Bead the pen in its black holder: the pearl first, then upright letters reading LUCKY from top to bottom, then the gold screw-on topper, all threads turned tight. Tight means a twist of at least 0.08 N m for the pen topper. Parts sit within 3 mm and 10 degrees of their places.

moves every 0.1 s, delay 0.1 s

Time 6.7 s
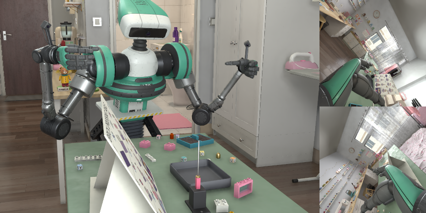C513 R445524566600495500500506400096t515488623i521606624m504606625r487607622l472604602e395604625 L584546648427493432432497573096t515512623i521394624m504394625r487393622l472396602e554616721

hold
Rm500498500
Ri498500500m500481499r500489501l500498501
Ri496500500m500456485r500458494l502476507
Ri495500500m502446462r502437467l506446496
Rm502461457r503451448l507440468
Ri498500500m502484471l505464455
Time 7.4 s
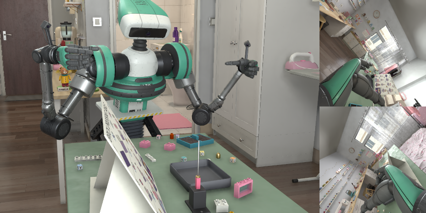C513 R445524566600495500500505400076t515488623i517605624m505552598r489548601l476560605e395604625 L584546648427493432432497573096t515512623i521394624m504394625r487393622l472396602e554616721

Rl501490466
Rm500499494l500501485
Rm500500495r500500498
Rr500501496l500501497 Lm500502500
Rr500501496 Li498500500m500519499r500511501l500502501
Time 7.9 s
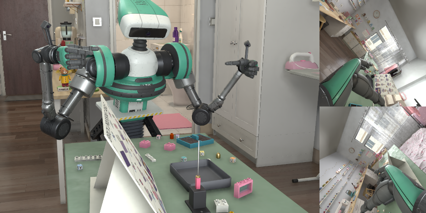C513 R445524566600495500500505400072t515488623i515606624m506544575r490539569l479539561e395604625 L584546648427493432432497573096t515512623i521394624m504394625r487393622l472396602e554616721

Rr500500498 Li496500500m500544485r500542494l502524507
Rr500500499 Li495500500m502554462r502563467l506554496
Lm502539457r503549448l507560468
Li498500500m502516471r502521458l505536455
Ll501510466
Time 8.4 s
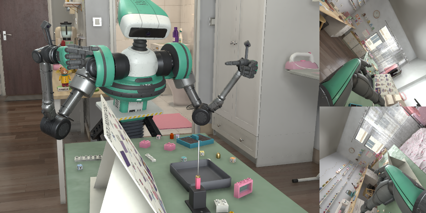C513 R445524566600495500500505400072t515488623i515606624m506544574r490540566l478539559e395604625 L584546648427493432432497573072t515512623i516396624m506455584r490460579l478460585e554616721

Lm500501494l500499485
Li500501500m500500495r500499495
L499501497501500499500t500494501i500506501r500499496l500499497
L497504493501501497500t500489501i500511501
L495507487503502495500t500488501i500514501
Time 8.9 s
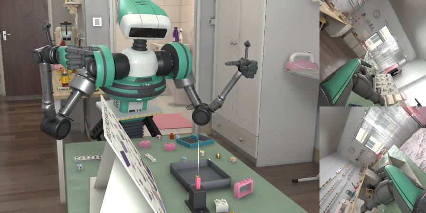C513 R445524566600495500500505400072t515488623i515606624m506544574r490540566l478539559e395604625 L583546647427494432432497573066t515508624i515399625m506456574r490460566l478461560e554616721

L493511481504502493500t500487500i500514500l501500500
L490515473506502490500t500488500i500513500
L486519466507503487500t500487500i500513500
L484521462508504485500t500487500i500511500
L484523459509504485500t500489500i500505500
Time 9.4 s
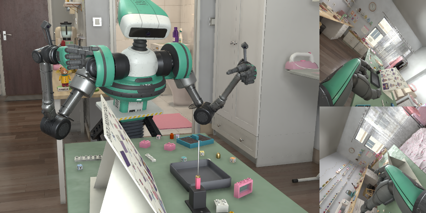C513 R445525566600495500500506400072t515488623i515606624m506544574r490540566l478539559e395604625 L578555634424513436436501577034t515488624i515422625m506456574r490460566l479461560e557614721

L483523457509504484500t500502500
L482524457509504484500t501492499i501512498m500500499r500500499l500500499
L482524457509504484500t500499500i500502500m501500500r500500499l500501500e515489481
L483524457510503483500t500498500i500501500m500500501r501500500l500501500e514489477
L482524456510503483500t499500500i499496501m500500501r500500501l500500501
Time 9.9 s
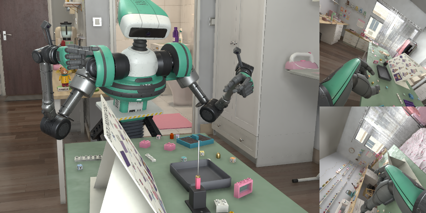C513 R445525566600495500500506400072t515488623i515606624m506544574r490540566l478539559e395604625 L569568613427544448444505583022t516480624i516430625m507457574r490460566l479461559e565610715

L482524456509504484500l500499500
L482524456509504484500
L481524456509504483500
L481524456509504483500
L481524456509504484500
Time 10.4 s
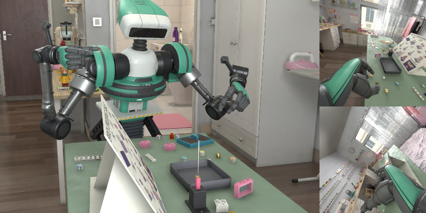C513 R445525566600495500500505400072t515488623i515606624m506544574r490540566l478539559e395604625 L560582591440571463453506588023t515479624i515428625m506457575r490460566l478461560e571602699

L481524456509504484500
L480525456509503484500
L481527460507503485500
L483530466506503488500
L486531476504502491500
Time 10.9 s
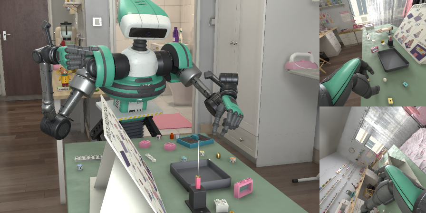C513 R445525566600495500500506400072t515488623i515606624m506544574r490540566l478539559e395604625 L551597570460589479461504592023t515479624i515428625m506457575r490460566l478461560e568594680

R500499501 L489531485502501495500
L493526493
L496519497
L498511499500499500500
hold
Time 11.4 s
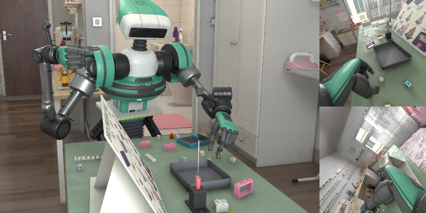C513 R445524566600495500500506400072t515488623i515606624m506544574r490540566l478539559e395604625 L547610564465592483463503593023t515479624i515428625m506457575r490460566l478461560e563595675

L499500500
hold
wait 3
L495502497501500500500t500497500i500503500e502495497
L491505494503500501500t501492499i501509499m500500499r500500499e503491493
L489510493504500501500t500499500i500502500e499492492
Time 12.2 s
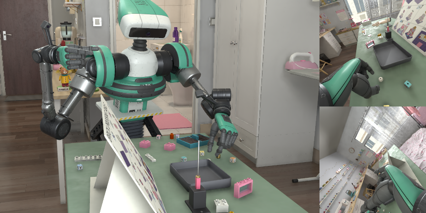C513 R445524566600495500500505400072t515488623i515606624m506544574r490540566l478539559e395604625 L546611564465592483463503593022t515479624i515428625m506457575r490460566l478461560e563594675

L491514494503500501500t500493499i500508498
L494514496t499502500i499497500m500500501
L498512499t500502501
L500507500
L500503501
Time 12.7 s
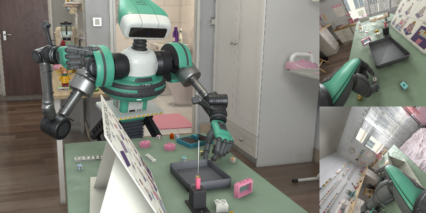C513 R445525566600495500500506400072t515488623i515606624m506544574r490540566l478539559e395604625 L543617561464592487463498593016t515475624i515432625m506457574r490460566l478461560e561593673

hold
Lt499502500
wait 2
L499501500t499499500i500501500
L499500500t499497500i500504500
L499499500t500496500
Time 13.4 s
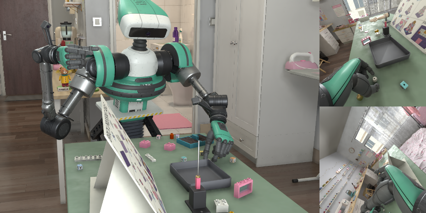C513 R445524566600495500500506400072t515488623i515606624m506544574r490540566l478539559e395604625 L543617561464592487463499593016t515475624i515431625m506457575r490460566l478461560e561593673

Lt500496500i500504500
Lt500496500i500504500
Lt500497500i500504500
Lt500497500i500504500
Lt500497500i501504500
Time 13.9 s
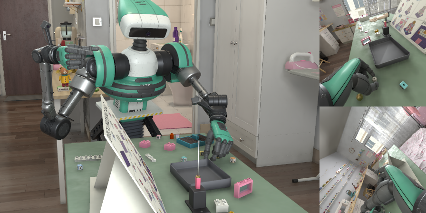C513 R445524566600495500500505400072t515488623i515606624m506544574r490540566l478539559e395604625 L542617561464592487463499593008t515469624i515437625m506457575r490460566l478461560e561593673

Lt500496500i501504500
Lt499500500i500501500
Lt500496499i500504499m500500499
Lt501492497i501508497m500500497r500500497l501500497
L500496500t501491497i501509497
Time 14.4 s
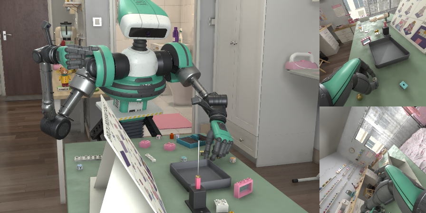C513 R445524566600495500500505400072t515488623i515606624m506544574r490540566l478539559e395604625 L542617561464592487463499593005t515468624i516440625m506457574r490460566l478461559e561593673

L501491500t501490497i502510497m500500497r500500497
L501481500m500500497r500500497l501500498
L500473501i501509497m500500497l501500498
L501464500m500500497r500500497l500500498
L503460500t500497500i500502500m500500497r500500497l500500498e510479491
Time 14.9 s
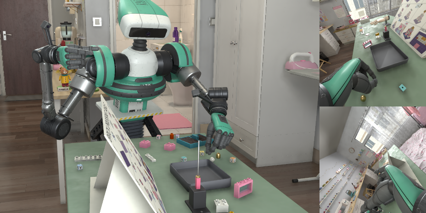C513 R445524566600495500500506400072t515488623i515606624m506544574r490540566l478539559e395604625 L543609561464592487463499593000t516460622i517448623m507456569r490460561l479460555e562591671

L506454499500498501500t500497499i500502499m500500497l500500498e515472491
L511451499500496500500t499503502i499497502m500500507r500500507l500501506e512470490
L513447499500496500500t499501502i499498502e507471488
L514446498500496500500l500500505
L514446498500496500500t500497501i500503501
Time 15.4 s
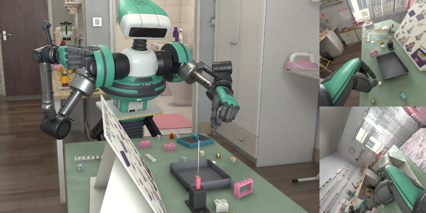C513 R445524566600495500500505400072t515488623i515606624m506544574r490540566l478539559e395604625 L548584561465592485458499591000t515462624i516445625m507457574r490460566l479462559e567578666

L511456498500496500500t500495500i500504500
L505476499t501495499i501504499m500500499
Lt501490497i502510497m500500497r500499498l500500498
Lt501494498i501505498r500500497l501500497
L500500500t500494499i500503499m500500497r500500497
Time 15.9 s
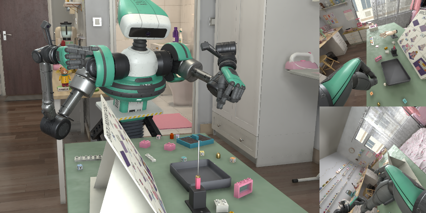C513 R445524566600495500500506400072t515488623i515606624m506544574r490540566l478539559e395604625 L551569560465592484454499589000t515459625i517449625m507456572r490460565l478461559e567568662

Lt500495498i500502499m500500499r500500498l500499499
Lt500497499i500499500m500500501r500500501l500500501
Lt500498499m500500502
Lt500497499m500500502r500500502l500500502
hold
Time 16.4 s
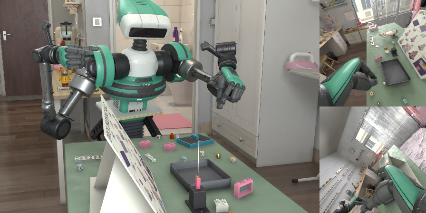C513 R445524566600495500500505400072t515488623i515606624m506544574r490540566l478539559e395604625 L551569560465592484454499589000t515461625i517449625m507456572r490460564l479461558e567568662

Lm500500501r500500501l500500501
hold
hold
hold
hold
hold
hold
hold
Lt500497499
hold
hold
hold
hold
hold
hold
hold
hold
hold
hold
hold
hold
hold
hold
hold
hold
hold
hold
hold
hold
hold
hold
hold
hold
hold
Lt500497499
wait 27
L499505499501500499500
L499511498501501497500t500503499i500493501
L497520495502501495500t500513500i498480503
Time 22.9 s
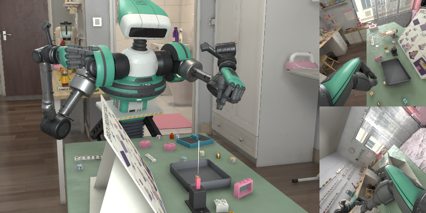C513 R445524566600495500500505400072t515488623i515606624m506544574r490540566l478539559e395604625 L551571559466593484454498589000t515461625i517449625m507456574r490460565l479461559e567568662

L496527493503502494500t500519500i498477501m500500501
L495536491504502492500t500516500i498478500
L495542490505503491500i499489498
L494546489505503490500i500497498
L494544489504503490500t501500500
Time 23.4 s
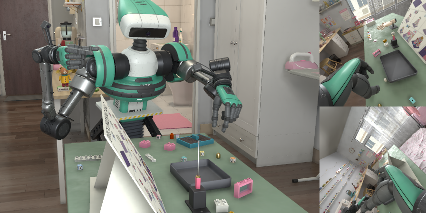C513 R445524566600495500500506400072t515488623i515606624m506544574r490540566l478539559e395604625 L549588556478597492458498591025t515480624i515424627m507456574r490460565l479461559e564572661

L495539490503502491500t500499500i500502499
L496532492503502492500i500501500
L497524495503501494500
L497516497502501496500
L499508498i500501500
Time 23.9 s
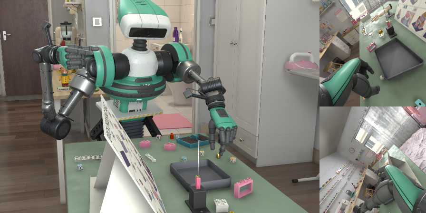C513 R445524566600495500500506400072t515488623i515606624m506544574r490540566l478539559e395604625 L548606552492600499461498592024t515480624i515426626m507456574r490460565l479461559e557574658

hold
hold
hold
L500499501
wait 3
L499503497t500499500i500501500
L497508495t500495499i500506499m500500499
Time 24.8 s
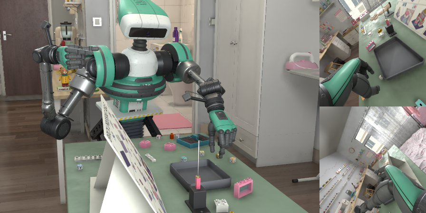C513 R445524566600495500500506400072t515488623i515606624m506544574r490540566l478539559e395604625 L547607552493600499462498592023t515480624i515427626m507456574r490460565l479461559e556574657

L496512493t501498500i500502500m499500500
L496514493t500498500i500502500
L496513495t501494499i501506499m500500498r500500499l500500499
L498512497t500499500i500501500m501500500r500500501l501500500
L498510499m500500501l500500501
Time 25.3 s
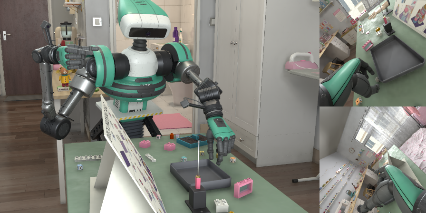C513 R445525566600495500500506400072t515488623i515606624m506544574r490540566l478539559e395604625 L546613548493600499462498592017t515475624i516432625m506456574r490460565l479461559e553575655

L499509500i499497501l500500501
hold
L500502500
hold
hold
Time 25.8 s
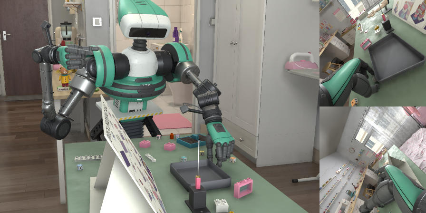C513 R445524566600495500500506400072t515488623i515606624m506544574r490540566l478539559e395604625 L545617548493600499462498592018t515476624i515430626m506456574r490460566l479461560e552576655

hold
Lt500495500i500507499e504497500
L499500500
Li500506500
Lt500496500i500504500
Li501504500
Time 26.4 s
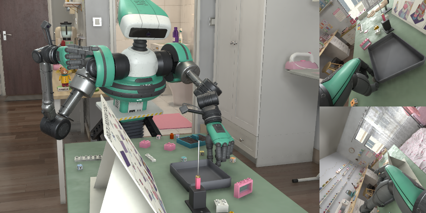C513 R445524566600495500500506400072t515488623i515606624m506544574r490540566l478539559e394604625 L545617548493600499462498592010t515471624i515437625m506456574r490460566l479461560e552575655

Lt500497500i501505500
Lt499496500i500504500
Lt500499500i500501500
Lt501495498i501505498m500500499r500500499l500500499
Lt501491497i501509496m500500497r500500497l501500497
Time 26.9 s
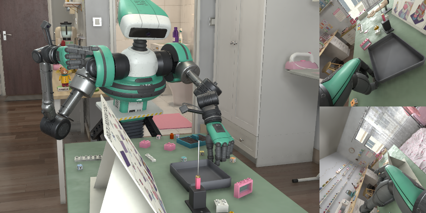C513 R445524566600495500500505400072t515488623i515606624m506544574r490540566l478539559e394604625 L545617548493600499462498592006t515469625i516440626m506456574r490460566l479461560e552575655

Lt501489497i501510496
Lt501489497i501510497m500500497r500500497l501499497
L501499501499499502500m500500497r500500497l501500497e505498502
L502498501498499504500m500500497l500500498e508498504
L504496501497500506500m500500497r500500497l500500498
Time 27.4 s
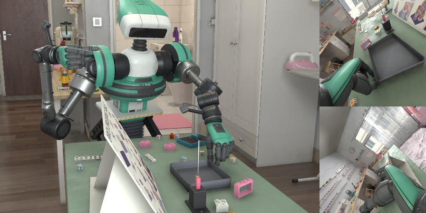C513 R445524566600495500500506400072t515488623i515606624m506544574r490540566l478539559e394604625 L545617548491600498461498592004t515468624i516441625m506456570r491460562l479461555e553575656

L504496502496500508500
L506497502495500512500m500500497r499500497l500499498
L508498501494500514500
L508500500494500516500m500500497r500499498l500499498
L508500500493500517500
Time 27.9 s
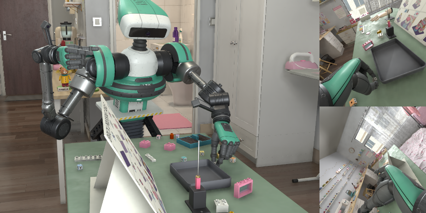C513 R445525566600495500500506400072t515488623i515606624m506544574r490540566l478539559e395604625 L547615548473596490461498592004t515468624i516441625m506456566r490460558l479460553e558578660

L508501500493500517500m500500497r500499499l500499499
L508501500493500516500
L508501499493500515500
L507501499494499513500m500499499r500498499
L505501499495499510500
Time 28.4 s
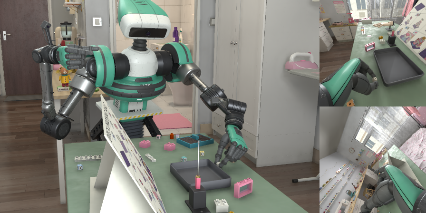C513 R445524566600495500500506400072t515488623i515606624m506544574r490540566l478539559e395604625 L550615547447582479461498592004t515468624i516441625m506456563r490459557l478458551e560583664

L503503500497500508500
L502504500498500505500
L501505500
hold
hold
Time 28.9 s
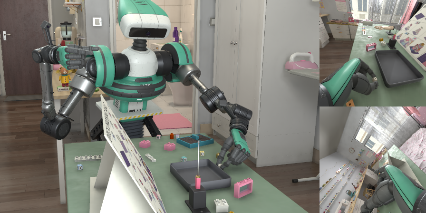C513 R445524566600495500500506400072t515488623i515606624m506544574r490540566l478539559e395604625 L551617547439576476461498592005t515468624i516441625m506455562r490457556l478458551e560585665

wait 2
Lt501492498i501507498
Lt500497499i500502499
Lt500501500i500499500
Li500499500
Lt500502500i500499500
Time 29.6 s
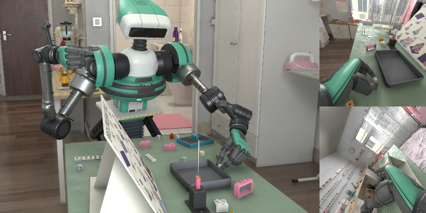C513 R445524566600495500500506400072t515488623i515606624m506544574r490540566l478539559e395604625 L551617547439576476461498592007t515469624i516439625m506455562r490457556l478458551e560585665

Lt500503500i500498500
Lt500506500i499493500m500500502r500501501l500501501
Lt500507500i499491500m500503504r500503503l500501504
Lt500505500m500501505r500502506l500501503
Lm500501508l501501505
Lr500500503
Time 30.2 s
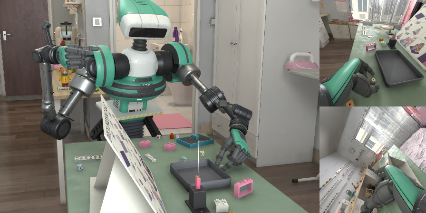C513 R445524566600495500500506400072t515488623i515606624m506544574r490540566l478539559e395604625 L551617547439576476461498592018t515476624i515431625m506457566r490460559l478460554e560585665

Lm500500505r500500502l501501504
Lr500500502l500500502
Lm500500502r500500502
Lr500500502l500500501
hold
Lm500499501
L499499500501500499500
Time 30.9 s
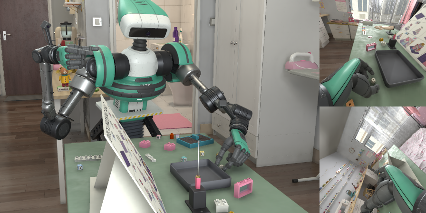C513 R445524566600495500500506400072t515488623i515606624m506544574r490540566l478539559e395604625 L551617547439576476461498592019t515477624i515429625m507457574r490460565l479461560e560585665

L499498500501500497500
L499497500502500493500
L499496500504500491500
L498495500505500489500
L497494499506501487500
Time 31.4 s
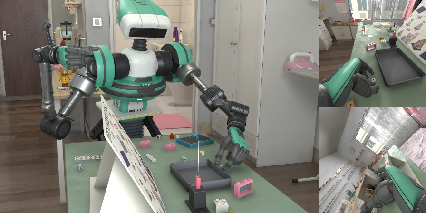C513 R445524566600495500500505400072t515488623i515606624m506544574r490540566l478539559e395604625 L551616547447582479461498592020t515477624i515429625m507456575r490460565l479461560e560584664

L497495499505501487500
L498495499504500489500
L498497500503500492500
L499497500503500495500
hold
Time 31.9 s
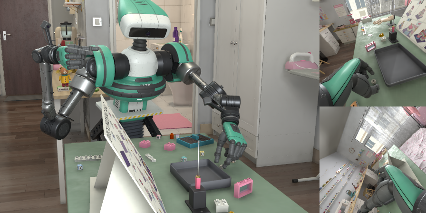C513 R445524566600495500500505400072t515488623i515606624m506544574r490540566l478539559e395604625 L551615547464592486461499592020t515477624i515429625m507456575r490460565l479461560e559579661

hold
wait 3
L501503501t501498500i501503500
L502506502t501494499i501507499m500500498r500500499l500500499e504501503
L503508503t500499500i500501500m499500500r500500501l500501500
L503506502i500498500l501500500
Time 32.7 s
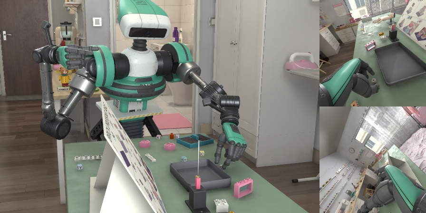C513 R445525566600495500500506400072t515488623i515606624m506544574r490540566l478539559e395604625 L551616547464593487461498592016t515475624i516433625m507456574r490460565l479461559e559579661

L501504501m500500501
hold
Li499498500
hold
Lt500501500
hold
Lt500499501i499501501l499500500
Lt500496500i500503500
Lt500495500i500504500
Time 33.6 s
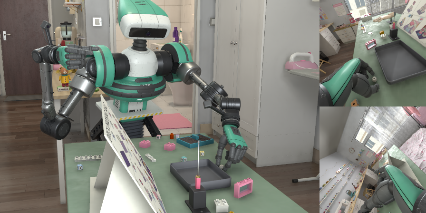C513 R445524566600495500500505400072t515488623i515606624m506544574r490540566l478539559e395604625 L552617548464592487461498592017t515476624i515431625m506456574r491460566l479461559e560579662

Lt500495500i500506500
Lt500496500
L500501500500500500500t500496500i500506500
Lt500496500i501507500
Lt500496500i501507500
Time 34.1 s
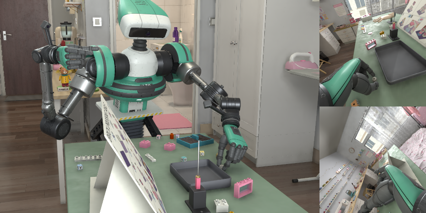C513 R445524566600495500500505400072t515488623i515606624m506544574r490540566l478539559e395604625 L552617548464592486461499592008t515469624i515436626m506456574r491460566l478461560e560579662

Lt500496500
Lt500496499i501506498r500500499
Lt500492497i501510496m500500497r500500498l501500498
Lt501488496i502513495r500500497
Li502512496m500500497r500500497l501500497
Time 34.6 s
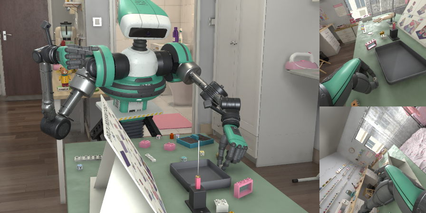C513 R445524566600495500500505400072t515488623i515606624m506544574r490540566l478539559e395604625 L552617548464592486461499592004t515467625i516441626m506456574r491460565l479461559e560579662

Lt501489496m500500497r500500497
Lm500500497r500500497l501500498
Lm500500497r499500497l500500498
hold
Lt501488497m500500497r500500497l500500498
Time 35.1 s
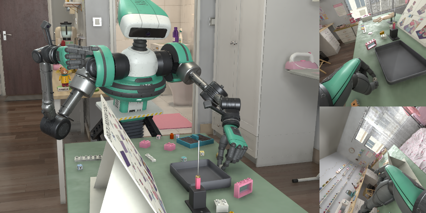C513 R445524566600495500500505400072t515488623i515606624m506544574r490540566l478539559e395604625 L552617548464592487461498592004t515467624i516441626m506456568r490460560l479461555e560579662

hold
Lm500500497r500499498l500499498
hold
Lm500499497l500499499
L500500500r500499499l500499499
L500495501
L500489501
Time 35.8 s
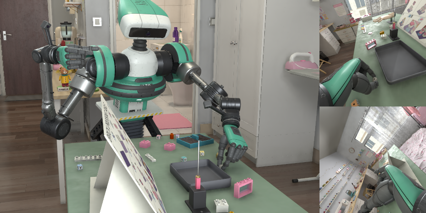C513 R445524566600495500500505400072t515488623i515606624m506544574r490540566l478539559e395604625 L552617548464592487461498592004t515467624i516441626m507455563r490459557l478459552e560579662

L500479500t501492498i501507498r499499499l500499499
L500471500t500495499i500504499m500500501r499498500l501500500
L500465502t501495499m500501502r500499501l501500501
L501461503m500501503r500500502l501501502
L502455506500498500500t501494498i501505498r500501502
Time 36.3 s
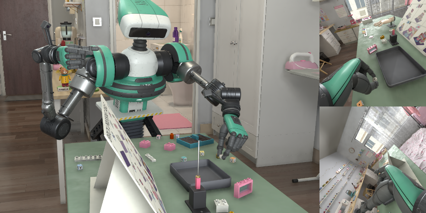C513 R445524566600495500500505400072t515488623i515606624m506544574r490540566l478539559e395604625 L552606548464592487461498592005t515467625i516440626m507455564r490458557l479459552e562576661

L504451509500497500500
L504448511500497500500
L505446511500497500500m500500501l500500501e510477500
L505446512500496500500i501506499
L505447512500496500500
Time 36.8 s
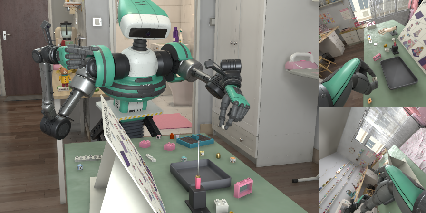C513 R445524566600495500500505400072t515488623i515606624m506544574r490540566l478539559e395604625 L554581552465592484457499590004t516467624i516440626m507456566r490459559l479459553e566567661

L505449511501496501500
L505452510501497501500
L503459509500497500500
L502467508
L502476506500498500500
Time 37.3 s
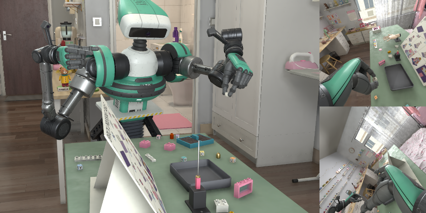C513 R445524566600495500500506400072t515488623i515606624m506544574r490540566l478539559e395604625 L556556557466592482451498587004t516467624i516440626m507456567r490458559l478459554e568555660

L502483504
hold
L500497500
hold
hold
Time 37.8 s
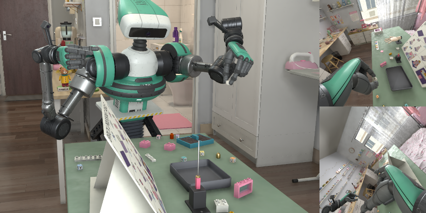C513 R445524566600495500500506400072t515488623i515606624m506544574r490540566l478539559e395604625 L557548559466592482449498586004t516467624i516440626m507456567r490458559l478459554e568551660

hold
R501498501
R504495501500498498500
R509491502500496495500e499497497
R514487503501495493500e497496496
R518483504502493491500e496494494
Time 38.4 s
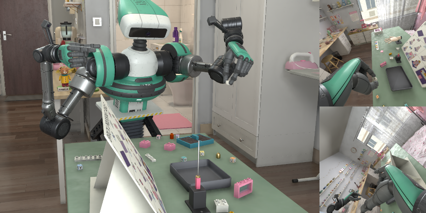C513 R448522566600491503504506400072t515488623i515606624m506544574r490540566l478539559e394604624 L557548559466592482449498586004t516467624i516440626m507456567r490458559l478459554e568551659

R521478506503491489500e497492492
R524475507504489486500e496490491
R527473509506487484500e495488490
R528473509509485483500e495487489
R529472509512483482500e494485488
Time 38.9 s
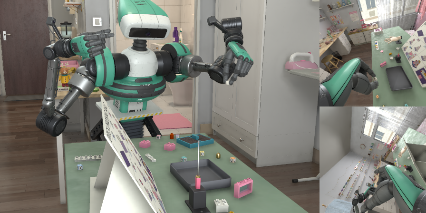C513 R460509571592467520525510404072t515488623i515606624m506544574r490540566l478539559e392599620 L557548559466592482449498586004t516467624i516440626m507456567r490458559l478459554e568551659

R529472508515482480500e494483488
R528475505519481480500e493482489
R526478500523481479500e492480489
R524483494527481479500e491479490
R522489487531482479500e491478490
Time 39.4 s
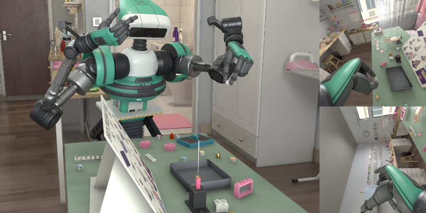C513 R474494573565430530560523423072t515488623i515606624m506544574r490540566l478539559e389590614 L557548559466592482449498586004t516467624i516440626m507456567r490458559l478459554e568551660

R520495480534482479500e490475491
R517502474538483479500
R513506468544483479500
R507509465549482478500
R499509467550483479500e480449499
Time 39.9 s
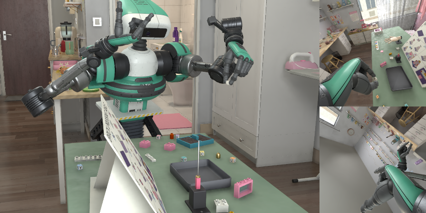C513 R481493559528405485590532469072t515488623i515606624m506544574r490540566l478539559e383576609 L557548559466592482449498586004t516467624i516440626m507456567r490458559l478459554e568551660

R491507472548486480500e477445506
R482504477546489480500e475447514
R474503481544492479500e477451520
R466506483543495477500e477456527
R457509485541499474500e478463533
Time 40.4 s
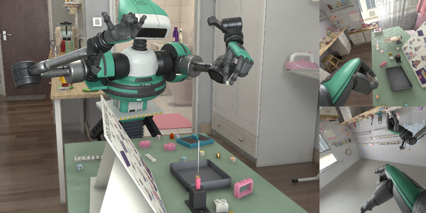C513 R473497543507440420600503507072t515488623i515606624m506544574r490540566l478539559e373551613 L557548559466592482449498586004t516467624i516440626m507456567r490458559l478459554e568551659

R447516485541503471500e479472538
R438518487540507466500e480478542
R431525490539512462500e483484543
R425532494537517459500e485490544
R422538500535521456500e488495543
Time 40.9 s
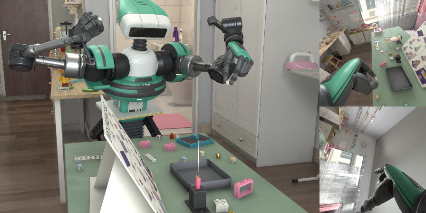C513 R441510535482510402584449480072t515488623i515606624m506544574r490540566l478539559e362536633 L557548559466592482449498586004t516467624i516440626m507456567r490458559l478459554e568551659

R421543506533525454500e489499543
R423548514530528453500e493502540
R429551521527530454500e495505538
R437551526524531457500e497507534
R446549530522530460500e499507530
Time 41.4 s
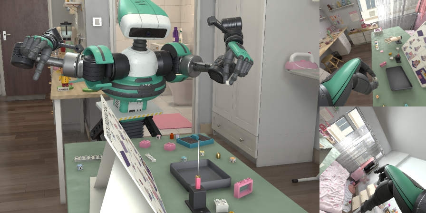C513 R402536543482575436506436423072t515488623i515606624m506544574r490540566l478539559e357536655 L557548559466592482449498586004t516467624i516440626m507456567r490458559l478459554e568551659

R456546533520529464500e500508527
R465541534517527469500e501508523
R474536532515524474500e502506519
R481529528513521479500e501505515
R486523523510517483500e502505511
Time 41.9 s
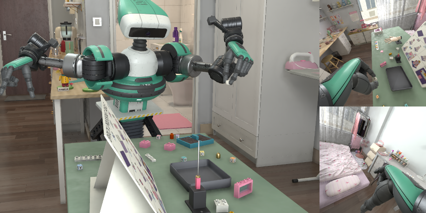C513 R383559560510593465440478423072t515488623i515606624m506544574r490540566l478539559e357541671 L557548559466592482449498586004t516467624i516440626m507456567r490458559l478459554e568551659

R491516517508512488500e501504508
R495511512506508492500
R498505506
R499501502501501499500 Lt501495499i500506498
hold
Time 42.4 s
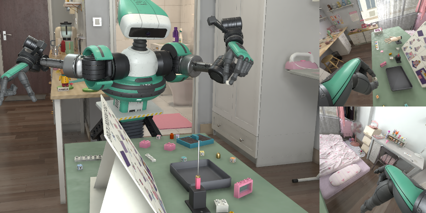C513 R380566567521594472426497433072t515488623i515606624m506544574r490540566l478539559e358543675 L557548559466592482449498586004t516467624i516440626m507456567r490458559l478459554e568551659

hold
hold
R504503498t500505501i500496501
R510506497500501500500t500510502i500490502
R518511495500502500500t500512501i500488501
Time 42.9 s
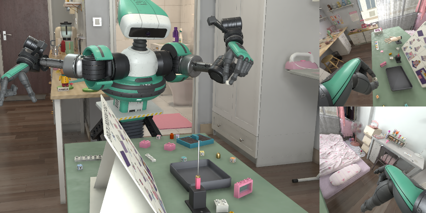C513 R381566567521594473426497433067t515491624i515602625m506544574r490540566l478539559e358543675 L557548559466592482449498586005t516468624i516441626m507456567r490458559l478459554e568551659

R525515493500502500500t500512500i500487500
R532520490500502501500t500510500i500489500
R539523488500503501500t500511500i500488500
R543526487500504500500t500512500i500488500
R545528486499504500500t500510500i500489500e501501450
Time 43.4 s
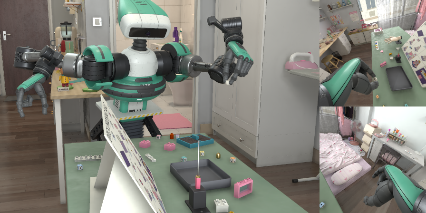C513 R397576562519594472423497437038t515510625i515582626m506544574r490540566l478539559e357540663 L557548559466592482449498586005t516468624i516441626m507456567r490458559l478459554e568551659

R546528486499503500500t500509500i500495500e505507445
R546528486500503500500t500499500
R546528486500504500500t500503499i500493499m500500499r500500499l501500499
R545529486500504500500t500503500i500498500m501500500r500501500l501500500
R539531487500503500500t500504500i500497500m501500500
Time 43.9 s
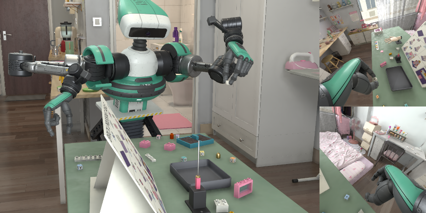C513 R420591555517594470419496442024t515518624i516571625m506544574r490540566l479539559e360543635 L557548559466592482449498586005t516468624i516441626m507456567r490458559l478459554e568551659

R530532489500502501500t500501500i500502500m500500501
R520532491
R512529493
R505523496
R502516498
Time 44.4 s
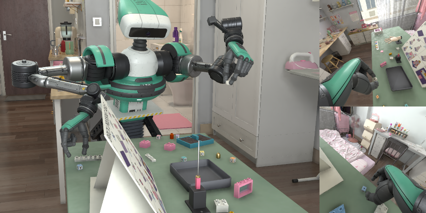C513 R433607550516594470417496444023t515520624i516573625m506544574r490541566l479539559e370550616 L557548559466592482449498586005t516468624i516441626m507456567r490458559l478459554e568551659

R500508499t500501500
hold
hold
hold
R500500501
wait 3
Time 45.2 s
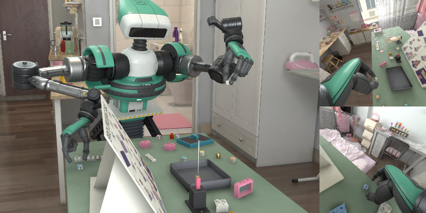C513 R433610549516594470417496444022t515521624i516573625m506544575r490541566l479539559e371551615 L557548559466592482449498586005t516468624i516441626m507456567r490458559l478459554e568551659

R503502497
R505506494t500504500i500497500m500500499r500500499
R506511493t500502500i500499500m499500500r500499500
R504513495m499500500
R502513498499500499500t500506499i500495499m500500499r500500499l500500499
R500510500t499500500i499500500m501500500r499500500l500499500
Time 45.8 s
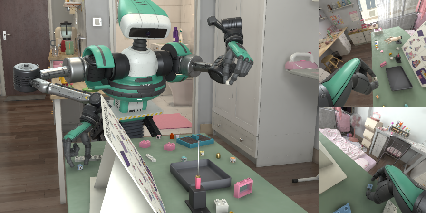C513 R435615547516594470417496444019t516523624i516571625m506543574r490540566l479539559e373553612 L557548559466592482449498586005t516468624i516441626m507456567r490458559l478459554e568551659

R499507501500500500500t500504499i500496499m500500499r500500499l500500499
Rt500508499i501493499m500500497r500500497l500500498
Rt499509498i501490498l501500497
Rt499509499m500500497r500500497l501501497
R498504499t497497501i498504501m500500503r500500503l500500503
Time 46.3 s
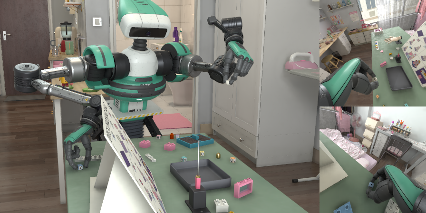C513 R435616547517594470417497444009t518529623i516563624m506543571r490540563l479539557e373553612 L557548559466592482449498586005t516468624i516441626m507456567r490458559l478459554e568551660

R500501501t497499502i499503502
R502498502i499501502
Rt497501501
Rt497503500i500496500
R500499501t499504500i501494500 Lt500494498
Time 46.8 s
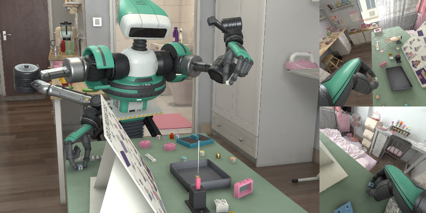C513 R436616547516594470417497444006t516532624i515564626m506543574r490540566l479539560e374554612 L557549559466592482449498586005t516468624i516441626m507456567r490458559l478459554e568551659

Rt499504500
Rt500501499i500498499
Rt500505498i500494498m500500499r500500499l500500499
R498497499t501510496i502490496m500500497r500500497l501500497
R497493498t501511497i502490497
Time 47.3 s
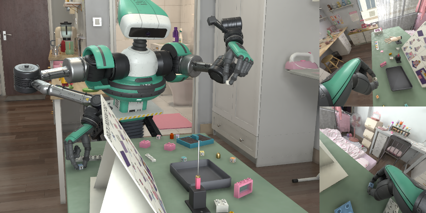C513 R436616548516594470417496444003t515534624i515561625m506543574r490540566l479539560e374554612 L557548559466592482449498586004t516467624i516440626m507456567r490458559l478459554e568551659

R498483498t501511497i502490497m500500497r500500497l501500497
R500473500500499500500i501490497m500500497r500500497l501500497
R507465501500496500500m500500497r500500497
R517464502500492500500m500500497r500500497l500500498
R528470503500486500500
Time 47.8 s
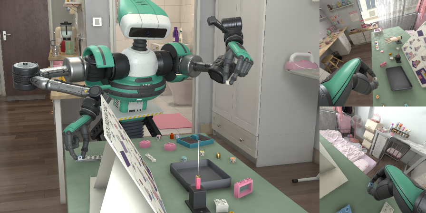C513 R436606547517594470418496442002t515535624i516560625m506544569r490540561l480539555e372552613 L557548559466592482449498586004t516467624i516440626m507456567r490458559l478459554e568551659

R535477503500482500500m500500497r500501497l500500498
R538481504500480500500
R539483504500480500500m500500497l500501498
R540483504500480500500m500501498r499501499
R540483504500480499500e512499488
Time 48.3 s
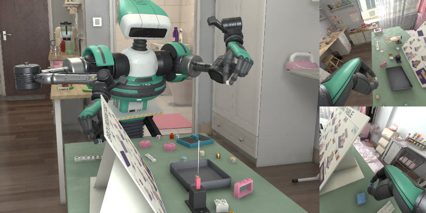C513 R453593549525594477440496420002t515535624i516560625m507544565r491540558l479539552e376552609 L557548559466592482449498586004t516467624i516440626m507456567r490458559l478459554e568551659

R540483504500480499500
R539482504500480500500m500501499r500501499l500501499
R539483504500480500500
R539483503500481499500
R538484503500481499500
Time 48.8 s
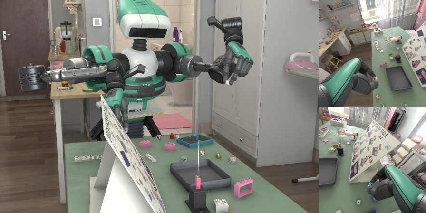C513 R474584552531594487471496404003t515535624i516560625m507545563r490542556l478541551e384552602 L557548559466592482449498586004t516467624i516440626m507456567r490458559l478459554e568551659

R536484503500482500500
R532486503500484500500
R526488503500487499500
R519491502500491499500
R512494501500494500500
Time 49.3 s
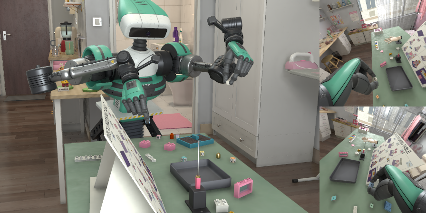C513 R492577553534594497501496400003t515535624i516560625m507546563r490542556l478541551e393553596 L557548559466592482449498586004t516467624i516440626m507456567r490458559l478459554e568551659

R506497501
R502499501500499499500
hold
R499500500
hold
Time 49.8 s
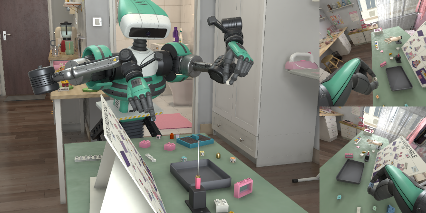C513 R496575554535594499507496400003t515535624i516560625m507546563r490542556l478541551e395553595 L557548559466592482449498586004t516467624i516440626m507456567r490458559l478459554e568551659

B499504497
B496510492
B493517486
B490524481
B488532476
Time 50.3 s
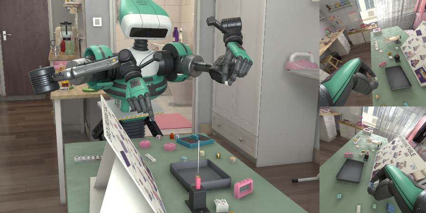C513 R494576556535594498504497400003t515535624i516560625m507546563r490542556l478541551e395553599 L556549559466592483451498587004t516467624i516440626m507456567r490458559l478459554e569551660

B486538471
B485544467
B483548463
B482553460
B481556457
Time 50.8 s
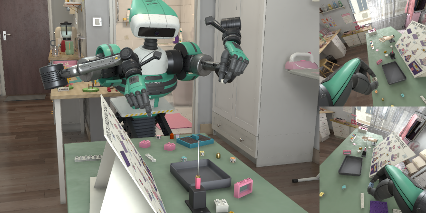C513 R492576570534594495494496400003t515535624i516560625m507546563r490542556l478541551e398553624 L554548567464592486461498592004t516467624i516440626m507456567r490458559l478459554e577551666

B480559455
B479560454
Rt502510497r500501500l500501500 B479560454
B479560454
B480559454
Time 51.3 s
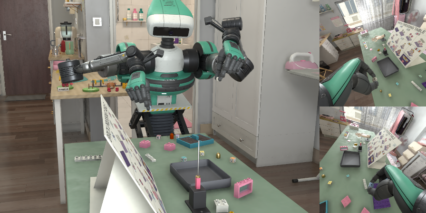C513 R491575592533594489478496403003t516535624i516560625m507546563r490542556l478541551e407553660 L552548579462592492476498597004t516467624i516440626m507456567r490458559l478459554e591551673

B480556456
B482553459
B483549463
B484544466
B486538471
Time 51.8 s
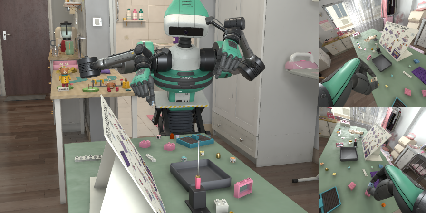C513 R494575613531594484463496407003t516535624i516560625m507546563r490543556l478542551e420553693 L551548591462592498491498600004t516467624i516440626m507456567r490458559l478459554e604551677

B488532475
B491525480
B493518485
B496511492
B498505497
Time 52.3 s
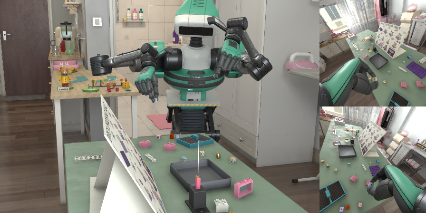C513 R496575623529594481455496411003t516535624i516560625m507546563r490543556l478542551e430553709 L552548597461592501499498600004t516467624i516440626m507456567r490458559l478459554e612551678

B501503498
B503506496
B505510493
B507515491
B509519488
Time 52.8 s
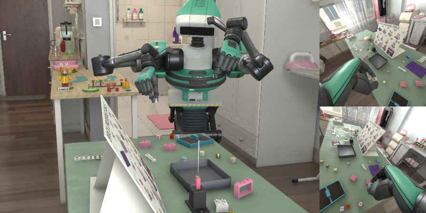C513 R496576624529594481454496411003t516535624i516560625m507546563r490543556l478542551e432553711 L552548596462592502501498600004t516467624i516440626m507456567r490458559l478459554e613551676

B511523485
B513526482
B515530480
B517533478
B519537476
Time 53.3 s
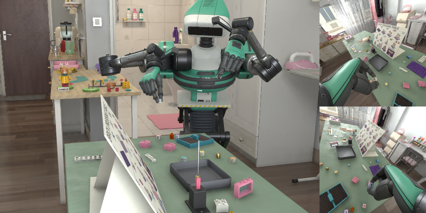C513 R501575621528594479449496414003t516535624i516560625m507546563r490543556l478542551e441553711 L554548590462592504507498600004t516467624i516440626m507456567r490458559l478459554e620551667

B521541473
B522544471
B524547469
B525549467
B527552465
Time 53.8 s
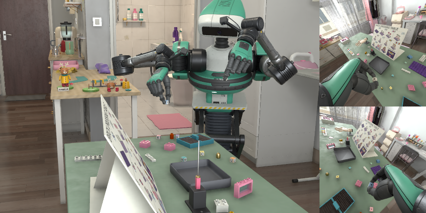C513 R508575615526594477441496419003t516535624i516560625m507546563r490543556l478542551e457553711 L558548579462592508516498599004t516467624i516440626m507456567r490458559l478459554e631551649

B529555463
B530558461
B531560460
B532562459
Lt499494499 B534563458
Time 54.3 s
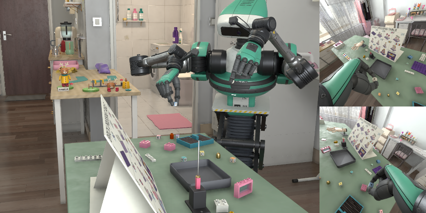C513 R516575607522594473430496428003t516535624i516560625m507546563r490543556l478542551e479553709 L561548564464592513530498596004t516467624i516440626m507456567r490458559l478459554e643551624

B535565456
B535566455
B536568454
B536569454
B537570454
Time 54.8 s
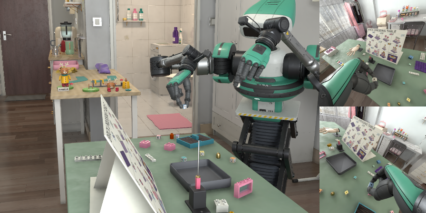C513 R524575595518594470420496440003t516535624i516560625m507546563r490543556l478542551e504553702 L562548546466592518544498590004t514467624i516440626m507456567r490458559l478459554e652551592

B537570454
B538570453
B537570453
Rt500510497 B537570453
Lt502494498 B537569453
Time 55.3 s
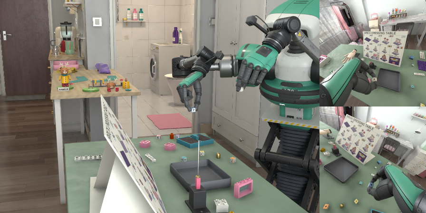C513 R531575581513594468411496454003t516535624i516560625m507546563r490543556l478542551e529553690 L560548527470592524559498581004t514467624i516440626m507456567r490458559l478459554e657551557

B537569453
B536568454
B535567455
B535565456
B534564457
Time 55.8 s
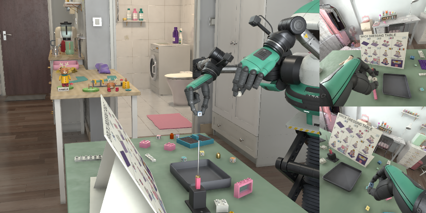C513 R535575567507594466405496470003t516535624i516560625m507546563r490543556l478542551e551553675 L555548509474592529572498570004t515467624i516440626m507456567r490458559l478459554e655551522

B533563459
B532561460
B531558461
B529556462
B527554464
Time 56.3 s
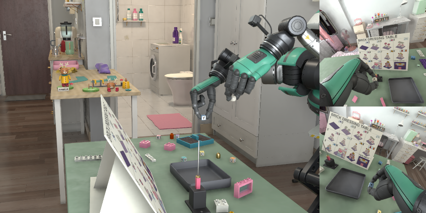C513 R537575554502594465401496484003t516535624i516560625m507546563r490543556l478542551e568553658 L547548493479592532581498558004t515467624i516440626m507456567r490458559l478459554e648551492

B526551466
B525548468
B523545470
B521542472
B520538475
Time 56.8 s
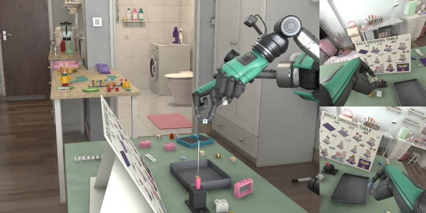C513 R537575543498594465400496497003t516535624i516560625m507546563r490543556l478542551e581553643 L540548481483592534588498548004t515467624i516440626m507456567r490458559l478459554e640551468

B518535477
B516531479
B514528481
B512524484
B509520487
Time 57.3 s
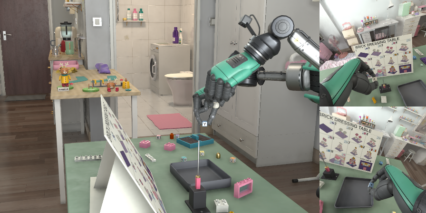C513 R536575536495594466400496505003t516535624i516560625m507546563r490543556l478542551e588553632 L534548474486592536591498541004t515467624i516440626m507456567r490458559l478459554e633551452

B507516490
B506512492
B504508495
B502504497
hold
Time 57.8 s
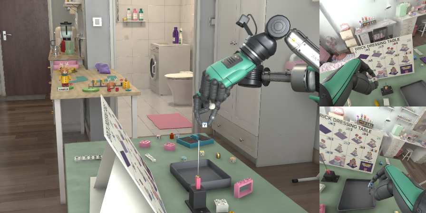C513 R535575533494594466400496508003t516535624i516560625m507546563r490543556l478542551e591553626 L531548471487592536593498538004t515467624i516440626m507456567r490458559l478459554e629551446

hold
hold
hold
hold
L502504499
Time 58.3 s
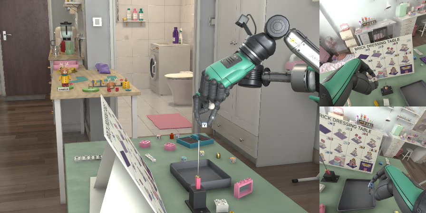C513 R535575533494594466400496509003t516535624i516560625m507546563r490543556l478542551e591553626 L531548471487592536593498537004t515467624i516440626m507456567r490458559l478459554e629551446

L504510499
L506518497
L507524496
L505531497
L502534499
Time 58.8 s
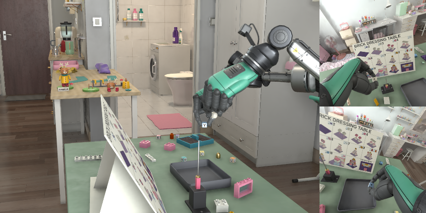C513 R535575533494594466400496509003t516535624i516560625m507546563r490543556l478542551e591553626 L533555470487592536593498537004t515467624i516440626m507456567r490458559l478459554e631557443

L494529505
L486520508
L484511509
L488505507
L494501504
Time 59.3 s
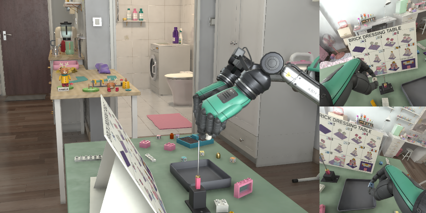C513 R535575533494594466400496509003t516535624i516560625m507546563r490543556l478542551e591553626 L529568472487592536593498537004t515467624i516440626m507456567r490458559l478459554e631563444

L498500501
hold
hold
hold
L499500505
L497500511
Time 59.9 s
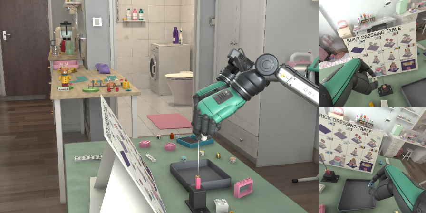C513 R535576533494594466400496509003t516535624i516560625m507546563r490543556l478542551e591553626 L527569473487592536593498537004t515467624i516440626m507456567r490458559l478459554e630563446

L495501515
L494502515
L496504510
L499505505
L500506501
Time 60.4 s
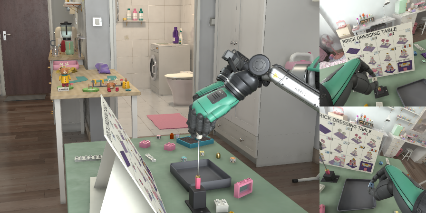C513 R535576533494594466400496509003t516535624i516560625m507546563r490543556l478542551e591553626 L525570480487592536593498537004t515467624i516440626m507456567r490458559l478459554e628562449

L500505499
hold
hold
hold
L501505500
L500512500
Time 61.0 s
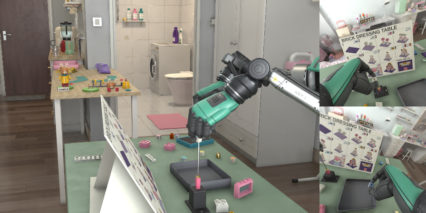C513 R535575533494594466400496509003t516535624i516560625m507546563r490543556l478542551e591553626 L525572480487592536593498537004t515467624i516440626m507456567r490458559l478459554e629563449

L500520500
L500524500
L500526500e505512496
L500527501
L500527500
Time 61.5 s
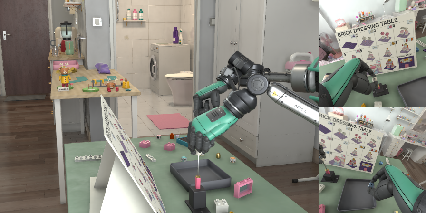C513 R535576533494594466400496509003t516535624i516560625m507546563r490543556l478542551e591553626 L525582480487592536593498537004t515467624i516440626m507456567r490458559l478459554e630569448

L500526500
Rt502510497 L500521500
L501515500
L501508500
hold
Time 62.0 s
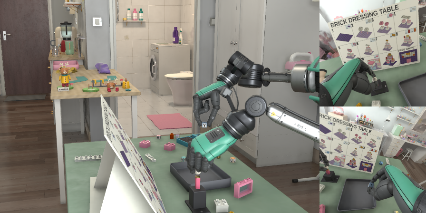C513 R535575533494594466400496509003t516535624i516560625m507546563r490543556l478542551e591553626 L525594480487592536593498537004t515467624i516440626m507456567r490458559l478459554e633575448

hold
hold
hold
R499498495500499500500 Lt500497499i500502499
R497496488500497500500 Lt500499500i500501500
R494493480500495500500 Lt500501500i500499500
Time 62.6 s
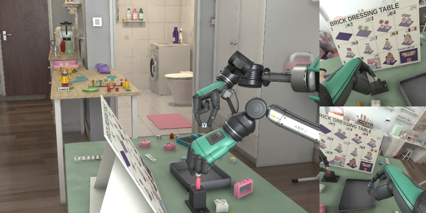C513 R535575532494594466400496508003t516535624i516560625m507546563r490543556l478542551e591553626 L525594480487592536593498537005t515467624i515440626m507456567r490458559l478459554e633575448

R491491473500493500500 L500500499t500502500i500499500
R488488464500491500500 L502500497t500502500i500498500
R486487457500490500500 L504499493t500503500i499497500
R485485452500489501500 L507498486t500508500i499491500m500500502r500500502l500500502
R485484450500488501500e484491456 L509495478t500509500i500489499m500502504r500500503l501502503
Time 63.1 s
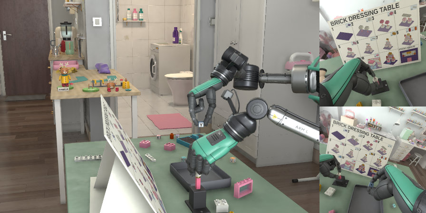C513 R530571517499594466400497495003t516535624i516560625m507546563r490543556l478542551e583553612 L526594479487592536593499537009t515470624i515438626m507456567r490458559l478459554e633576447

R487487451500489501500 L514490472500504500500m500501504r500500504
R489490454500491501500 L518484468499509500500i500496500m500501503l501501503
R493497460499494500500 L522477466499514501500m499499504r500500502l500500502
R496501466499497500500 L524471466500517501500r500500502
R499504476 L526469466500519501500l500500501
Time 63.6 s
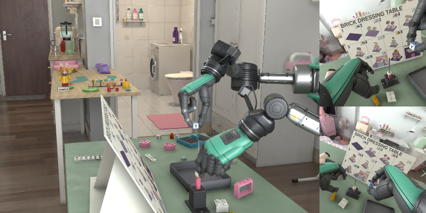C513 R524565493505594467403497477003t516535624i516560625m507546563r490543556l478542551e577550590 L533588464491593537596499527022t515479624i515427626m506457572r490459564l479461558e639575438

R501503484500500501500 L526469467499520501500i500501500m500500501r500501501e511483481
R501502492 L526469467499520501500r500501501
L525468467499520501500
L524471468500519501500
L523473470500518501500
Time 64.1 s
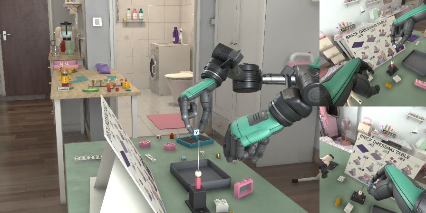C513 R524567485505594467403497477003t517535624i516560625m507546563r490543556l478542551e576549583 L547572447501593537600502492023t515479624i515427626m506457574r490460565l479461559e645567429

Rt500510497 L520476474499516501500
L517480479499513501500
L512485485500509501500
L508490490500506500500
L504495495
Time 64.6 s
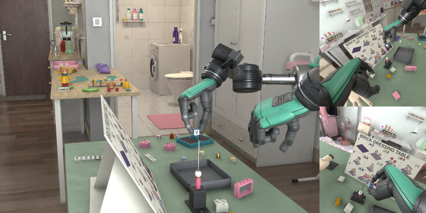C513 R524567485505594466403497477003t516535624i516560625m507546563r490543556l478542551e576550583 L557561434508593536594504467023t515479624i515427626m506457574r490460566l479461559e645558427

hold
hold
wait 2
R501500495
R503500490
R504501487
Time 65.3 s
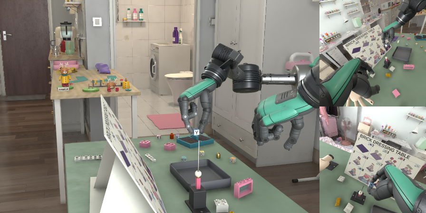C513 R524567485505594466403497477003t516535624i516560625m507546563r490543556l478542551e576550583 L558560433510593535594503465023t515479624i515427626m506457574r490460566l479461559e644557427

R504502488
R502504492
R501505497
R500505500
R501505500
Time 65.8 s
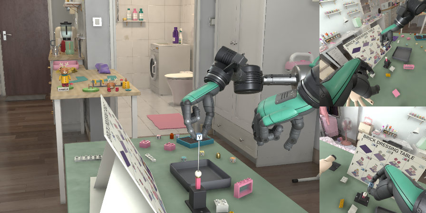C513 R525569480505594467403497477003t516535624i516560625m507546563r490543556l478542551e576550579 L558560433510593535594503465023t515479624i515427626m506457574r490460566l479461559e644557427

hold
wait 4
R500499501
hold
hold
hold
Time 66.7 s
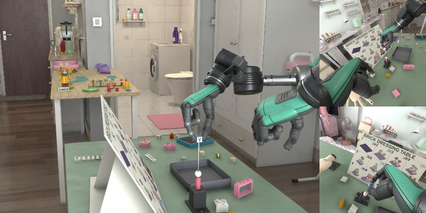C513 R526570480505594466403497477003t516535624i516560625m507546563r490543556l478542551e576551579 L558560433510593536594503465023t515479624i515427626m506457574r490460566l479461559e644557427

R500504500
R500510500
R500517501e500505505
R500520501
R500522500
R501524499
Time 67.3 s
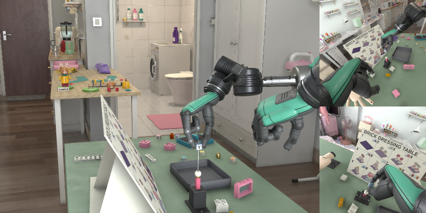C513 R525576480505594466403497477003t516535624i516560625m507546563r490543556l478542551e576553580 L558560433510593536594503465023t515479624i515427626m506457574r490460566l479461559e644557427

R501524500
R500523501
R500518501
R500513500
R500506500
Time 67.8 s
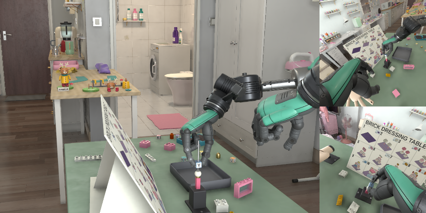C513 R526588480505594466403497476003t516535624i516560625m507546563r490543556l478542551e577558582 L558560433510593535594503465023t515479624i515427626m506457574r490460566l479461559e644557427

hold
hold
hold
Rt500505499i501494499
Rt499500500i500499500
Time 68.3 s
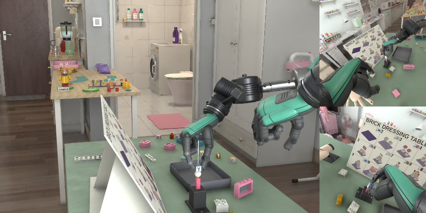C513 R526590480505594466403497477003t516535624i516560625m507546563r490543556l478542551e577559582 L558560433510593535594503465023t515479624i515427626m506457574r490460566l479461559e644557427

Rt500499500i500501500
Rt501499500i500502500
Rt501498500i500502500
Rt500497500i499503500
Rt499491500i499508500m500498503r500499502l500498503
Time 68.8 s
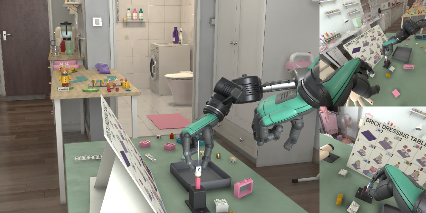C513 R525590480505594466403497477007t516532624i516563626m507546563r490543556l478542551e577559582 L558560433510593536594503465023t515479624i515427626m506457574r490460566l479461559e644557427

Rt499490500i499509500m500499503r500498506l500499503
Ri500507500m500500505r500500505l501498506
Rt500496500m500500506r500499503l501500503
Rt500498500m500500506r500500502l500500503
Rm500499505r500500502l500500502
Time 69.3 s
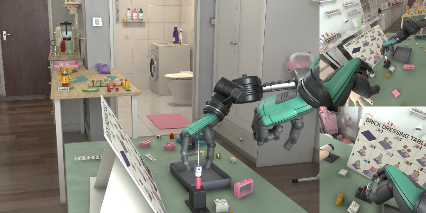C513 R525589480505594466403497477022t515522624i515573626m507544570r490541562l478540556e577559582 L558560433510593536594503465023t515479624i515427626m506457574r490460566l479461559e644557427

Rm500500502r500500502
Rm500500502r500500502
Rl500500501
Rr500500502
R500500502r500499501
R499499505r500499501l501499501
R498498511
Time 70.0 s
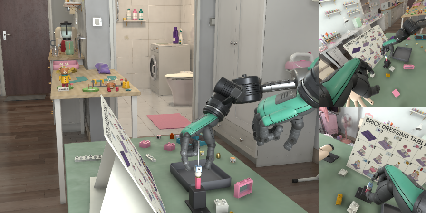C513 R525590480505594466403497477022t515521624i515573626m507544574r490540566l478540559e577559582 L558560433510593536594503465023t515479624i515427626m506457574r490460566l479461559e644557427

R496497517
R492497525e501497522
R488498533e502497527
R482500540499501500500e504499530
R476502544499503500500
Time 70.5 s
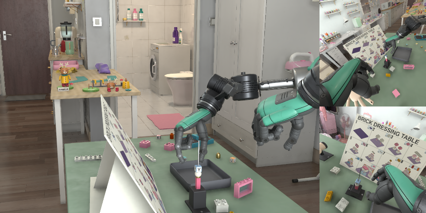C513 R521589492505594466403496477022t515521624i515573626m507544574r490540566l479539560e577559591 L558560433510593536594503465023t515479624i515427626m506457574r490460566l479461559e644557427

R473504546499503500500
R471505547499503499500
R471505547499503499500
R471504547499503500500
R472505547499503500500e506498519
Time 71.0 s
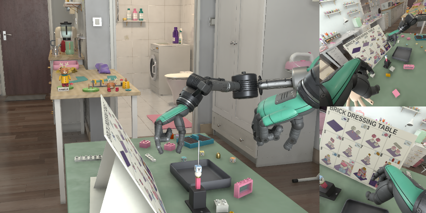C513 R506591516503593464402497482022t515521624i515573626m507544574r490540566l479539560e581560604 L558560433510593536594503465023t515479624i515427626m506457574r490460566l479461559e644556427

R471505547499503500500e506497517
R471504547499503500500
R471505547499504500500
R471505548498504500500
R471504547498503500500
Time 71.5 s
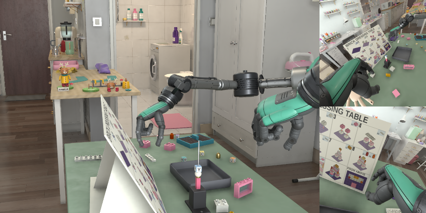C513 R491594541501593462401497488022t515521624i515573626m507544574r490540566l479539560e583560612 L558560433510593536594503465023t515479624i515427626m506457574r490460566l479461559e644557427

R473507544499503500500
R475514539500503500500
R481521529
R488527515
R495526503499501501500
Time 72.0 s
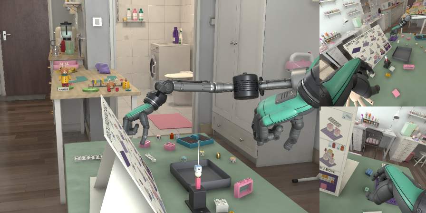C513 R479601560500592461400497492022t515521624i515573626m507544574r490540566l479539560e583562610 L558560433510593535594503465023t515479624i515427626m506457574r490460566l479461559e644557427

R499520498e500505498
R501511497
R501504499
hold
hold
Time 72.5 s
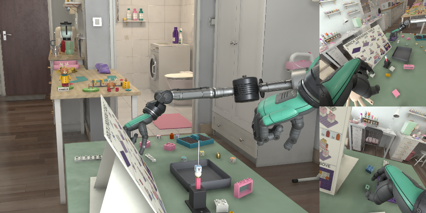C513 R478608560499592460400496493022t515521624i515573626m507544574r490540566l479539560e583564609 L558560433510593535594503465023t515479624i515427626m506457574r490460566l479461559e644557427

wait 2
R499503497t500502500i500496499
R499507495501501500500t501506499i501492498m500500499r500500499l500500499
R499512494t500501500i500498500m499500500r499500500l500501500
R499513495500501500500t500504499i500496499r500500499l500500499
R499512497t500499501i500502501m500500501r500500501l500500501
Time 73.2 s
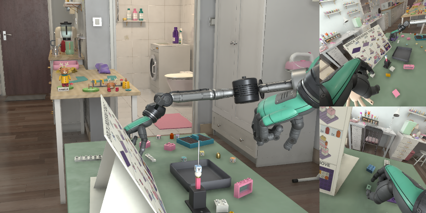C513 R477611558499592461400496494016t515525624i516568625m506544573r490540566l479539559e582565607 L558560433510593535594503465023t515479624i515427626m506457574r490460566l479461559e644557427

R500509499
R501505500
R501502500
hold
hold
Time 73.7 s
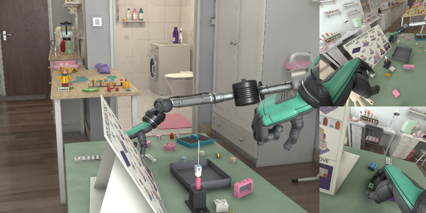C513 R477615557499592460400496494018t516524625i516570626m506544574r490540567l479539560e582567606 L558560433510593535594503465023t515479624i515427626m506457574r490460566l479461559e644557427

R501499501t499507500i499494500
R502498500
R502498500t500507500i500494500
Rt500506500i501493500
Rt500506500i501493500
Rt500506500i501493500
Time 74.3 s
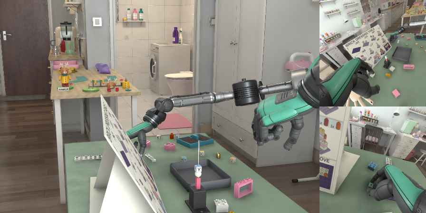C513 R478615557499592460400496494006t515532625i515562626m506544574r490540567l479539560e583567607 L558560433510593536594503465023t515479624i515427626m506457574r490460566l479461559e644557427

Rt500504498i500495498r500500499l500500499
R500499500t501508497i501491497m500500498r500500498l500500498
R499495500t501513495i502488495m500500497r500500497l501500497
R498489500m500500497r500500497
R498480500m500500497r500500497l501501497
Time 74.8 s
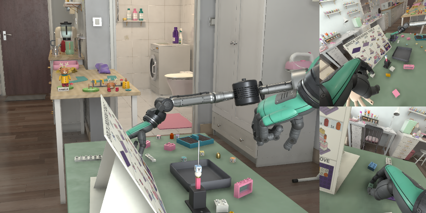C513 R478614557499592460400496494003t515534625i516559626m506544572r490540565l479539558e583567606 L558560433510593535594503465023t515479624i515427626m506457574r490460566l479461559e644557427

R500473499m500500497r500500497
R503466496m500500497r500500497l500500498
R506463492m500500497r500500497l500500498
R512462483500498500500
R518463474500497499500m500500497r500501497l500501498e500485506
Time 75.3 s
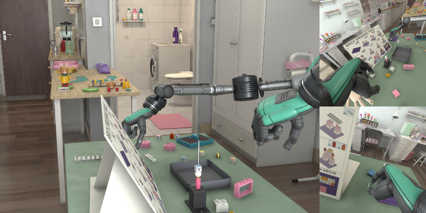C513 R478600556499592460400496494002t515534624i516559626m507544568r490540560l479540554e582562608 L558560433510593535594503465023t515479624i515427626m506457574r490460566l479461559e644557427

R522465467500497499500
R524466464500497500500m500500497l500501498
R526471461500496500500r500501499
R527474459500496500500
R528479458500496500500
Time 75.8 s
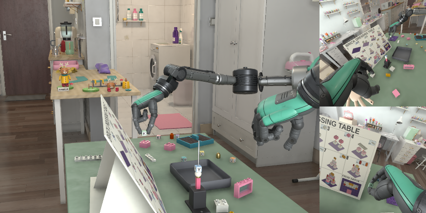C513 R489583539501592460401496489002t515535624i516559626m507544564r490541557l478541551e582556610 L558560433510593536594503465023t515479624i515427626m506457574r490460566l479461559e644557427

R529481457500495500500t502511496m500501499r499501499
R529481457500495499500e495492487
R529481456500496499500e495490485
R529482457500496500500
R529483457500496500500
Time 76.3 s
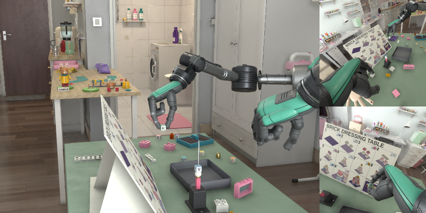C513 R504572517504592461402497482003t515534624i516559625m507545563r490542556l478541551e580553604 L558560433510593535594503465023t515479624i515427626m506457574r490460566l479461559e644557427

R527482459500496500500
R525484461500496500500
R522488466499497500500
R518493471499498500500e497494482
R514500475e498495485
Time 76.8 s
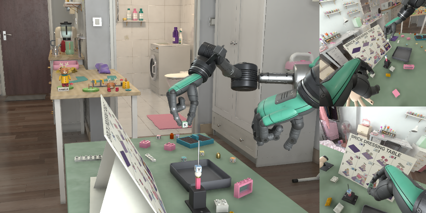C513 R518565496507592461403496475003t515534624i516559625m507545563r490542556l478541551e577550593 L558560433510593535594503465023t515479624i515427626m506457574r490460566l479461559e644557427

R511504477500499500500
R508506482
R506504487
R504503493
hold
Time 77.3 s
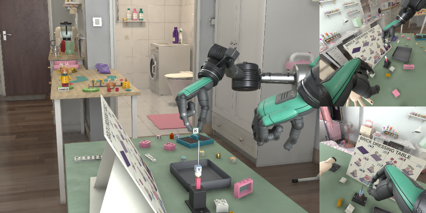C513 R524566485507592461404497474003t515534624i516559625m507545563r490542556l478541551e577549586 L558560433510593536594503465023t515479624i515427626m506457574r490460566l479461559e644557427

hold
hold
hold
R501500496
R502500491
R503502488
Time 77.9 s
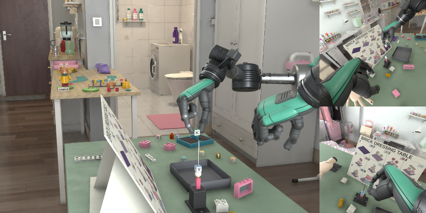C513 R524566484507592461404497474003t515534624i516559625m507545563r490542556l478541551e576549585 L558560433510593535594503465023t515479624i515427626m506457574r490460566l479461559e644557427

R504504488
R503505492
R501505497
R500505500
R500504501
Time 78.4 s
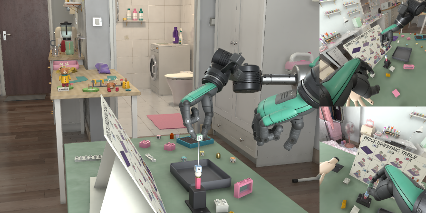C513 R525569480507592461404497474003t515534624i516559625m507545563r490542556l478541551e576550582 L558560433510593536594503465023t515479624i515427626m506457574r490460566l479461559e644557427

R500502500
hold
R501500500
hold
hold
hold
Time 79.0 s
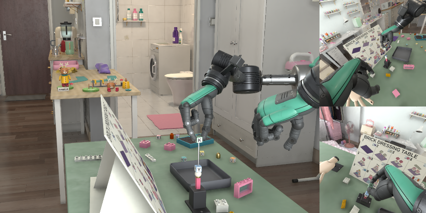C513 R525570480507592461404496474003t515534624i516559625m507545563r490542556l478541551e576550582 L558560433510593536594503465023t515479624i515427626m506457574r490460566l479461559e644557427

R500504500
R500510500
R500518500
R500523500
R501525500
R501524501e501508504
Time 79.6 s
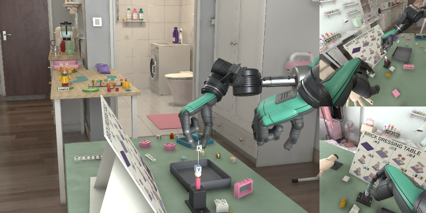C513 R525576480507592461404497474003t515534624i516559625m507545563r490542556l478541551e577554583 L558560433510593536594503465023t515479624i515427626m506457574r490460566l479461559e644557427

R500519501e500505502
R500514500
R500508500
R500502500
hold
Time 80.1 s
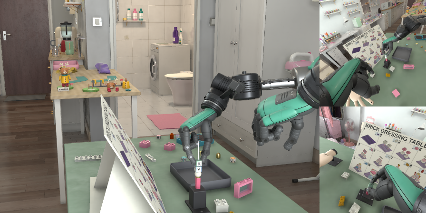C513 R525586480507592461404497474003t515534624i516559625m507545563r490542556l478541551e577557584 L558560433510593536594503465023t515479624i515427626m506457574r490460566l479461559e644557427

hold
Rt500506499i501494498
Rt500501500i500499500
Rt500499500i500501500
Rt500499500i500502500
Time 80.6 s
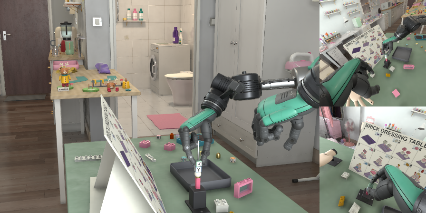C513 R525586480507592461404497474005t515533624i516560626m507545563r490542556l478541551e577557584 L558560433510593536594503465023t515479624i515427626m506457574r490460566l479461559e644557427

Rt500498500i500502500
Rt500497500i499503500
Rt500492500i499508500m500498503r500500503l500499502
Rt500490500i499510500m500499503r500499504l501498505
Ri500508500m500499507r501497504
Rm499501505r500499505l500499502
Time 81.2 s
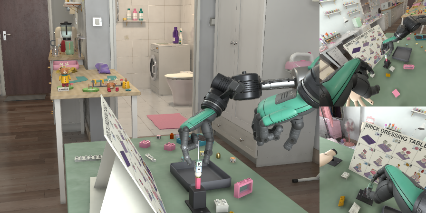C513 R525586480507592461404497474019t515523624i515570626m507544566r490541560l479540555e577557584 L558560433510593536594503465023t515479624i515427626m506457574r490460566l479461559e644557427

Rm499500506r500500504l500500502
Rm500499504r500501503
Rm500499503r500500502
Rm500500502r500500502l500500502
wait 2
R500499502l501500501
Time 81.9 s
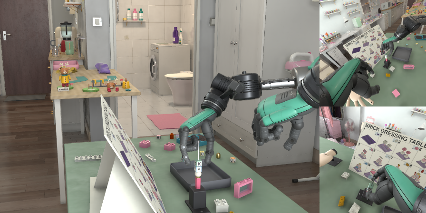C513 R525586480507592461404497474022t515521624i515573626m506543574r490540566l478539559e577557584 L558560433510593536594503465023t515479624i515427626m506457574r490460566l479461559e644557427

R500499506
R498499512
R496498518
R495497527500501500500
R497497535
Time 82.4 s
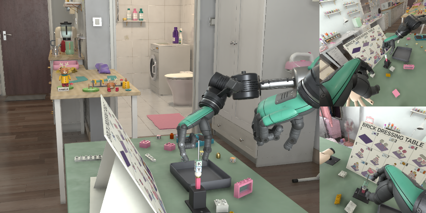C513 R524585485507592461404496474022t515521624i515573626m506543574r490540566l479539559e577557588 L558560433510593536594503465023t515479624i515427626m506457574r490460566l479461559e644557427

R501500544501501500500
R507503550501502500500e511498546
R510505554501503500500
R511505555501503500500
R512507555502503499500
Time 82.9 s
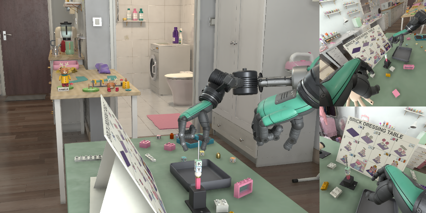C513 R526586510505592462403496478022t515521624i515573626m506543574r490540566l479539559e582557609 L558560433510593536594503465023t515479624i515427626m506457574r490460566l479461559e644557427

R512506555
R511506556501502500500
R511506556501503500500
R511506555502503500500
R511506555502503499500
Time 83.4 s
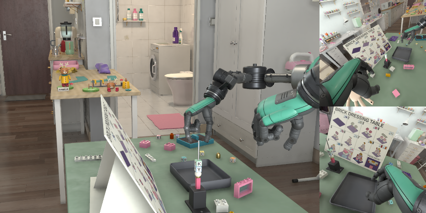C513 R531590539502593463402496483022t515521624i515573626m506543574r490540566l479539559e596556632 L558560433510593536594503465023t515479624i515427626m506457574r490460566l479461559e644557427

R511506555501503499500
R511506555501503500500
R511506555501502500500
R511506555501502500500
R511509552501503500500e542486516
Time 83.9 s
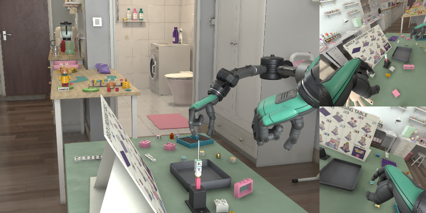C513 R537593567501594465401496488022t515521624i515573626m506543574r490540566l479539559e618548648 L558560433510593536594503465023t515479624i515427626m506457574r490460566l479461559e644557427

R511515547
R508521535501502499500
R505527519
R502527505
R501522499
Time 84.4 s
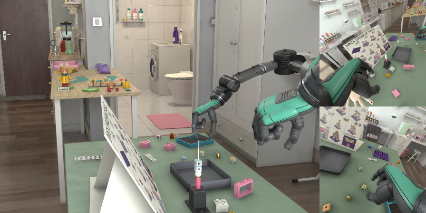C513 R541603585500594466400497491022t515521624i515573626m506543574r490540566l479539559e633542654 L558560433510593535594503465023t515479624i515427626m506457574r490460566l479461559e644557427

R500512498
R501505499
hold
hold
hold
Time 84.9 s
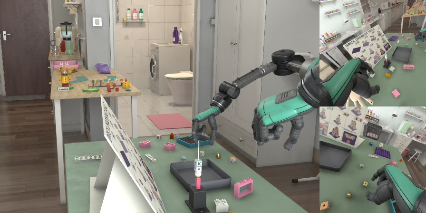C513 R541608585500594467400497491022t515521624i515573626m506543574r490540566l479539559e632543653 L558560433510593535594503465023t515479624i515427626m506457574r490460566l479461559e644557427

hold
R498502495t500502500i500497500
R496505491t501507499i501492499m500500499r500500499l500500499
R495510489500499500500t500502500i500497500m500501500r500499500l500500501
R496513490m500500501r500500501
R498514493m500500501r500500501l500500501
R500512497
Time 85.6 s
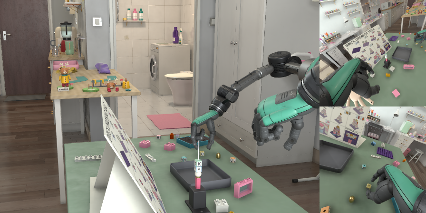C513 R539612581500594467401497490017t515524624i515569626m506544574r490540566l479539560e627545652 L558560433510593535594503465023t515479624i515427626m506457574r490460566l479461559e644557427

R500507500
hold
hold
hold
R501499500t500506500i500494500
hold
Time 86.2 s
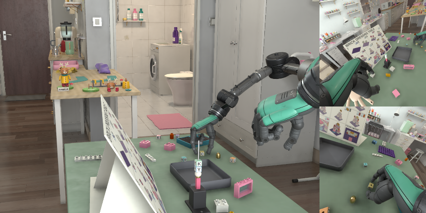C513 R539615580500594466401497490018t515524624i515569626m506543574r490540566l479539560e626546652 L558560433510593535594503465023t515479624i515427626m506457574r490460566l479461559e644557427

R501499500t500505500i500493500
Rt500505500i500493500
Rt500504500i501493500
Rt500504500i501493500
Rt500501499i501496499
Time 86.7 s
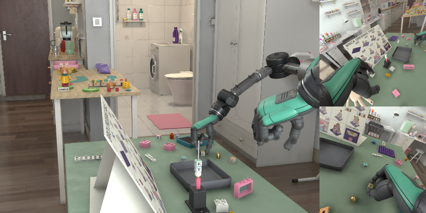C513 R539615580500594466401497490005t515531625i516559626m506543574r490540566l479539560e626546652 L558560433510593535594503465023t515479624i515427626m506457574r490460566l479461559e644557427

R500499500t500505498i501493497m500500499r500500499l500500499
R500494500t501510497i501490496m500500497r500500497l501500497
R500488500t501513496i501489496
R500479500m500500497r500500497l501500497
R500472499m500500497r500500497l501500497
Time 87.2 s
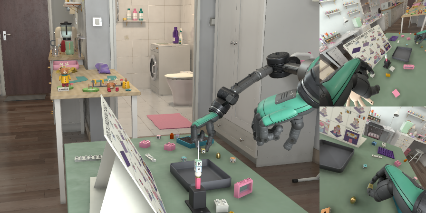C513 R539612580500594466401497490003t515532624i516557625m506543572r490540564l479539557e626545652 L558560433510593535594503465023t515479624i515427626m506457574r490460566l479461559e644557427

R498466494i502489496m500500497r500500497
R497465485500499500500m500500497r500500497l500500498
R495469471500498500500
R492474458500497500500t502511497m500500497r500501497l500500498
R490477451500497500500
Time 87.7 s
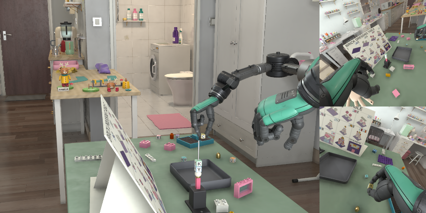C513 R538595571501594467401496488003t515532624i516557625m506544567r491540560l479539554e625545651 L558560433510593535594503465023t515479624i515427626m506457574r490460566l479461559e644557427

R490478449500497500500m500500497l500501498
R490478449500497500500m500500497r499501498e457511473
R490479449500497501500
R490478449500497501500
R491480450500497500500t501512497m500501499r500502499l500501499
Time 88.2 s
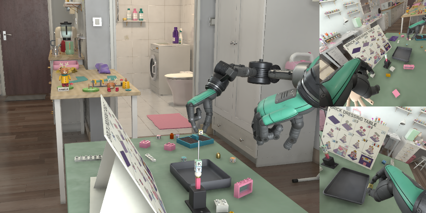C513 R532584545502594467402496483003t516532624i516557625m507544563r490541557l479540552e603552639 L558560433510593535594503465023t515479624i515427626m506457574r490460566l479461559e644556427

R490479450500497500500
R490478449500497501500
R491478449500497501500e472495457
R491478449500497501500
R490479450500497500500
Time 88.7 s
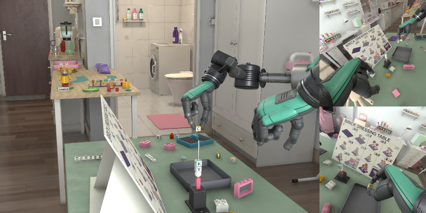C513 R528573519505594467403497477004t515532624i516557625m507545563r490543556l478541551e586553618 L558560433510593535594503465023t515479624i515427626m506457574r490460566l479461559e644557427

R491480450499497500500
R492482452499497501500
R494487454
R497494460500499501500
R499500467e497494471
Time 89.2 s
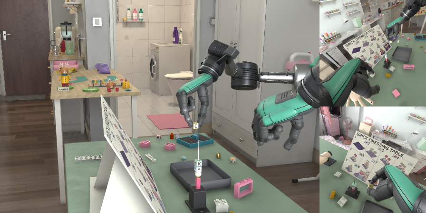C513 R524565494506594468404497473004t515532624i516557625m507545563r490543556l478541551e577549593 L558560433510593535594503465023t515479624i515427626m506457574r490460566l479461559e644557427

R501504477
R501504484
R501502492
hold
hold
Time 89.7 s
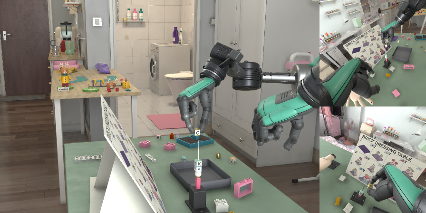C513 R524566484506594468404496472004t515532624i516557625m507545563r490543556l478541551e576547583 L558560433510593535594503465023t515479624i515427626m506457574r490460566l479461559e644557427

hold
hold
R501499496
R502500491
R503502489
R503504490
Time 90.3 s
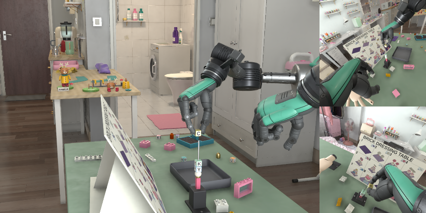C513 R524567482506594467404496472004t515532624i516557625m507545563r490543556l478541551e576547581 L558560433510593535594503465023t515479624i515427626m506457574r490460566l479461559e644557427

R502504494
R501504497
R500505500
R500505500
hold
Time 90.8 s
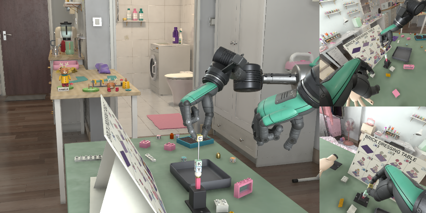C513 R525569480506594467404496472004t515532624i516557625m507545563r490543556l478541551e576548579 L558560433510593535594503465023t515479624i515427626m506457574r490460566l479461559e644557427

hold
hold
R501506501
R501513501
R500521501
R500523500
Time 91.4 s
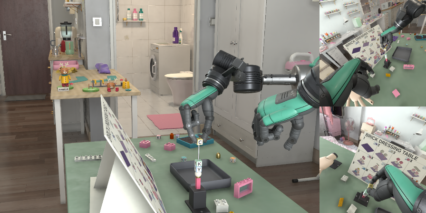C513 R525572480506594467404496472004t515532624i516557625m507545563r490543556l478541551e576550580 L558560433510593536594503465023t515479624i515427626m506457574r490460566l479461559e644557427

R500522500
R500516500e501504503
R501509500
hold
hold
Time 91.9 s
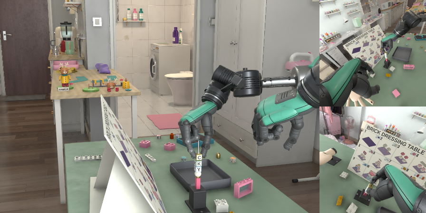C513 R525581480506594467404496472004t515532624i516557625m507545563r490543556l478541551e577554581 L558560433510593535594503465023t515479624i515427626m506457574r490460566l479461559e644556427

hold
Rt502509498i501492498
Rt500503499i500497499
Rt500499500i500500499
Rt500498500i500501500
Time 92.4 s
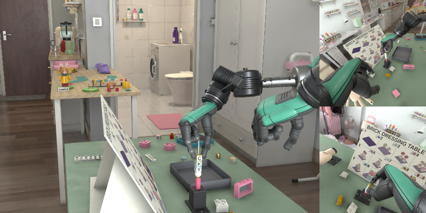C513 R525582480506594467404496472004t516532624i516558626m507545563r490543556l478541551e577554581 L558560433510593536594503465023t515479624i515427626m506457574r490460566l479461559e644556427

Rt500498500i500502500
Rt500498500i500502500
Rt500495500i500507500m500500502r500499501l500499501
Rt500490500i499512500r500499502l501498503
Rt500492500i499511500m500499507r500498506l501499505
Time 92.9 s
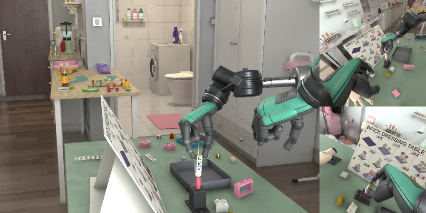C513 R525582480506594467404496472010t515528624i516562626m507545563r490543556l478541551e577554581 L558560433510593536594503465023t515479624i515427626m506457574r490460566l479461559e644556427

Rt500496500m500499504r500499504l500499503
Rm500499507l500500502
Rm500500506r500498503l500500502
hold
Rr500499503
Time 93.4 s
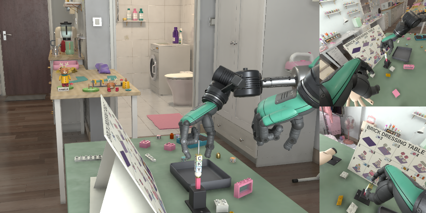C513 R525582480506594467404496472023t515520624i515573626m507543572r490540562l478539556e577554581 L558560433510593536594503465023t515479624i515427626m506457574r490460566l479461559e644556427

Rl500500502
R500500504
R500499508r500501501
R498498515r500501501l501500501
R496497521r500501501
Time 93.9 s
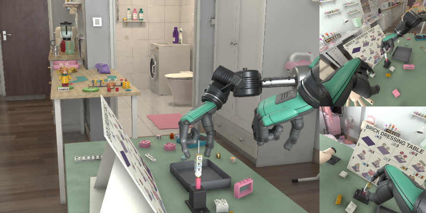C513 R525581482506594467404496472023t515520624i515573626m507544574r490540565l478539559e577554583 L558560433510593536594503465023t515479624i515427626m506457574r490460566l479461559e644556427

R498498531500498500500
R504500539500496500500
R513504547500494499500
R521508550500493499500e514503555
R525509551500492499500
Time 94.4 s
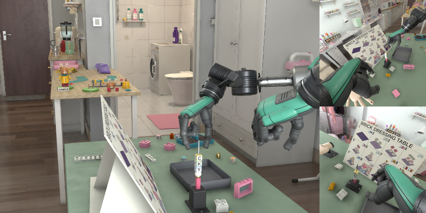C513 R527582501508594468406496467023t515520624i515573626m507544574r490540566l479539559e579556599 L558560433510593536594503465023t515479624i515427626m506457574r490460566l479461559e644556427

R526510551500491499500
R526509551500491499500
R526510552501491500500
R526509552501491500500
R526510552500491499500
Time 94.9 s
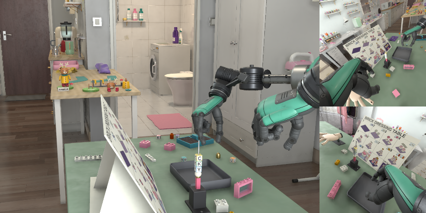C513 R540587527511595469412496453023t515520624i515573626m507544574r490540566l479539559e592556627 L558560433510593536594503465023t515479624i515427626m506457574r490460566l479461559e644557427

R526510551500491499500
R526510551500491499500
R526510552500491499500
R525510551500491499500
R524514547500491499500
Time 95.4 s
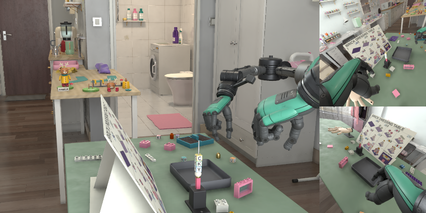C513 R554592554516595472420496441023t515520624i515573626m507544574r490540566l479539559e616549647 L558560433510593536594503465023t515479624i515427626m506457574r490460566l479461559e644557427

R522520540500493499500
R517526526500495499500e524494507
R511529512
R506525502
R503519499
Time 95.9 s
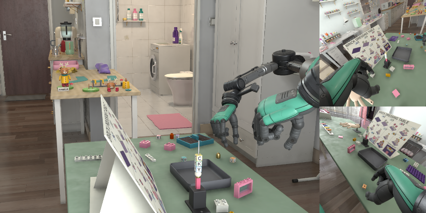C513 R563604568519594473425496434023t515520624i515573626m507544574r490540566l479539559e632543653 L558560433510593536594503465023t515479624i515427626m506457574r490460566l479461559e644557427

R501509499
hold
hold
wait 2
R501503495t500502500i500498500
R502506491t500507499i501493499m500500499r500500499l500500499
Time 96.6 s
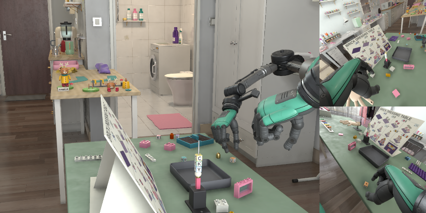C513 R563608568519594473425497434023t515520624i515573626m507544574r490540566l479539559e631543653 L558560433510593535594503465023t515479624i515427626m506457574r490460566l479461559e644557427

R502510489t500502500i500498500m499500500r500500501l500499500
R501513490t500505499i500495499m500500499r500500499
R501513494t500499500i500501500m500500501r500500501l500500501
R501511498i500501500
R500506500
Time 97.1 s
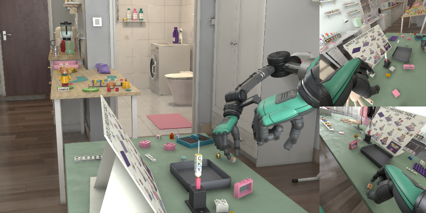C513 R564613563520594473425497433015t515526624i515568625m506544573r490540566l479539559e627545652 L558560433510593535594503465023t515479624i515427626m506457574r490460566l479461559e644557427

R500502500
hold
hold
R501500500t500504500i500496500
hold
Ri500496500
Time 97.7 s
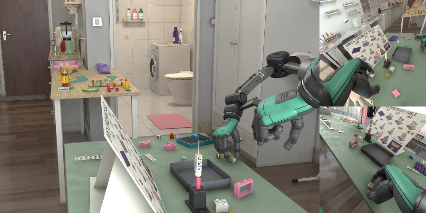C513 R564615563519594473425497434016t515525624i515569625m506544574r490540566l479539560e626545652 L558560433510593535594503465023t515479624i515427626m506457574r490460566l479461559e644557427

R501499500t500503500i500496500
Rt500503500i500496500
Rt500503500i500496500
Rt499503500i500496500
R500499500t499503500i500496500
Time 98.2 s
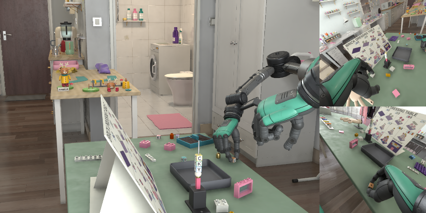C513 R564615563520594473425497434008t516530624i516562625m506544574r490540566l479539560e627545652 L558560433510593535594503465023t515479624i515427626m506457574r490460566l479461559e644557427

R500494500t499503500i500495500
R499487500t501500500i500499500
R499478500t501504499i501495498m500500499r500500499l500500499
R499471499t501509497i501491496m500500497r500500497l500500497
R496465493500501501500t501511496i502490496l501500497
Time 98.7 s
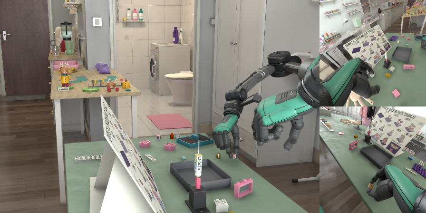C513 R564610563520594473425497434005t515531624i516559625m506544574r490540566l479539560e628544652 L558560433510593535594503465023t515479624i515427626m506457574r490460566l479461559e644557427

R492464485500503500500t501511497m500500497r500500497
R484467473500505500500m500500497r500500497l501501497
R478472462500507500500i501491497m500500497
R474475456500508500500m500500497r500500497l500500498
R474476454500508500500m500500497r500500497l500500498
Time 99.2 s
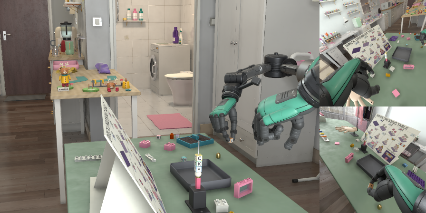C513 R558593553518594472421497438003t515533624i516558625m507544569r491540561l479540555e620547649 L558560433510593535594503465023t515479624i515427626m506457574r490460566l479461559e644557427

R475476454500508501500e452514466
R475476454500508501500m500500497r499501497l500501498e455509463
R474476454500508501500
R474477454500508500500m500500497
R475476455500508501500m500501498r500501499l500501499
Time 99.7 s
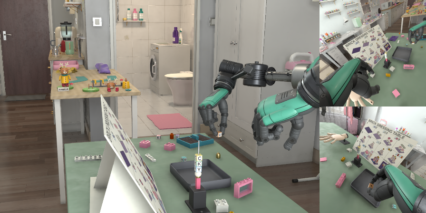C513 R544581529514594470413497450003t515533624i516558625m507544565r490541557l479541552e595554631 L558560433510593535594503465023t515479624i515427626m506457574r490460566l479461559e644557427

R475476455500508501500
R475476455500508501500
R475477455500508501500r500502499
R477480455500508501500e484486449
R480484457500507501500e489485452
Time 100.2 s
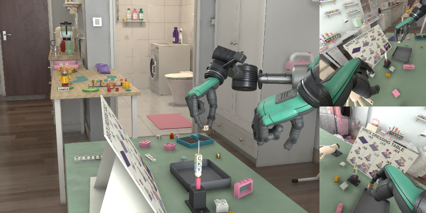C513 R531569505510595469407497463004t515533624i516558625m507545563r490542556l478542551e580552605 L558560433510593535594503465023t515479624i515427626m506457574r490460566l479461559e644557427

R485492461500505501500
R491500467
R496504475
R498504483
R500503492
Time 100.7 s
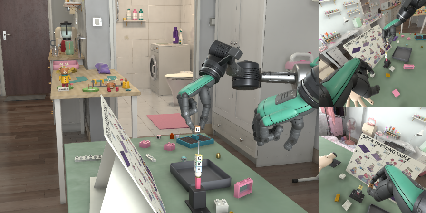C513 R524565486507595469405497469004t515533624i516558625m507545563r490543556l478542551e576548584 L558560433510593535594503465023t515479624i515427626m506457574r490460566l479461559e644557427

R500501498
hold
hold
hold
R502500496
R503501491
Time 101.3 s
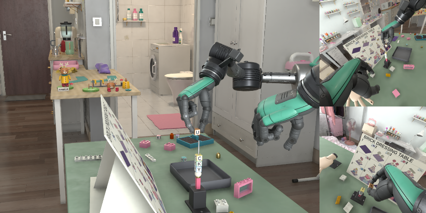C513 R524566484507595468405497469004t515533624i516558625m507545563r490543556l478542551e576548583 L558560433510593536594503465023t515479624i515427626m506457574r490460566l479461559e644556427

R503503488
R503504489
R502505493
R501505498
R500505500
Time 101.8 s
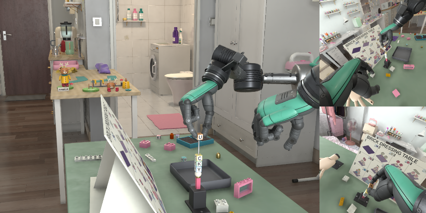C513 R525568479507595468405497469004t515533624i516558625m507545563r490543556l478542551e577548579 L558560433510593536594503465023t515479624i515427626m506457574r490460566l479461559e644556427

R500505501
hold
hold
hold
R501503500
R500508500
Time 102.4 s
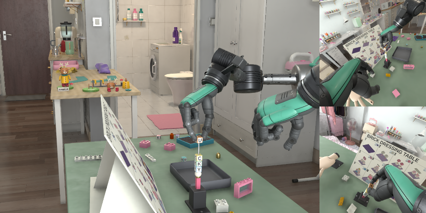C513 R525570479507595468405497469004t515533624i516558625m507545563r490543556l478542551e577549579 L558560433510593536594503465023t515479624i515427626m506457574r490460566l479461559e644556427

R500514500
R500517500
R500516500e500504504
R500511500
R501505500
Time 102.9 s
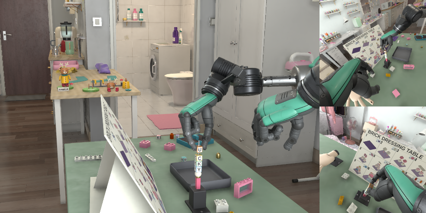C513 R525577479507595468405497469004t515533624i516558625m507545563r490543556l478542551e577552580 L558560433510593536594503465023t515479624i515427626m506457574r490460566l479461559e644557427

hold
hold
hold
Rt500508498i501493498 L500500499500499500500
Rt500503499i500498499 L501499499500496500500
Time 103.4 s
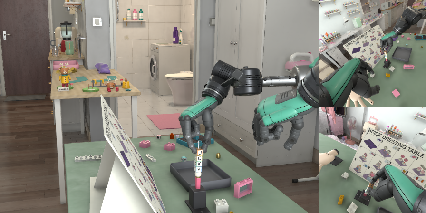C513 R525578479507595468405497469004t515533624i516558625m507545563r490543556l478542551e576552581 L558560433510593535594503465023t515479624i515427626m506457574r490460566l479461559e644557427

Rt500499500i500501500 L501499498500493500500
R500500501t500498500i500501500 L502499498499491500500
R500500503t500498500i500501500 L502499497499488500500
R499499508t500498500i500502500 L502499496500485500500
R497497515t500495500i499506500m500500502r500499501l500499501 L502498496500483500500
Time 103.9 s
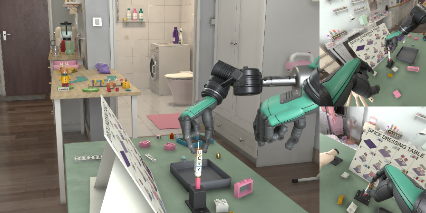C513 R525578480507595468405497469007t515531624i516560625m507545563r490543556l478542551e576552581 L558560432505593535597503478023t515479624i515427626m506457574r490460566l479461559e647560424

R494496522500501500500t500491500i499511500m500501504r500499502l500500503 L503498496500482500500
R494498530500504500500i499510500m500500505r500498506l500499503 L503498496500481500500
R495500538500507500500i500506500m500498507r500499504l501498506 L503499496500481500500
R498502544500512500500r500499507 L502498496500482500500
R500505548500517500500i500501500m499499505r500499505l500500503e507500537 L502498496500482500500e511501493
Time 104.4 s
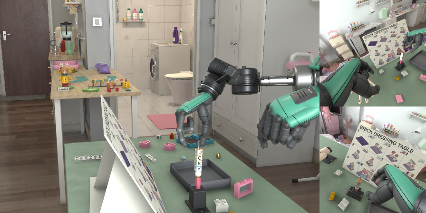C513 R523577492505595468403496474021t515522624i515572625m507545569r490541561l478540555e577553591 L559559429493593535599503510023t515479624i515427626m506457574r490460566l479461559e654564421

R501506549500519500500r500499503l500500502 L503498496499482500500
R502507550500519500500r500500501 L503499496499481500500
R502507550500519499500 L502499496500481500500
R502508550501520499500 L502499496500482500500
R502507549501520499500 L502498496500482500500
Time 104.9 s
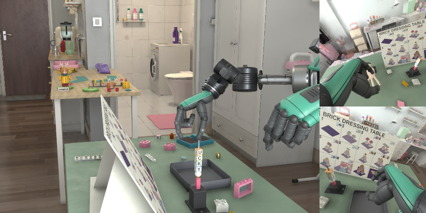C513 R523581518495594467400496506022t515521624i515573625m506543574r490540566l478539559e582554610 L559559427482594530590503543023t515479624i515427626m506457574r490460566l479461559e659565418

R503507549501519499500e514497527 L503498496500482500500
R502506549501519500500e515496526 L502499496499482500500
R502506550501519500500 L502499497499484499500
R502508549500520499500 L501499498500486499500
R501507549500520499500 L501499498500489500500
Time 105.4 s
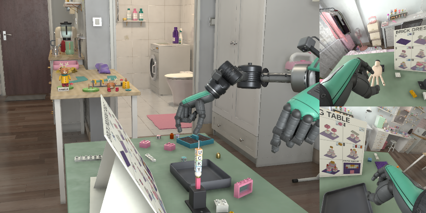C513 R523584543484595472408497540022t515521624i515573625m506543574r490540566l478539559e590554624 L560558424474594523573504569023t515479624i515427626m506457574r490460566l479461559e659564418

R501507549501519500500 L501499498500492500500
R502506549501519500500 L501499499500494500500
R502507549501519500500
R502507548500519500500
R502507548500519499500
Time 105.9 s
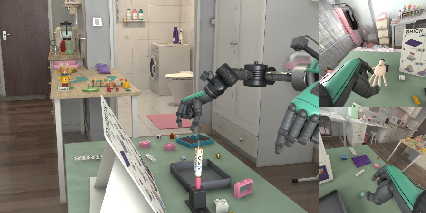C513 R523588569476595479428497569022t515521624i515573625m506543574r490540566l478539559e598554635 L560558424471594519562503578023t515479624i515427626m506457574r490460566l479461559e658564418

R502507548501520499500
R501507549501520500500
R501507549501519500500
R501506549500519500500
R502507548500520500500
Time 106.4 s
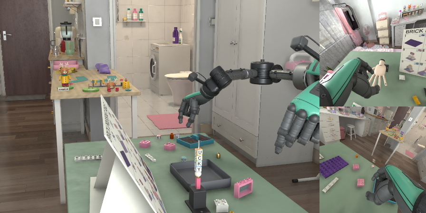C513 R524592595470595488455497589022t515521624i515573625m506543574r490540566l478539559e606552642 L560558424471594519563503578023t515479624i515427626m506457574r490460566l479461559e657564418

R501507548500520500500
R501508548501519499500
R500512545501518499500
R498518539501516500500
R496525527500511500500
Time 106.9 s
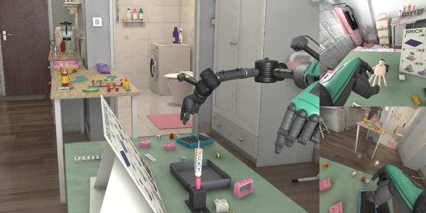C513 R524597620469595499488497599022t515521624i515573625m506543574r490540566l478539559e611551645 L560558424471594519563503578023t515479624i515427626m506457574r490460566l479461559e657564418

R495528514500505500500
R496524505
R497516501
R499508499
hold
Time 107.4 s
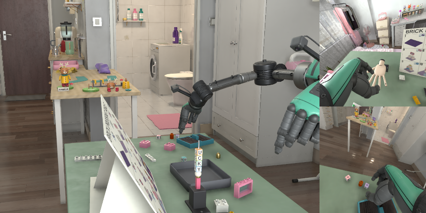C513 R522609628469595502498497600022t515521624i515573625m506543574r490540566l478539559e610553644 L560558424471594519563503578023t515479624i515427626m506457574r490460566l479461559e657564418

hold
R500499500
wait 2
R497502503500501500500
R494505505500502500500t500504500i500496500m500500499
R494510505t500501500i500499500m500500501
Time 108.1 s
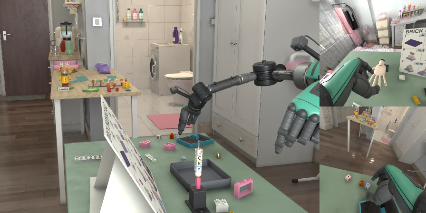C513 R521610628469595503499497600022t515521624i515573625m506543574r490540566l478539559e610553644 L560558424471594519563503578023t515479624i515427626m506457574r490460566l479461559e657564418

R495513504500501500500t500502500i500498500m500500501
R497512503t501506499i501494499m500500499r500500499l500500499
R499509501t500500501i500499500m500501500r500500501l501500500
R500505500t500504499i500495499m500500499r500500499
Rt499498501i499501501m500500501r500500501l500500501
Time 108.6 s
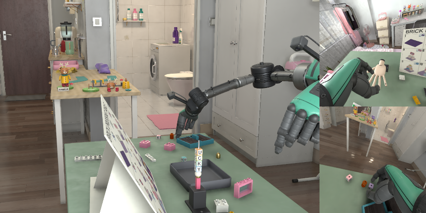C513 R519616630469595503500497600016t515525624i516569625m506543573r490540566l479539559e608555642 L560558424471594519563503578023t515479624i515427626m506457574r490460566l479461559e657564418

Rt500498500
hold
Rt500502500i500497500
Rt500505500i500493499
hold
Rt500504500i500494500
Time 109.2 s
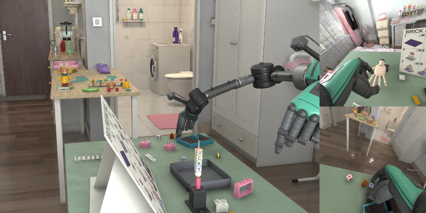C513 R519616630469595503500497600013t515527624i515567626m506543574r490540566l478539560e608555642 L560558424471594519563503578023t515479624i515427626m506457574r490460566l479461559e657564418

Rt500504500
Ri501496500
Rt500504500i501494500
Rt500504500
Rt500501499i500498499
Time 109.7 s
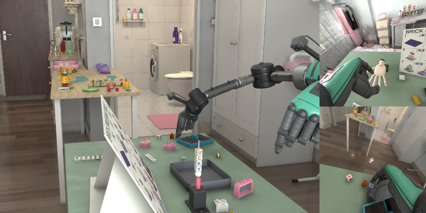C513 R519616630469595503500497600005t515532624i516560626m506543574r490540566l478539560e608555642 L560558424471594519563503578023t515479624i515427626m506457574r490460566l479461559e657564418

Rt500506498i500494497m500500499r500500498l501500499
Rt501510497i502491496m500500497r500500497l501500497
Rt501512497i502490497
Rm500500497r500500497l501500497
Rm500500497r500500497
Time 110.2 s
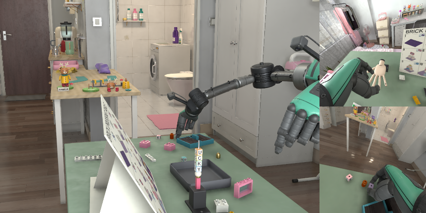C513 R519616630469595503501497600003t515533624i517558625m506543572r490540564l479539557e608555642 L560558424471594519563503578023t515479624i515427626m506457574r490460566l479461559e657564418

Rt501510497m500500497r500500497l500500498
Rm500500497r500500497l500500498
hold
Rm500500497r500501497l500501498
hold
R500494500m500500497l500501498
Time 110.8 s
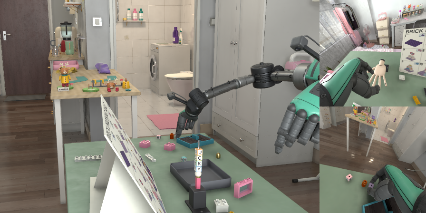C513 R519616630469595503500497600003t515533624i516559625m506544566r491541558l479540553e608555642 L560558424471594519563503578023t515479624i515427626m506457574r490460566l479461559e657564418

R500487500r499501499
R500478500
R501471499m500501498r499501499l500501499
R501466491500497500500
R501466481500492500500
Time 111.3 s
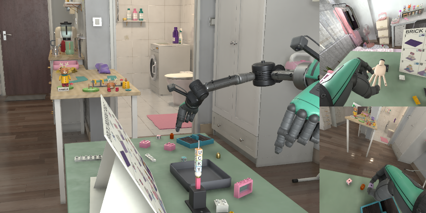C513 R519606629469595503500497600003t515533624i516559625m506544563r490542557l478541551e609554643 L560558424471594519563503578023t515479624i515427626m506457574r490460566l479461559e657564418

R500473468500487500500t502510497r500501499
R500481459500483500500
R500486453500481500500
R501487452500480500500
R501487452500480500500
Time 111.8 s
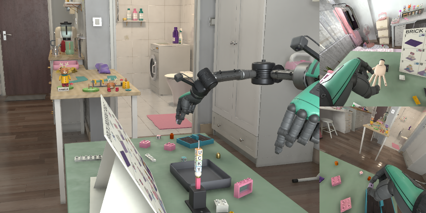C513 R519594610469595495474497596003t516533624i516559625m506545562r490543556l478542551e608553642 L560558424471594519563503578023t515479624i515427626m506457574r490460566l479461559e657564418

R501487452500480500500
R500487452500480500500
R500487452499480500500
R500487452499480500500e488499490
R501487453500480500500
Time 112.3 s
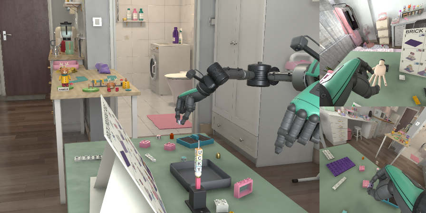C513 R520588585473595484441497581003t516533624i516559626m506545562r490543556l478542551e602554638 L560558424471594519563503578023t515479624i515427626m506457574r490460566l479461559e657564418

R501487452500480500500
R500487452499481500500
R500487452499481500500
R500487452500480500500
R500487452500480500500
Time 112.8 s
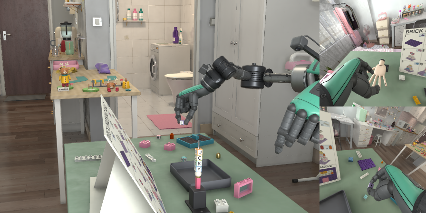C513 R520581559480595476417497556003t516533624i516559625m506545562r490543556l478542551e594555630 L560558424471594519563504578023t515479624i515427626m506457574r490460566l479461559e657564418

R500487452499480500500e485498479
R500487452499480500500
R500486452500480501500
R501487452500481500500
R500487452499481500500
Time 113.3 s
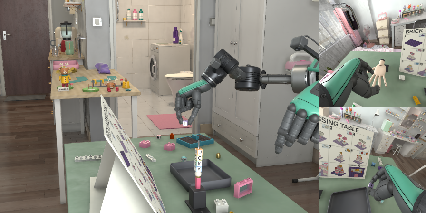C513 R521574534490595471403497523003t516533624i516559626m506545562r490543556l478542551e586555618 L560558424471594519563504578023t515479624i515427626m506457574r490460566l479461559e658564418

R500487452499480500500
R500487452499480501500e488494470
R500487451499480501500e489492468 L501499500
R500487452500481500500
R501489452500483500500
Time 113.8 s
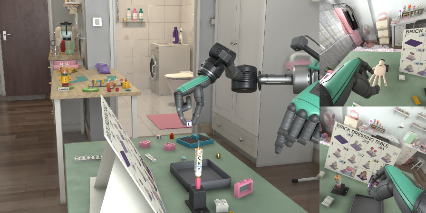C513 R521568509501595469401497487003t516533624i516559625m506545562r490543556l478542551e579553602 L560558424471594519563504578023t515479624i515427626m506457574r490460566l479461559e658564418

R502492454499485500500
R503497459499489501500
R504502466499494501500
R504504475
R504504483500500500500
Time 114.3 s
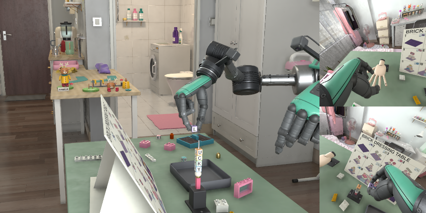C513 R523566487507595470405497468003t516533624i516559626m506545562r490543556l478542551e577551584 L560558423471594519563503578023t515479624i515427626m506457574r490460566l479461559e658564418

R502502492
hold
hold
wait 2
R502500496
R504500492
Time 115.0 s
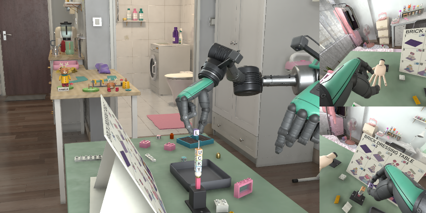C513 R523567484507595470405497468003t516533624i516559626m506545562r490543556l478542551e577551581 L560558424471594519563503578023t515479624i515427626m506457574r490460566l479461559e658564418

R505502490
R504503491
R503505494
R501505498e500499501
R500505500
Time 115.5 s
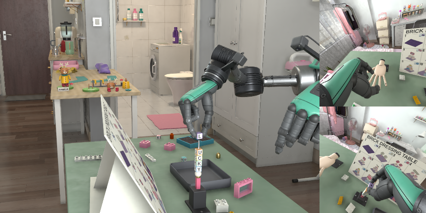C513 R525568480507595470405497468003t516533624i516559626m506545562r490543556l478542551e577552578 L560558423471594519563503578023t515479624i515427626m506457574r490460566l479461559e658564418

R500503501
R501502500
hold
hold
R500504500
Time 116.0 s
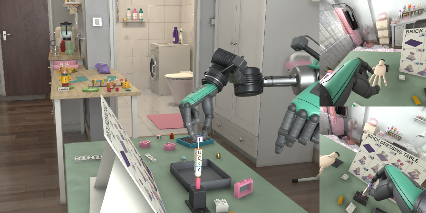C513 R525570480507595470405497468003t516533624i516559626m506545562r490543556l478542551e577552578 L560558424471594519563503578023t515479624i515427626m506457574r490460566l479461559e658564418

R500509500
R500511501
R500510501
R500506500
R501502500
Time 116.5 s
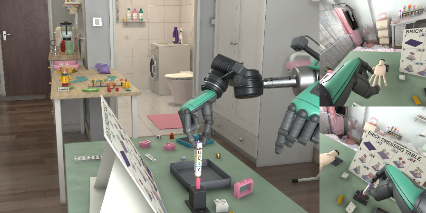C513 R525574480507595470405497468003t516533624i516559626m506545562r490543556l478542551e577554579 L560558424471594519563503578023t515479624i515427626m506457574r490460566l479461559e658564418

hold
hold
Rt501507498i501492497
Rt500502499i500497499
Rt500499500i500501500
Rt500499500i500502500
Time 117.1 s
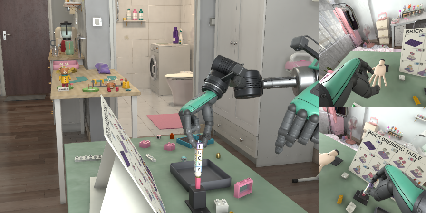C513 R525575480507595470405497468004t516533624i516559625m506545562r490543556l478542551e577554579 L560558424471594519563503578023t515479624i515427626m506457574r490460566l479461559e658564418

Rt500499500i500502500
Rt500498500i500502500
Rt500495500i499506500m500500502r500499501l500499501
Rt500489500i499511500r500497503
Rt499492500i499510500m500500505r500498506l501498505
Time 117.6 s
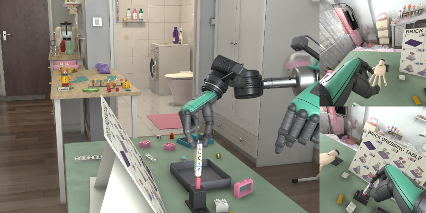C513 R525575480507595470405497468010t516529624i516563625m506545563r490542556l478541551e577554579 L560558424471594519563503578023t515479624i515427626m506457574r490460566l479461559e658564418

Rm500498508l501499504
Rm500499508r500500503
Rt500499500m500500506r500500502l500500502
Rm500500502r500500502
Rm500500501r500500502l500500502
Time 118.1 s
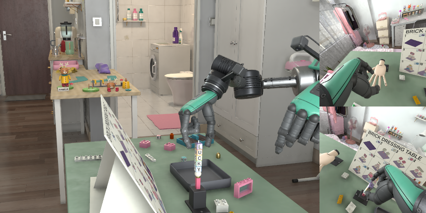C513 R525575480507595470405497468022t515521624i515573626m506543573r490540562l478540556e577554579 L560558424471594519563503578023t515479624i515427626m506457574r490460566l479461559e658564418

Rm500500501r500500502
R500500503r500500502l500500502
R499499506r500500502
R498499510
R496498514l501500501
R494496520
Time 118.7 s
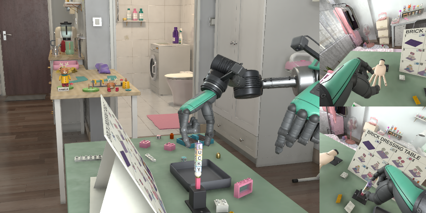C513 R525574482507595470405497468022t515521624i515573626m506543574r490540566l478540559e577554581 L560558424471594519563503578023t515479624i515427626m506457574r490460566l479461559e658564418

R492494524
R492493524
R493493522
R495493517
R496495512
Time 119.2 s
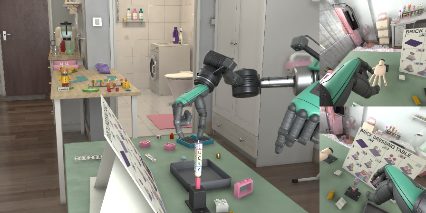C513 R521572493507595470405496468022t515521624i515573626m506543574r490540566l479539560e577555589 L560558424471594519563503578023t515479624i515427626m506457574r490460566l479461559e658564418

R498497506
hold
hold
hold
Rt500499500i500501500m500500501
Rt500492501i501510501m499501511
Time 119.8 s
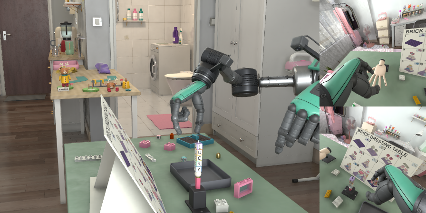C513 R520571497507595470405497468022t515521624i515573626m506543574r490540566l479539560e577555591 L560558424471594519563503578023t515479624i515427626m506457574r490460566l479461559e658564418

Rt500481501i502520501m498512532
Rt500473499i505526499m498541546
Rt500476498i507521498m500554537
Rt500485498i506512498m502547516
Rm502526502
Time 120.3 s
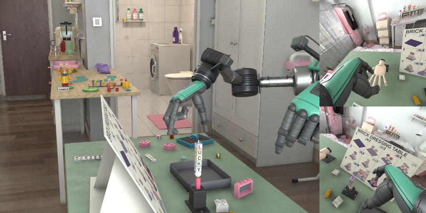C513 R520571497507595470405497468090t515491624i522603625m505589626r490540566l479539560e577555591 L560558424471594519563503578023t515479624i515427626m506457574r490460566l479461559e658564418

hold
hold
R502501506500499500500t500505501i500498500m500500499
R505503512501497501500t500511502i500493501m500494500e502500515
R508506520502496501500t500515501i500489500m500488500e504501523
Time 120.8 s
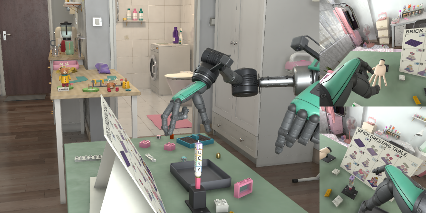C513 R520571498507595470406497467096t515491624i523602626m506605625r490540566l479539560e577555592 L560558423471594519563503578023t515479624i515427626m506457574r490460566l479461559e658564418

R510508527503494501500t500512500m500488500
R513510536503493502500t500510500i501496498m500488500
R516512544504491502500t500511500i501493499m500488500
R518514549505490502500t500513500i500488500m500488500
R519515550505489502500t500511500i500487500m500488500
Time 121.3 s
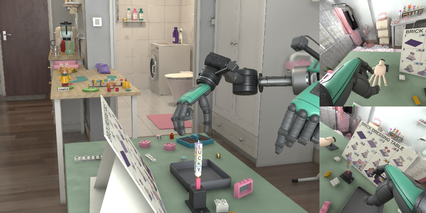C513 R527576516506597476411495456060t515511625i524588625m506585625r490540566l479539560e582557609 L560558424471594519563503578023t515479624i515427626m506457574r490460566l479461559e658564418

R519515550505489502500t500507500i500488500m500490500
R519515551506490502500t500501499i500498500m500498499r500500499
R519515551506490502500t500499500i500499500m500498500r500501500
R520515551505489502500t500499500i500499500r500501500
R520515552505489502500t500505500i500496500m500496500r500500499l500500499
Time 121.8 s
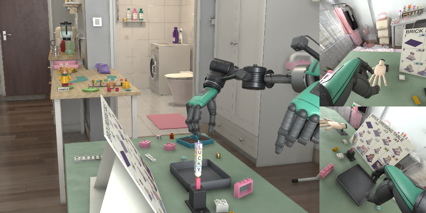C513 R536585542505599487420496440043t515518624i524577625m506575625r490540566l479539560e596556632 L560558424471594519563503578023t515479624i515427626m506457574r490460566l479461559e658564418

R519515552505489502500t500502500i500498500m500498500r500499500l500499500
R519515551505490502500t500502500i500499500
R519516549505490502500i500499500
R519520545505491502500
R517524537504492502500e533487513
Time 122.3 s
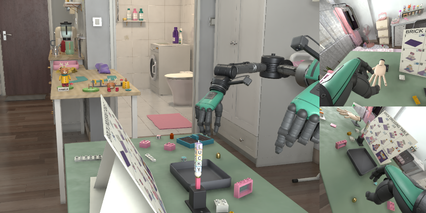C513 R546593569501600496433498426037t515521624i524573625m506573625r490540566l479539560e618547648 L560558424471594519563503578023t515479624i515427626m506457574r490460566l479461559e658564418

R513529523503494501500r500501500e520494507
R509530510
R506526503
R503516499
R502508499
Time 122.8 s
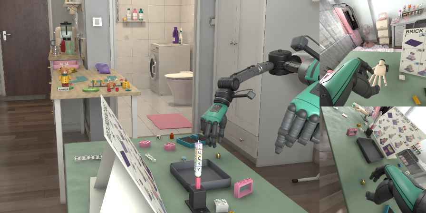C513 R551607577500600500438500421037t515521624i524573625m506573625r490540566l479539560e627543652 L560558424471594519563503578023t515479624i515427626m506457574r490460566l479461559e657564418

hold
R500500500
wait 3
R501501496t500501500
R501504493t500506499i500497500m500497499r500500499l500501499
R502507489t500502500i500498500m500498500r500499500l500501500
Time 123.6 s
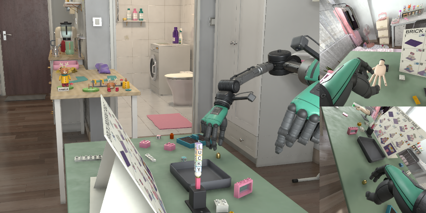C513 R552608577500600500438500421036t515521624i524573625m506573625r490540566l479539560e627543652 L560558424471594519563503578023t515479624i515427626m506457574r490460566l479461559e657564418

R502509489t500502500r500499500
R502511491t500506499i500497500m500497500r500500499l500500499
R501511496t500501500i500499500m500499500r500501500l500499500
R501510499t500498500
R500509500r500500501
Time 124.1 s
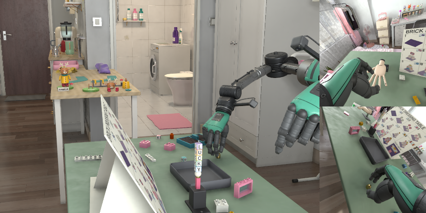C513 R552613572500600500438500421027t515528624i524569625m506569625r490540565l478539559e623545651 L560558424471594519563503578023t515479624i515427626m506457574r490460566l479461559e657564418

hold
hold
hold
R502500500t500502500i500497500m500498500
R503500501t500508500i500492500m500492500
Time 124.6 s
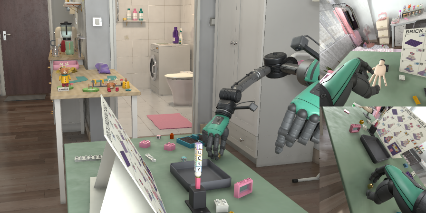C513 R552615572500600500438500421031t515524624i524570625m506569625r490540566l478539559e623545651 L560558424471594519563503578023t515479624i515427626m506457574r490460566l479461559e657564418

Rt500511500i500488500m500488500
Rt500506500i500497500m500496500
Rt500504499i499498499m500498499r500500499l501501499
Rt501508497i499495498m500496498r500500497l501501498
Rt501510497i499493498m500494498l501501497
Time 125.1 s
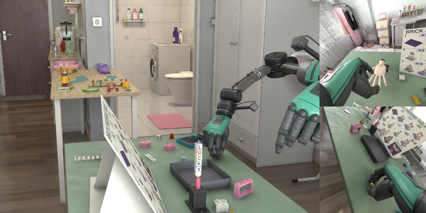C513 R553616572500600500438500421012t515534624i523561625m506561625r490540566l479539559e623545651 L560558424471594519563503578023t515479624i515427626m506457574r490460566l479461559e657564418

R500498500r500500497
R499494499i499496499r500500497l500500498
R498488499r500500497l500500498
R499481499r500500497l500500498
R499474500r500500497l500501498
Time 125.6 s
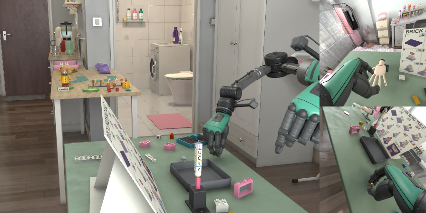C513 R553612572500600500438500421009t516535623i523559625m506559625r490540561l479540555e623545651 L560558424471594519563503578023t515479624i515427626m506457574r490460566l479461559e657564418

R499468497500501500500
R498465492500503500500t500508498r500501498l500501498
R496465480500508500500
R493466470500513500500
R492467462500516500500i500495499r499501499l500501499
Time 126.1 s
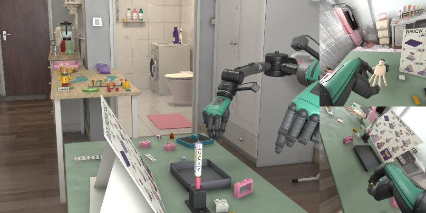C513 R551596566500600500432500426009t516535624i523559625m506559625r490541558l478541552e623545650 L560558424471594519563504578023t515479624i515427626m506457574r490460566l479461559e657564418

R491468459500517500500
R491468458500517500500e453517469
R491469458500517500500t500509497m500495498r500501499
R492470460501517501500
R493473463501516500500
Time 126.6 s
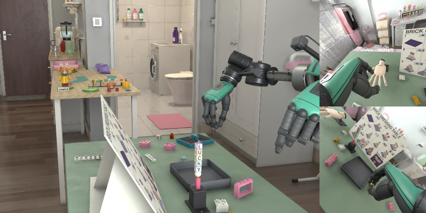C513 R547579545500600499414500450008t515536624i524558625m506559625r490542556l478542551e601553637 L560558424471594519563504578023t515479624i515427626m506457574r490460566l479461559e657564418

R494476469500513500500
R495481475500510501500
R496486483500507501500
R498491488500505500500
R499495494500503500500
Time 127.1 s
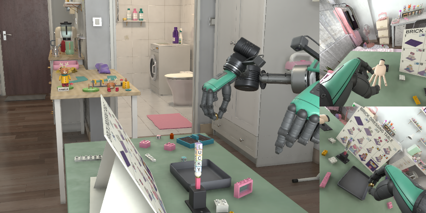C513 R544569532500600500405500468008t515536623i524558625m506559625r490542556l478542551e586554618 L560558424471594519563503578023t515479624i515427626m506457574r490460566l479461559e657564418

hold
hold
hold
B502501500
B506504500
B514508500
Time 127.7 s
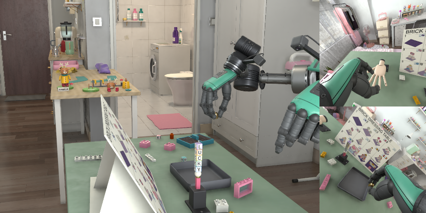C513 R544568531500600500405500469008t515536623i524558625m506559625r490542556l478542551e584554616 L560558423471594519563504578023t515479624i515427626m506457574r490460566l479461559e657564418

Rt501509497i498495498r500501499 B521512500
B527515500
B531517500
B534519501
B535519501
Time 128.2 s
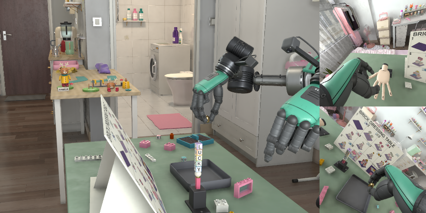C513 R535569519500600500405500469008t515536623i523558625m506559625r490543556l478542551e577554606 L551558412471594519563504578023t515479624i515427626m506457574r490460566l479461559e650564408

B533519500
B531517500
B527515500
B521512500
B514508500
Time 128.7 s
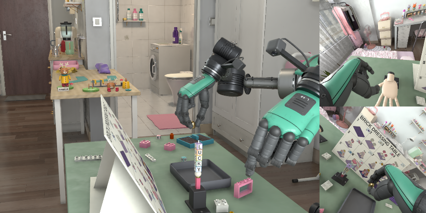C513 R523569504500600500405500469008t515536623i523558625m506559625r490543556l478542551e565554590 L540558397471594519562503578023t515479624i515427626m506457574r490460566l479461559e638564393

B507504500
hold
hold
hold
hold
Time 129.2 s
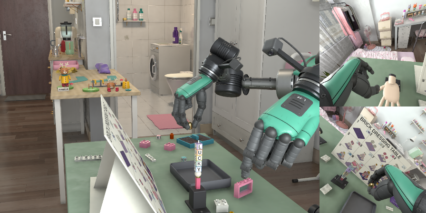C513 R522568502500600500405500469008t515536623i523558625m506559625r490543556l478542551e562553587 L538558395471594519562504578023t515479624i515427626m506457574r490460566l479461559e636564389

hold
hold
hold
R502496496500502500500
R503493489500504500500
R505491480500506500500
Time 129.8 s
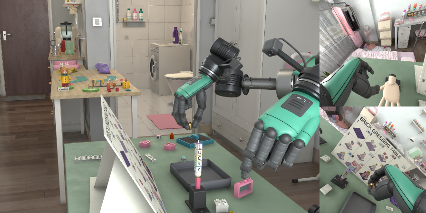C513 R522568502500600500405500470008t515536623i523558625m506559625r490543556l478542551e562553586 L538558395471594519562504578023t515479624i515427626m506457574r490460566l479461559e636564389

R506491472500506500500
R506494468500505500500
R504499469500504500500
R503503475
R502503483500501501500
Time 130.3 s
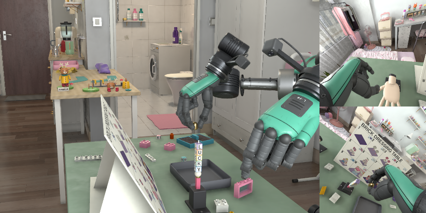C513 R524565488500600500402500479008t515536623i523558625m506559625r490543556l478542551e556552571 L538558394471594519562503578023t515479624i515427626m506457574r490460566l479461559e636564389

R501502492
hold
R500500500
hold
hold
hold
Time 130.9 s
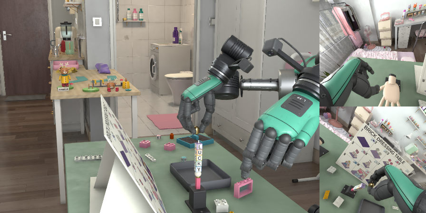C513 R524566483500600500402500480008t515536623i523558625m506559625r490543556l478542551e555552567 L538558395471594519562503578023t515479624i515427626m506457574r490460566l479461559e636564389

R502501496
R503503491
R503505490
R503507493
R502507497
R501506499
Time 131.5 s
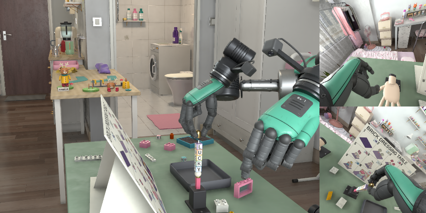C513 R526568480500600500402500480008t515536623i523558625m506559625r490543556l478542551e555553564 L538558394471594519562503578023t515479624i515427626m506457574r490460566l479461559e636564389

R500505500
R500505500
hold
hold
hold
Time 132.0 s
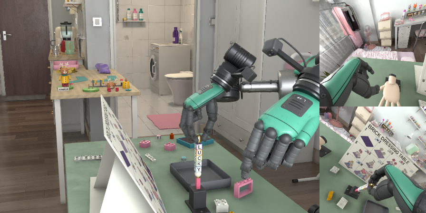C513 R526571480500600500402499480008t515535624i523558625m506559625r490543556l478542551e555554565 L538558395471594519562504578023t515479624i515427626m506457574r490460566l479461559e636564389

R500501500500511500500e499495493
R500500500500523500500e498487485
R501500499500534500500e497474478
R500500499500541500500e499466473
R500500500501544500500e503456471
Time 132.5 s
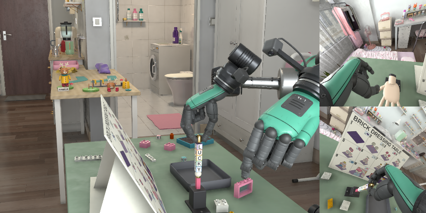C513 R526571479500600499401500515008t515535623i523558625m506559625r490543556l478542551e554548560 L538558395471594519562503578023t515479624i515427626m506457574r490460566l479461559e636564389

R500500500501545500500e509447469
R500500500500546500500
R499500500500546500500
R499500500500545500500
R500499500500544500500
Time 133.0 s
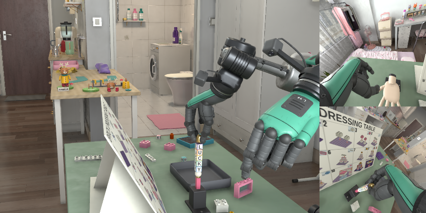C513 R526571479500600500443500582008t515535623i523558625m506559625r490543556l478542551e559526543 L538558394471594519562503578023t515479624i515427626m506457574r490460566l479461559e636564389

R501499500500538500500
R500499500500529500500
R500499500500517500500
hold
hold
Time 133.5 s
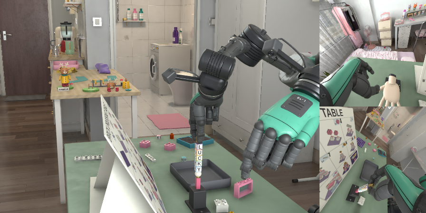C513 R525571479500600500491500600008t515535624i523558625m506559625r490543556l478542551e567517528 L538558394471594519562503578023t515479624i515427626m506457574r490460566l479461559e635564389

hold
Rt501505499i500498499m500497499
Rt501500500i500499500m500499500
Rt500499500i500501500m500501500
Rt500499500i500502500m500502500
Rt500498500i500503500m500503500
Rt500497500i500503500m500503500
Rt500494500i500506500m500506500r500498504l501498502
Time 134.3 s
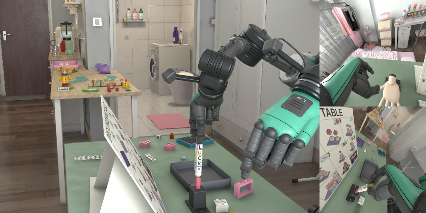C513 R525571479500600500491500600013t515533624i524560625m506561625r490543556l478542551e567517528 L538558395471594519562503578023t515479624i515427626m506457574r490460566l479461559e636564389

Ri500506500l500499503
Rt500496500r500498507l500498505
hold
Rm500501500r500500504
Rr500500502l501500502
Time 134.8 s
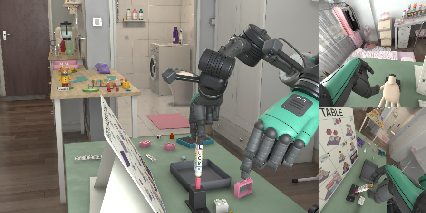C513 R525571479500600500491500600025t515527624i524567625m506567625r490540563l478540556e567517528 L538558394471594519562503578023t515479624i515427626m506457574r490460566l479461559e636564389

R500500500500493500500r500500502e502494503
R500500501500481500500r500500502l500500502
R500499501500468500500l500500502
R501499501499457500500
R500499500499450500500e501482539
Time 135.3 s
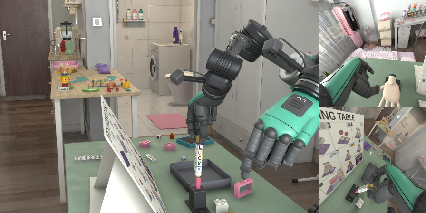C513 R525571479500600500467500594026t515526624i524567625m506568625r490540566l478539559e567513532 L538558394471594519562503578023t515479624i515427626m506457574r490460566l479461559e636564389

R500499501500448500500
R500499501500448500500
R501499500500448500500e499499549
R500500500500448500500
R500500501500447500500e499511550
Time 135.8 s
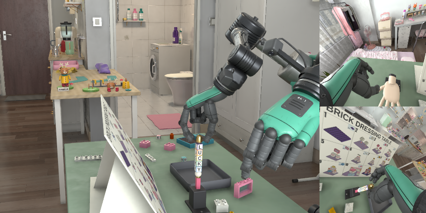C513 R525571479500600500405500531026t515526624i524567625m506568625r490540566l478539560e567508555 L538558394471594519562503578023t515479624i515427626m506457574r490460566l479461559e636564389

R500500501500447499500
R500499501499448499500
R500500501499449499500e498525535
R499500501499449499500
R499500500500449499500
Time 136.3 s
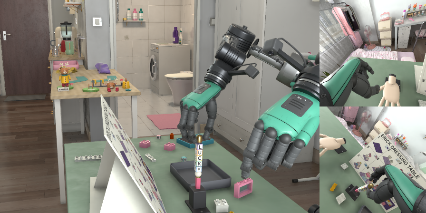C513 R526571479500600500419500441026t515526624i524567625m506568625r490540566l478539560e566517577 L538558395471594519562503578023t515479624i515427626m506457574r490460566l479461559e636564389

R499500500500450499500
R500500501499450499500e489525496
R500500501499449499500
R500500500499447499500
R500500499500446499500e485515462
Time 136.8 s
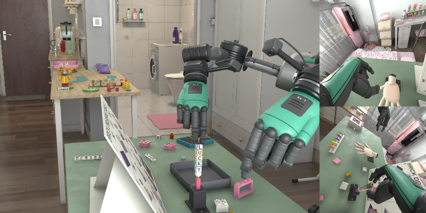C513 R525570480499600500495500400026t515526624i524567625m506568625r490540566l478539560e561530579 L538558395471594519562504578023t515479624i515427626m506457574r490460566l479461559e636564389

R500500499500447499500
R501499500500447500500e490503447
R501499500500450500500
R501498500500458500500
R501500500501469500500
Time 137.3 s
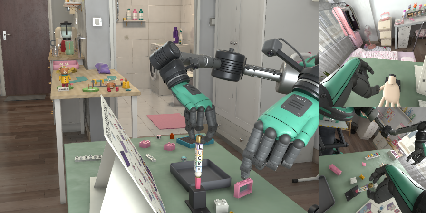C513 R525570480500600499577500437026t515526624i524567625m506568625r490540566l478539560e556535556 L538558395471594519562504578023t515479624i515427626m506457574r490460566l479461559e635564389

R500500501501484500500
hold
hold
hold
hold
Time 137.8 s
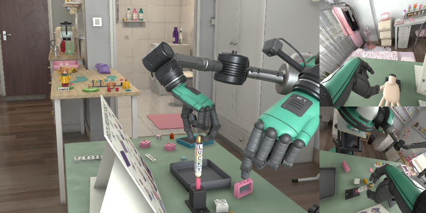C513 R525570480500600499592499461026t515526624i524567625m506568625r490540566l478539560e556536546 L538558395471594519562504578023t515479624i515427626m506457574r490460566l479461559e636564389

R500499501m500499500
R500499502t500506500i500494500m500493500
Rt500508500i500492500m500492500
Rt500504500i500499500m500499500r500500499l501500499
Rt500499500i500500501m500499500r500499500l501500500
Rt500503500i500496500m500495500
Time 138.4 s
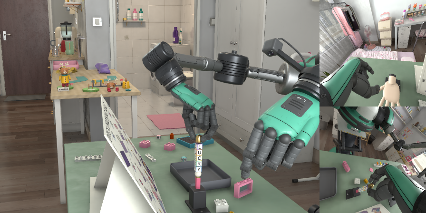C513 R525570480500600500592500460014t515533624i524561625m506562625r490540566l479539559e556536546 L538558395471594519562503578023t515479624i515427626m506457574r490460566l479461559e636564389

Rt500503500i500495500m500495500
R501499500500502500500t500504500i500495500m500496500
R501500500500512500500t500502499i500499499m500499499r500501500
R500500500500524501500t500506498i499498499m500497498r500501498l500500498e499497530
R500500501500538501500t501510497i499497498m500495497r500500497
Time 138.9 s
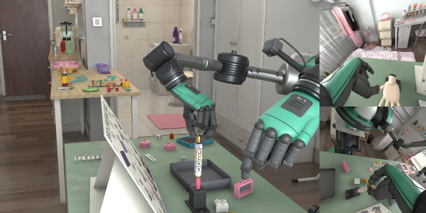C513 R526570480500600500589500455010t515533624i524558625m506559626r490540566l479539560e556536548 L538558394471594519562503578023t515479624i515427626m506457574r490460566l479461559e636564389

R500500501500547500500r500500497l500500497
R500500501500551500500i500496499m499494498r500500497e509493552
R501500500500552500500r500500497l501500498
R501500500499552501500i499496499r500500497l501501498
R500500500499552501500t501510497m500494498r500500497l500501498e515484531
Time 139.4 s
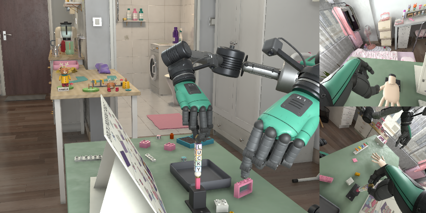C513 R525570480500600501530501405008t515535624i524557625m506559625r490540562l479540556e559533572 L538558395471594519563504578023t515479624i515427626m506457574r490460566l479461559e636564389

R500500500499551501500
R500500500499550500500r500501497l500500498e514474511
R500500500500550500500
R500500500500550500500l500501498
R500500499500551501500
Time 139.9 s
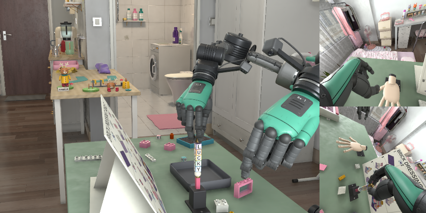C513 R526570480500600500444500417008t515535624i523557625m506559625r491541558l479540553e566522581 L538558395471594519562504578023t515479624i515427626m506457574r490460566l479461559e635564389

R500500499500552501500m500493497r499501499l500501499e503474470
R500499499500552501500e503474462
R500499500500552500500
R500499500500552500500r500502499e503483451
R500499499500552500500
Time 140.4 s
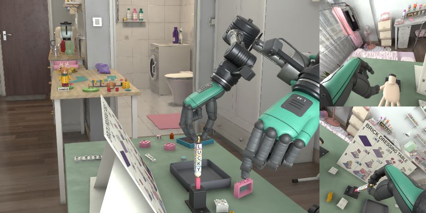C513 R526570480500600500400500493008t515535624i523557625m506559625r490542556l478542551e567510566 L538558394471594519562503578023t515479624i515427626m506457574r490460566l479461559e636564389

R501499499500552501500
R501499499500551501500e502502451
R501499500501551500500
R501499500501551500500
R501499500500545500500e501513463
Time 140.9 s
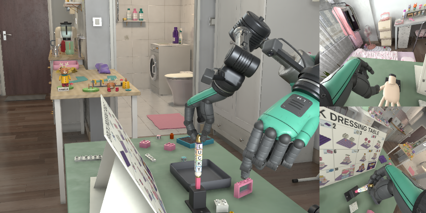C513 R526570480500600500435500576008t515535624i523557625m506559625r490543556l478542551e568508541 L538558395471594519562504578023t515479624i515427626m506457574r490460566l479461559e635564389

R500499500500536500500
R500499500500522500500
hold
Rt500506499i500499500m499495498
hold
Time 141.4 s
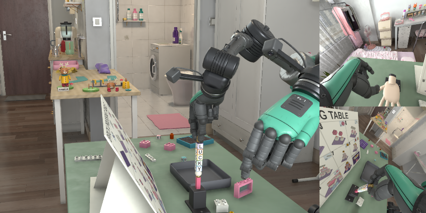C513 R526570479500600500483500598008t515535624i523557625m506559625r490543556l478542551e568514529 L538558394471594519562503578023t515479624i515427626m506457574r490460566l479461559e636564389

Rt500505499
Rt500502499i500499500m500498499
Rt500500499i500500499m501500500
Rt500499500i500501500m501501500
Rt500499500i500502500m500502500
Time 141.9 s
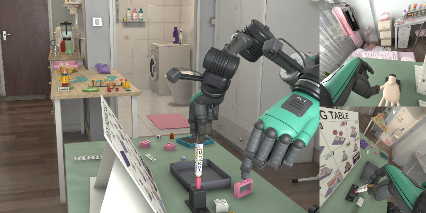C513 R526570479500600500482500598010t515533624i524557625m506560626r490543556l478542551e568514529 L538558394471594519562503578023t515479624i515427626m506457574r490460566l479461559e636564389

Rt500498500i500503500m500503500
Rt500496500i500505500m500505500
Rt500494500i500508500m500507500r500499502l500500503
Rr500498506l501498505
Rt500497500r500498504l500499503
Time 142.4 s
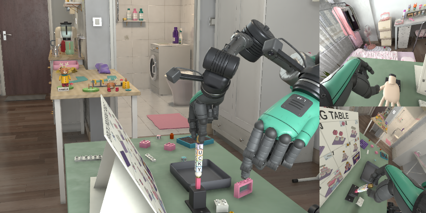C513 R526570479500600500482500598023t515528624i524565625m506567626r490542557l478542553e568514529 L538558394471594519562503578023t515479624i515427626m506457574r490460566l479461559e636564389

Rr500498506l501498503
Rr500499505l500499504
Rl501499503
R500500500500490500500r500500502l500500502
R500500500500478500500
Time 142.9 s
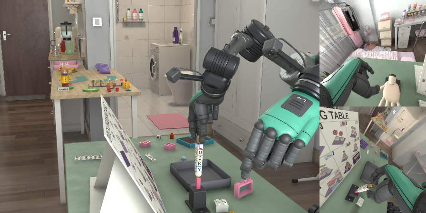C513 R526570479500600500481500598027t515526624i524567625m506568626r490540565l479539559e568514529 L538558394471594519562503578023t515479624i515427626m506457574r490460566l479461559e636564389

R501499501500464500500
R500499501500455500500e501483535
R500500501500450500500
R500500501500449500500
R501500501500449500500e499497548
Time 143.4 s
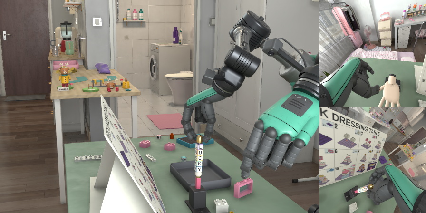C513 R526570479500600500420500561027t515526624i524567625m506568626r490540566l478539559e568508543 L538558395471594519563503578023t515479624i515427626m506457574r490460566l479461559e636564389

R500500501500449499500
R500500500500449499500e499508550
R500499500499449499500
R501500501499449500500
R500501501500449499500e497525539
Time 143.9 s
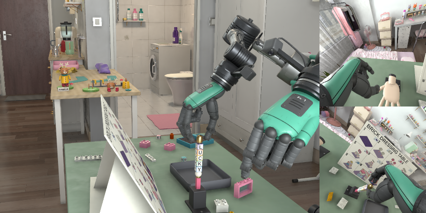C513 R526570479500600500404500473027t515526624i524567625m506568626r490540566l478539559e567510568 L538558395471594519562503578023t515479624i515427626m506457574r490460566l479461559e636564389

R499501501500449499500
R499500500500450499500
R499501501499451499500e493526511
R500500500499451499500
R500500500499451499500
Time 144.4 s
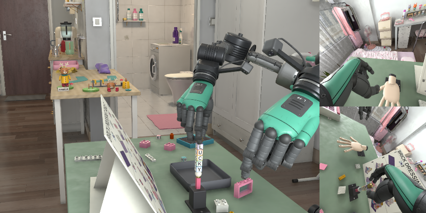C513 R526570480499600501461500408027t515526624i524567625m506568626r490540566l478539559e565523581 L538558395471594519562503578023t515479624i515427626m506457574r490460566l479461559e636564389

R500500500500449499500
R500500500500448499500e485515469
R500500500500448499500
R500499500500448499500
R500501500500448499500e492507447
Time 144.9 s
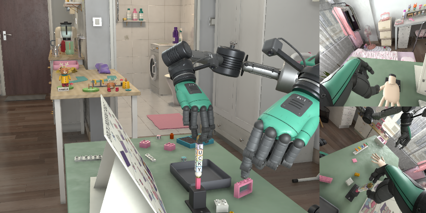C513 R526570480500600500548500412027t515526624i524567625m506568626r490540566l478539559e558533570 L538558395471594519562504578023t515479624i515427626m506457574r490460566l479461559e635564389

R500500500500453500500
R501499500500461500500
R501499500501474500500
hold
hold
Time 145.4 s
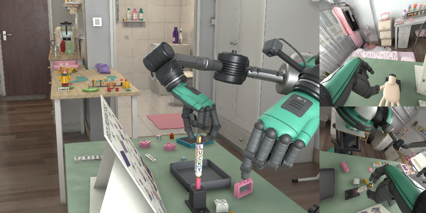C513 R526570479501600499592499461027t515526624i524567625m506568626r490540566l478539559e556536547 L538558394471594519562503578023t515479624i515427626m506457574r490460566l479461559e636564389

hold
hold
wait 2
Ri500501500m500499499
R500500502t500505500i500495500m500493499
R500500503t500510500i500490500m500489500
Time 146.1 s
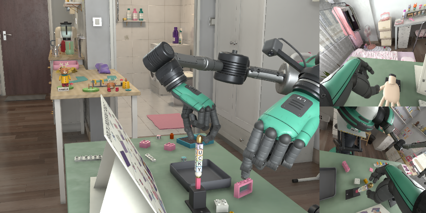C513 R526570480500600500592500461026t515526624i524568625m506567625r490540566l478539559e556535546 L538558394471594519562503578023t515479624i515427626m506457574r490460566l479461559e636564389

Rt501503500i500499500m500499500
Ri500499500m500499500
Rt500503500i500496500m500496500
Rt500503500i500496500m500495500
Rt500504500i500496500
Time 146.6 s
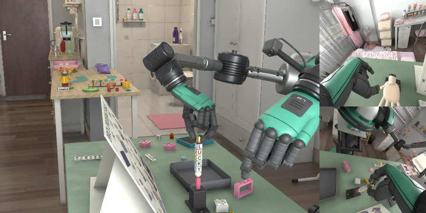C513 R526570480500600500592500460012t515533624i524560625m506560626r490540566l478539559e556535546 L538558394471594519562503578023t515479624i515427626m506457574r490460566l479461559e636564389

R501499500500502500500t500502499i499500500
R501499500500512500500t500507498i499498499m500497498r500500498l501500499
R500500500500524501500t501509497i499497499m500495498r500500497l501500497e499497529
R500500501500538501500t501509497r500500497
R500500501500547500500t501510497i500496499m499494498r500500497l501500497e505494552
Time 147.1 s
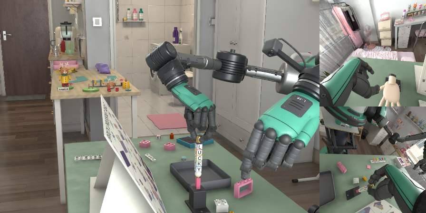C513 R525570480499600501580501441009t515535624i523558625m507559625r490540563l479539557e556535552 L538558394471594519562503578023t515479624i515427626m506457574r490460566l479461559e636564389

R501500501499551500500i499495498m499493497r500500497
R500500500499552501500r500500497l500500498
R500500500499552501500r500500497l500500498e514488541
R500500500499552500500
R501500500499551500500i500497499m500494498r500501498l500501498e515477520
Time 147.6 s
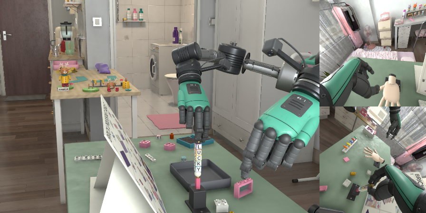C513 R525570480500600501503501400008t515535624i523557625m506558625r491540559l479539554e560531576 L538558395471594519563503578023t515479624i515427626m506457574r490460566l479461559e636564389

R501500500500550501500
R500500500500550501500
R500500499500550501500r499501499l500501499e509472490
R500500500500550500500
R500499500500552500500e505471469
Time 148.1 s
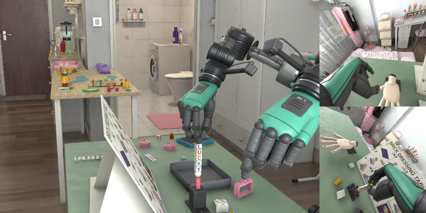C513 R526570480500600500425500434008t515535624i524557625m506558625r490541557l478541552e566519580 L538558395471594519562503578023t515479624i515427626m506457574r490460566l479461559e636564389

R500499500500552501500m500494497r500501499l500501499
R500499500500552501500e503477455
R500499499500552500500
R500499499500552500500e503489448
R500499500500552501500
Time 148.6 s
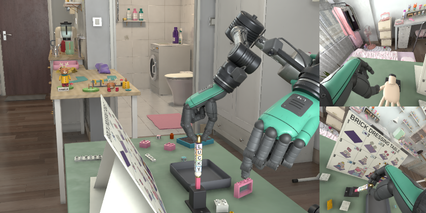C513 R526571480500600500402500521008t516535624i524557625m506558625r490542556l478542551e568507561 L538558394471594519562504578023t515479624i515427626m506457574r490460566l479461559e636564389

R501499500500552501500
R501499500500551500500e501508453
R501499500500551500500
R501499500501545500500
R500499499501536500500
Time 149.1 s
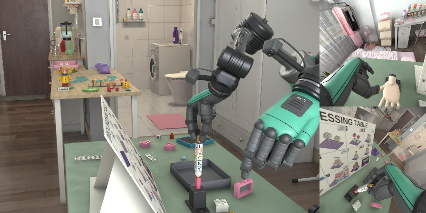C513 R526571480500600500457500590008t516535624i524557625m506558625r490542556l478542551e569509537 L538558394471594519562504578023t515479624i515427626m506457574r490460566l479461559e635564389

R500499500500521500500
R500499500500508500500
R501499501t499508498i499498500m500495498r500501500
R501499501500500500500t499506498m500496498
hold
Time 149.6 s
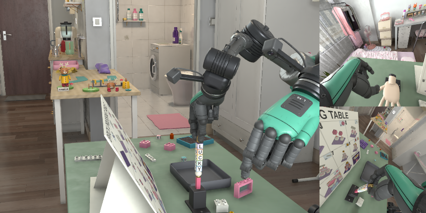C513 R526571480500600500482500598009t515534624i524558625m506558625r490542556l478542551e568514529 L538558395471594519562504578023t515479624i515427626m506457574r490460566l479461559e636564389

Ri500498499
Rt500502499i500499499m500498499
Rt501500500i500501500m500501500
Rt500499500
Rt500498500i500502500m500502500
Rt500498500i500503500m500502500
R500500500t500496500i500505500m500505500
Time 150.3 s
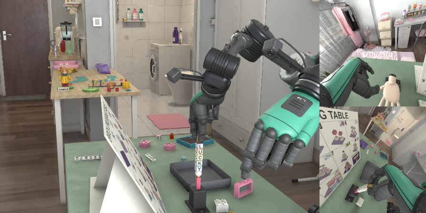C513 R526571480500600500482500598012t515532624i524559625m506560625r490543556l478542551e568514529 L538558394471594519562503578023t515479624i515427626m506457574r490460566l479461559e636564389

Rt500494500i500508500m500507500r500500503l500499501
Rr500499504l501498505
Rr500498507l500498504
Rl501499506
Rr500500503
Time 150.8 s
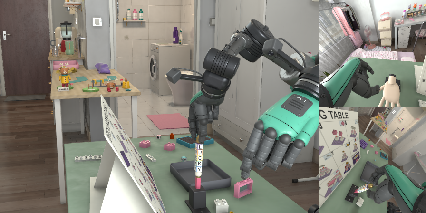C513 R526571480500600500482500598027t515526624i524568625m506568625r490541561l478540555e568514529 L538558394471594519562503578023t515479624i515427626m506457574r490460566l479461559e636564389

R500499500500499500500r500500502l501499504
R500499500500490500500r500500502l500500502e503492505
R500500500500478500500l500500501
R501500501500465500500r500499501
R500500501500455500500
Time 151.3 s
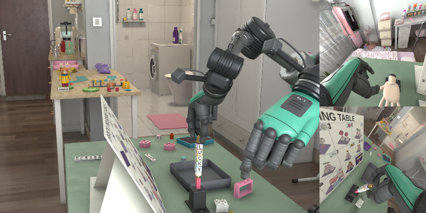C513 R526571479500600500468500595027t515526624i524568625m506568625r490541565l479539560e569511532 L538558394471594519562503578023t515479624i515427626m506457574r490460566l479461559e636564389

R500499501499450500500e501485542
R500499501500449500500
R501499501500449500500
R500500500500449500500e498503550
R500500500500449499500
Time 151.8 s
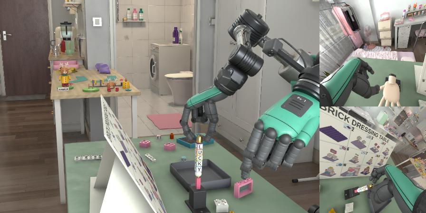C513 R526571480500600500407500537027t515526624i524568625m506568625r490540566l479539560e568506553 L538558394471594519562503578023t515479624i515427626m506457574r490460566l479461559e636564389

R500500501500449499500e498515548
R500501501500449499500
R500501501499449499500e497525539
R500501501499449499500
R500500501499450499500
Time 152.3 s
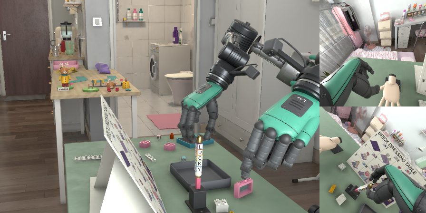C513 R526571480500600501414500448027t515526624i524568625m506568625r490540566l479539560e567514576 L538558395471594519562503578023t515479624i515427626m506457574r490460566l479461559e636564389

R499500501500451499500
R499500500500451499500e490524500
R499500500500450499500
R500500500499449499500
R500500500500448499500e485519471
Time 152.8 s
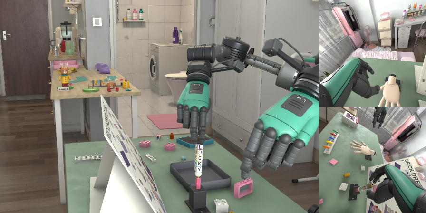C513 R526570480499600501486501401027t515526624i524568625m506568625r490540566l479539560e563528580 L538558395471594519562504578023t515479624i515427626m506457574r490460566l479461559e635564389

R500500500500448499500
R501500499500448499500e488509453
R501500499500448499500
R500499500500453500500
R500500500500461500500e500500454
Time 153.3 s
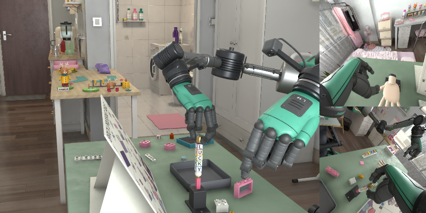C513 R526570480500600500570500429027t515526624i524568625m506568625r490540566l479539560e556535560 L538558395471594519562504578023t515479624i515427626m506457574r490460566l479461559e636564389

R500500500501475500500
R501499500501489500500
hold
hold
hold
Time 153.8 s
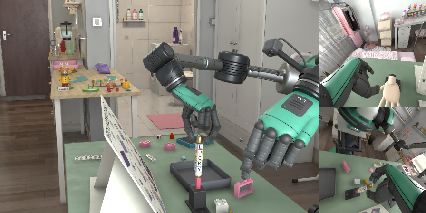C513 R526571480501600500592499461027t515526624i524568625m506568625r490540566l479539560e556535546 L538558394471594519562503578023t515479624i515427626m506457574r490460566l479461559e636564389

R500499500
Rt500499501m500499500
R500499501t500505501i500495501m500493500
R499499503t500511500i500489500m500489500
Rt500505499i500498499m500498499
Rt500509497i499496498m500496498r500501498l500500498
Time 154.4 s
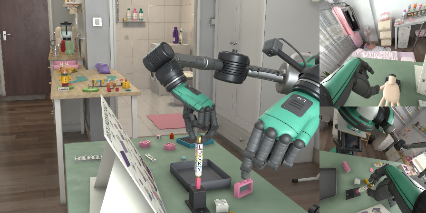C513 R526570480500600500592500460013t515532625i524561626m506560626r490540566l479539560e556535546 L538558394471594519562503578023t515479624i515427626m506457574r490460566l479461559e636564389

Rt500504500i500496500m500499500r499500500l500499500
Rt500501500i500499501m500498500
Rt500505499i500498500m499496499r500500499l500500499
Rr500500497l501501497
R500500500500507501500t501507498i500497499m500494498
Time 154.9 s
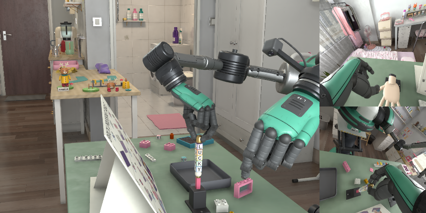C513 R526570480500600500592500460010t515535624i524559625m506560625r490540565l478539558e556535547 L538558395471594519562503578023t515479624i515427626m506457574r490460566l479461559e636564389

R500500500500519501500r500500497l501501497
R500500501500533500500r500500497e500499540
R500500501500544500500t500507498l500500498
R500501501500550500500t500508498i499497499r500501497l500500498e508494554
R500501501500552501500t500509497m499494498l500500498
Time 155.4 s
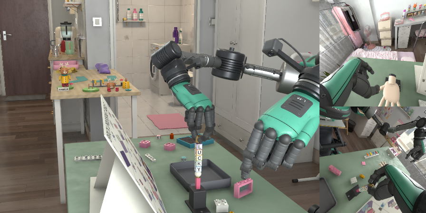C513 R525570480500600501561501421009t516535624i524559625m507560625r490540560l479540554e556534560 L538558395471594519562503578023t515479624i515427626m506457574r490460566l479461559e636564389

R501501500499552500500t500510497r500501497l500501498
R501501500499552500500m500493497r500501498l500501498e516484535
R500501500499552501500
R500501500500551501500
R500501500500550501500r500501499l500501499e513473504
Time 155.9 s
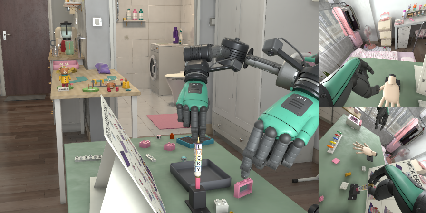C513 R525570480499600500474500403008t515536624i524558625m507559625r490542557l478541551e563527580 L538558395471594519562503578023t515479624i515427626m506457574r490460566l479461559e636563390

R500501500500549500500
R500500500499550500500
R500500500500551501500e506471473
R500500500500552501500
R500500499500553501500e504475456
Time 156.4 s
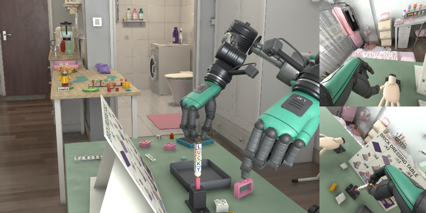C513 R526570480500600500409500459008t516536624i524558625m507559625r490542556l478542551e568513576 L538558395471594519562503578023t515479624i515427626m506457574r490460566l479461559e635564389

R499500499500553500500
R500499500500552500500e503487449
R500500500500551500500
R501499500500551501500e503499450
R501499500500552501500
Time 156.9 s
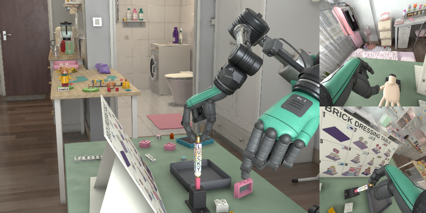C513 R525571480500600500412500548008t516536624i524558625m507559625r490542556l478542551e569505552 L538558394471594519562503578023t515479624i515427626m506457574r490460566l479461559e635564389

R501499500500552500500
R500499500500547500500e500514461
R500499500500539500500
R501499500500528500500
R501500501500514500500
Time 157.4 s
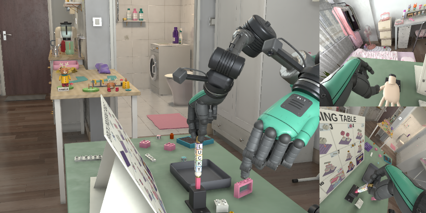C513 R526571480500600500475500597008t516536624i524558625m507559625r490542556l478542551e569511531 L538558394471594519562504578023t515479624i515427626m506457574r490460566l479461559e636564389

Rt500508497i500498499r499501500
Rt500506498i500499500m499494498
hold
R500499500t500504499m500497499
Rt500501500i500500499m501500500
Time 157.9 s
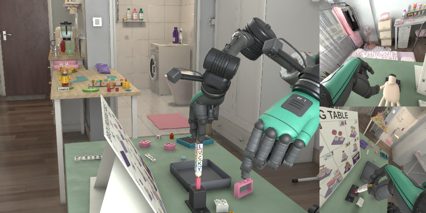C513 R526571480500600500482500598009t516535624i524559625m506559626r489543556l478542551e569513529 L538558394471594519562503578023t515479624i515427626m506457574r490460566l479461559e636564389

Rt500499500i500501500m501501500
Rt500499500i500502500m500502500
Rt500498500i500502500m500502500
Rt500498500i500503500m500503500
Rt500494500i500506500m500506499r501498503l500499501
Rt500494500i500506500r500499503l501498505
Rm499504500r500498506l501499504
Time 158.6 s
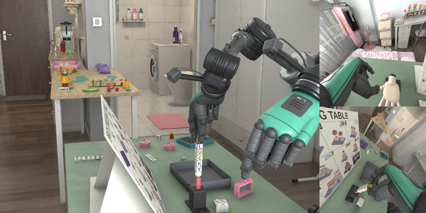C513 R526571480500600500482500598018t516531624i524563625m507564625r490542557l478542551e569513529 L538558394471594519562503578023t515479624i515427626m506457574r490460566l479461559e636564389

Rr500499504l501498504
Rr500500502l501498503
Rr500500502l501499503
R500500500500495500500r500500502
R500500500500483500500r500500502
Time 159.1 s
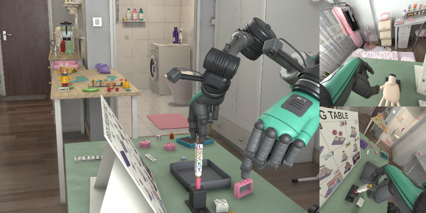C513 R526571480500600500482500598026t515527624i524567625m506568625r490541563l479538557e569513529 L538558394471594519562503578023t515479624i515427626m506457574r490460566l479461559e636564389

R500499501500470500500t500499500r500500502l500500501
R500499501500458500500l500500501e502483531
R500499501500451500500
R501500501500449500500e501488543
R501500501500449500500
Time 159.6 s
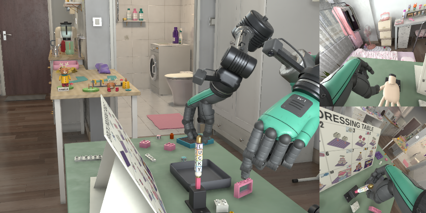C513 R525571480500600500431500573027t515526624i524567625m506568625r490541565l479539559e569507541 L538558394471594519562503578023t515479624i515427626m506457574r490460566l479461559e636564389

R500500501500449500500e499499548
R500499500500449500500
R500500501500449499500
R500502501500449499500e496521546
R499501501500449499500
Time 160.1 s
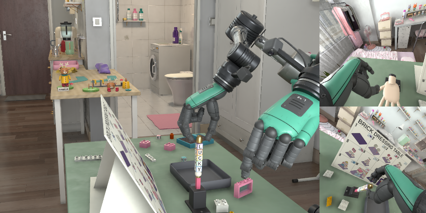C513 R526571480500600500401500489027t515526624i524567625m506568625r490541565l479539559e568508566 L538558395471594519562503578023t515479624i515427626m506457574r490460566l479461559e636564389

R500500500500449499500
R500500501500450499500e495527526
R500501501499451499500
R499500501499451499500
R499501501500451499500
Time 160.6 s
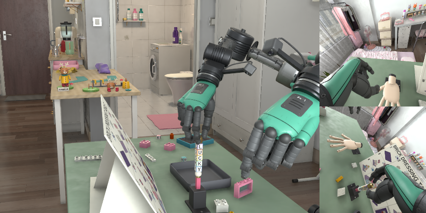C513 R526570480499600501447500415027t515526624i524567625m506568625r490541565l479539559e566521581 L538558395471594519562504578023t515479624i515427626m506457574r490460566l479461559e636564389

R499501500500450499500e486523485
R500500500500448499500
R500499500500448499500e485513464
R500499500500448499500
R501500499500448499500
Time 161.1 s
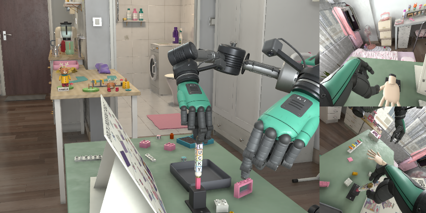C513 R525571480499600501533501405027t515526624i524567625m506568625r490541565l479539559e559532572 L538558395471594519562504578023t515479624i515427626m506457574r490460566l479461559e635564389

R501501499500450499500e494505446
R500500500500458500500
R500499500501469500500
R501499501501483500500
hold
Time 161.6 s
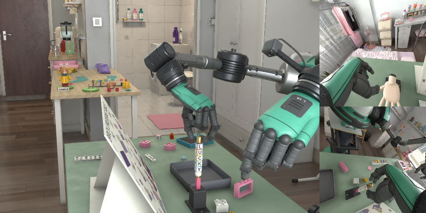C513 R526571480500600499590499456027t515526624i524567625m506568625r490541565l479539559e556535549 L538558394471594519562503578023t515479624i515427626m506457574r490460566l479461559e636564389

R500500501
hold
hold
hold
R500500501t500503500i500498500m500496500
R500500502t500509500i500492500m500490500
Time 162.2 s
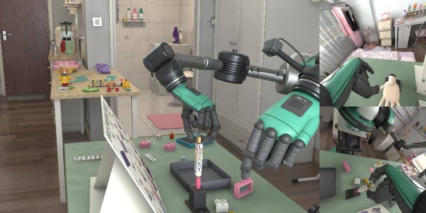C513 R526571480500600500592500461027t515526624i524567625m506568625r490541565l479539559e556535546 L538558394471594519562503578023t515479624i515427626m506457574r490460566l479461559e636564389

Rt500502500i500499501m500499500
Rt500505499i499498500m500498499r500500499l500501499
R500499500t500502500i500497500m500495500r500499501l500500501
Ri500495500m500495500l500500501
Rt500502501i500495500m500496500r500500501
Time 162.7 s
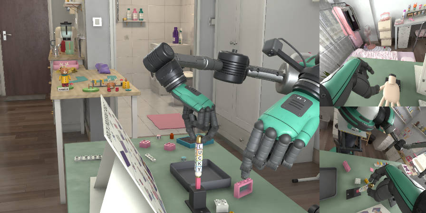C513 R526571481500600500592500461015t515532624i524562625m506561625r490540565l478539559e556535547 L538558395471594519562503578023t515479624i515427626m506457574r490460566l479461559e636564389

R500500500500502500500t500504500m500501499
R500500500500512500500t500502499i500499499m500498499
R500500501500525501500t500505498i499498499m500495498r500500497l501501498
R500500501500538501500t500505498m500494498e501496545
R500500501500546500500t501507498i499497499r500500497l501500497
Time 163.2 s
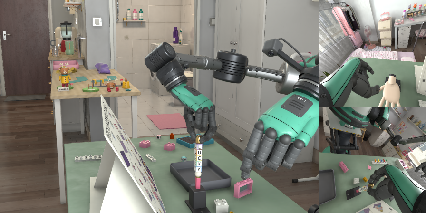C513 R525571480499600500584501446010t515534624i524558625m506559625r490540566l479539559e556535553 L538558394471594519562503578023t515479624i515427626m506457574r490460566l479461559e636564389

R501500501500551500500t501508498r500500497l501500497e509492551
R501500500499552500500t501509497i500497499m500494498r500500497
R501500500499552501500i500497499r500500497l500500498e516485541 Le500499500
R500500500499552501500r500500497l500500498
R500500500499552501500l500500498
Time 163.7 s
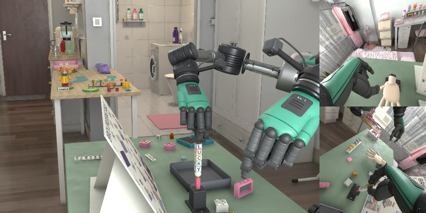C513 R526571480500600501512501401009t515534624i524557625m507559625r490540561l479540555e560530576 L538558395471594519562503578023t515479624i515427626m506457574r490460566l479461559e636564389

R500500500499551501500r500501497l500501498e515473511
R501500500500550501500
R501500500500549500500
R500500500500550500500r500501499l500501499
R499500500500552501500
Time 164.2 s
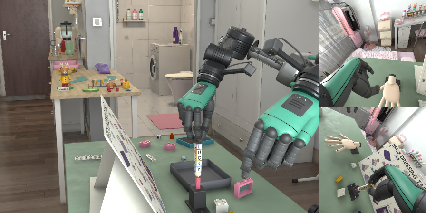C513 R526571480500600500431500428009t516535624i524557625m507559625r490541557l479541552e567517580 L538558394471594519562503578023t515479624i515427626m506457574r490460566l479461559e636564389

R499500500500552501500
R500499500500552501500m499494497r499501499l500501499
R500499500500552501500
R501499500500552501500
R501499500500552500500e502497450
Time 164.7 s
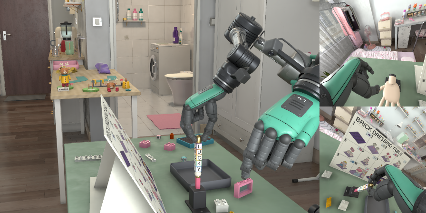C513 R526571480500600500401500512009t516534624i524557625m506558625r490542556l478542551e568508561 L538558394471594519562503578023t515479624i515427626m506457574r490460566l479461559e636564389

R501499500500552500500
R501499500500551500500
R501499500500550500500e501511457
R501499500500545500500
R501498500500536501500e503509471
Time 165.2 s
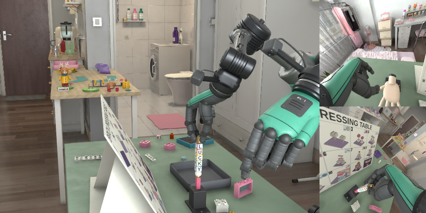C513 R526571480500600500449500586009t516534624i524557625m506558625r490542556l478542551e568510537 L538558394471594519562503578023t515479624i515427626m506457574r490460566l479461559e635564389

R500499500500522501500
Rt499507498i499498499m500495498r500501500
Rt499505499m500496499
Ri500499500
Rt500505499
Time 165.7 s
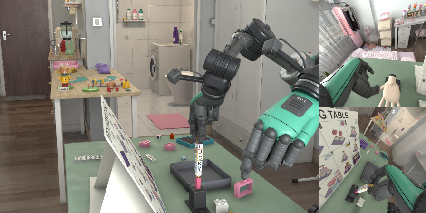C513 R526571480499600500482500598009t516534624i523558625m506559625r490543556l478542551e569513529 L538558394471594519562503578023t515479624i515427626m506457574r490460566l479461559e636564389

Rt500502499i500499500m500499499
Rt500500499i500500499m500500499
Rt500499500i500501500m500501500
Rt500498500i500502500m500502500
Rt500498500i500503500m500503500
Rt500496500i500505500m500505500
Rt500495500i500506500m500507500r500500503l500500503
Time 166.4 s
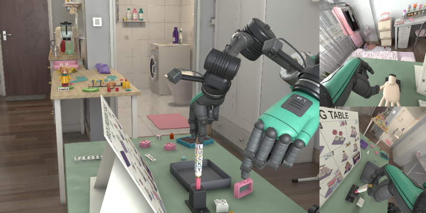C513 R526571480499600500482500598015t516531624i524561625m506562625r490543556l478542551e569513529 L538558394471594519562503578023t515479624i515427626m506457574r490460566l479461559e636564389

Ri500505501r500498506l500499504
Ri500504501r500496505l501497506
Rt499498501r500498505l500499503
Ri500501500r500500505
Rl500500502
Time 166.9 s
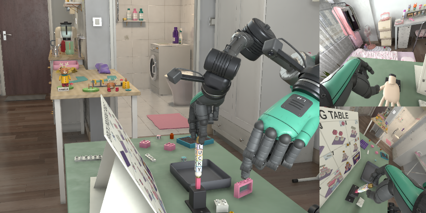C513 R526571480499600500482500598027t515526624i524567626m506568625r490540563l478540556e569513529 L538558394471594519562503578023t515479624i515427626m506457574r490460566l479461559e636564389

R500499501500491499500r500500502
R500500501500479499500
R500499501500466500500
R500500501500456500500e502483532
R500499500500451500500l501499501
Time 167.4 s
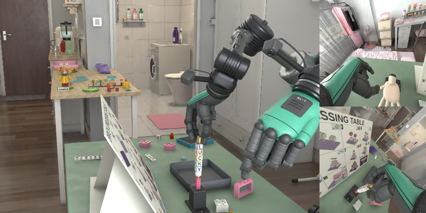C513 R526571480500600500449500586028t515525625i524568626m506568625r490540566l478540558e569510535 L538558394471594519562503578023t515479624i515427626m506457574r490460566l479461559e636564389

R500499500500451500500
R500499500500451500500e499496545
R500500501500451500500
R501500501500451500500e498507548
R501500500500451500500
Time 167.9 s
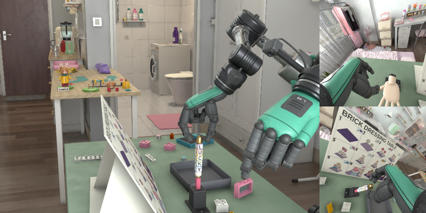C513 R526571480500600500401500514028t515525625i524568626m506568625r490540566l479539559e568506557 L538558394471594519562503578023t515479624i515427626m506457574r490460566l479461559e636564389

R500500500500450499500e498518544
R499501501500450499500
R499501501500451499500
R499500501500451499500e495526524
R500500501500451499500
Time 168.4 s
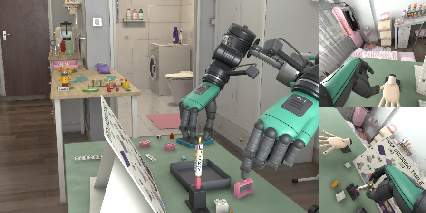C513 R526571480499600501427500432028t515525625i524568626m506568625r490540566l479539559e567516577 L538558395471594519562503578023t515479624i515427626m506457574r490460566l479461559e636564389

R500500500499450499500
R499501500499450498500
R499501500500450498500e486522484
R500500500500450499500
R500499499500450499500
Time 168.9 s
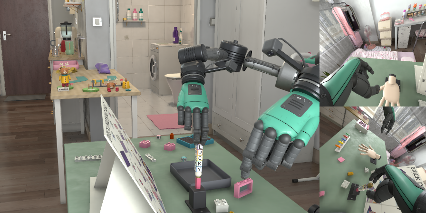C513 R525571480499600501506501400028t515525625i524568626m506568625r490540566l479539559e562529578 L538558395471594519562504578023t515479624i515427626m506457574r490460566l479461559e636564389

R500500500500450499500e487510458
R500500500500450499500
R500499500500456500500
R501500499500464500500
R501500500501478500500
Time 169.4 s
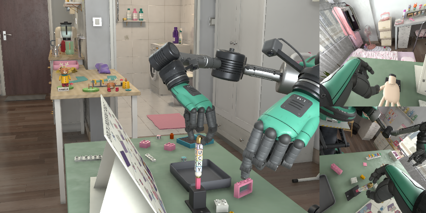C513 R525571480500600499578500437028t515525625i524568626m506568625r490540566l479539559e556535558 L538558394471594519562503578023t515479624i515427626m506457574r490460566l479461559e636564389

hold
hold
R501499502t500503500i500498500m500498500
R502499503500500500500t500507500i500492500m500492500
Ri500494500m500489500
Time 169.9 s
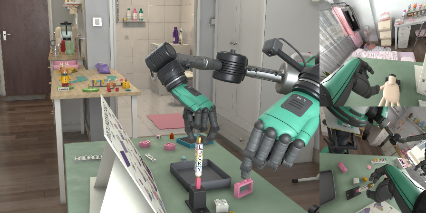C513 R526571480500600500585500448025t515527625i524566626m506567625r490540566l479539559e556535551 L538558395471594519562503578023t515479624i515427626m506457574r490460566l479461559e636564389

Rt500506500i500494500m500494500
Rt500506500i500495500m500496500
Rt501505498i499498499m500498498
Rt501509496i499497498m499495497r500500497l500500498
R500500500500502500500t501511496i499496498m499493496l501500497
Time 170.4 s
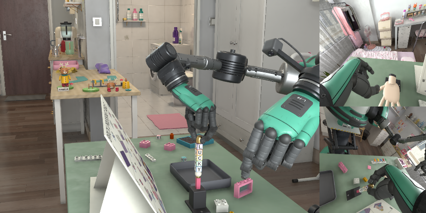C513 R526571480500600500585500448010t515534625i523558625m507560626r490540566l479539559e556535552 L538558394471594519562503578023t515479624i515427626m506457574r490460566l479461559e636564389

R500499500500512500500t501511496r500500497e502496515
R500499501500525500500t500511497i499496499m500492497r500500497l501501497
R500499501500539501500r500500497
R500500501500548501500r500500497l500500498e508495549
R501500500499552501500t501512496r500500497l500500498
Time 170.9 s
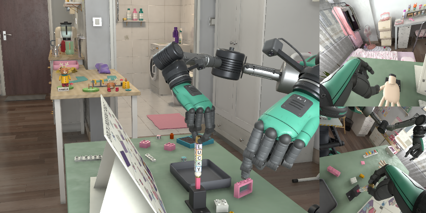C513 R526571480499600501558501418008t515535624i523556624m506559625r490540561l479540555e556534562 L538558394471594519562503578023t515479624i515427626m506457574r490460566l479461559e636564389

R501500500499553501500e515485542 Le499500500
R501500500499553500500i500497499r500501498l500501498
R500500500499553500500
R500500500500552501500e515473512
R500500500500551501500m499491496r500501499l500501499
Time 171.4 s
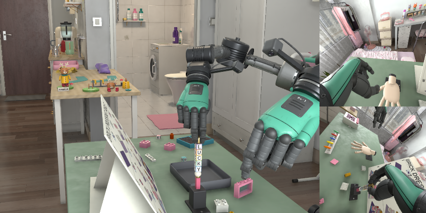C513 R526571480500600500469501405008t515535624i523556624m506560625r490541558l478541552e563527581 L538558394471594519562503578023t515479624i515427626m506457574r490460566l479461559e636564389

R500499500500551501500
R500499500500552501500e508469478
R500499500500553501500t502510497m500491496r499501499
R499499500500553501500t503511497i499496499m500490496e500480462
R500499500500553501500
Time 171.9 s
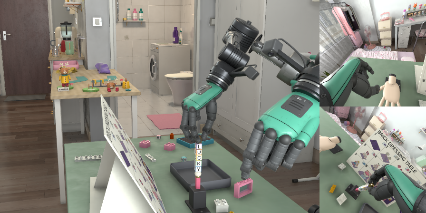C513 R526571480500600500406500466007t513536624i523556624m506560625r490542557l478542551e568512574 L538558394471594519562503578023t515479624i515427626m506457574r490460566l479461559e636564389

R500499501500553501500
R501499501500553501500t505510497i499498499r500501499
R501499501500551500500t507512496
R501499500501545500500t507510497m500492496e503500456
R501499500501536500500t506509498i500499500m500492497e506498464
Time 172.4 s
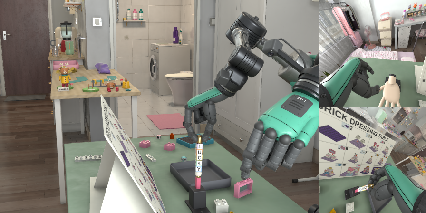C513 R526571480500600499416500555007t512535624i523555624m506559626r490543556l478542551e567508551 L538558394471594519562503578023t515479624i515427626m506457574r490460566l479461559e636564389

R501499501501521500500
R501499502500508500500t506510497m499491496
Rt506512496i499496498m499490495
Rt505514496i498495498
Rt504511496i499496498m499494497
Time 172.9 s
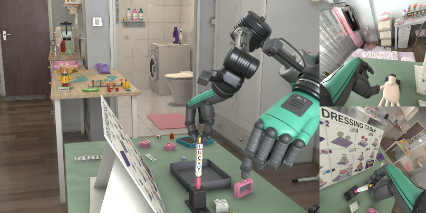C513 R526571480500600500433500574008t514534624i524556625m506558625r490543556l478542551e569508541 L538558395471594519562503578023t515479624i515427626m506457574r490460566l479461559e636564389

Rt501504499i500498500m500498499
Rt500499500i500501500m500501500
Rt500499500m500501500
Rt500498500i500502500m500502500
Rt500498500i500503500m500503500
Rt501495500i500506500m500506500r500500501l500500501
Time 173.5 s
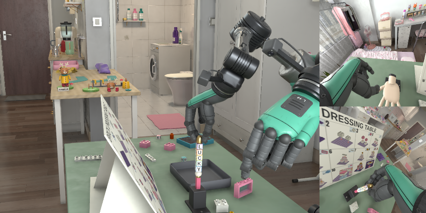C513 R526571480500600500433500574013t514532624i524559625m506560625r490543556l478542551e568508541 L538558395471594519562503578023t515479624i515427626m506457574r490460566l479461559e636564389

Rt501494500i500508500m500507500r500500503l500498504
Rt501496500r500499503l500499503
Rm500503500r500498506l501498505
Ri500502500r500499504l501500503
Rr500500504l500501503
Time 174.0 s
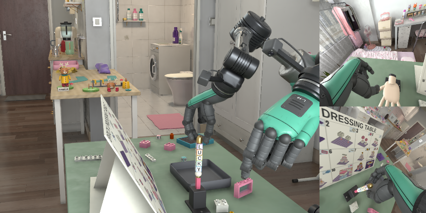C513 R526571480500600500433500574026t515526624i524567625m506568625r490541561l478539556e568508541 L538558394471594519562503578023t515479624i515427626m506457574r490460566l479461559e636564389

R501499500500499500500r500500502l500500502
R500499500500491500500r500500502
R500499500500480500500r500500502
R500499501500469500500l501500501e501494528
R500499501500461500500r500499501
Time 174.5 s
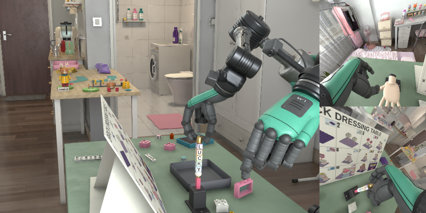C513 R526571480500600500420500560027t515526624i524568625m506568625r490541565l478540559e568507545 L538558394471594519562503578023t515479624i515427626m506457574r490460566l479461559e636564389

R500500501500457500500l501500501
R500499501500456500500e499505543
R500500501500462499500
R500499501500470499500
R500500500500483500500
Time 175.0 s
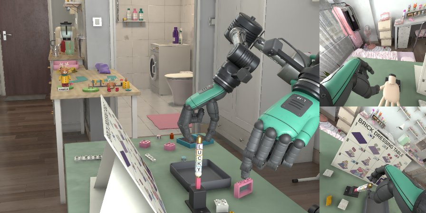C513 R526571480500600501400500493027t515526624i524568625m506568625r490540566l479539560e568508564 L538558395471594519562503578023t515479624i515427626m506457574r490460566l479461559e636564389

R500500500499493500500
hold
hold
hold
R502499499t500505500i500497500m500495500
R504498498
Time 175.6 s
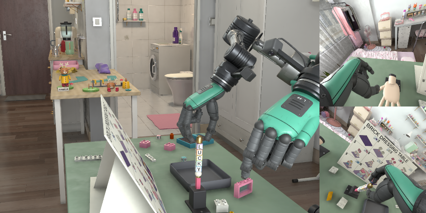C513 R526571480500600500402500482027t515526624i524568625m506568625r490540566l479539560e567510569 L538558395471594519562503578023t515479624i515427626m506457574r490460566l479461559e636564389

R503498498t500505500i500496500m500495500
R501499499t500504500i500496500m500495500
Rt500504500m500495500
Rt500504500i500496500m500499500
Rt500504500i500496501m500501500
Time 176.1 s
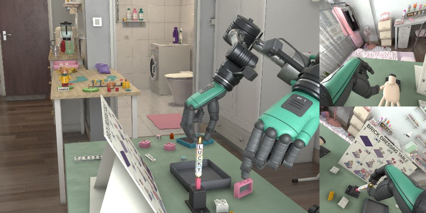C513 R527570479500600500402500483014t515533624i524562625m506561626r490540566l479539560e568510568 L538558395471594519562503578023t515479624i515427626m506457574r490460566l479461559e636564389

R501500500500501500500t500499500
R501500500500503500500t500501500i499500500m500498499
R500500500500506500500t501510497i499496498m500493497r500500499l500500499
R500500500500510500500t502520492i498492496m499489495r500500497l500500497
R500499500500512500500t503525489i498489495m499487494e502493488
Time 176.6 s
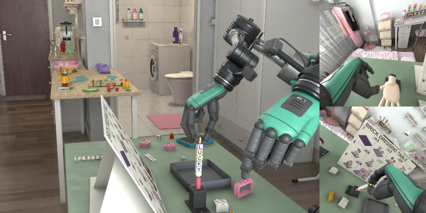C513 R527571479500600500401500487010t515535624i524559625m506561625r490540566l479539559e567510567 L538558395471594519562503578023t515479624i515427626m506457574r490460566l479461559e636564389

R501499500500512500500i498490496r500500497l501500497
R501499500500513501500t503522491m500487494r500500497
R500499500500513501500l501501498
R500499500500513500500m499486494r500500497l500500498
R500499500500512500500
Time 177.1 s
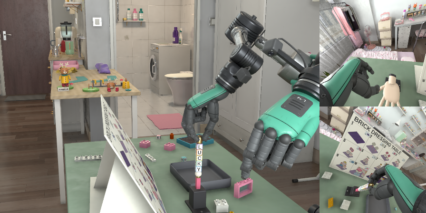C513 R527571479499600500400499509006t514538623i523557624m507561625r490540561l479540555e568507561 L538558394471594519562503578023t515479624i515427626m506457574r490460566l479461559e636564389

R501499501500512500500t506522491i498492497r500501497l500500498
R501499501500513500500
R501499501500513500500e503496486
R500499501501513500500t508522491m499484492r500501498l500501499
R501499501501513500500
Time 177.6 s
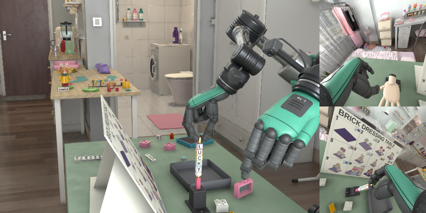C513 R527571479500600500405500531006t511538623i523556624m506562626r490541558l479540553e568506555 L538558394471594519562503578023t515479624i515427626m506457574r490460566l479461559e636564389

R501499501500513500500
R500499501500513500500t509522491r499502499l500501499
R501499501500513500500
R501499501500513500500
R501500501500512500500
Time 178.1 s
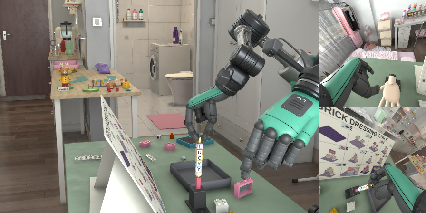C513 R527571479500600500414500551004t512539623i523556624m504561625r490543556l478542551e569506548 L538558394471594519562503578023t515479624i515427626m506457574r490460566l479461559e636564389

R501500502500513500500t509521491i498492497m501483492
R501500501500513500500
R501500501500512500500
R502500501500511500500t510521491i499494498e502499489
R502500501500509500500
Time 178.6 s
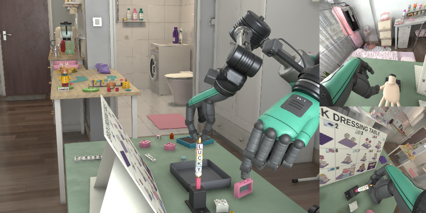C513 R526570479500600500427500569004t512539623i523554624m507562626r490543556l478542551e569507543 L538558394471594519562503578023t515479624i515427626m506457574r490460566l479461559e635564389

hold
Rt511520491i498495498m498482491
hold
Rt510519492i498496498
Rt505513495i499497499m499487494
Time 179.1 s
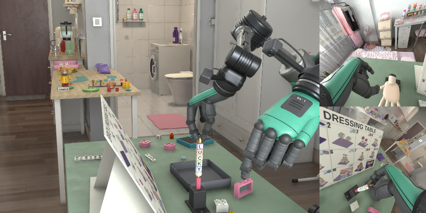C513 R527570479499600500433500574003t516540623i523554624m507561626r490543556l478542551e569507541 L538558395471594519562503578023t515479624i515427626m506457574r490460566l479461559e636564389

Rt496501500i500499500m500496499
Rt493496501i501501500m500502500
Rt493495501i501502500m500502500
Rt494495501i500503500m500502500
Rt495496500i500503500m500502499
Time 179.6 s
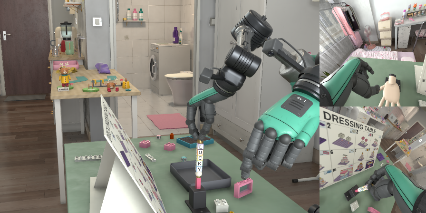C513 R527570479499600500433500574004t518540623i524555624m507563626r490543556l478542551e569507541 L538558394471594519562503578023t515479624i515427626m506457574r490460566l479461559e636564389

Rt498492500i500507500m500505499r500499501l500499501
Rt500489500i500512501m500507499r500499502l500500503
Rt501491501i500513502m500505500r500498506l500499504
Rm499500500r500499504l501497504
Ri500501501r501497504l501498505
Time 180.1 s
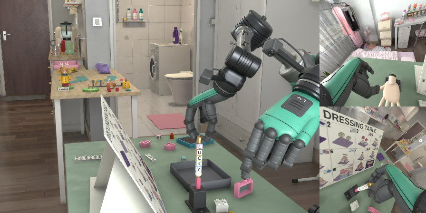C513 R527571479500600500433500574026t514528623i524568625m507571625r490542559l478541554e569507541 L538558394471594519562503578023t515479624i515427626m506457574r490460566l479461559e636564389

Ri500498500m500498500r500498503
R500500500500499500500i500497500r500499503
R500500500500490500500l501500502
R500500501500480500500
R499499502500469500500r500501501
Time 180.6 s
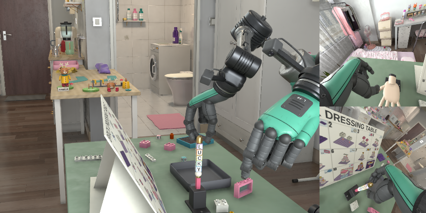C513 R527571479500600500429500571027t515526624i524568626m506568625r490539564l479539559e569507542 L538558394471594519562503578023t515479624i515427626m506457574r490460566l479461559e636564389

R499499502500462500500r500501501e499498535
R499499501500459500500r500501501
R499500501500460500500
R499499501500465500500e499506534
R500500502500473500500
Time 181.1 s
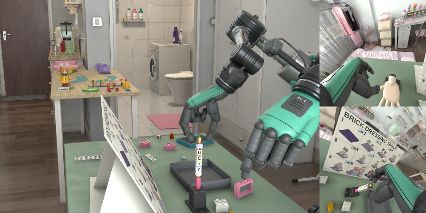C513 R526570479500600500401500514027t515526624i524568626m506568625r490540566l479539560e568507559 L538558394471594519562503578023t515479624i515427626m506457574r490460566l479461559e635564389

R500499501500484500500
hold
hold
hold
hold
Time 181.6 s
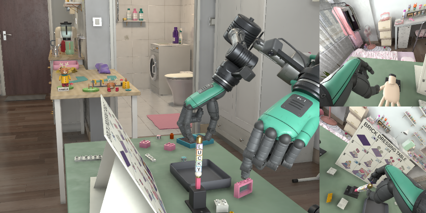C513 R526570480500600500401500488027t515526624i524568626m506568625r490540566l479539560e568509567 L538558394471594519562503578023t515479624i515427626m506457574r490460566l479461559e636564389

R502500499t500502500i500496500m500498500
R503500498t500504500i500494500m500495500
R503500499i500494500
Rt500504500i500494500m500495500
Rt500503500i500494500m500495500
Rt500503500m500495500
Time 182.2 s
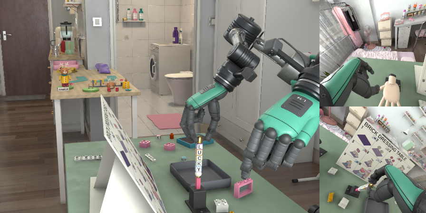C513 R527571479500600500401500488017t515530624i524561626m506563625r490540566l479539560e568509566 L538558394471594519562503578023t515479624i515427626m506457574r490460566l479461559e636564389

Rt500504501m500501500
R501500500500501500500t500504500
R501500500500503500500i500498500m500499500
R501499500500506500500t501506497i499494498m500494498r500500499l500500499
R500499500500510500500t501510496i498491497m500492497r500500497l500500497
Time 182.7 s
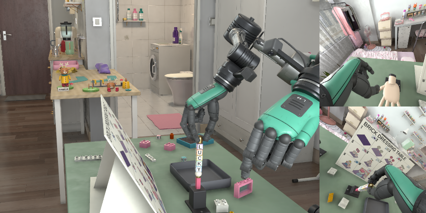C513 R527571479499600500401500490010t515535625i524558626m506563626r490540566l479539560e568509566 L538558395471594519562503578023t515479624i515427626m506457574r490460566l479461559e636564389

R500499500500512500500t501512496m499492497l501500497
R501499500500513500500t502514495i498491496m499491496r500500497
R501499500500513500500t503515495r500500497l501500497e502494486
R501499500500513500500t503515495i498492497m500491496
R501499500500513500500m500490496r500500497l500500498
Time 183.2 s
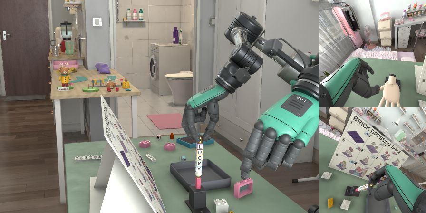C513 R527571479500600500401500510006t514536623i524554625m506560625r490540562l479539556e568507560 L538558394471594519562503578023t515479624i515427626m506457574r490460566l479461559e636564389

R501499500500513500500t504515495r500501497l500500498
R501499500500513500500t505518493i498491496m499488495l500500498
R501499500500513500500t506520492i498490496m499487494r500501498l500501498
R501499500500513500500t507522491m499485493
R501499501500514500500r499501499l500501499
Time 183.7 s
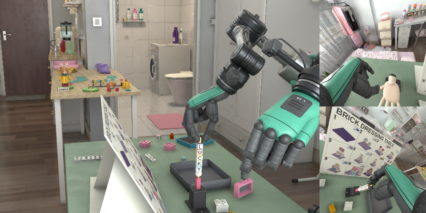C513 R527571479500600500406500533005t512537623i524553625m507561626r491541558l479540553e568506554 L538558394471594519562503578023t515479624i515427626m506457574r490460566l479461559e636564389

R501499501500513501500i497491496m498484493l500501499
R501499500500513500500t507520492r499501499e503498486
R501500500500513500500t507518493i498493497r500501499l500501499
R501500501501514500500t507516494i499496498r500502499
R501500501501513500500i500497499
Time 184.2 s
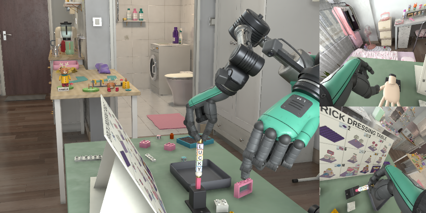C513 R527570479500600500416500554002t513538623i523550624m507562626r490542556l478541551e569506547 L538558394471594519562503578023t515479624i515427626m506457574r490460566l479461559e636564389

R502500501500513500500i500498499
R502500501500513500500t506515495i499498500
R501501500500511500500t504513495
R501501500500509500500t503511497m499485493
Rt503510497i500499500m499487494
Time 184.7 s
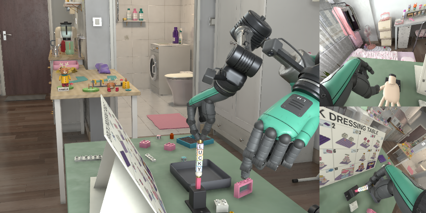C513 R526570479499600500430500572000t516540623i523549624m506561626r490543556l478542551e569507542 L538558394471594519562503578023t515479624i515427626m506457574r490460566l479461559e635564389

Rt503508497i500501500
Rt502506498i500502501m499488495
Rt502504499i501503501m499490496
Rt502503500i501502501m500492497
R502501501500500499500t501501500i500501500m500497499
Rt500500499m500501500
R501502501t500499500i500501500m500501500
Rt500498500i500502500m500501500
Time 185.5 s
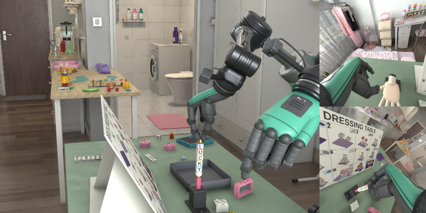C513 R527570479500600500433500575003t516539623i523550624m506563627r490543556l478542551e569508541 L538558394471594519562503578023t515479624i515427626m506457574r490460566l479461559e635564389

R501501501t500497500i500503500m500501499
Rt500494500i501509501m500504499r500499501l500499501
Rt500490501i500516501m500507499r500499502
Ri500521501m500507499r500498506l501498505
Ri500521501m500503499r500499504l501499504
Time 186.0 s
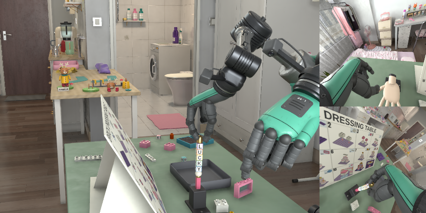C513 R527570479500600500433500575020t515530624i523560624m506570626r490542557l478541552e569508540 L538558394471594519562503578023t515479624i515427626m506457574r490460566l479461559e636564389

Rt500497500i500510500m500498499r500499506
Ri500498501m500496500r500499505l501499503
Ri500494501r500499503
Ri500494500r500500502l501499502
Rm500499500r500500501l500500502
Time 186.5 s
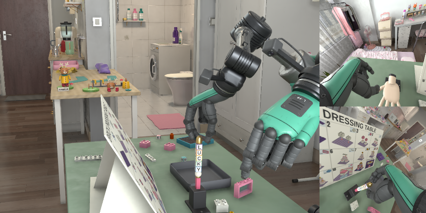C513 R527571479500600500433500574028t515526624i523570625m506569625r490540565l479539558e569508541 L538558394471594519562503578023t515479624i515427626m506457574r490460566l479461559e635564389

hold
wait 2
R500500500500502500500
R500500500500505500500
R499501500500508500500
R498501500500510500500
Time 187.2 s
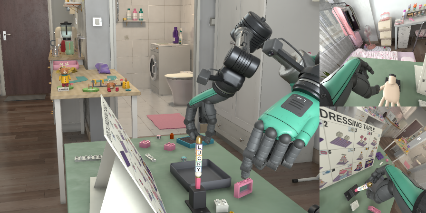C513 R527571479500600500437500577027t515526624i523568625m506568625r490540566l479539559e569508540 L538558395471594519562503578023t515479624i515427626m506457574r490460566l479461559e635564389

R498502500500513500500
R499502500500516500500e501504486
R499503500500518500500
R499504499500518501500
R499505500500518500500
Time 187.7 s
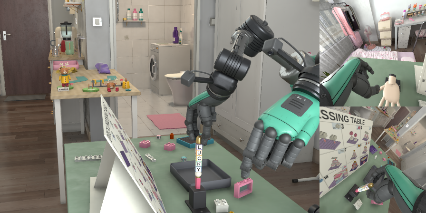C513 R526572479500600500460500592027t515526624i523568625m506568625r490540566l479539559e569511534 L538558395471594519562504578023t515479624i515427626m506457574r490460566l479461559e636564389

R500505500500517500500
R500505500500515500500
R500505500500512500500
R500503500500508500500
R501502500500505500500
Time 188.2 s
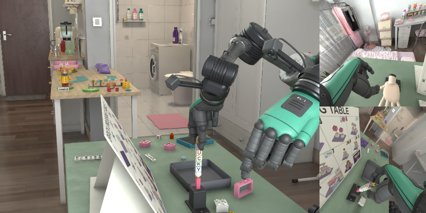C513 R525575479500600500485500599027t515526624i523568625m506568625r490540566l479539559e567516528 L538558394471594519562503578023t515479624i515427626m506457574r490460566l479461559e636564389

R501500500500503500500
hold
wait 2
R500501500t500504500i500496500m500495500
Rt500510500i500490500m500489500
R500501501t500508500i501492500m500493500
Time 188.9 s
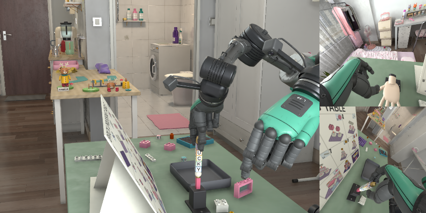C513 R526575479500600500489500599025t515527624i523567625m506567625r490540566l479539559e567517528 L538558394471594519562503578023t515479624i515427626m506457574r490460566l479461559e636564389

Rt500504499i500499500m500498499
R500500500t501508497i499499499m500497498r500500497l500501498
Rt501514495i499495498m499494497l501500497
Ri499494498r500500497l501501497
Rt501513496i499493498m499492497r500500497l501501497
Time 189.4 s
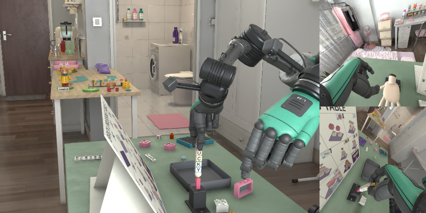C513 R526576479500600500489500599011t516535623i523561625m506561625r490540564l479539558e567517528 L538558395471594519562503578023t515479624i515427626m506457574r490460566l479461559e636564389

R500499500500498500500m500492497r500500497
R500499500500495500500i499493498r500500497l500500498
R501499500500493500500r500500497l500500498
R501499500500492500500e502494505
R500499500500491500500r500501498l500501498
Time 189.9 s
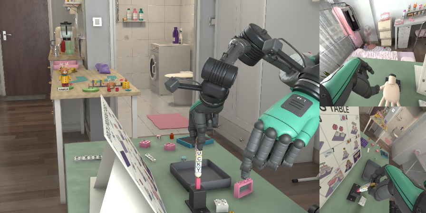C513 R526576479500600500483500599010t516535623i523560625m506560625r490540559l479540554e567516528 L538558394471594519562503578023t515479624i515427626m506457574r490460566l479461559e636564389

R500499501500491500500
R500499501500491500500
R501499500500491500500t499508498i499495499m500496499r499501499l500501499
R501500500500492500500
R500500500500494500500r500501499
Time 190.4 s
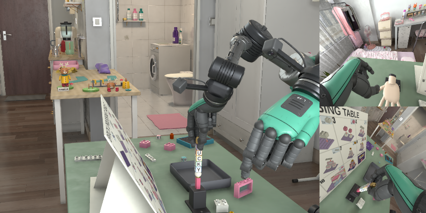C513 R526575479500600500467500595010t516535624i523561625m506559625r490541557l478541552e568514531 L538558395471594519562503578023t515479624i515427626m506457574r490460566l479461559e635564389

R500500500500497500500i500495498r500501499
hold
hold
hold
R500500500500498500500t499511496i499495498m500495497
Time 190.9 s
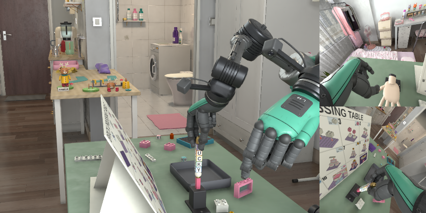C513 R526576479500600500462500593011t516534624i524560625m506560625r490542556l478542551e567513532 L538558395471594519562503578023t515479624i515427626m506457574r490460566l479461559e636564389

R500500500500496500500t499513496i499494498m500494497
R500500500500494500500t499513495
R500499500500493500500t499514495i499492497m499493497
R501499500500492500500e502494505
R501499500500493500500
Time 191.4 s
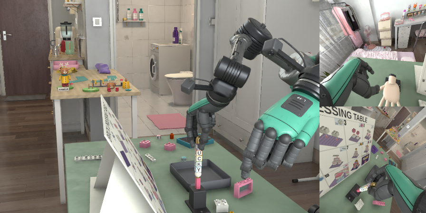C513 R526576479500600500454500589010t515535623i524560625m506560625r490542556l478542551e567513534 L538558395471594519562503578023t515479624i515427626m506457574r490460566l479461559e636564389

R500499501500494500500
R500500501500495500500
hold
hold
hold
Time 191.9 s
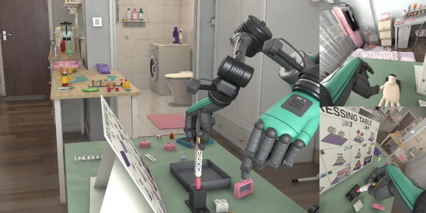C513 R526576479500600500447500585009t515535623i524560624m506560625r490542556l478542551e568511536 L538558395471594519562503578023t515479624i515427626m506457574r490460566l479461559e636564389

R500500500500498500500
R500500500500496500500
R500500500500495500500
R501500500500494500500
R501501500500495500500
R500501500500496500500
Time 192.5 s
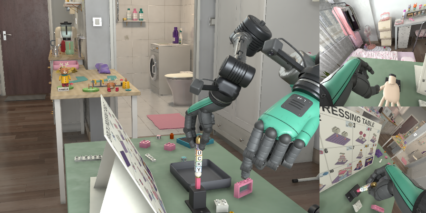C513 R526576479500600501441500581009t515536623i524559624m506560625r490542556l478542551e568511537 L538558394471594519562503578023t515479624i515427626m506457574r490460566l479461559e636564389

hold
R500500501500499500500t499515495m500491496
Rt500517494i498493498m500490496
Rt500519492i498492497m500489495
Rt499512496i498495499m500492497
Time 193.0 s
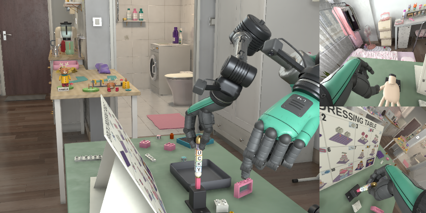C513 R526576479500600501438500578007t516537623i524558624m506560625r490542556l478542551e568510538 L538558394471594519562503578023t515479624i515427626m506457574r490460566l479461559e636564389

hold
Rt499509497i499496499m500494498
Rt500503499i500498499m500498499
R500501500t500500499i500500499m500501500
Rt500499500i500501500
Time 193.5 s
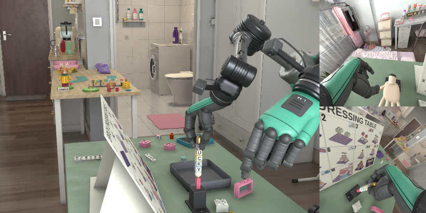C513 R526576479500600501438500578009t516536623i524559624m506560625r490542556l478542551e568510538 L538558395471594519562503578023t515479624i515427626m506457574r490460566l479461559e636564389

Rt500499500i500502500m500502500
Rt500498500i500503500m500502500
Rt500494500i500506500m500506500r500499501l500499501
Rt500493501i500506501r500497503l500500503
Rr500498506l500499504
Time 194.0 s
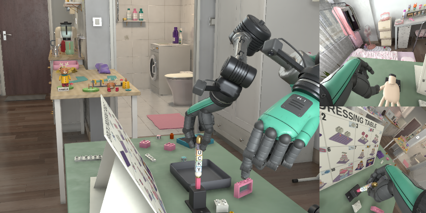C513 R526576479500600501438500578019t515531623i524564624m506565625r490542557l478541552e568510538 L538558395471594519562503578023t515479624i515427626m506457574r490460566l479461559e636564389

Rt500497501i500502501l501497504
Rr500500503l501498504
Rt500499500i500501500r500500502l501499504
Rr500500502
Rr500500502
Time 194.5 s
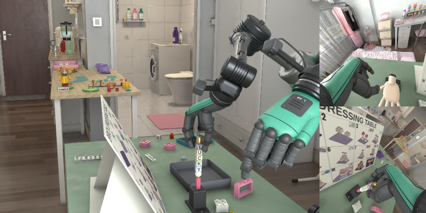C513 R526576479500600501438500578026t515526624i524567625m506568625r490540564l479539559e568510538 L538558395471594519562503578023t515479624i515427626m506457574r490460566l479461559e636564389

Rr500500502l500500501
R500498500500498500500r500500502
R500497500500495500500
R500495500499492500500
R501493501499489500500
R500492501500485500500e503492513
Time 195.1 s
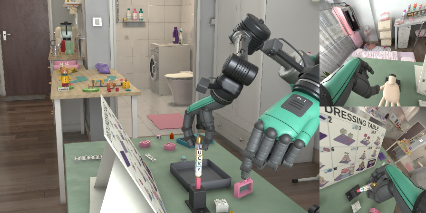C513 R525575479500600500432500573026t515526624i524568625m506568625r490540566l479539560e568510540 L538558394471594519562503578023t515479624i515427626m506457574r490460566l479461559e636564389

R501493501500482500500
R500494501500481500500
R500496500500481500500
R500497500500481500500
R501497500500481500500
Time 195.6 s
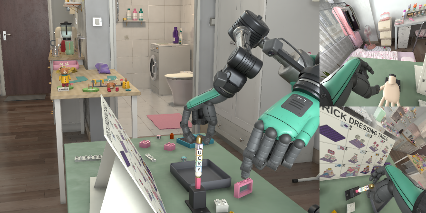C513 R525572479500600500412500547026t515526624i524568625m506568625r490540566l479539560e568507548 L538558395471594519562503578023t515479624i515427626m506457574r490460566l479461559e636564389

R500497500500484500500e501498515
R500498500500487500500
R500499500500490500500
R501500500500493500500
hold
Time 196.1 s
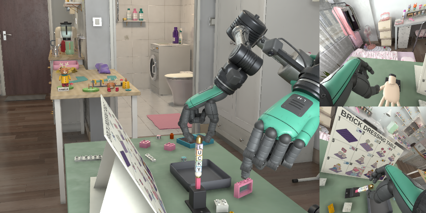C513 R525571479500600500403500524026t515526624i524568625m506568625r490540566l479539560e568507555 L538558394471594519562503578023t515479624i515427626m506457574r490460566l479461559e636564389

hold
R500499500
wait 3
R502501501t500505500i500496500m500495500
R503502502
R502502502i500496500m500495500
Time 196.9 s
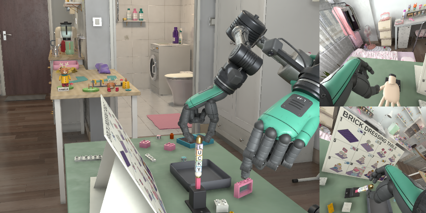C513 R526571479500600500403500523024t515527624i524567625m506566625r490540566l479539560e568507556 L538558395471594519562503578023t515479624i515427626m506457574r490460566l479461559e636564389

Rt500504500i500495500m500495500
Rt500504500m500495500
Rt500504500i500495500m500495500
Rt499500500i500497500m500499500
Rt500507498i499498499m500497498r500500499l500500499
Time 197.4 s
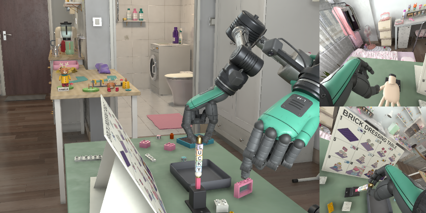C513 R526571479500600500403500523011t515533625i524559625m506559626r490540566l479539560e568507557 L538558395471594519562503578023t515479624i515427626m506457574r490460566l479461559e636564389

R500500500500503500500t501513496i499496498m500495497r500500497l501500497
R500500500500506500500t502518493i499494497m500492496
R500499500500509500500t502516494r500500497l501501497
R501499500500511500500i498492497m499491496r500500497l501500497
R501499500500512500500t501515495r500500497l500500498
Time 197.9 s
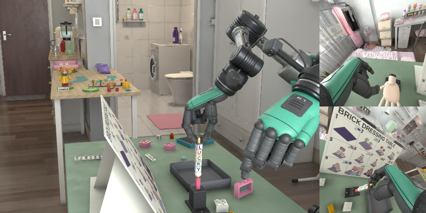C513 R526572479500600500405500530008t516536623i524559625m506558625r490540563l479539556e568507554 L538558394471594519562503578023t515479624i515427626m506457574r490460566l479461559e636564389

R500499500500513500500r500500497l500500498e502498488
R500499501500513500500r500501497l500500498
R501499501500512500500
R501499500500512500500t504515495i499493498r500501498l500501498
R501499500500512500500t505518493i499492497m500490495
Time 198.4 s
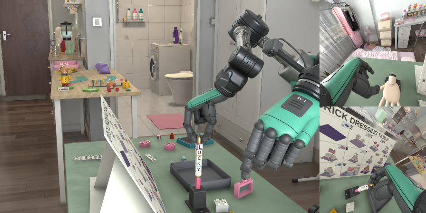C513 R526572479500600500414500550007t513536624i523558624m505558625r490540558l479539553e568507549 L538558394471594519562503578023t515479624i515427626m506457574r490460566l479461559e636564389

R500499500500512500500t506521492i498491497m500488495r500501499
R500499500500513500500t507523491i498491497m500487494l500501499
R501499500500513500500r499501499
R501499500500512500500r499501499l500501499e502500489
R501499501500512500500m499486493r499501499
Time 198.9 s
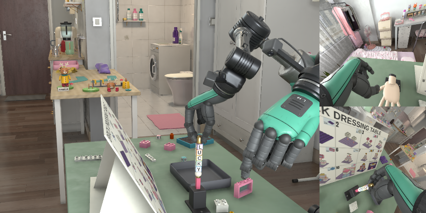C513 R526572479500600500427500568006t512536624i524556625m507559625r490541557l478541551e568508543 L538558394471594519562503578023t515479624i515427626m506457574r490460566l479461559e636564389

R501499501500513500500
R501499501500513500500
R500499500500512500500t510522491r500501500
R500499500500512500500
R501499500500513500500
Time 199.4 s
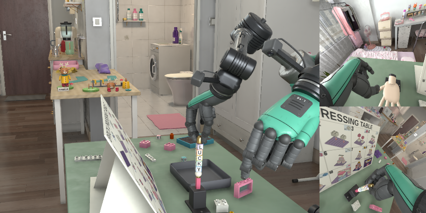C513 R526572479500600500443500582006t511536624i524556624m507559625r490542556l478542551e568509538 L538558394471594519562503578023t515479624i515427626m506457574r490460566l479461559e636564389

R501499501500513500500t511521491
R501499500500512500500
R501498501500512500500t512521492
R501498500500512500500e502502489
R500499500500511500500t513521491
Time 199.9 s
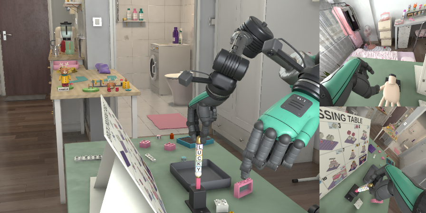C513 R526572479500600500462500593006t511536623i524557625m507558625r490543556l478542551e568512533 L538558394471594519562503578023t515479624i515427626m506457574r490460566l479461559e636564389

R501498500500509500500
Rt515521492m498488494
R501499501500502500500
hold
Rt514519492i496488495m500494497
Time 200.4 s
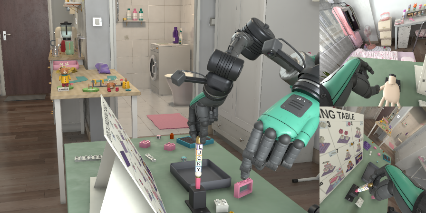C513 R526572479500600500474500596004t512537623i525558625m506554623r490543556l478542551e569513530 L538558394471594519562503578023t515479624i515427626m506457574r490460566l479461559e636564389

Ri496488495m500502501
Rt508511496i498492497m500502501
Rt502503499i500498499m499500500
Rt500499500i501500500m500500499
Rt500498500i500501500m500501500
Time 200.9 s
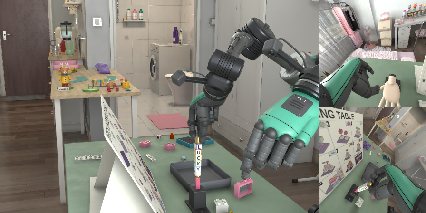C513 R526572479500600500474500597003t513538623i525561626m505550621r490543556l478542551e569513530 L538558394471594519562503578023t515479624i515427626m506457574r490460566l479461559e636564389

Rt501498500i500502500m500502500
R500499500t501498500i500502500m500503501
Rt501493501i499506500m500509502r500499502l500499501
Rt501488501i499510500m501517503r501497503l501498505
Rt501486501i499510500m501518503r500498506l500499504
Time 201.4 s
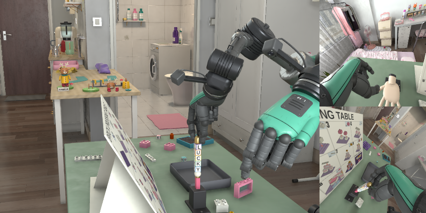C513 R526571479500600500474500597015t513532624i525567626m505557622r490542557l478541551e569513530 L538558395471594519562503578023t515479624i515427626m506457574r490460566l479461559e636564389

Rt501490500m501513502r500499504l501498504
Rt501495500i499502500m500507501l501499504
Rr500500502l501500504
Rr500500502
Rr500500502l500500502
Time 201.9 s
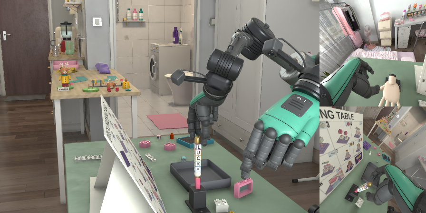C513 R526571479500600500474500597040t515519624i524574626m506574625r490540563l479539559e569513530 L538558394471594519562503578023t515479624i515427626m506457574r490460566l479461559e636564389

Rr500500502
Rr500500502
R500498500
R500493500
R500487501
R501479503500499501500
R501474507499496501500
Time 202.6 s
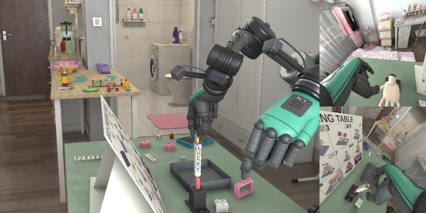C513 R526568480500600500474500597040t515519624i524574626m506574625r490540566l479539560e569512530 L538558394471594519562503578023t515479624i515427626m506457574r490460566l479461559e636564389

R501477515498491501500
R500482522497486502500
R500487527496483503500e504482545
R500489528496483503500e506485547
R501491527497483503500
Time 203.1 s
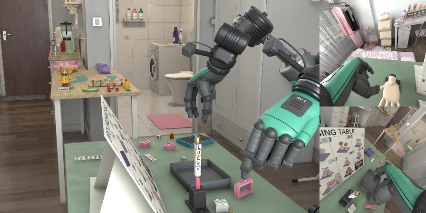C513 R526558489497600495454503589040t515519624i524574626m506574625r490540566l479539560e571504545 L538558395471594519563503578023t515479624i515427626m506457574r490460566l479461559e636564389

R501492524497485502500
R501493520498487502500
R500494517498490501500
R500495512499493501500
R500497507499495501500
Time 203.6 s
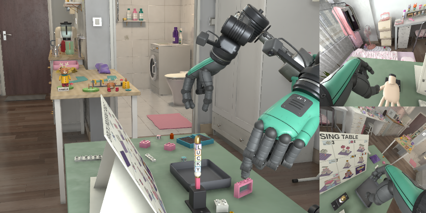C513 R526554500495599489435505575040t515519624i524574626m506574625r490540566l479539560e573502565 L538558395471594519562503578023t515479624i515427626m506457574r490460566l479461559e636564389

R501499503
hold
hold
R500501496501502500500t500501500i500498500m500499500
R499502491501504499500t500503500
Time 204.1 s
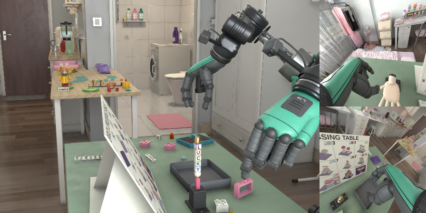C513 R526554501494599489432505573040t515519624i524574626m506574625r490540566l479539560e574502569 L538558395471594519562503578023t515479624i515427626m506457574r490460566l479461559e636564389

R499504485502507498500t501511498i500494499m500495499r500500499l500500498
R499506479503509498500t500501500i500498500m500499500r500500501l501500500
R498509472504511498500t501509499i500494499m500495499r500500499l500500499e496501455
R498511468505513497500t500497501i500501500m501500501r500500501l500500501e496505448
R499513467505514497500e496511447
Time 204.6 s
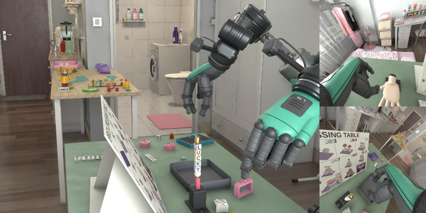C513 R525558491497600494444503583026t516528624i524568625m506569624r490540565l479539559e572502554 L538558395471594519562504578023t515479624i515427626m506457574r490460566l479461559e635564389

R499515470504513497500e497516453
R499519480502509498500m500501500e497515468
R499521489
R500518497500501500500
R501515500
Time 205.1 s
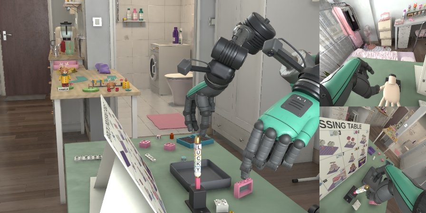C513 R525567480500600500459500591033t515523624i524571625m507571625r490540566l478539560e570509534 L538558394471594519562503578023t515479624i515427626m506457574r490460566l479461559e636564389

hold
R500502500
hold
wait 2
R499503500t500501500m500499500
R499507499t500508499i500497500m500496499r500500499l501500499
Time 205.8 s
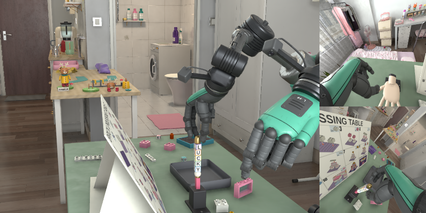C513 R525570480500600500459500591033t515523624i524571625m507571625r490540566l478539560e569510534 L538558395471594519562503578023t515479624i515427626m506457574r490460566l479461559e636564389

R499509499t500502500i500498500m500498500r499500500l501500500
R500509500t500506499i500497499m500497499r500500499
R500509500t500498500i500499500m500499500r500500501
R500508500
R500505500
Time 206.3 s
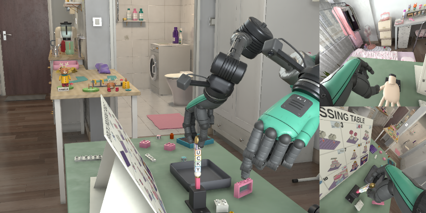C513 R524574479500600500458500591024t515529624i523568625m507567625r490540566l479539560e568512534 L538558394471594519562503578023t515479624i515427626m506457574r490460566l479461559e636564389

hold
hold
hold
Rt500504500i500495500m500495500
Rt500510500i500489500m500490500
Rt500502500i500498500m499500500r500500499
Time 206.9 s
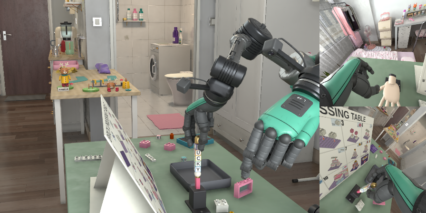C513 R524575479500600500458500591022t515528624i524565625m507565625r490540567l479539560e567513533 L538558395471594519562503578023t515479624i515427626m506457574r490460566l479461559e636564389

Rt500507499i500497499m500497499r500500498l500500499
Rt500502500i500496500m500496500r500500499
Ri500496500m500496500l500501500
Rt500499500i500501500m500501500r500500501l500500501
Rt501509498i499499499m500499499r500500499l500500499
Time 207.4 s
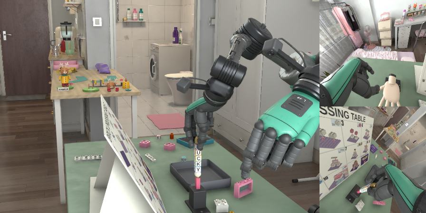C513 R524575479500600500459500591012t515532624i524559625m506560625r490540565l479539559e567513533 L538558395471594519562503578023t515479624i515427626m506457574r490460566l479461559e636564389

Rt502516495i499495498m500495497r500500497l500500497
Rt502518493i499491497m499491496l501500497
Rt501516494r500500497l501501497
Rt501515494m499490496r500500497
Rl501501498
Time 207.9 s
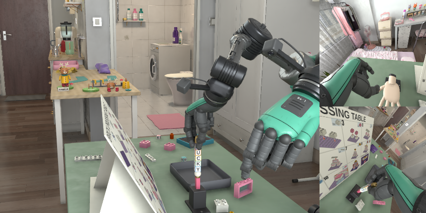C513 R524576479500600500458500591006t516537623i524555624m506560624r490540562l479540556e567513533 L538558394471594519562503578023t515479624i515427626m506457574r490460566l479461559e636564389

Rm500490496r500500497l500500498
Rt500515495l500500498
Rr500501497l500500498
R501499501500502501500
R501499500500504501500t500516494i499497499l500501498
R501499500500505500500
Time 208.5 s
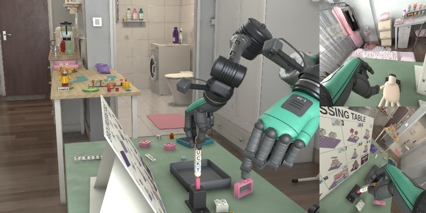C513 R524575479500600500459500591006t516537623i524555624m506560625r490541557l479540552e567513533 L538558394471594519562503578023t515479624i515427626m506457574r490460566l479461559e636564389

R500499500500506500500r499501499
R500500501500508500500
R500499501500508500500
R501499501500508500500r500502499l500501500
R500499500500508500500
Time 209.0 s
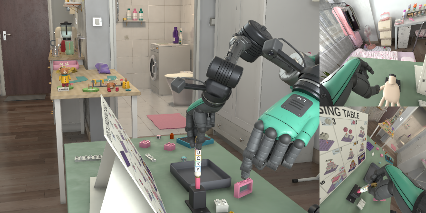C513 R524575479500600500470500595006t516537623i523555624m506560625r490542556l478541551e567514531 L538558394471594519562503578023t515479624i515427626m506457574r490460566l479461559e636564389

R500499500500508500500
R500500500500508500500e502502494
R501499501500507500500
R501499501500506500500
R500499501500504500500
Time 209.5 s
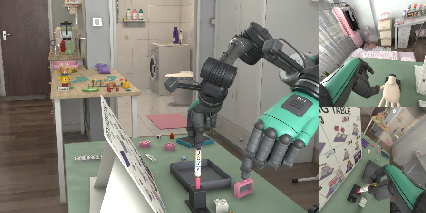C513 R525576479500600500484500599006t515537623i523555624m506560625r490543556l478542551e568516528 L538558394471594519562503578023t515479624i515427626m506457574r490460566l479461559e636564389

R500500500500502500500
hold
hold
hold
R500499501500498500500
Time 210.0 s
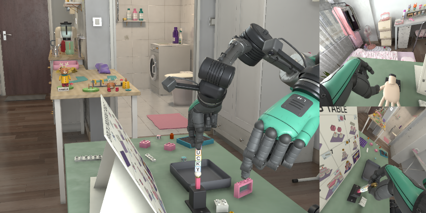C513 R525576479500600500487500599006t515537623i523555624m506560625r490543556l478542551e568517527 L538558394471594519562503578023t515479624i515427626m506457574r490460566l479461559e636564389

R500499501500496500500t500516494m500489495
R500499500500494500500
R500500500500493500500
R500500500500492500500
R501499500500492500500
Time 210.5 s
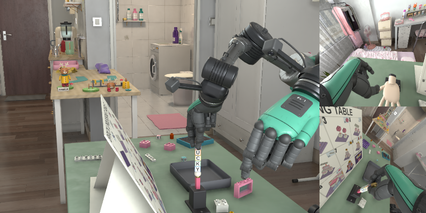C513 R524576479500600501478499598006t516537623i523555624m506560625r490543556l478542551e568516529 L538558394471594519562503578023t515479624i515427626m506457574r490460566l479461559e636564389

R500499500499492500500
R500500501499492500500
R500500501500493500500
R501499500500495500500t497515494i499497499
R501499500500497500500
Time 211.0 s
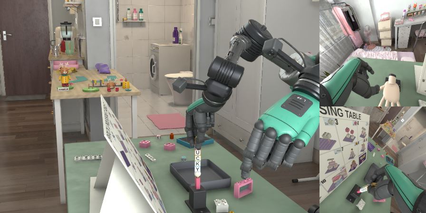C513 R524576479500600500465500594005t517537623i523556624m506559624r490543556l478542551e567514532 L538558395471594519562503578023t515479624i515427626m506457574r490460566l479461559e636564389

hold
hold
R500500501500499500500
R500500501500496500500
R500499501500494500500
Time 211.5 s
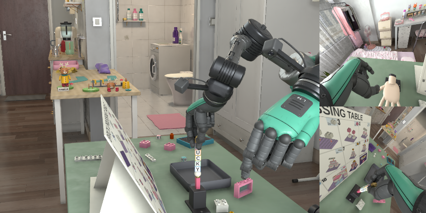C513 R525576479500600500463500593005t517537623i523556624m506559624r490543556l478542551e567513532 L538558394471594519562503578023t515479624i515427626m506457574r490460566l479461559e636564389

R500499500500493500500t495515494
R500500500500493500500e502495503
R500500501500492500500
R500499501500492500500
R500499501500493500500
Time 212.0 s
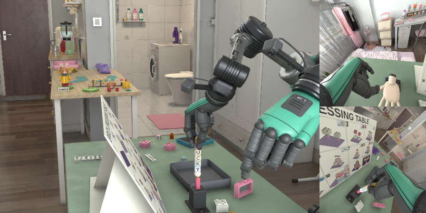C513 R525576479500600500451500587005t517537623i523556624m506559624r490543556l478542551e568512534 L538558394471594519562503578023t515479624i515427626m506457574r490460566l479461559e636564389

R500500501500494500500
R500500501500495500500
hold
Rt494515493i500497499
hold
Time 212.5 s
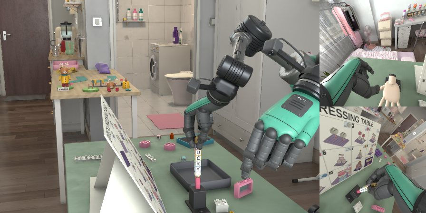C513 R525576479500600500444500583006t517537623i523556624m506559624r490543556l478542551e568511537 L538558394471594519562503578023t515479624i515427626m506457574r490460566l479461559e636564389

hold
Rt495516494i499499500
hold
hold
hold
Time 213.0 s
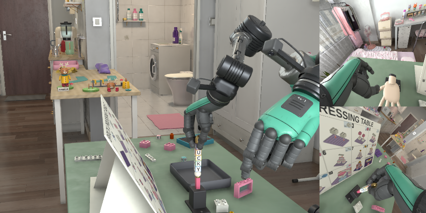C513 R524576479500600500444500583006t515536623i523555624m506559624r490543556l478542551e568511537 L538558394471594519562503578023t515479624i515427626m506457574r490460566l479461559e636564389

hold
hold
hold
hold
hold
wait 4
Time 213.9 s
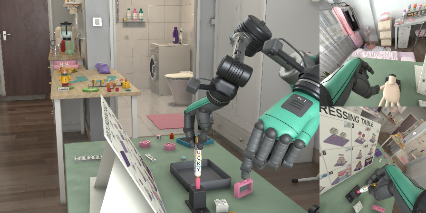C513 R524575479500600500444500583006t515536623i523555624m506559625r490543556l478542551e568511537 L538558394471594519562503578023t515479624i515427626m506457574r490460566l479461559e636564389

hold
hold
hold
hold
hold
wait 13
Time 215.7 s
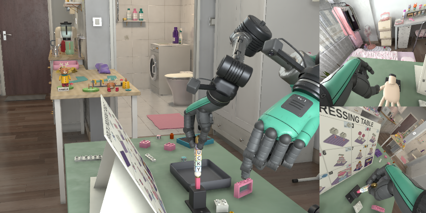C513 R524575479500600500444500583006t514536623i523555624m506560625r490543556l478542551e568511537 L538558394471594519562503578023t515479624i515427626m506457574r490460566l479461559e636564389

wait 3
Rt498511496i501500500m500493497
Rt499503499i501500500m500498499
Rt500499500i500501500m500501500
Rt500499500i499502500m500501500
Rt499499500i500503500m500502500
Rt499498500i500503500m500503500
Rt500493500i500509501m500507500r500499502l500499501
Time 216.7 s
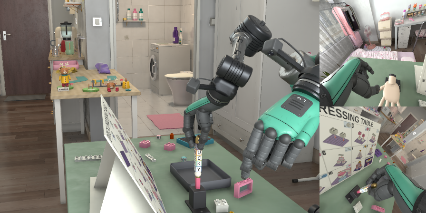C513 R524576479500600500444500583011t515533624i523558624m506562625r490543556l478542551e568511537 L538558394471594519562503578023t515479624i515427626m506457574r490460566l479461559e636564389

R501499500t500490500i500510501r500496504l501498505
Rt500493500m500505500r500499505l500499503
Ri500504500r500499503l501498505
Rr500501504l501499504
hold
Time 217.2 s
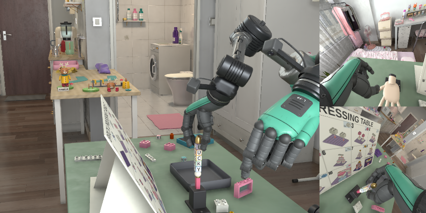C513 R525575479500600500444500583030t514524624i523568625m506569625r490541561l478540556e568511537 L538558395471594519562503578023t515479624i515427626m506457574r490460566l479461559e636564389

Rr500500503l500500502
hold
Rr500500502l500500501
Rr500499501
R500500500500499500500r500499501
R500499500500497500500
R500497500500495500500
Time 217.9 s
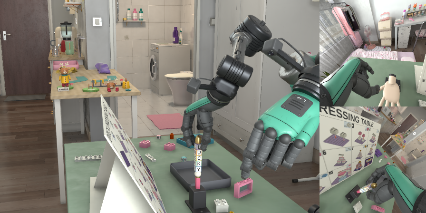C513 R524575479500600500443500582030t514524624i523569625m506569625r490540566l478539559e568511537 L538558394471594519562503578023t515479624i515427626m506457574r490460566l479461559e636564389

R500494501500492500500
R500493501500489500500
R501494501500485500500
R501496500500482500500
R500496500500481500500e502493517
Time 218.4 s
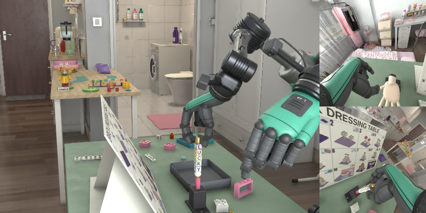C513 R525573479500600500428500570030t514524624i523569625m506569625r490540566l478539559e568509541 L538558394471594519562503578023t515479624i515427626m506457574r490460566l479461559e636564389

R500497501500481500500e502494517
R500497501500481500500
R500498500500482500500
R500497500500485500500
R500498500500488500500
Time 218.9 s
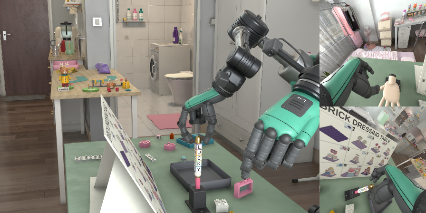C513 R524572479500600501409500542030t514524624i523569625m506569625r490540566l478539559e568507550 L538558394471594519562503578023t515479624i515427626m506457574r490460566l479461559e636564389

R500499500500491500500
R500499500499494500500
hold
hold
hold
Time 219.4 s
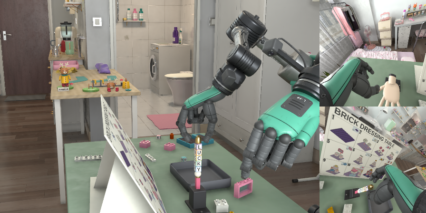C513 R524571479500600500405500531030t514524624i523569625m506569625r490540566l478539559e568507554 L538558395471594519562503578023t515479624i515427626m506457574r490460566l479461559e636564389

R503501501t501503500i500497500m500497500
R505501501i500496500m500496500
Rt500503500i501496500
Rt500503500i500496500m500496500
Ri500496500m500496500
Rt500503500i500496500m500496500
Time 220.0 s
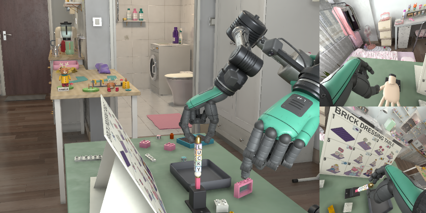C513 R526571479500600500405500531022t515528624i524564625m506565625r490540566l478539559e568507555 L538558395471594519562503578023t515479624i515427626m506457574r490460566l479461559e636564389

Ri500496500m500496500
Rt500503500i500496500m500496500
R501500500t500503500i500496500m500496500
Rt500503500m500497500
R500500500501503500500t500499500i500499500m500501500e502497495
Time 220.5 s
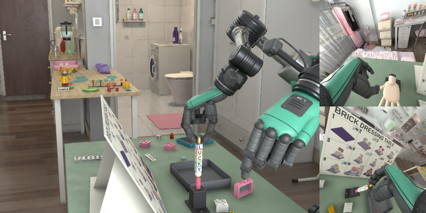C513 R526571479500600500405500531012t515531624i524558625m506559625r490540566l478539559e568507554 L538558395471594519562503578023t515479624i515427626m506457574r490460566l479461559e636564389

R500500500501506500500t501508497i499496498m500497498r500500499l501500499
R500500500500510500500t502518494i498492497m499492496r500500497l501500497
R500500500500512500500t502520493i498491496m499491496
R500499500500513500500t501514495i499493497m500493497r500500497l501500497
R501499500500512500500r500500497
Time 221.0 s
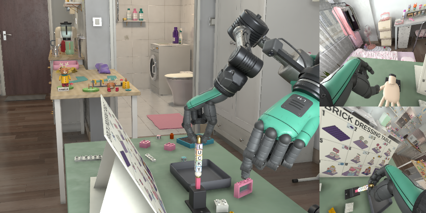C513 R526572480500600500410500543007t515534623i523556625m506557624r490540563l479539557e568506551 L538558394471594519562503578023t515479624i515427626m506457574r490460566l479461559e636564389

R501499500500512500500t503514496l500500498
R501499500500513500500r500500497l500500498
R500499500500513500500
R500499500500513500500i498494498m499492496r500501497l500501498e502500488
R500499500500513500500t505517494i498493498m499490496l500501498
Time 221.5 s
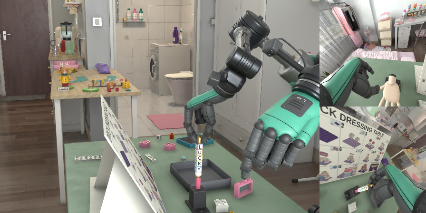C513 R526572479500600500422500562007t513534623i524555624m507558625r490540559l479539554e568507545 L538558394471594519562503578023t515479624i515427626m506457574r490460566l479461559e636564389

R501499500500513501500t506519493i498492497m499489495
R501499501500512500500t507522491i498491496m499487494r500501499l500501499
R501499501500512500500t508522492l500501499
R500499501500513500500t509523491i498490496m499485493r499501499
R500499500500513500500i498491497r499501499
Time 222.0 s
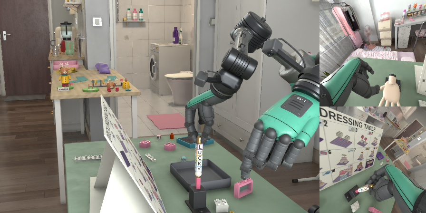C513 R526572479500600500437500578006t511535623i524554624m507558625r490541557l478541551e569508539 L538558394471594519562503578023t515479624i515427626m506457574r490460566l479461559e636564389

R501499500500513500500
R501499500500513500500
R501499500500513500500t511523491r500501499
R500499500500513500500e502503489
R501499500500513500500t513522491
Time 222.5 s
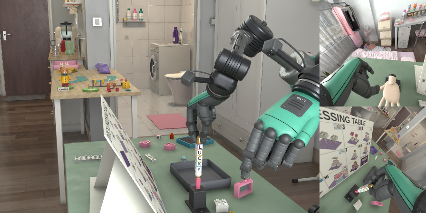C513 R525572479500600500457500590006t511535623i524553625m508558625r490542556l478541551e568511534 L538558394471594519562503578023t515479624i515427626m506457574r490460566l479461559e636564389

R501499500500513500500
R501499501500513500500
R501499501500513500500t512521492i498493497
R501499501500511500500
R501499500500509500500
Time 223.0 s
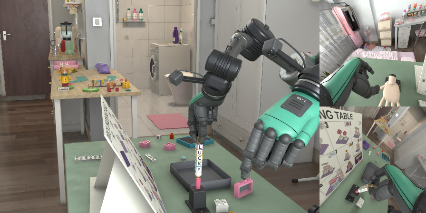C513 R525572479500600500479500598006t513535623i524553624m508559625r490543556l478541551e568513529 L538558394471594519562503578023t515479624i515427626m506457574r490460566l479461559e635564389

Rt513520492
hold
Ri498495498
Rt513520493
Rt504518493m497484492
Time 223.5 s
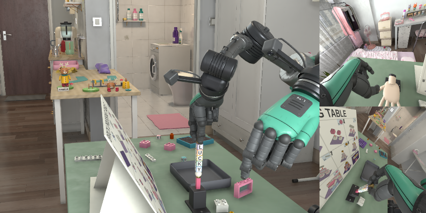C513 R525572479500600500486500599003t520536623i523550624m508558625r490543556l478541551e568515528 L538558394471594519562503578023t515479624i515427626m506457574r490460566l479461559e635564389

Rt493513495i498492497m498492497
R501499499t493511496
Rt495509497i498492497m500496498r500500501
Rt494499500i499501500m500503500r500500503l501499503
Rt493487502i500511500m500513501r500498508l501498507
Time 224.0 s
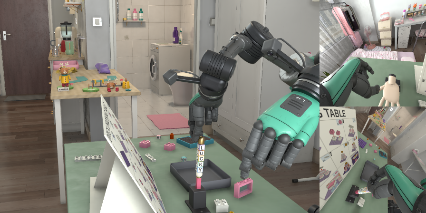C513 R525572480500600500487500599000t523543622i524553625m506552624r490543556l478541551e568515528 L538558395471594519562503578023t515479624i515427626m506457574r490460566l479461559e635564389

Rt492481503i501515501m500516502r500499505l500499505
Rt492479503m500513501l500499502
Rt492482501r500500502l500500502
Rt497494500i500502500
Rt500501500r500500502
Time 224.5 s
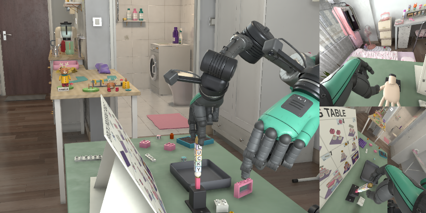C513 R526572479500600500487500599031t514523624i524568626m506569625r490541563l478539557e568515528 L538558394471594519562503578023t515479624i515427626m506457574r490460566l479461559e636564389

Rt502504500r500500502l500500501
hold
Rr500499501
Rr500499501
hold
Rl501500501
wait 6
R500500500500488500500i500498499
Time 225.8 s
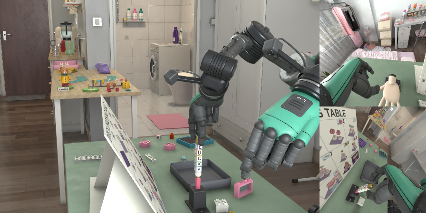C513 R525572479500600500486500599030t515524624i524569626m506570625r490540566l479539560e568515528 L538558395471594519562503578023t515479624i515427626m506457574r490460566l479461559e635564389

R500500500500474500500t500506499i499495499m500497499r500500499l500500499e502486516
R500499501500461500500t500501500i500499500m500498500r500501500l500499500
R500499502500453500500t500505500i499498500m500498500r500500499l500500499
R501500501500448500500t501512497i499495498m500494498r500500497l500500498e500486543
R500500500500449500500t500499500i500502500m500500501r500500501l501500500
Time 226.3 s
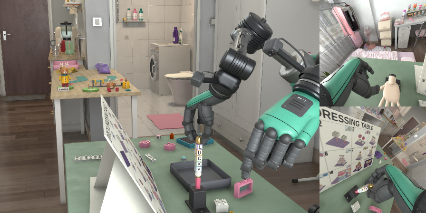C513 R525572480500600500433500574023t515529624i523565625m506567625r490540566l479539559e568509538 L538558394471594519562503578023t515479624i515427626m506457574r490460566l479461559e636564389

R500500501500456500500m500502501r500500501l500500501e500495541
R501499501500466500500t499492502
R501499500500480500500
hold
hold
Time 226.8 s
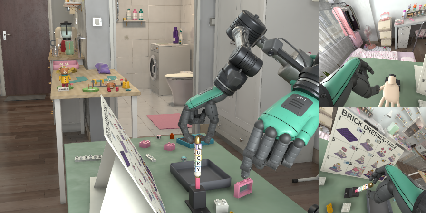C513 R525572480499600501403499523027t515526624i524568625m506568625r490540566l478539559e568506556 L538558395471594519562504578023t515479624i515427626m506457574r490460566l479461559e636564389

hold
hold
hold
Rt500506500i500496500m500495500
R500500500
Rt500506500i500496500m500495500
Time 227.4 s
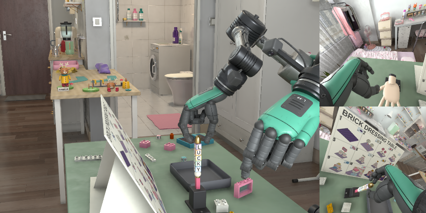C513 R525572480499600500403499523022t515528625i524566625m506565625r490540566l478539560e568507556 L538558395471594519562503578023t515479624i515427626m506457574r490460566l479461559e636564389

Rt500505500i500496500m500495500
Rt500505500i500496500m500495500
Rt500505500i500496500m500495500
Rt500500499i500496500m500499500
Rt500505499i500499500m500498499
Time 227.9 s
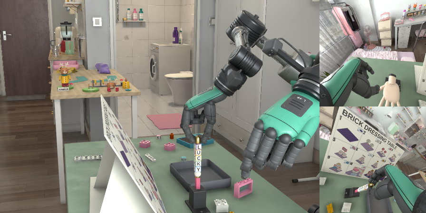C513 R525572479499600500403499523010t515534625i524560625m506559626r490540566l478539560e568507556 L538558395471594519562503578023t515479624i515427626m506457574r490460566l479461559e636564389

R500500500500503500500t501514495i499496498m500494496r500500498l501500498
R500500500499506500500t502519493i499494497m500491496r500500497
R500499499499510500500t502517494i499493497r500500497l501500497
R500499500500512500500r500500497
R500499500500512500500t502515495r500500497l501500498
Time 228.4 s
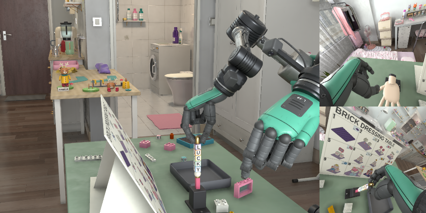C513 R525572479500600500406500533007t514537624i524559625m506559625r490540563l479539557e568507554 L538558395471594519562503578023t515479624i515427626m506457574r490460566l479461559e636564389

R500499500500512500500r500500497l500500498e502498487
R500499500500513500500
R500499500500513500500t505516494m499491496r500500497l500500498
R500499500500513500500l500501498
R500499500500513500500t506518493i498493498m499490495r500501498l500501498
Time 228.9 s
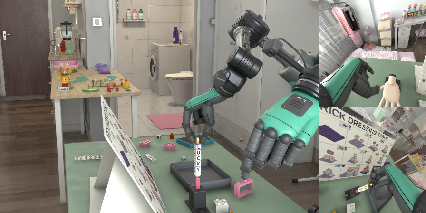C513 R525572479500600500415500553007t513536624i524558624m506559625r490540559l479539554e568507548 L538558394471594519562503578023t515479624i515427626m506457574r490460566l479461559e636564389

R500499500500513500500t507521492i498492497m499489494
R500499501500512500500t507523491i498491497m499487494l500501499
R500499501500512500500t508523491r499501499l500501499
R500499500500513500500m500489495
R500499500501513500500i497490496r500501499l500501499e502501487
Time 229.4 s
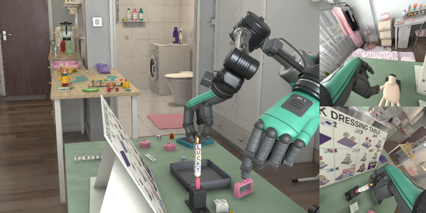C513 R525572479500600500429500571005t512537624i524558625m505557625r490541557l478541552e568508543 L538558394471594519562503578023t515479624i515427626m506457574r490460566l479461559e635564389

R500499500500513500500
R500499500500513500500
R500499501500513500500t510522491r499502499
R500499501500511500500
R500499500500508500500
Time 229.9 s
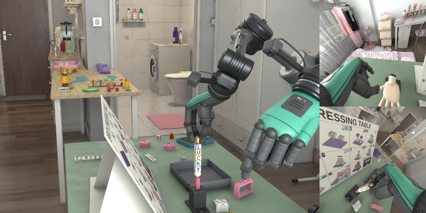C513 R525572479500600500447500585005t511537624i524558624m505557625r490543556l478542551e568509537 L538558394471594519562503578023t515479624i515427626m506457574r490460566l479461559e636564389

R500499500500505500500t512522490
hold
R500499501
hold
Rt510517494i498492497m500493496
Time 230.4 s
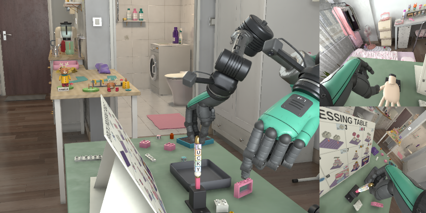C513 R525572479500600500452500588005t511538623i524558624m505557625r489543556l478542551e568510535 L538558394471594519562503578023t515479624i515427626m506457574r490460566l479461559e636564389

Rt503506499i499497499m500497499
Rt500499500i500501500m500501500
Rt500499500m500501500
Rt501499500i500502500m500502500
Rt501499500i500503500m500502500
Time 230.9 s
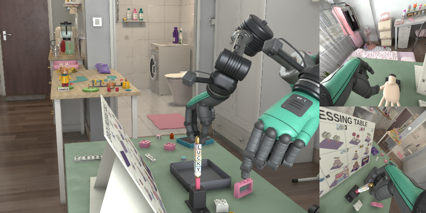C513 R525572479500600500452500588009t510535624i524560625m505558625r489543556l478542551e568510535 L538558395471594519562503578023t515479624i515427626m506457574r490460566l479461559e636564389

Rt502494500i500506500m500506500r500499501l500499501
Rt503490500i500510500m501509500r500499502l501497503
Ri500507500m501508500r500498506l501497504
Rt502495501i500503501r500499504l501499505
Rr500499507
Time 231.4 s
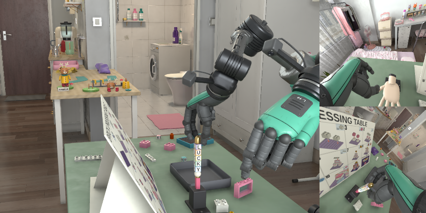C513 R525572479500600500452500588029t513525624i524569625m506568625r490541560l478539554e568510535 L538558395471594519562503578023t515479624i515427626m506457574r490460566l479461559e636564389

Rl500500502
Rt501500500r500499503l500500502
Rr500500502
Rl501500502
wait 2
R500494500t500495500i500505500m501505501
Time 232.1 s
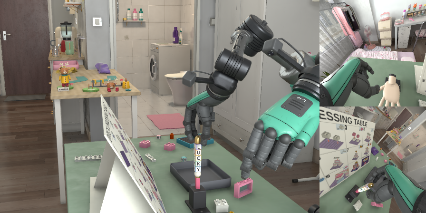C513 R525572479500600500452500588030t515524625i524569626m506569625r490541566l479539559e568510535 L538558395471594519562503578023t515479624i515427626m506457574r490460566l479461559e636564389

R500487501
R501479502500499500500m500504500
R501475506499497500500e507487509
R500476513498492501500
R500481521497487502500
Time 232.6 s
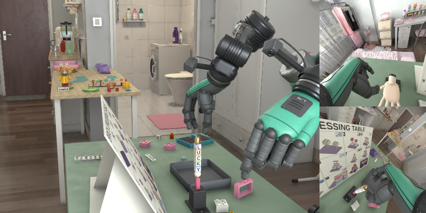C513 R525563481500600499449501586040t515520625i524574626m506574625r490541566l479539559e570507537 L538558394471594519562503578023t515479624i515427626m506457574r490460566l479461559e636564389

R500486527496484503500
R501489529495483503500
R501491527495483503500
R501492525496484502500
R501493521497487502500e500510540
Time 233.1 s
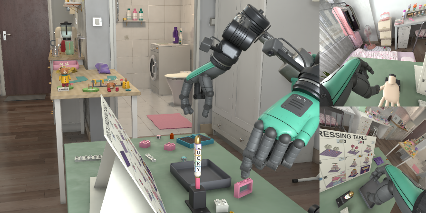C513 R525557494496599491427503568040t515520625i524574626m506574625r490541566l479539559e572502560 L538558395471594519563503578023t515479624i515427626m506457574r490460566l479461559e636564389

R501494517498489502500e499512533
R500496513498492501500e501508523
R500497509499495500500
R500499504499498500500
R500499501
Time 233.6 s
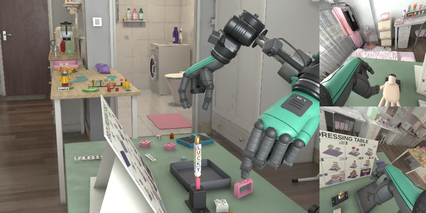C513 R525554501496599486417504556040t515520625i524574626m506574625r490541566l479539559e573506575 L538558395471594519562503578023t515479624i515427626m506457574r490460566l479461559e636564389

R500499500500500500500
hold
hold
hold
hold
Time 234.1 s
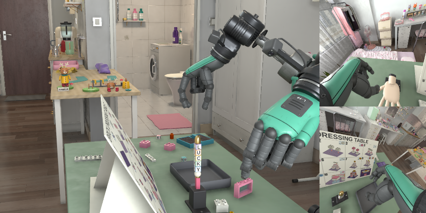C513 R525554501495599486417504555040t515520625i524574626m506574625r490541566l479539559e573506576 L538558395471594519562503578023t515479624i515427626m506457574r490460566l479461559e636564389

hold
hold
hold
hold
hold
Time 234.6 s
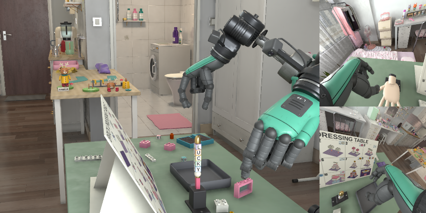C513 R525554501495599486417504555040t515520625i524574626m506574625r490541566l479539559e573506576 L538558395471594519562503578023t515479624i515427626m506457574r490460566l479461559e636564389

done
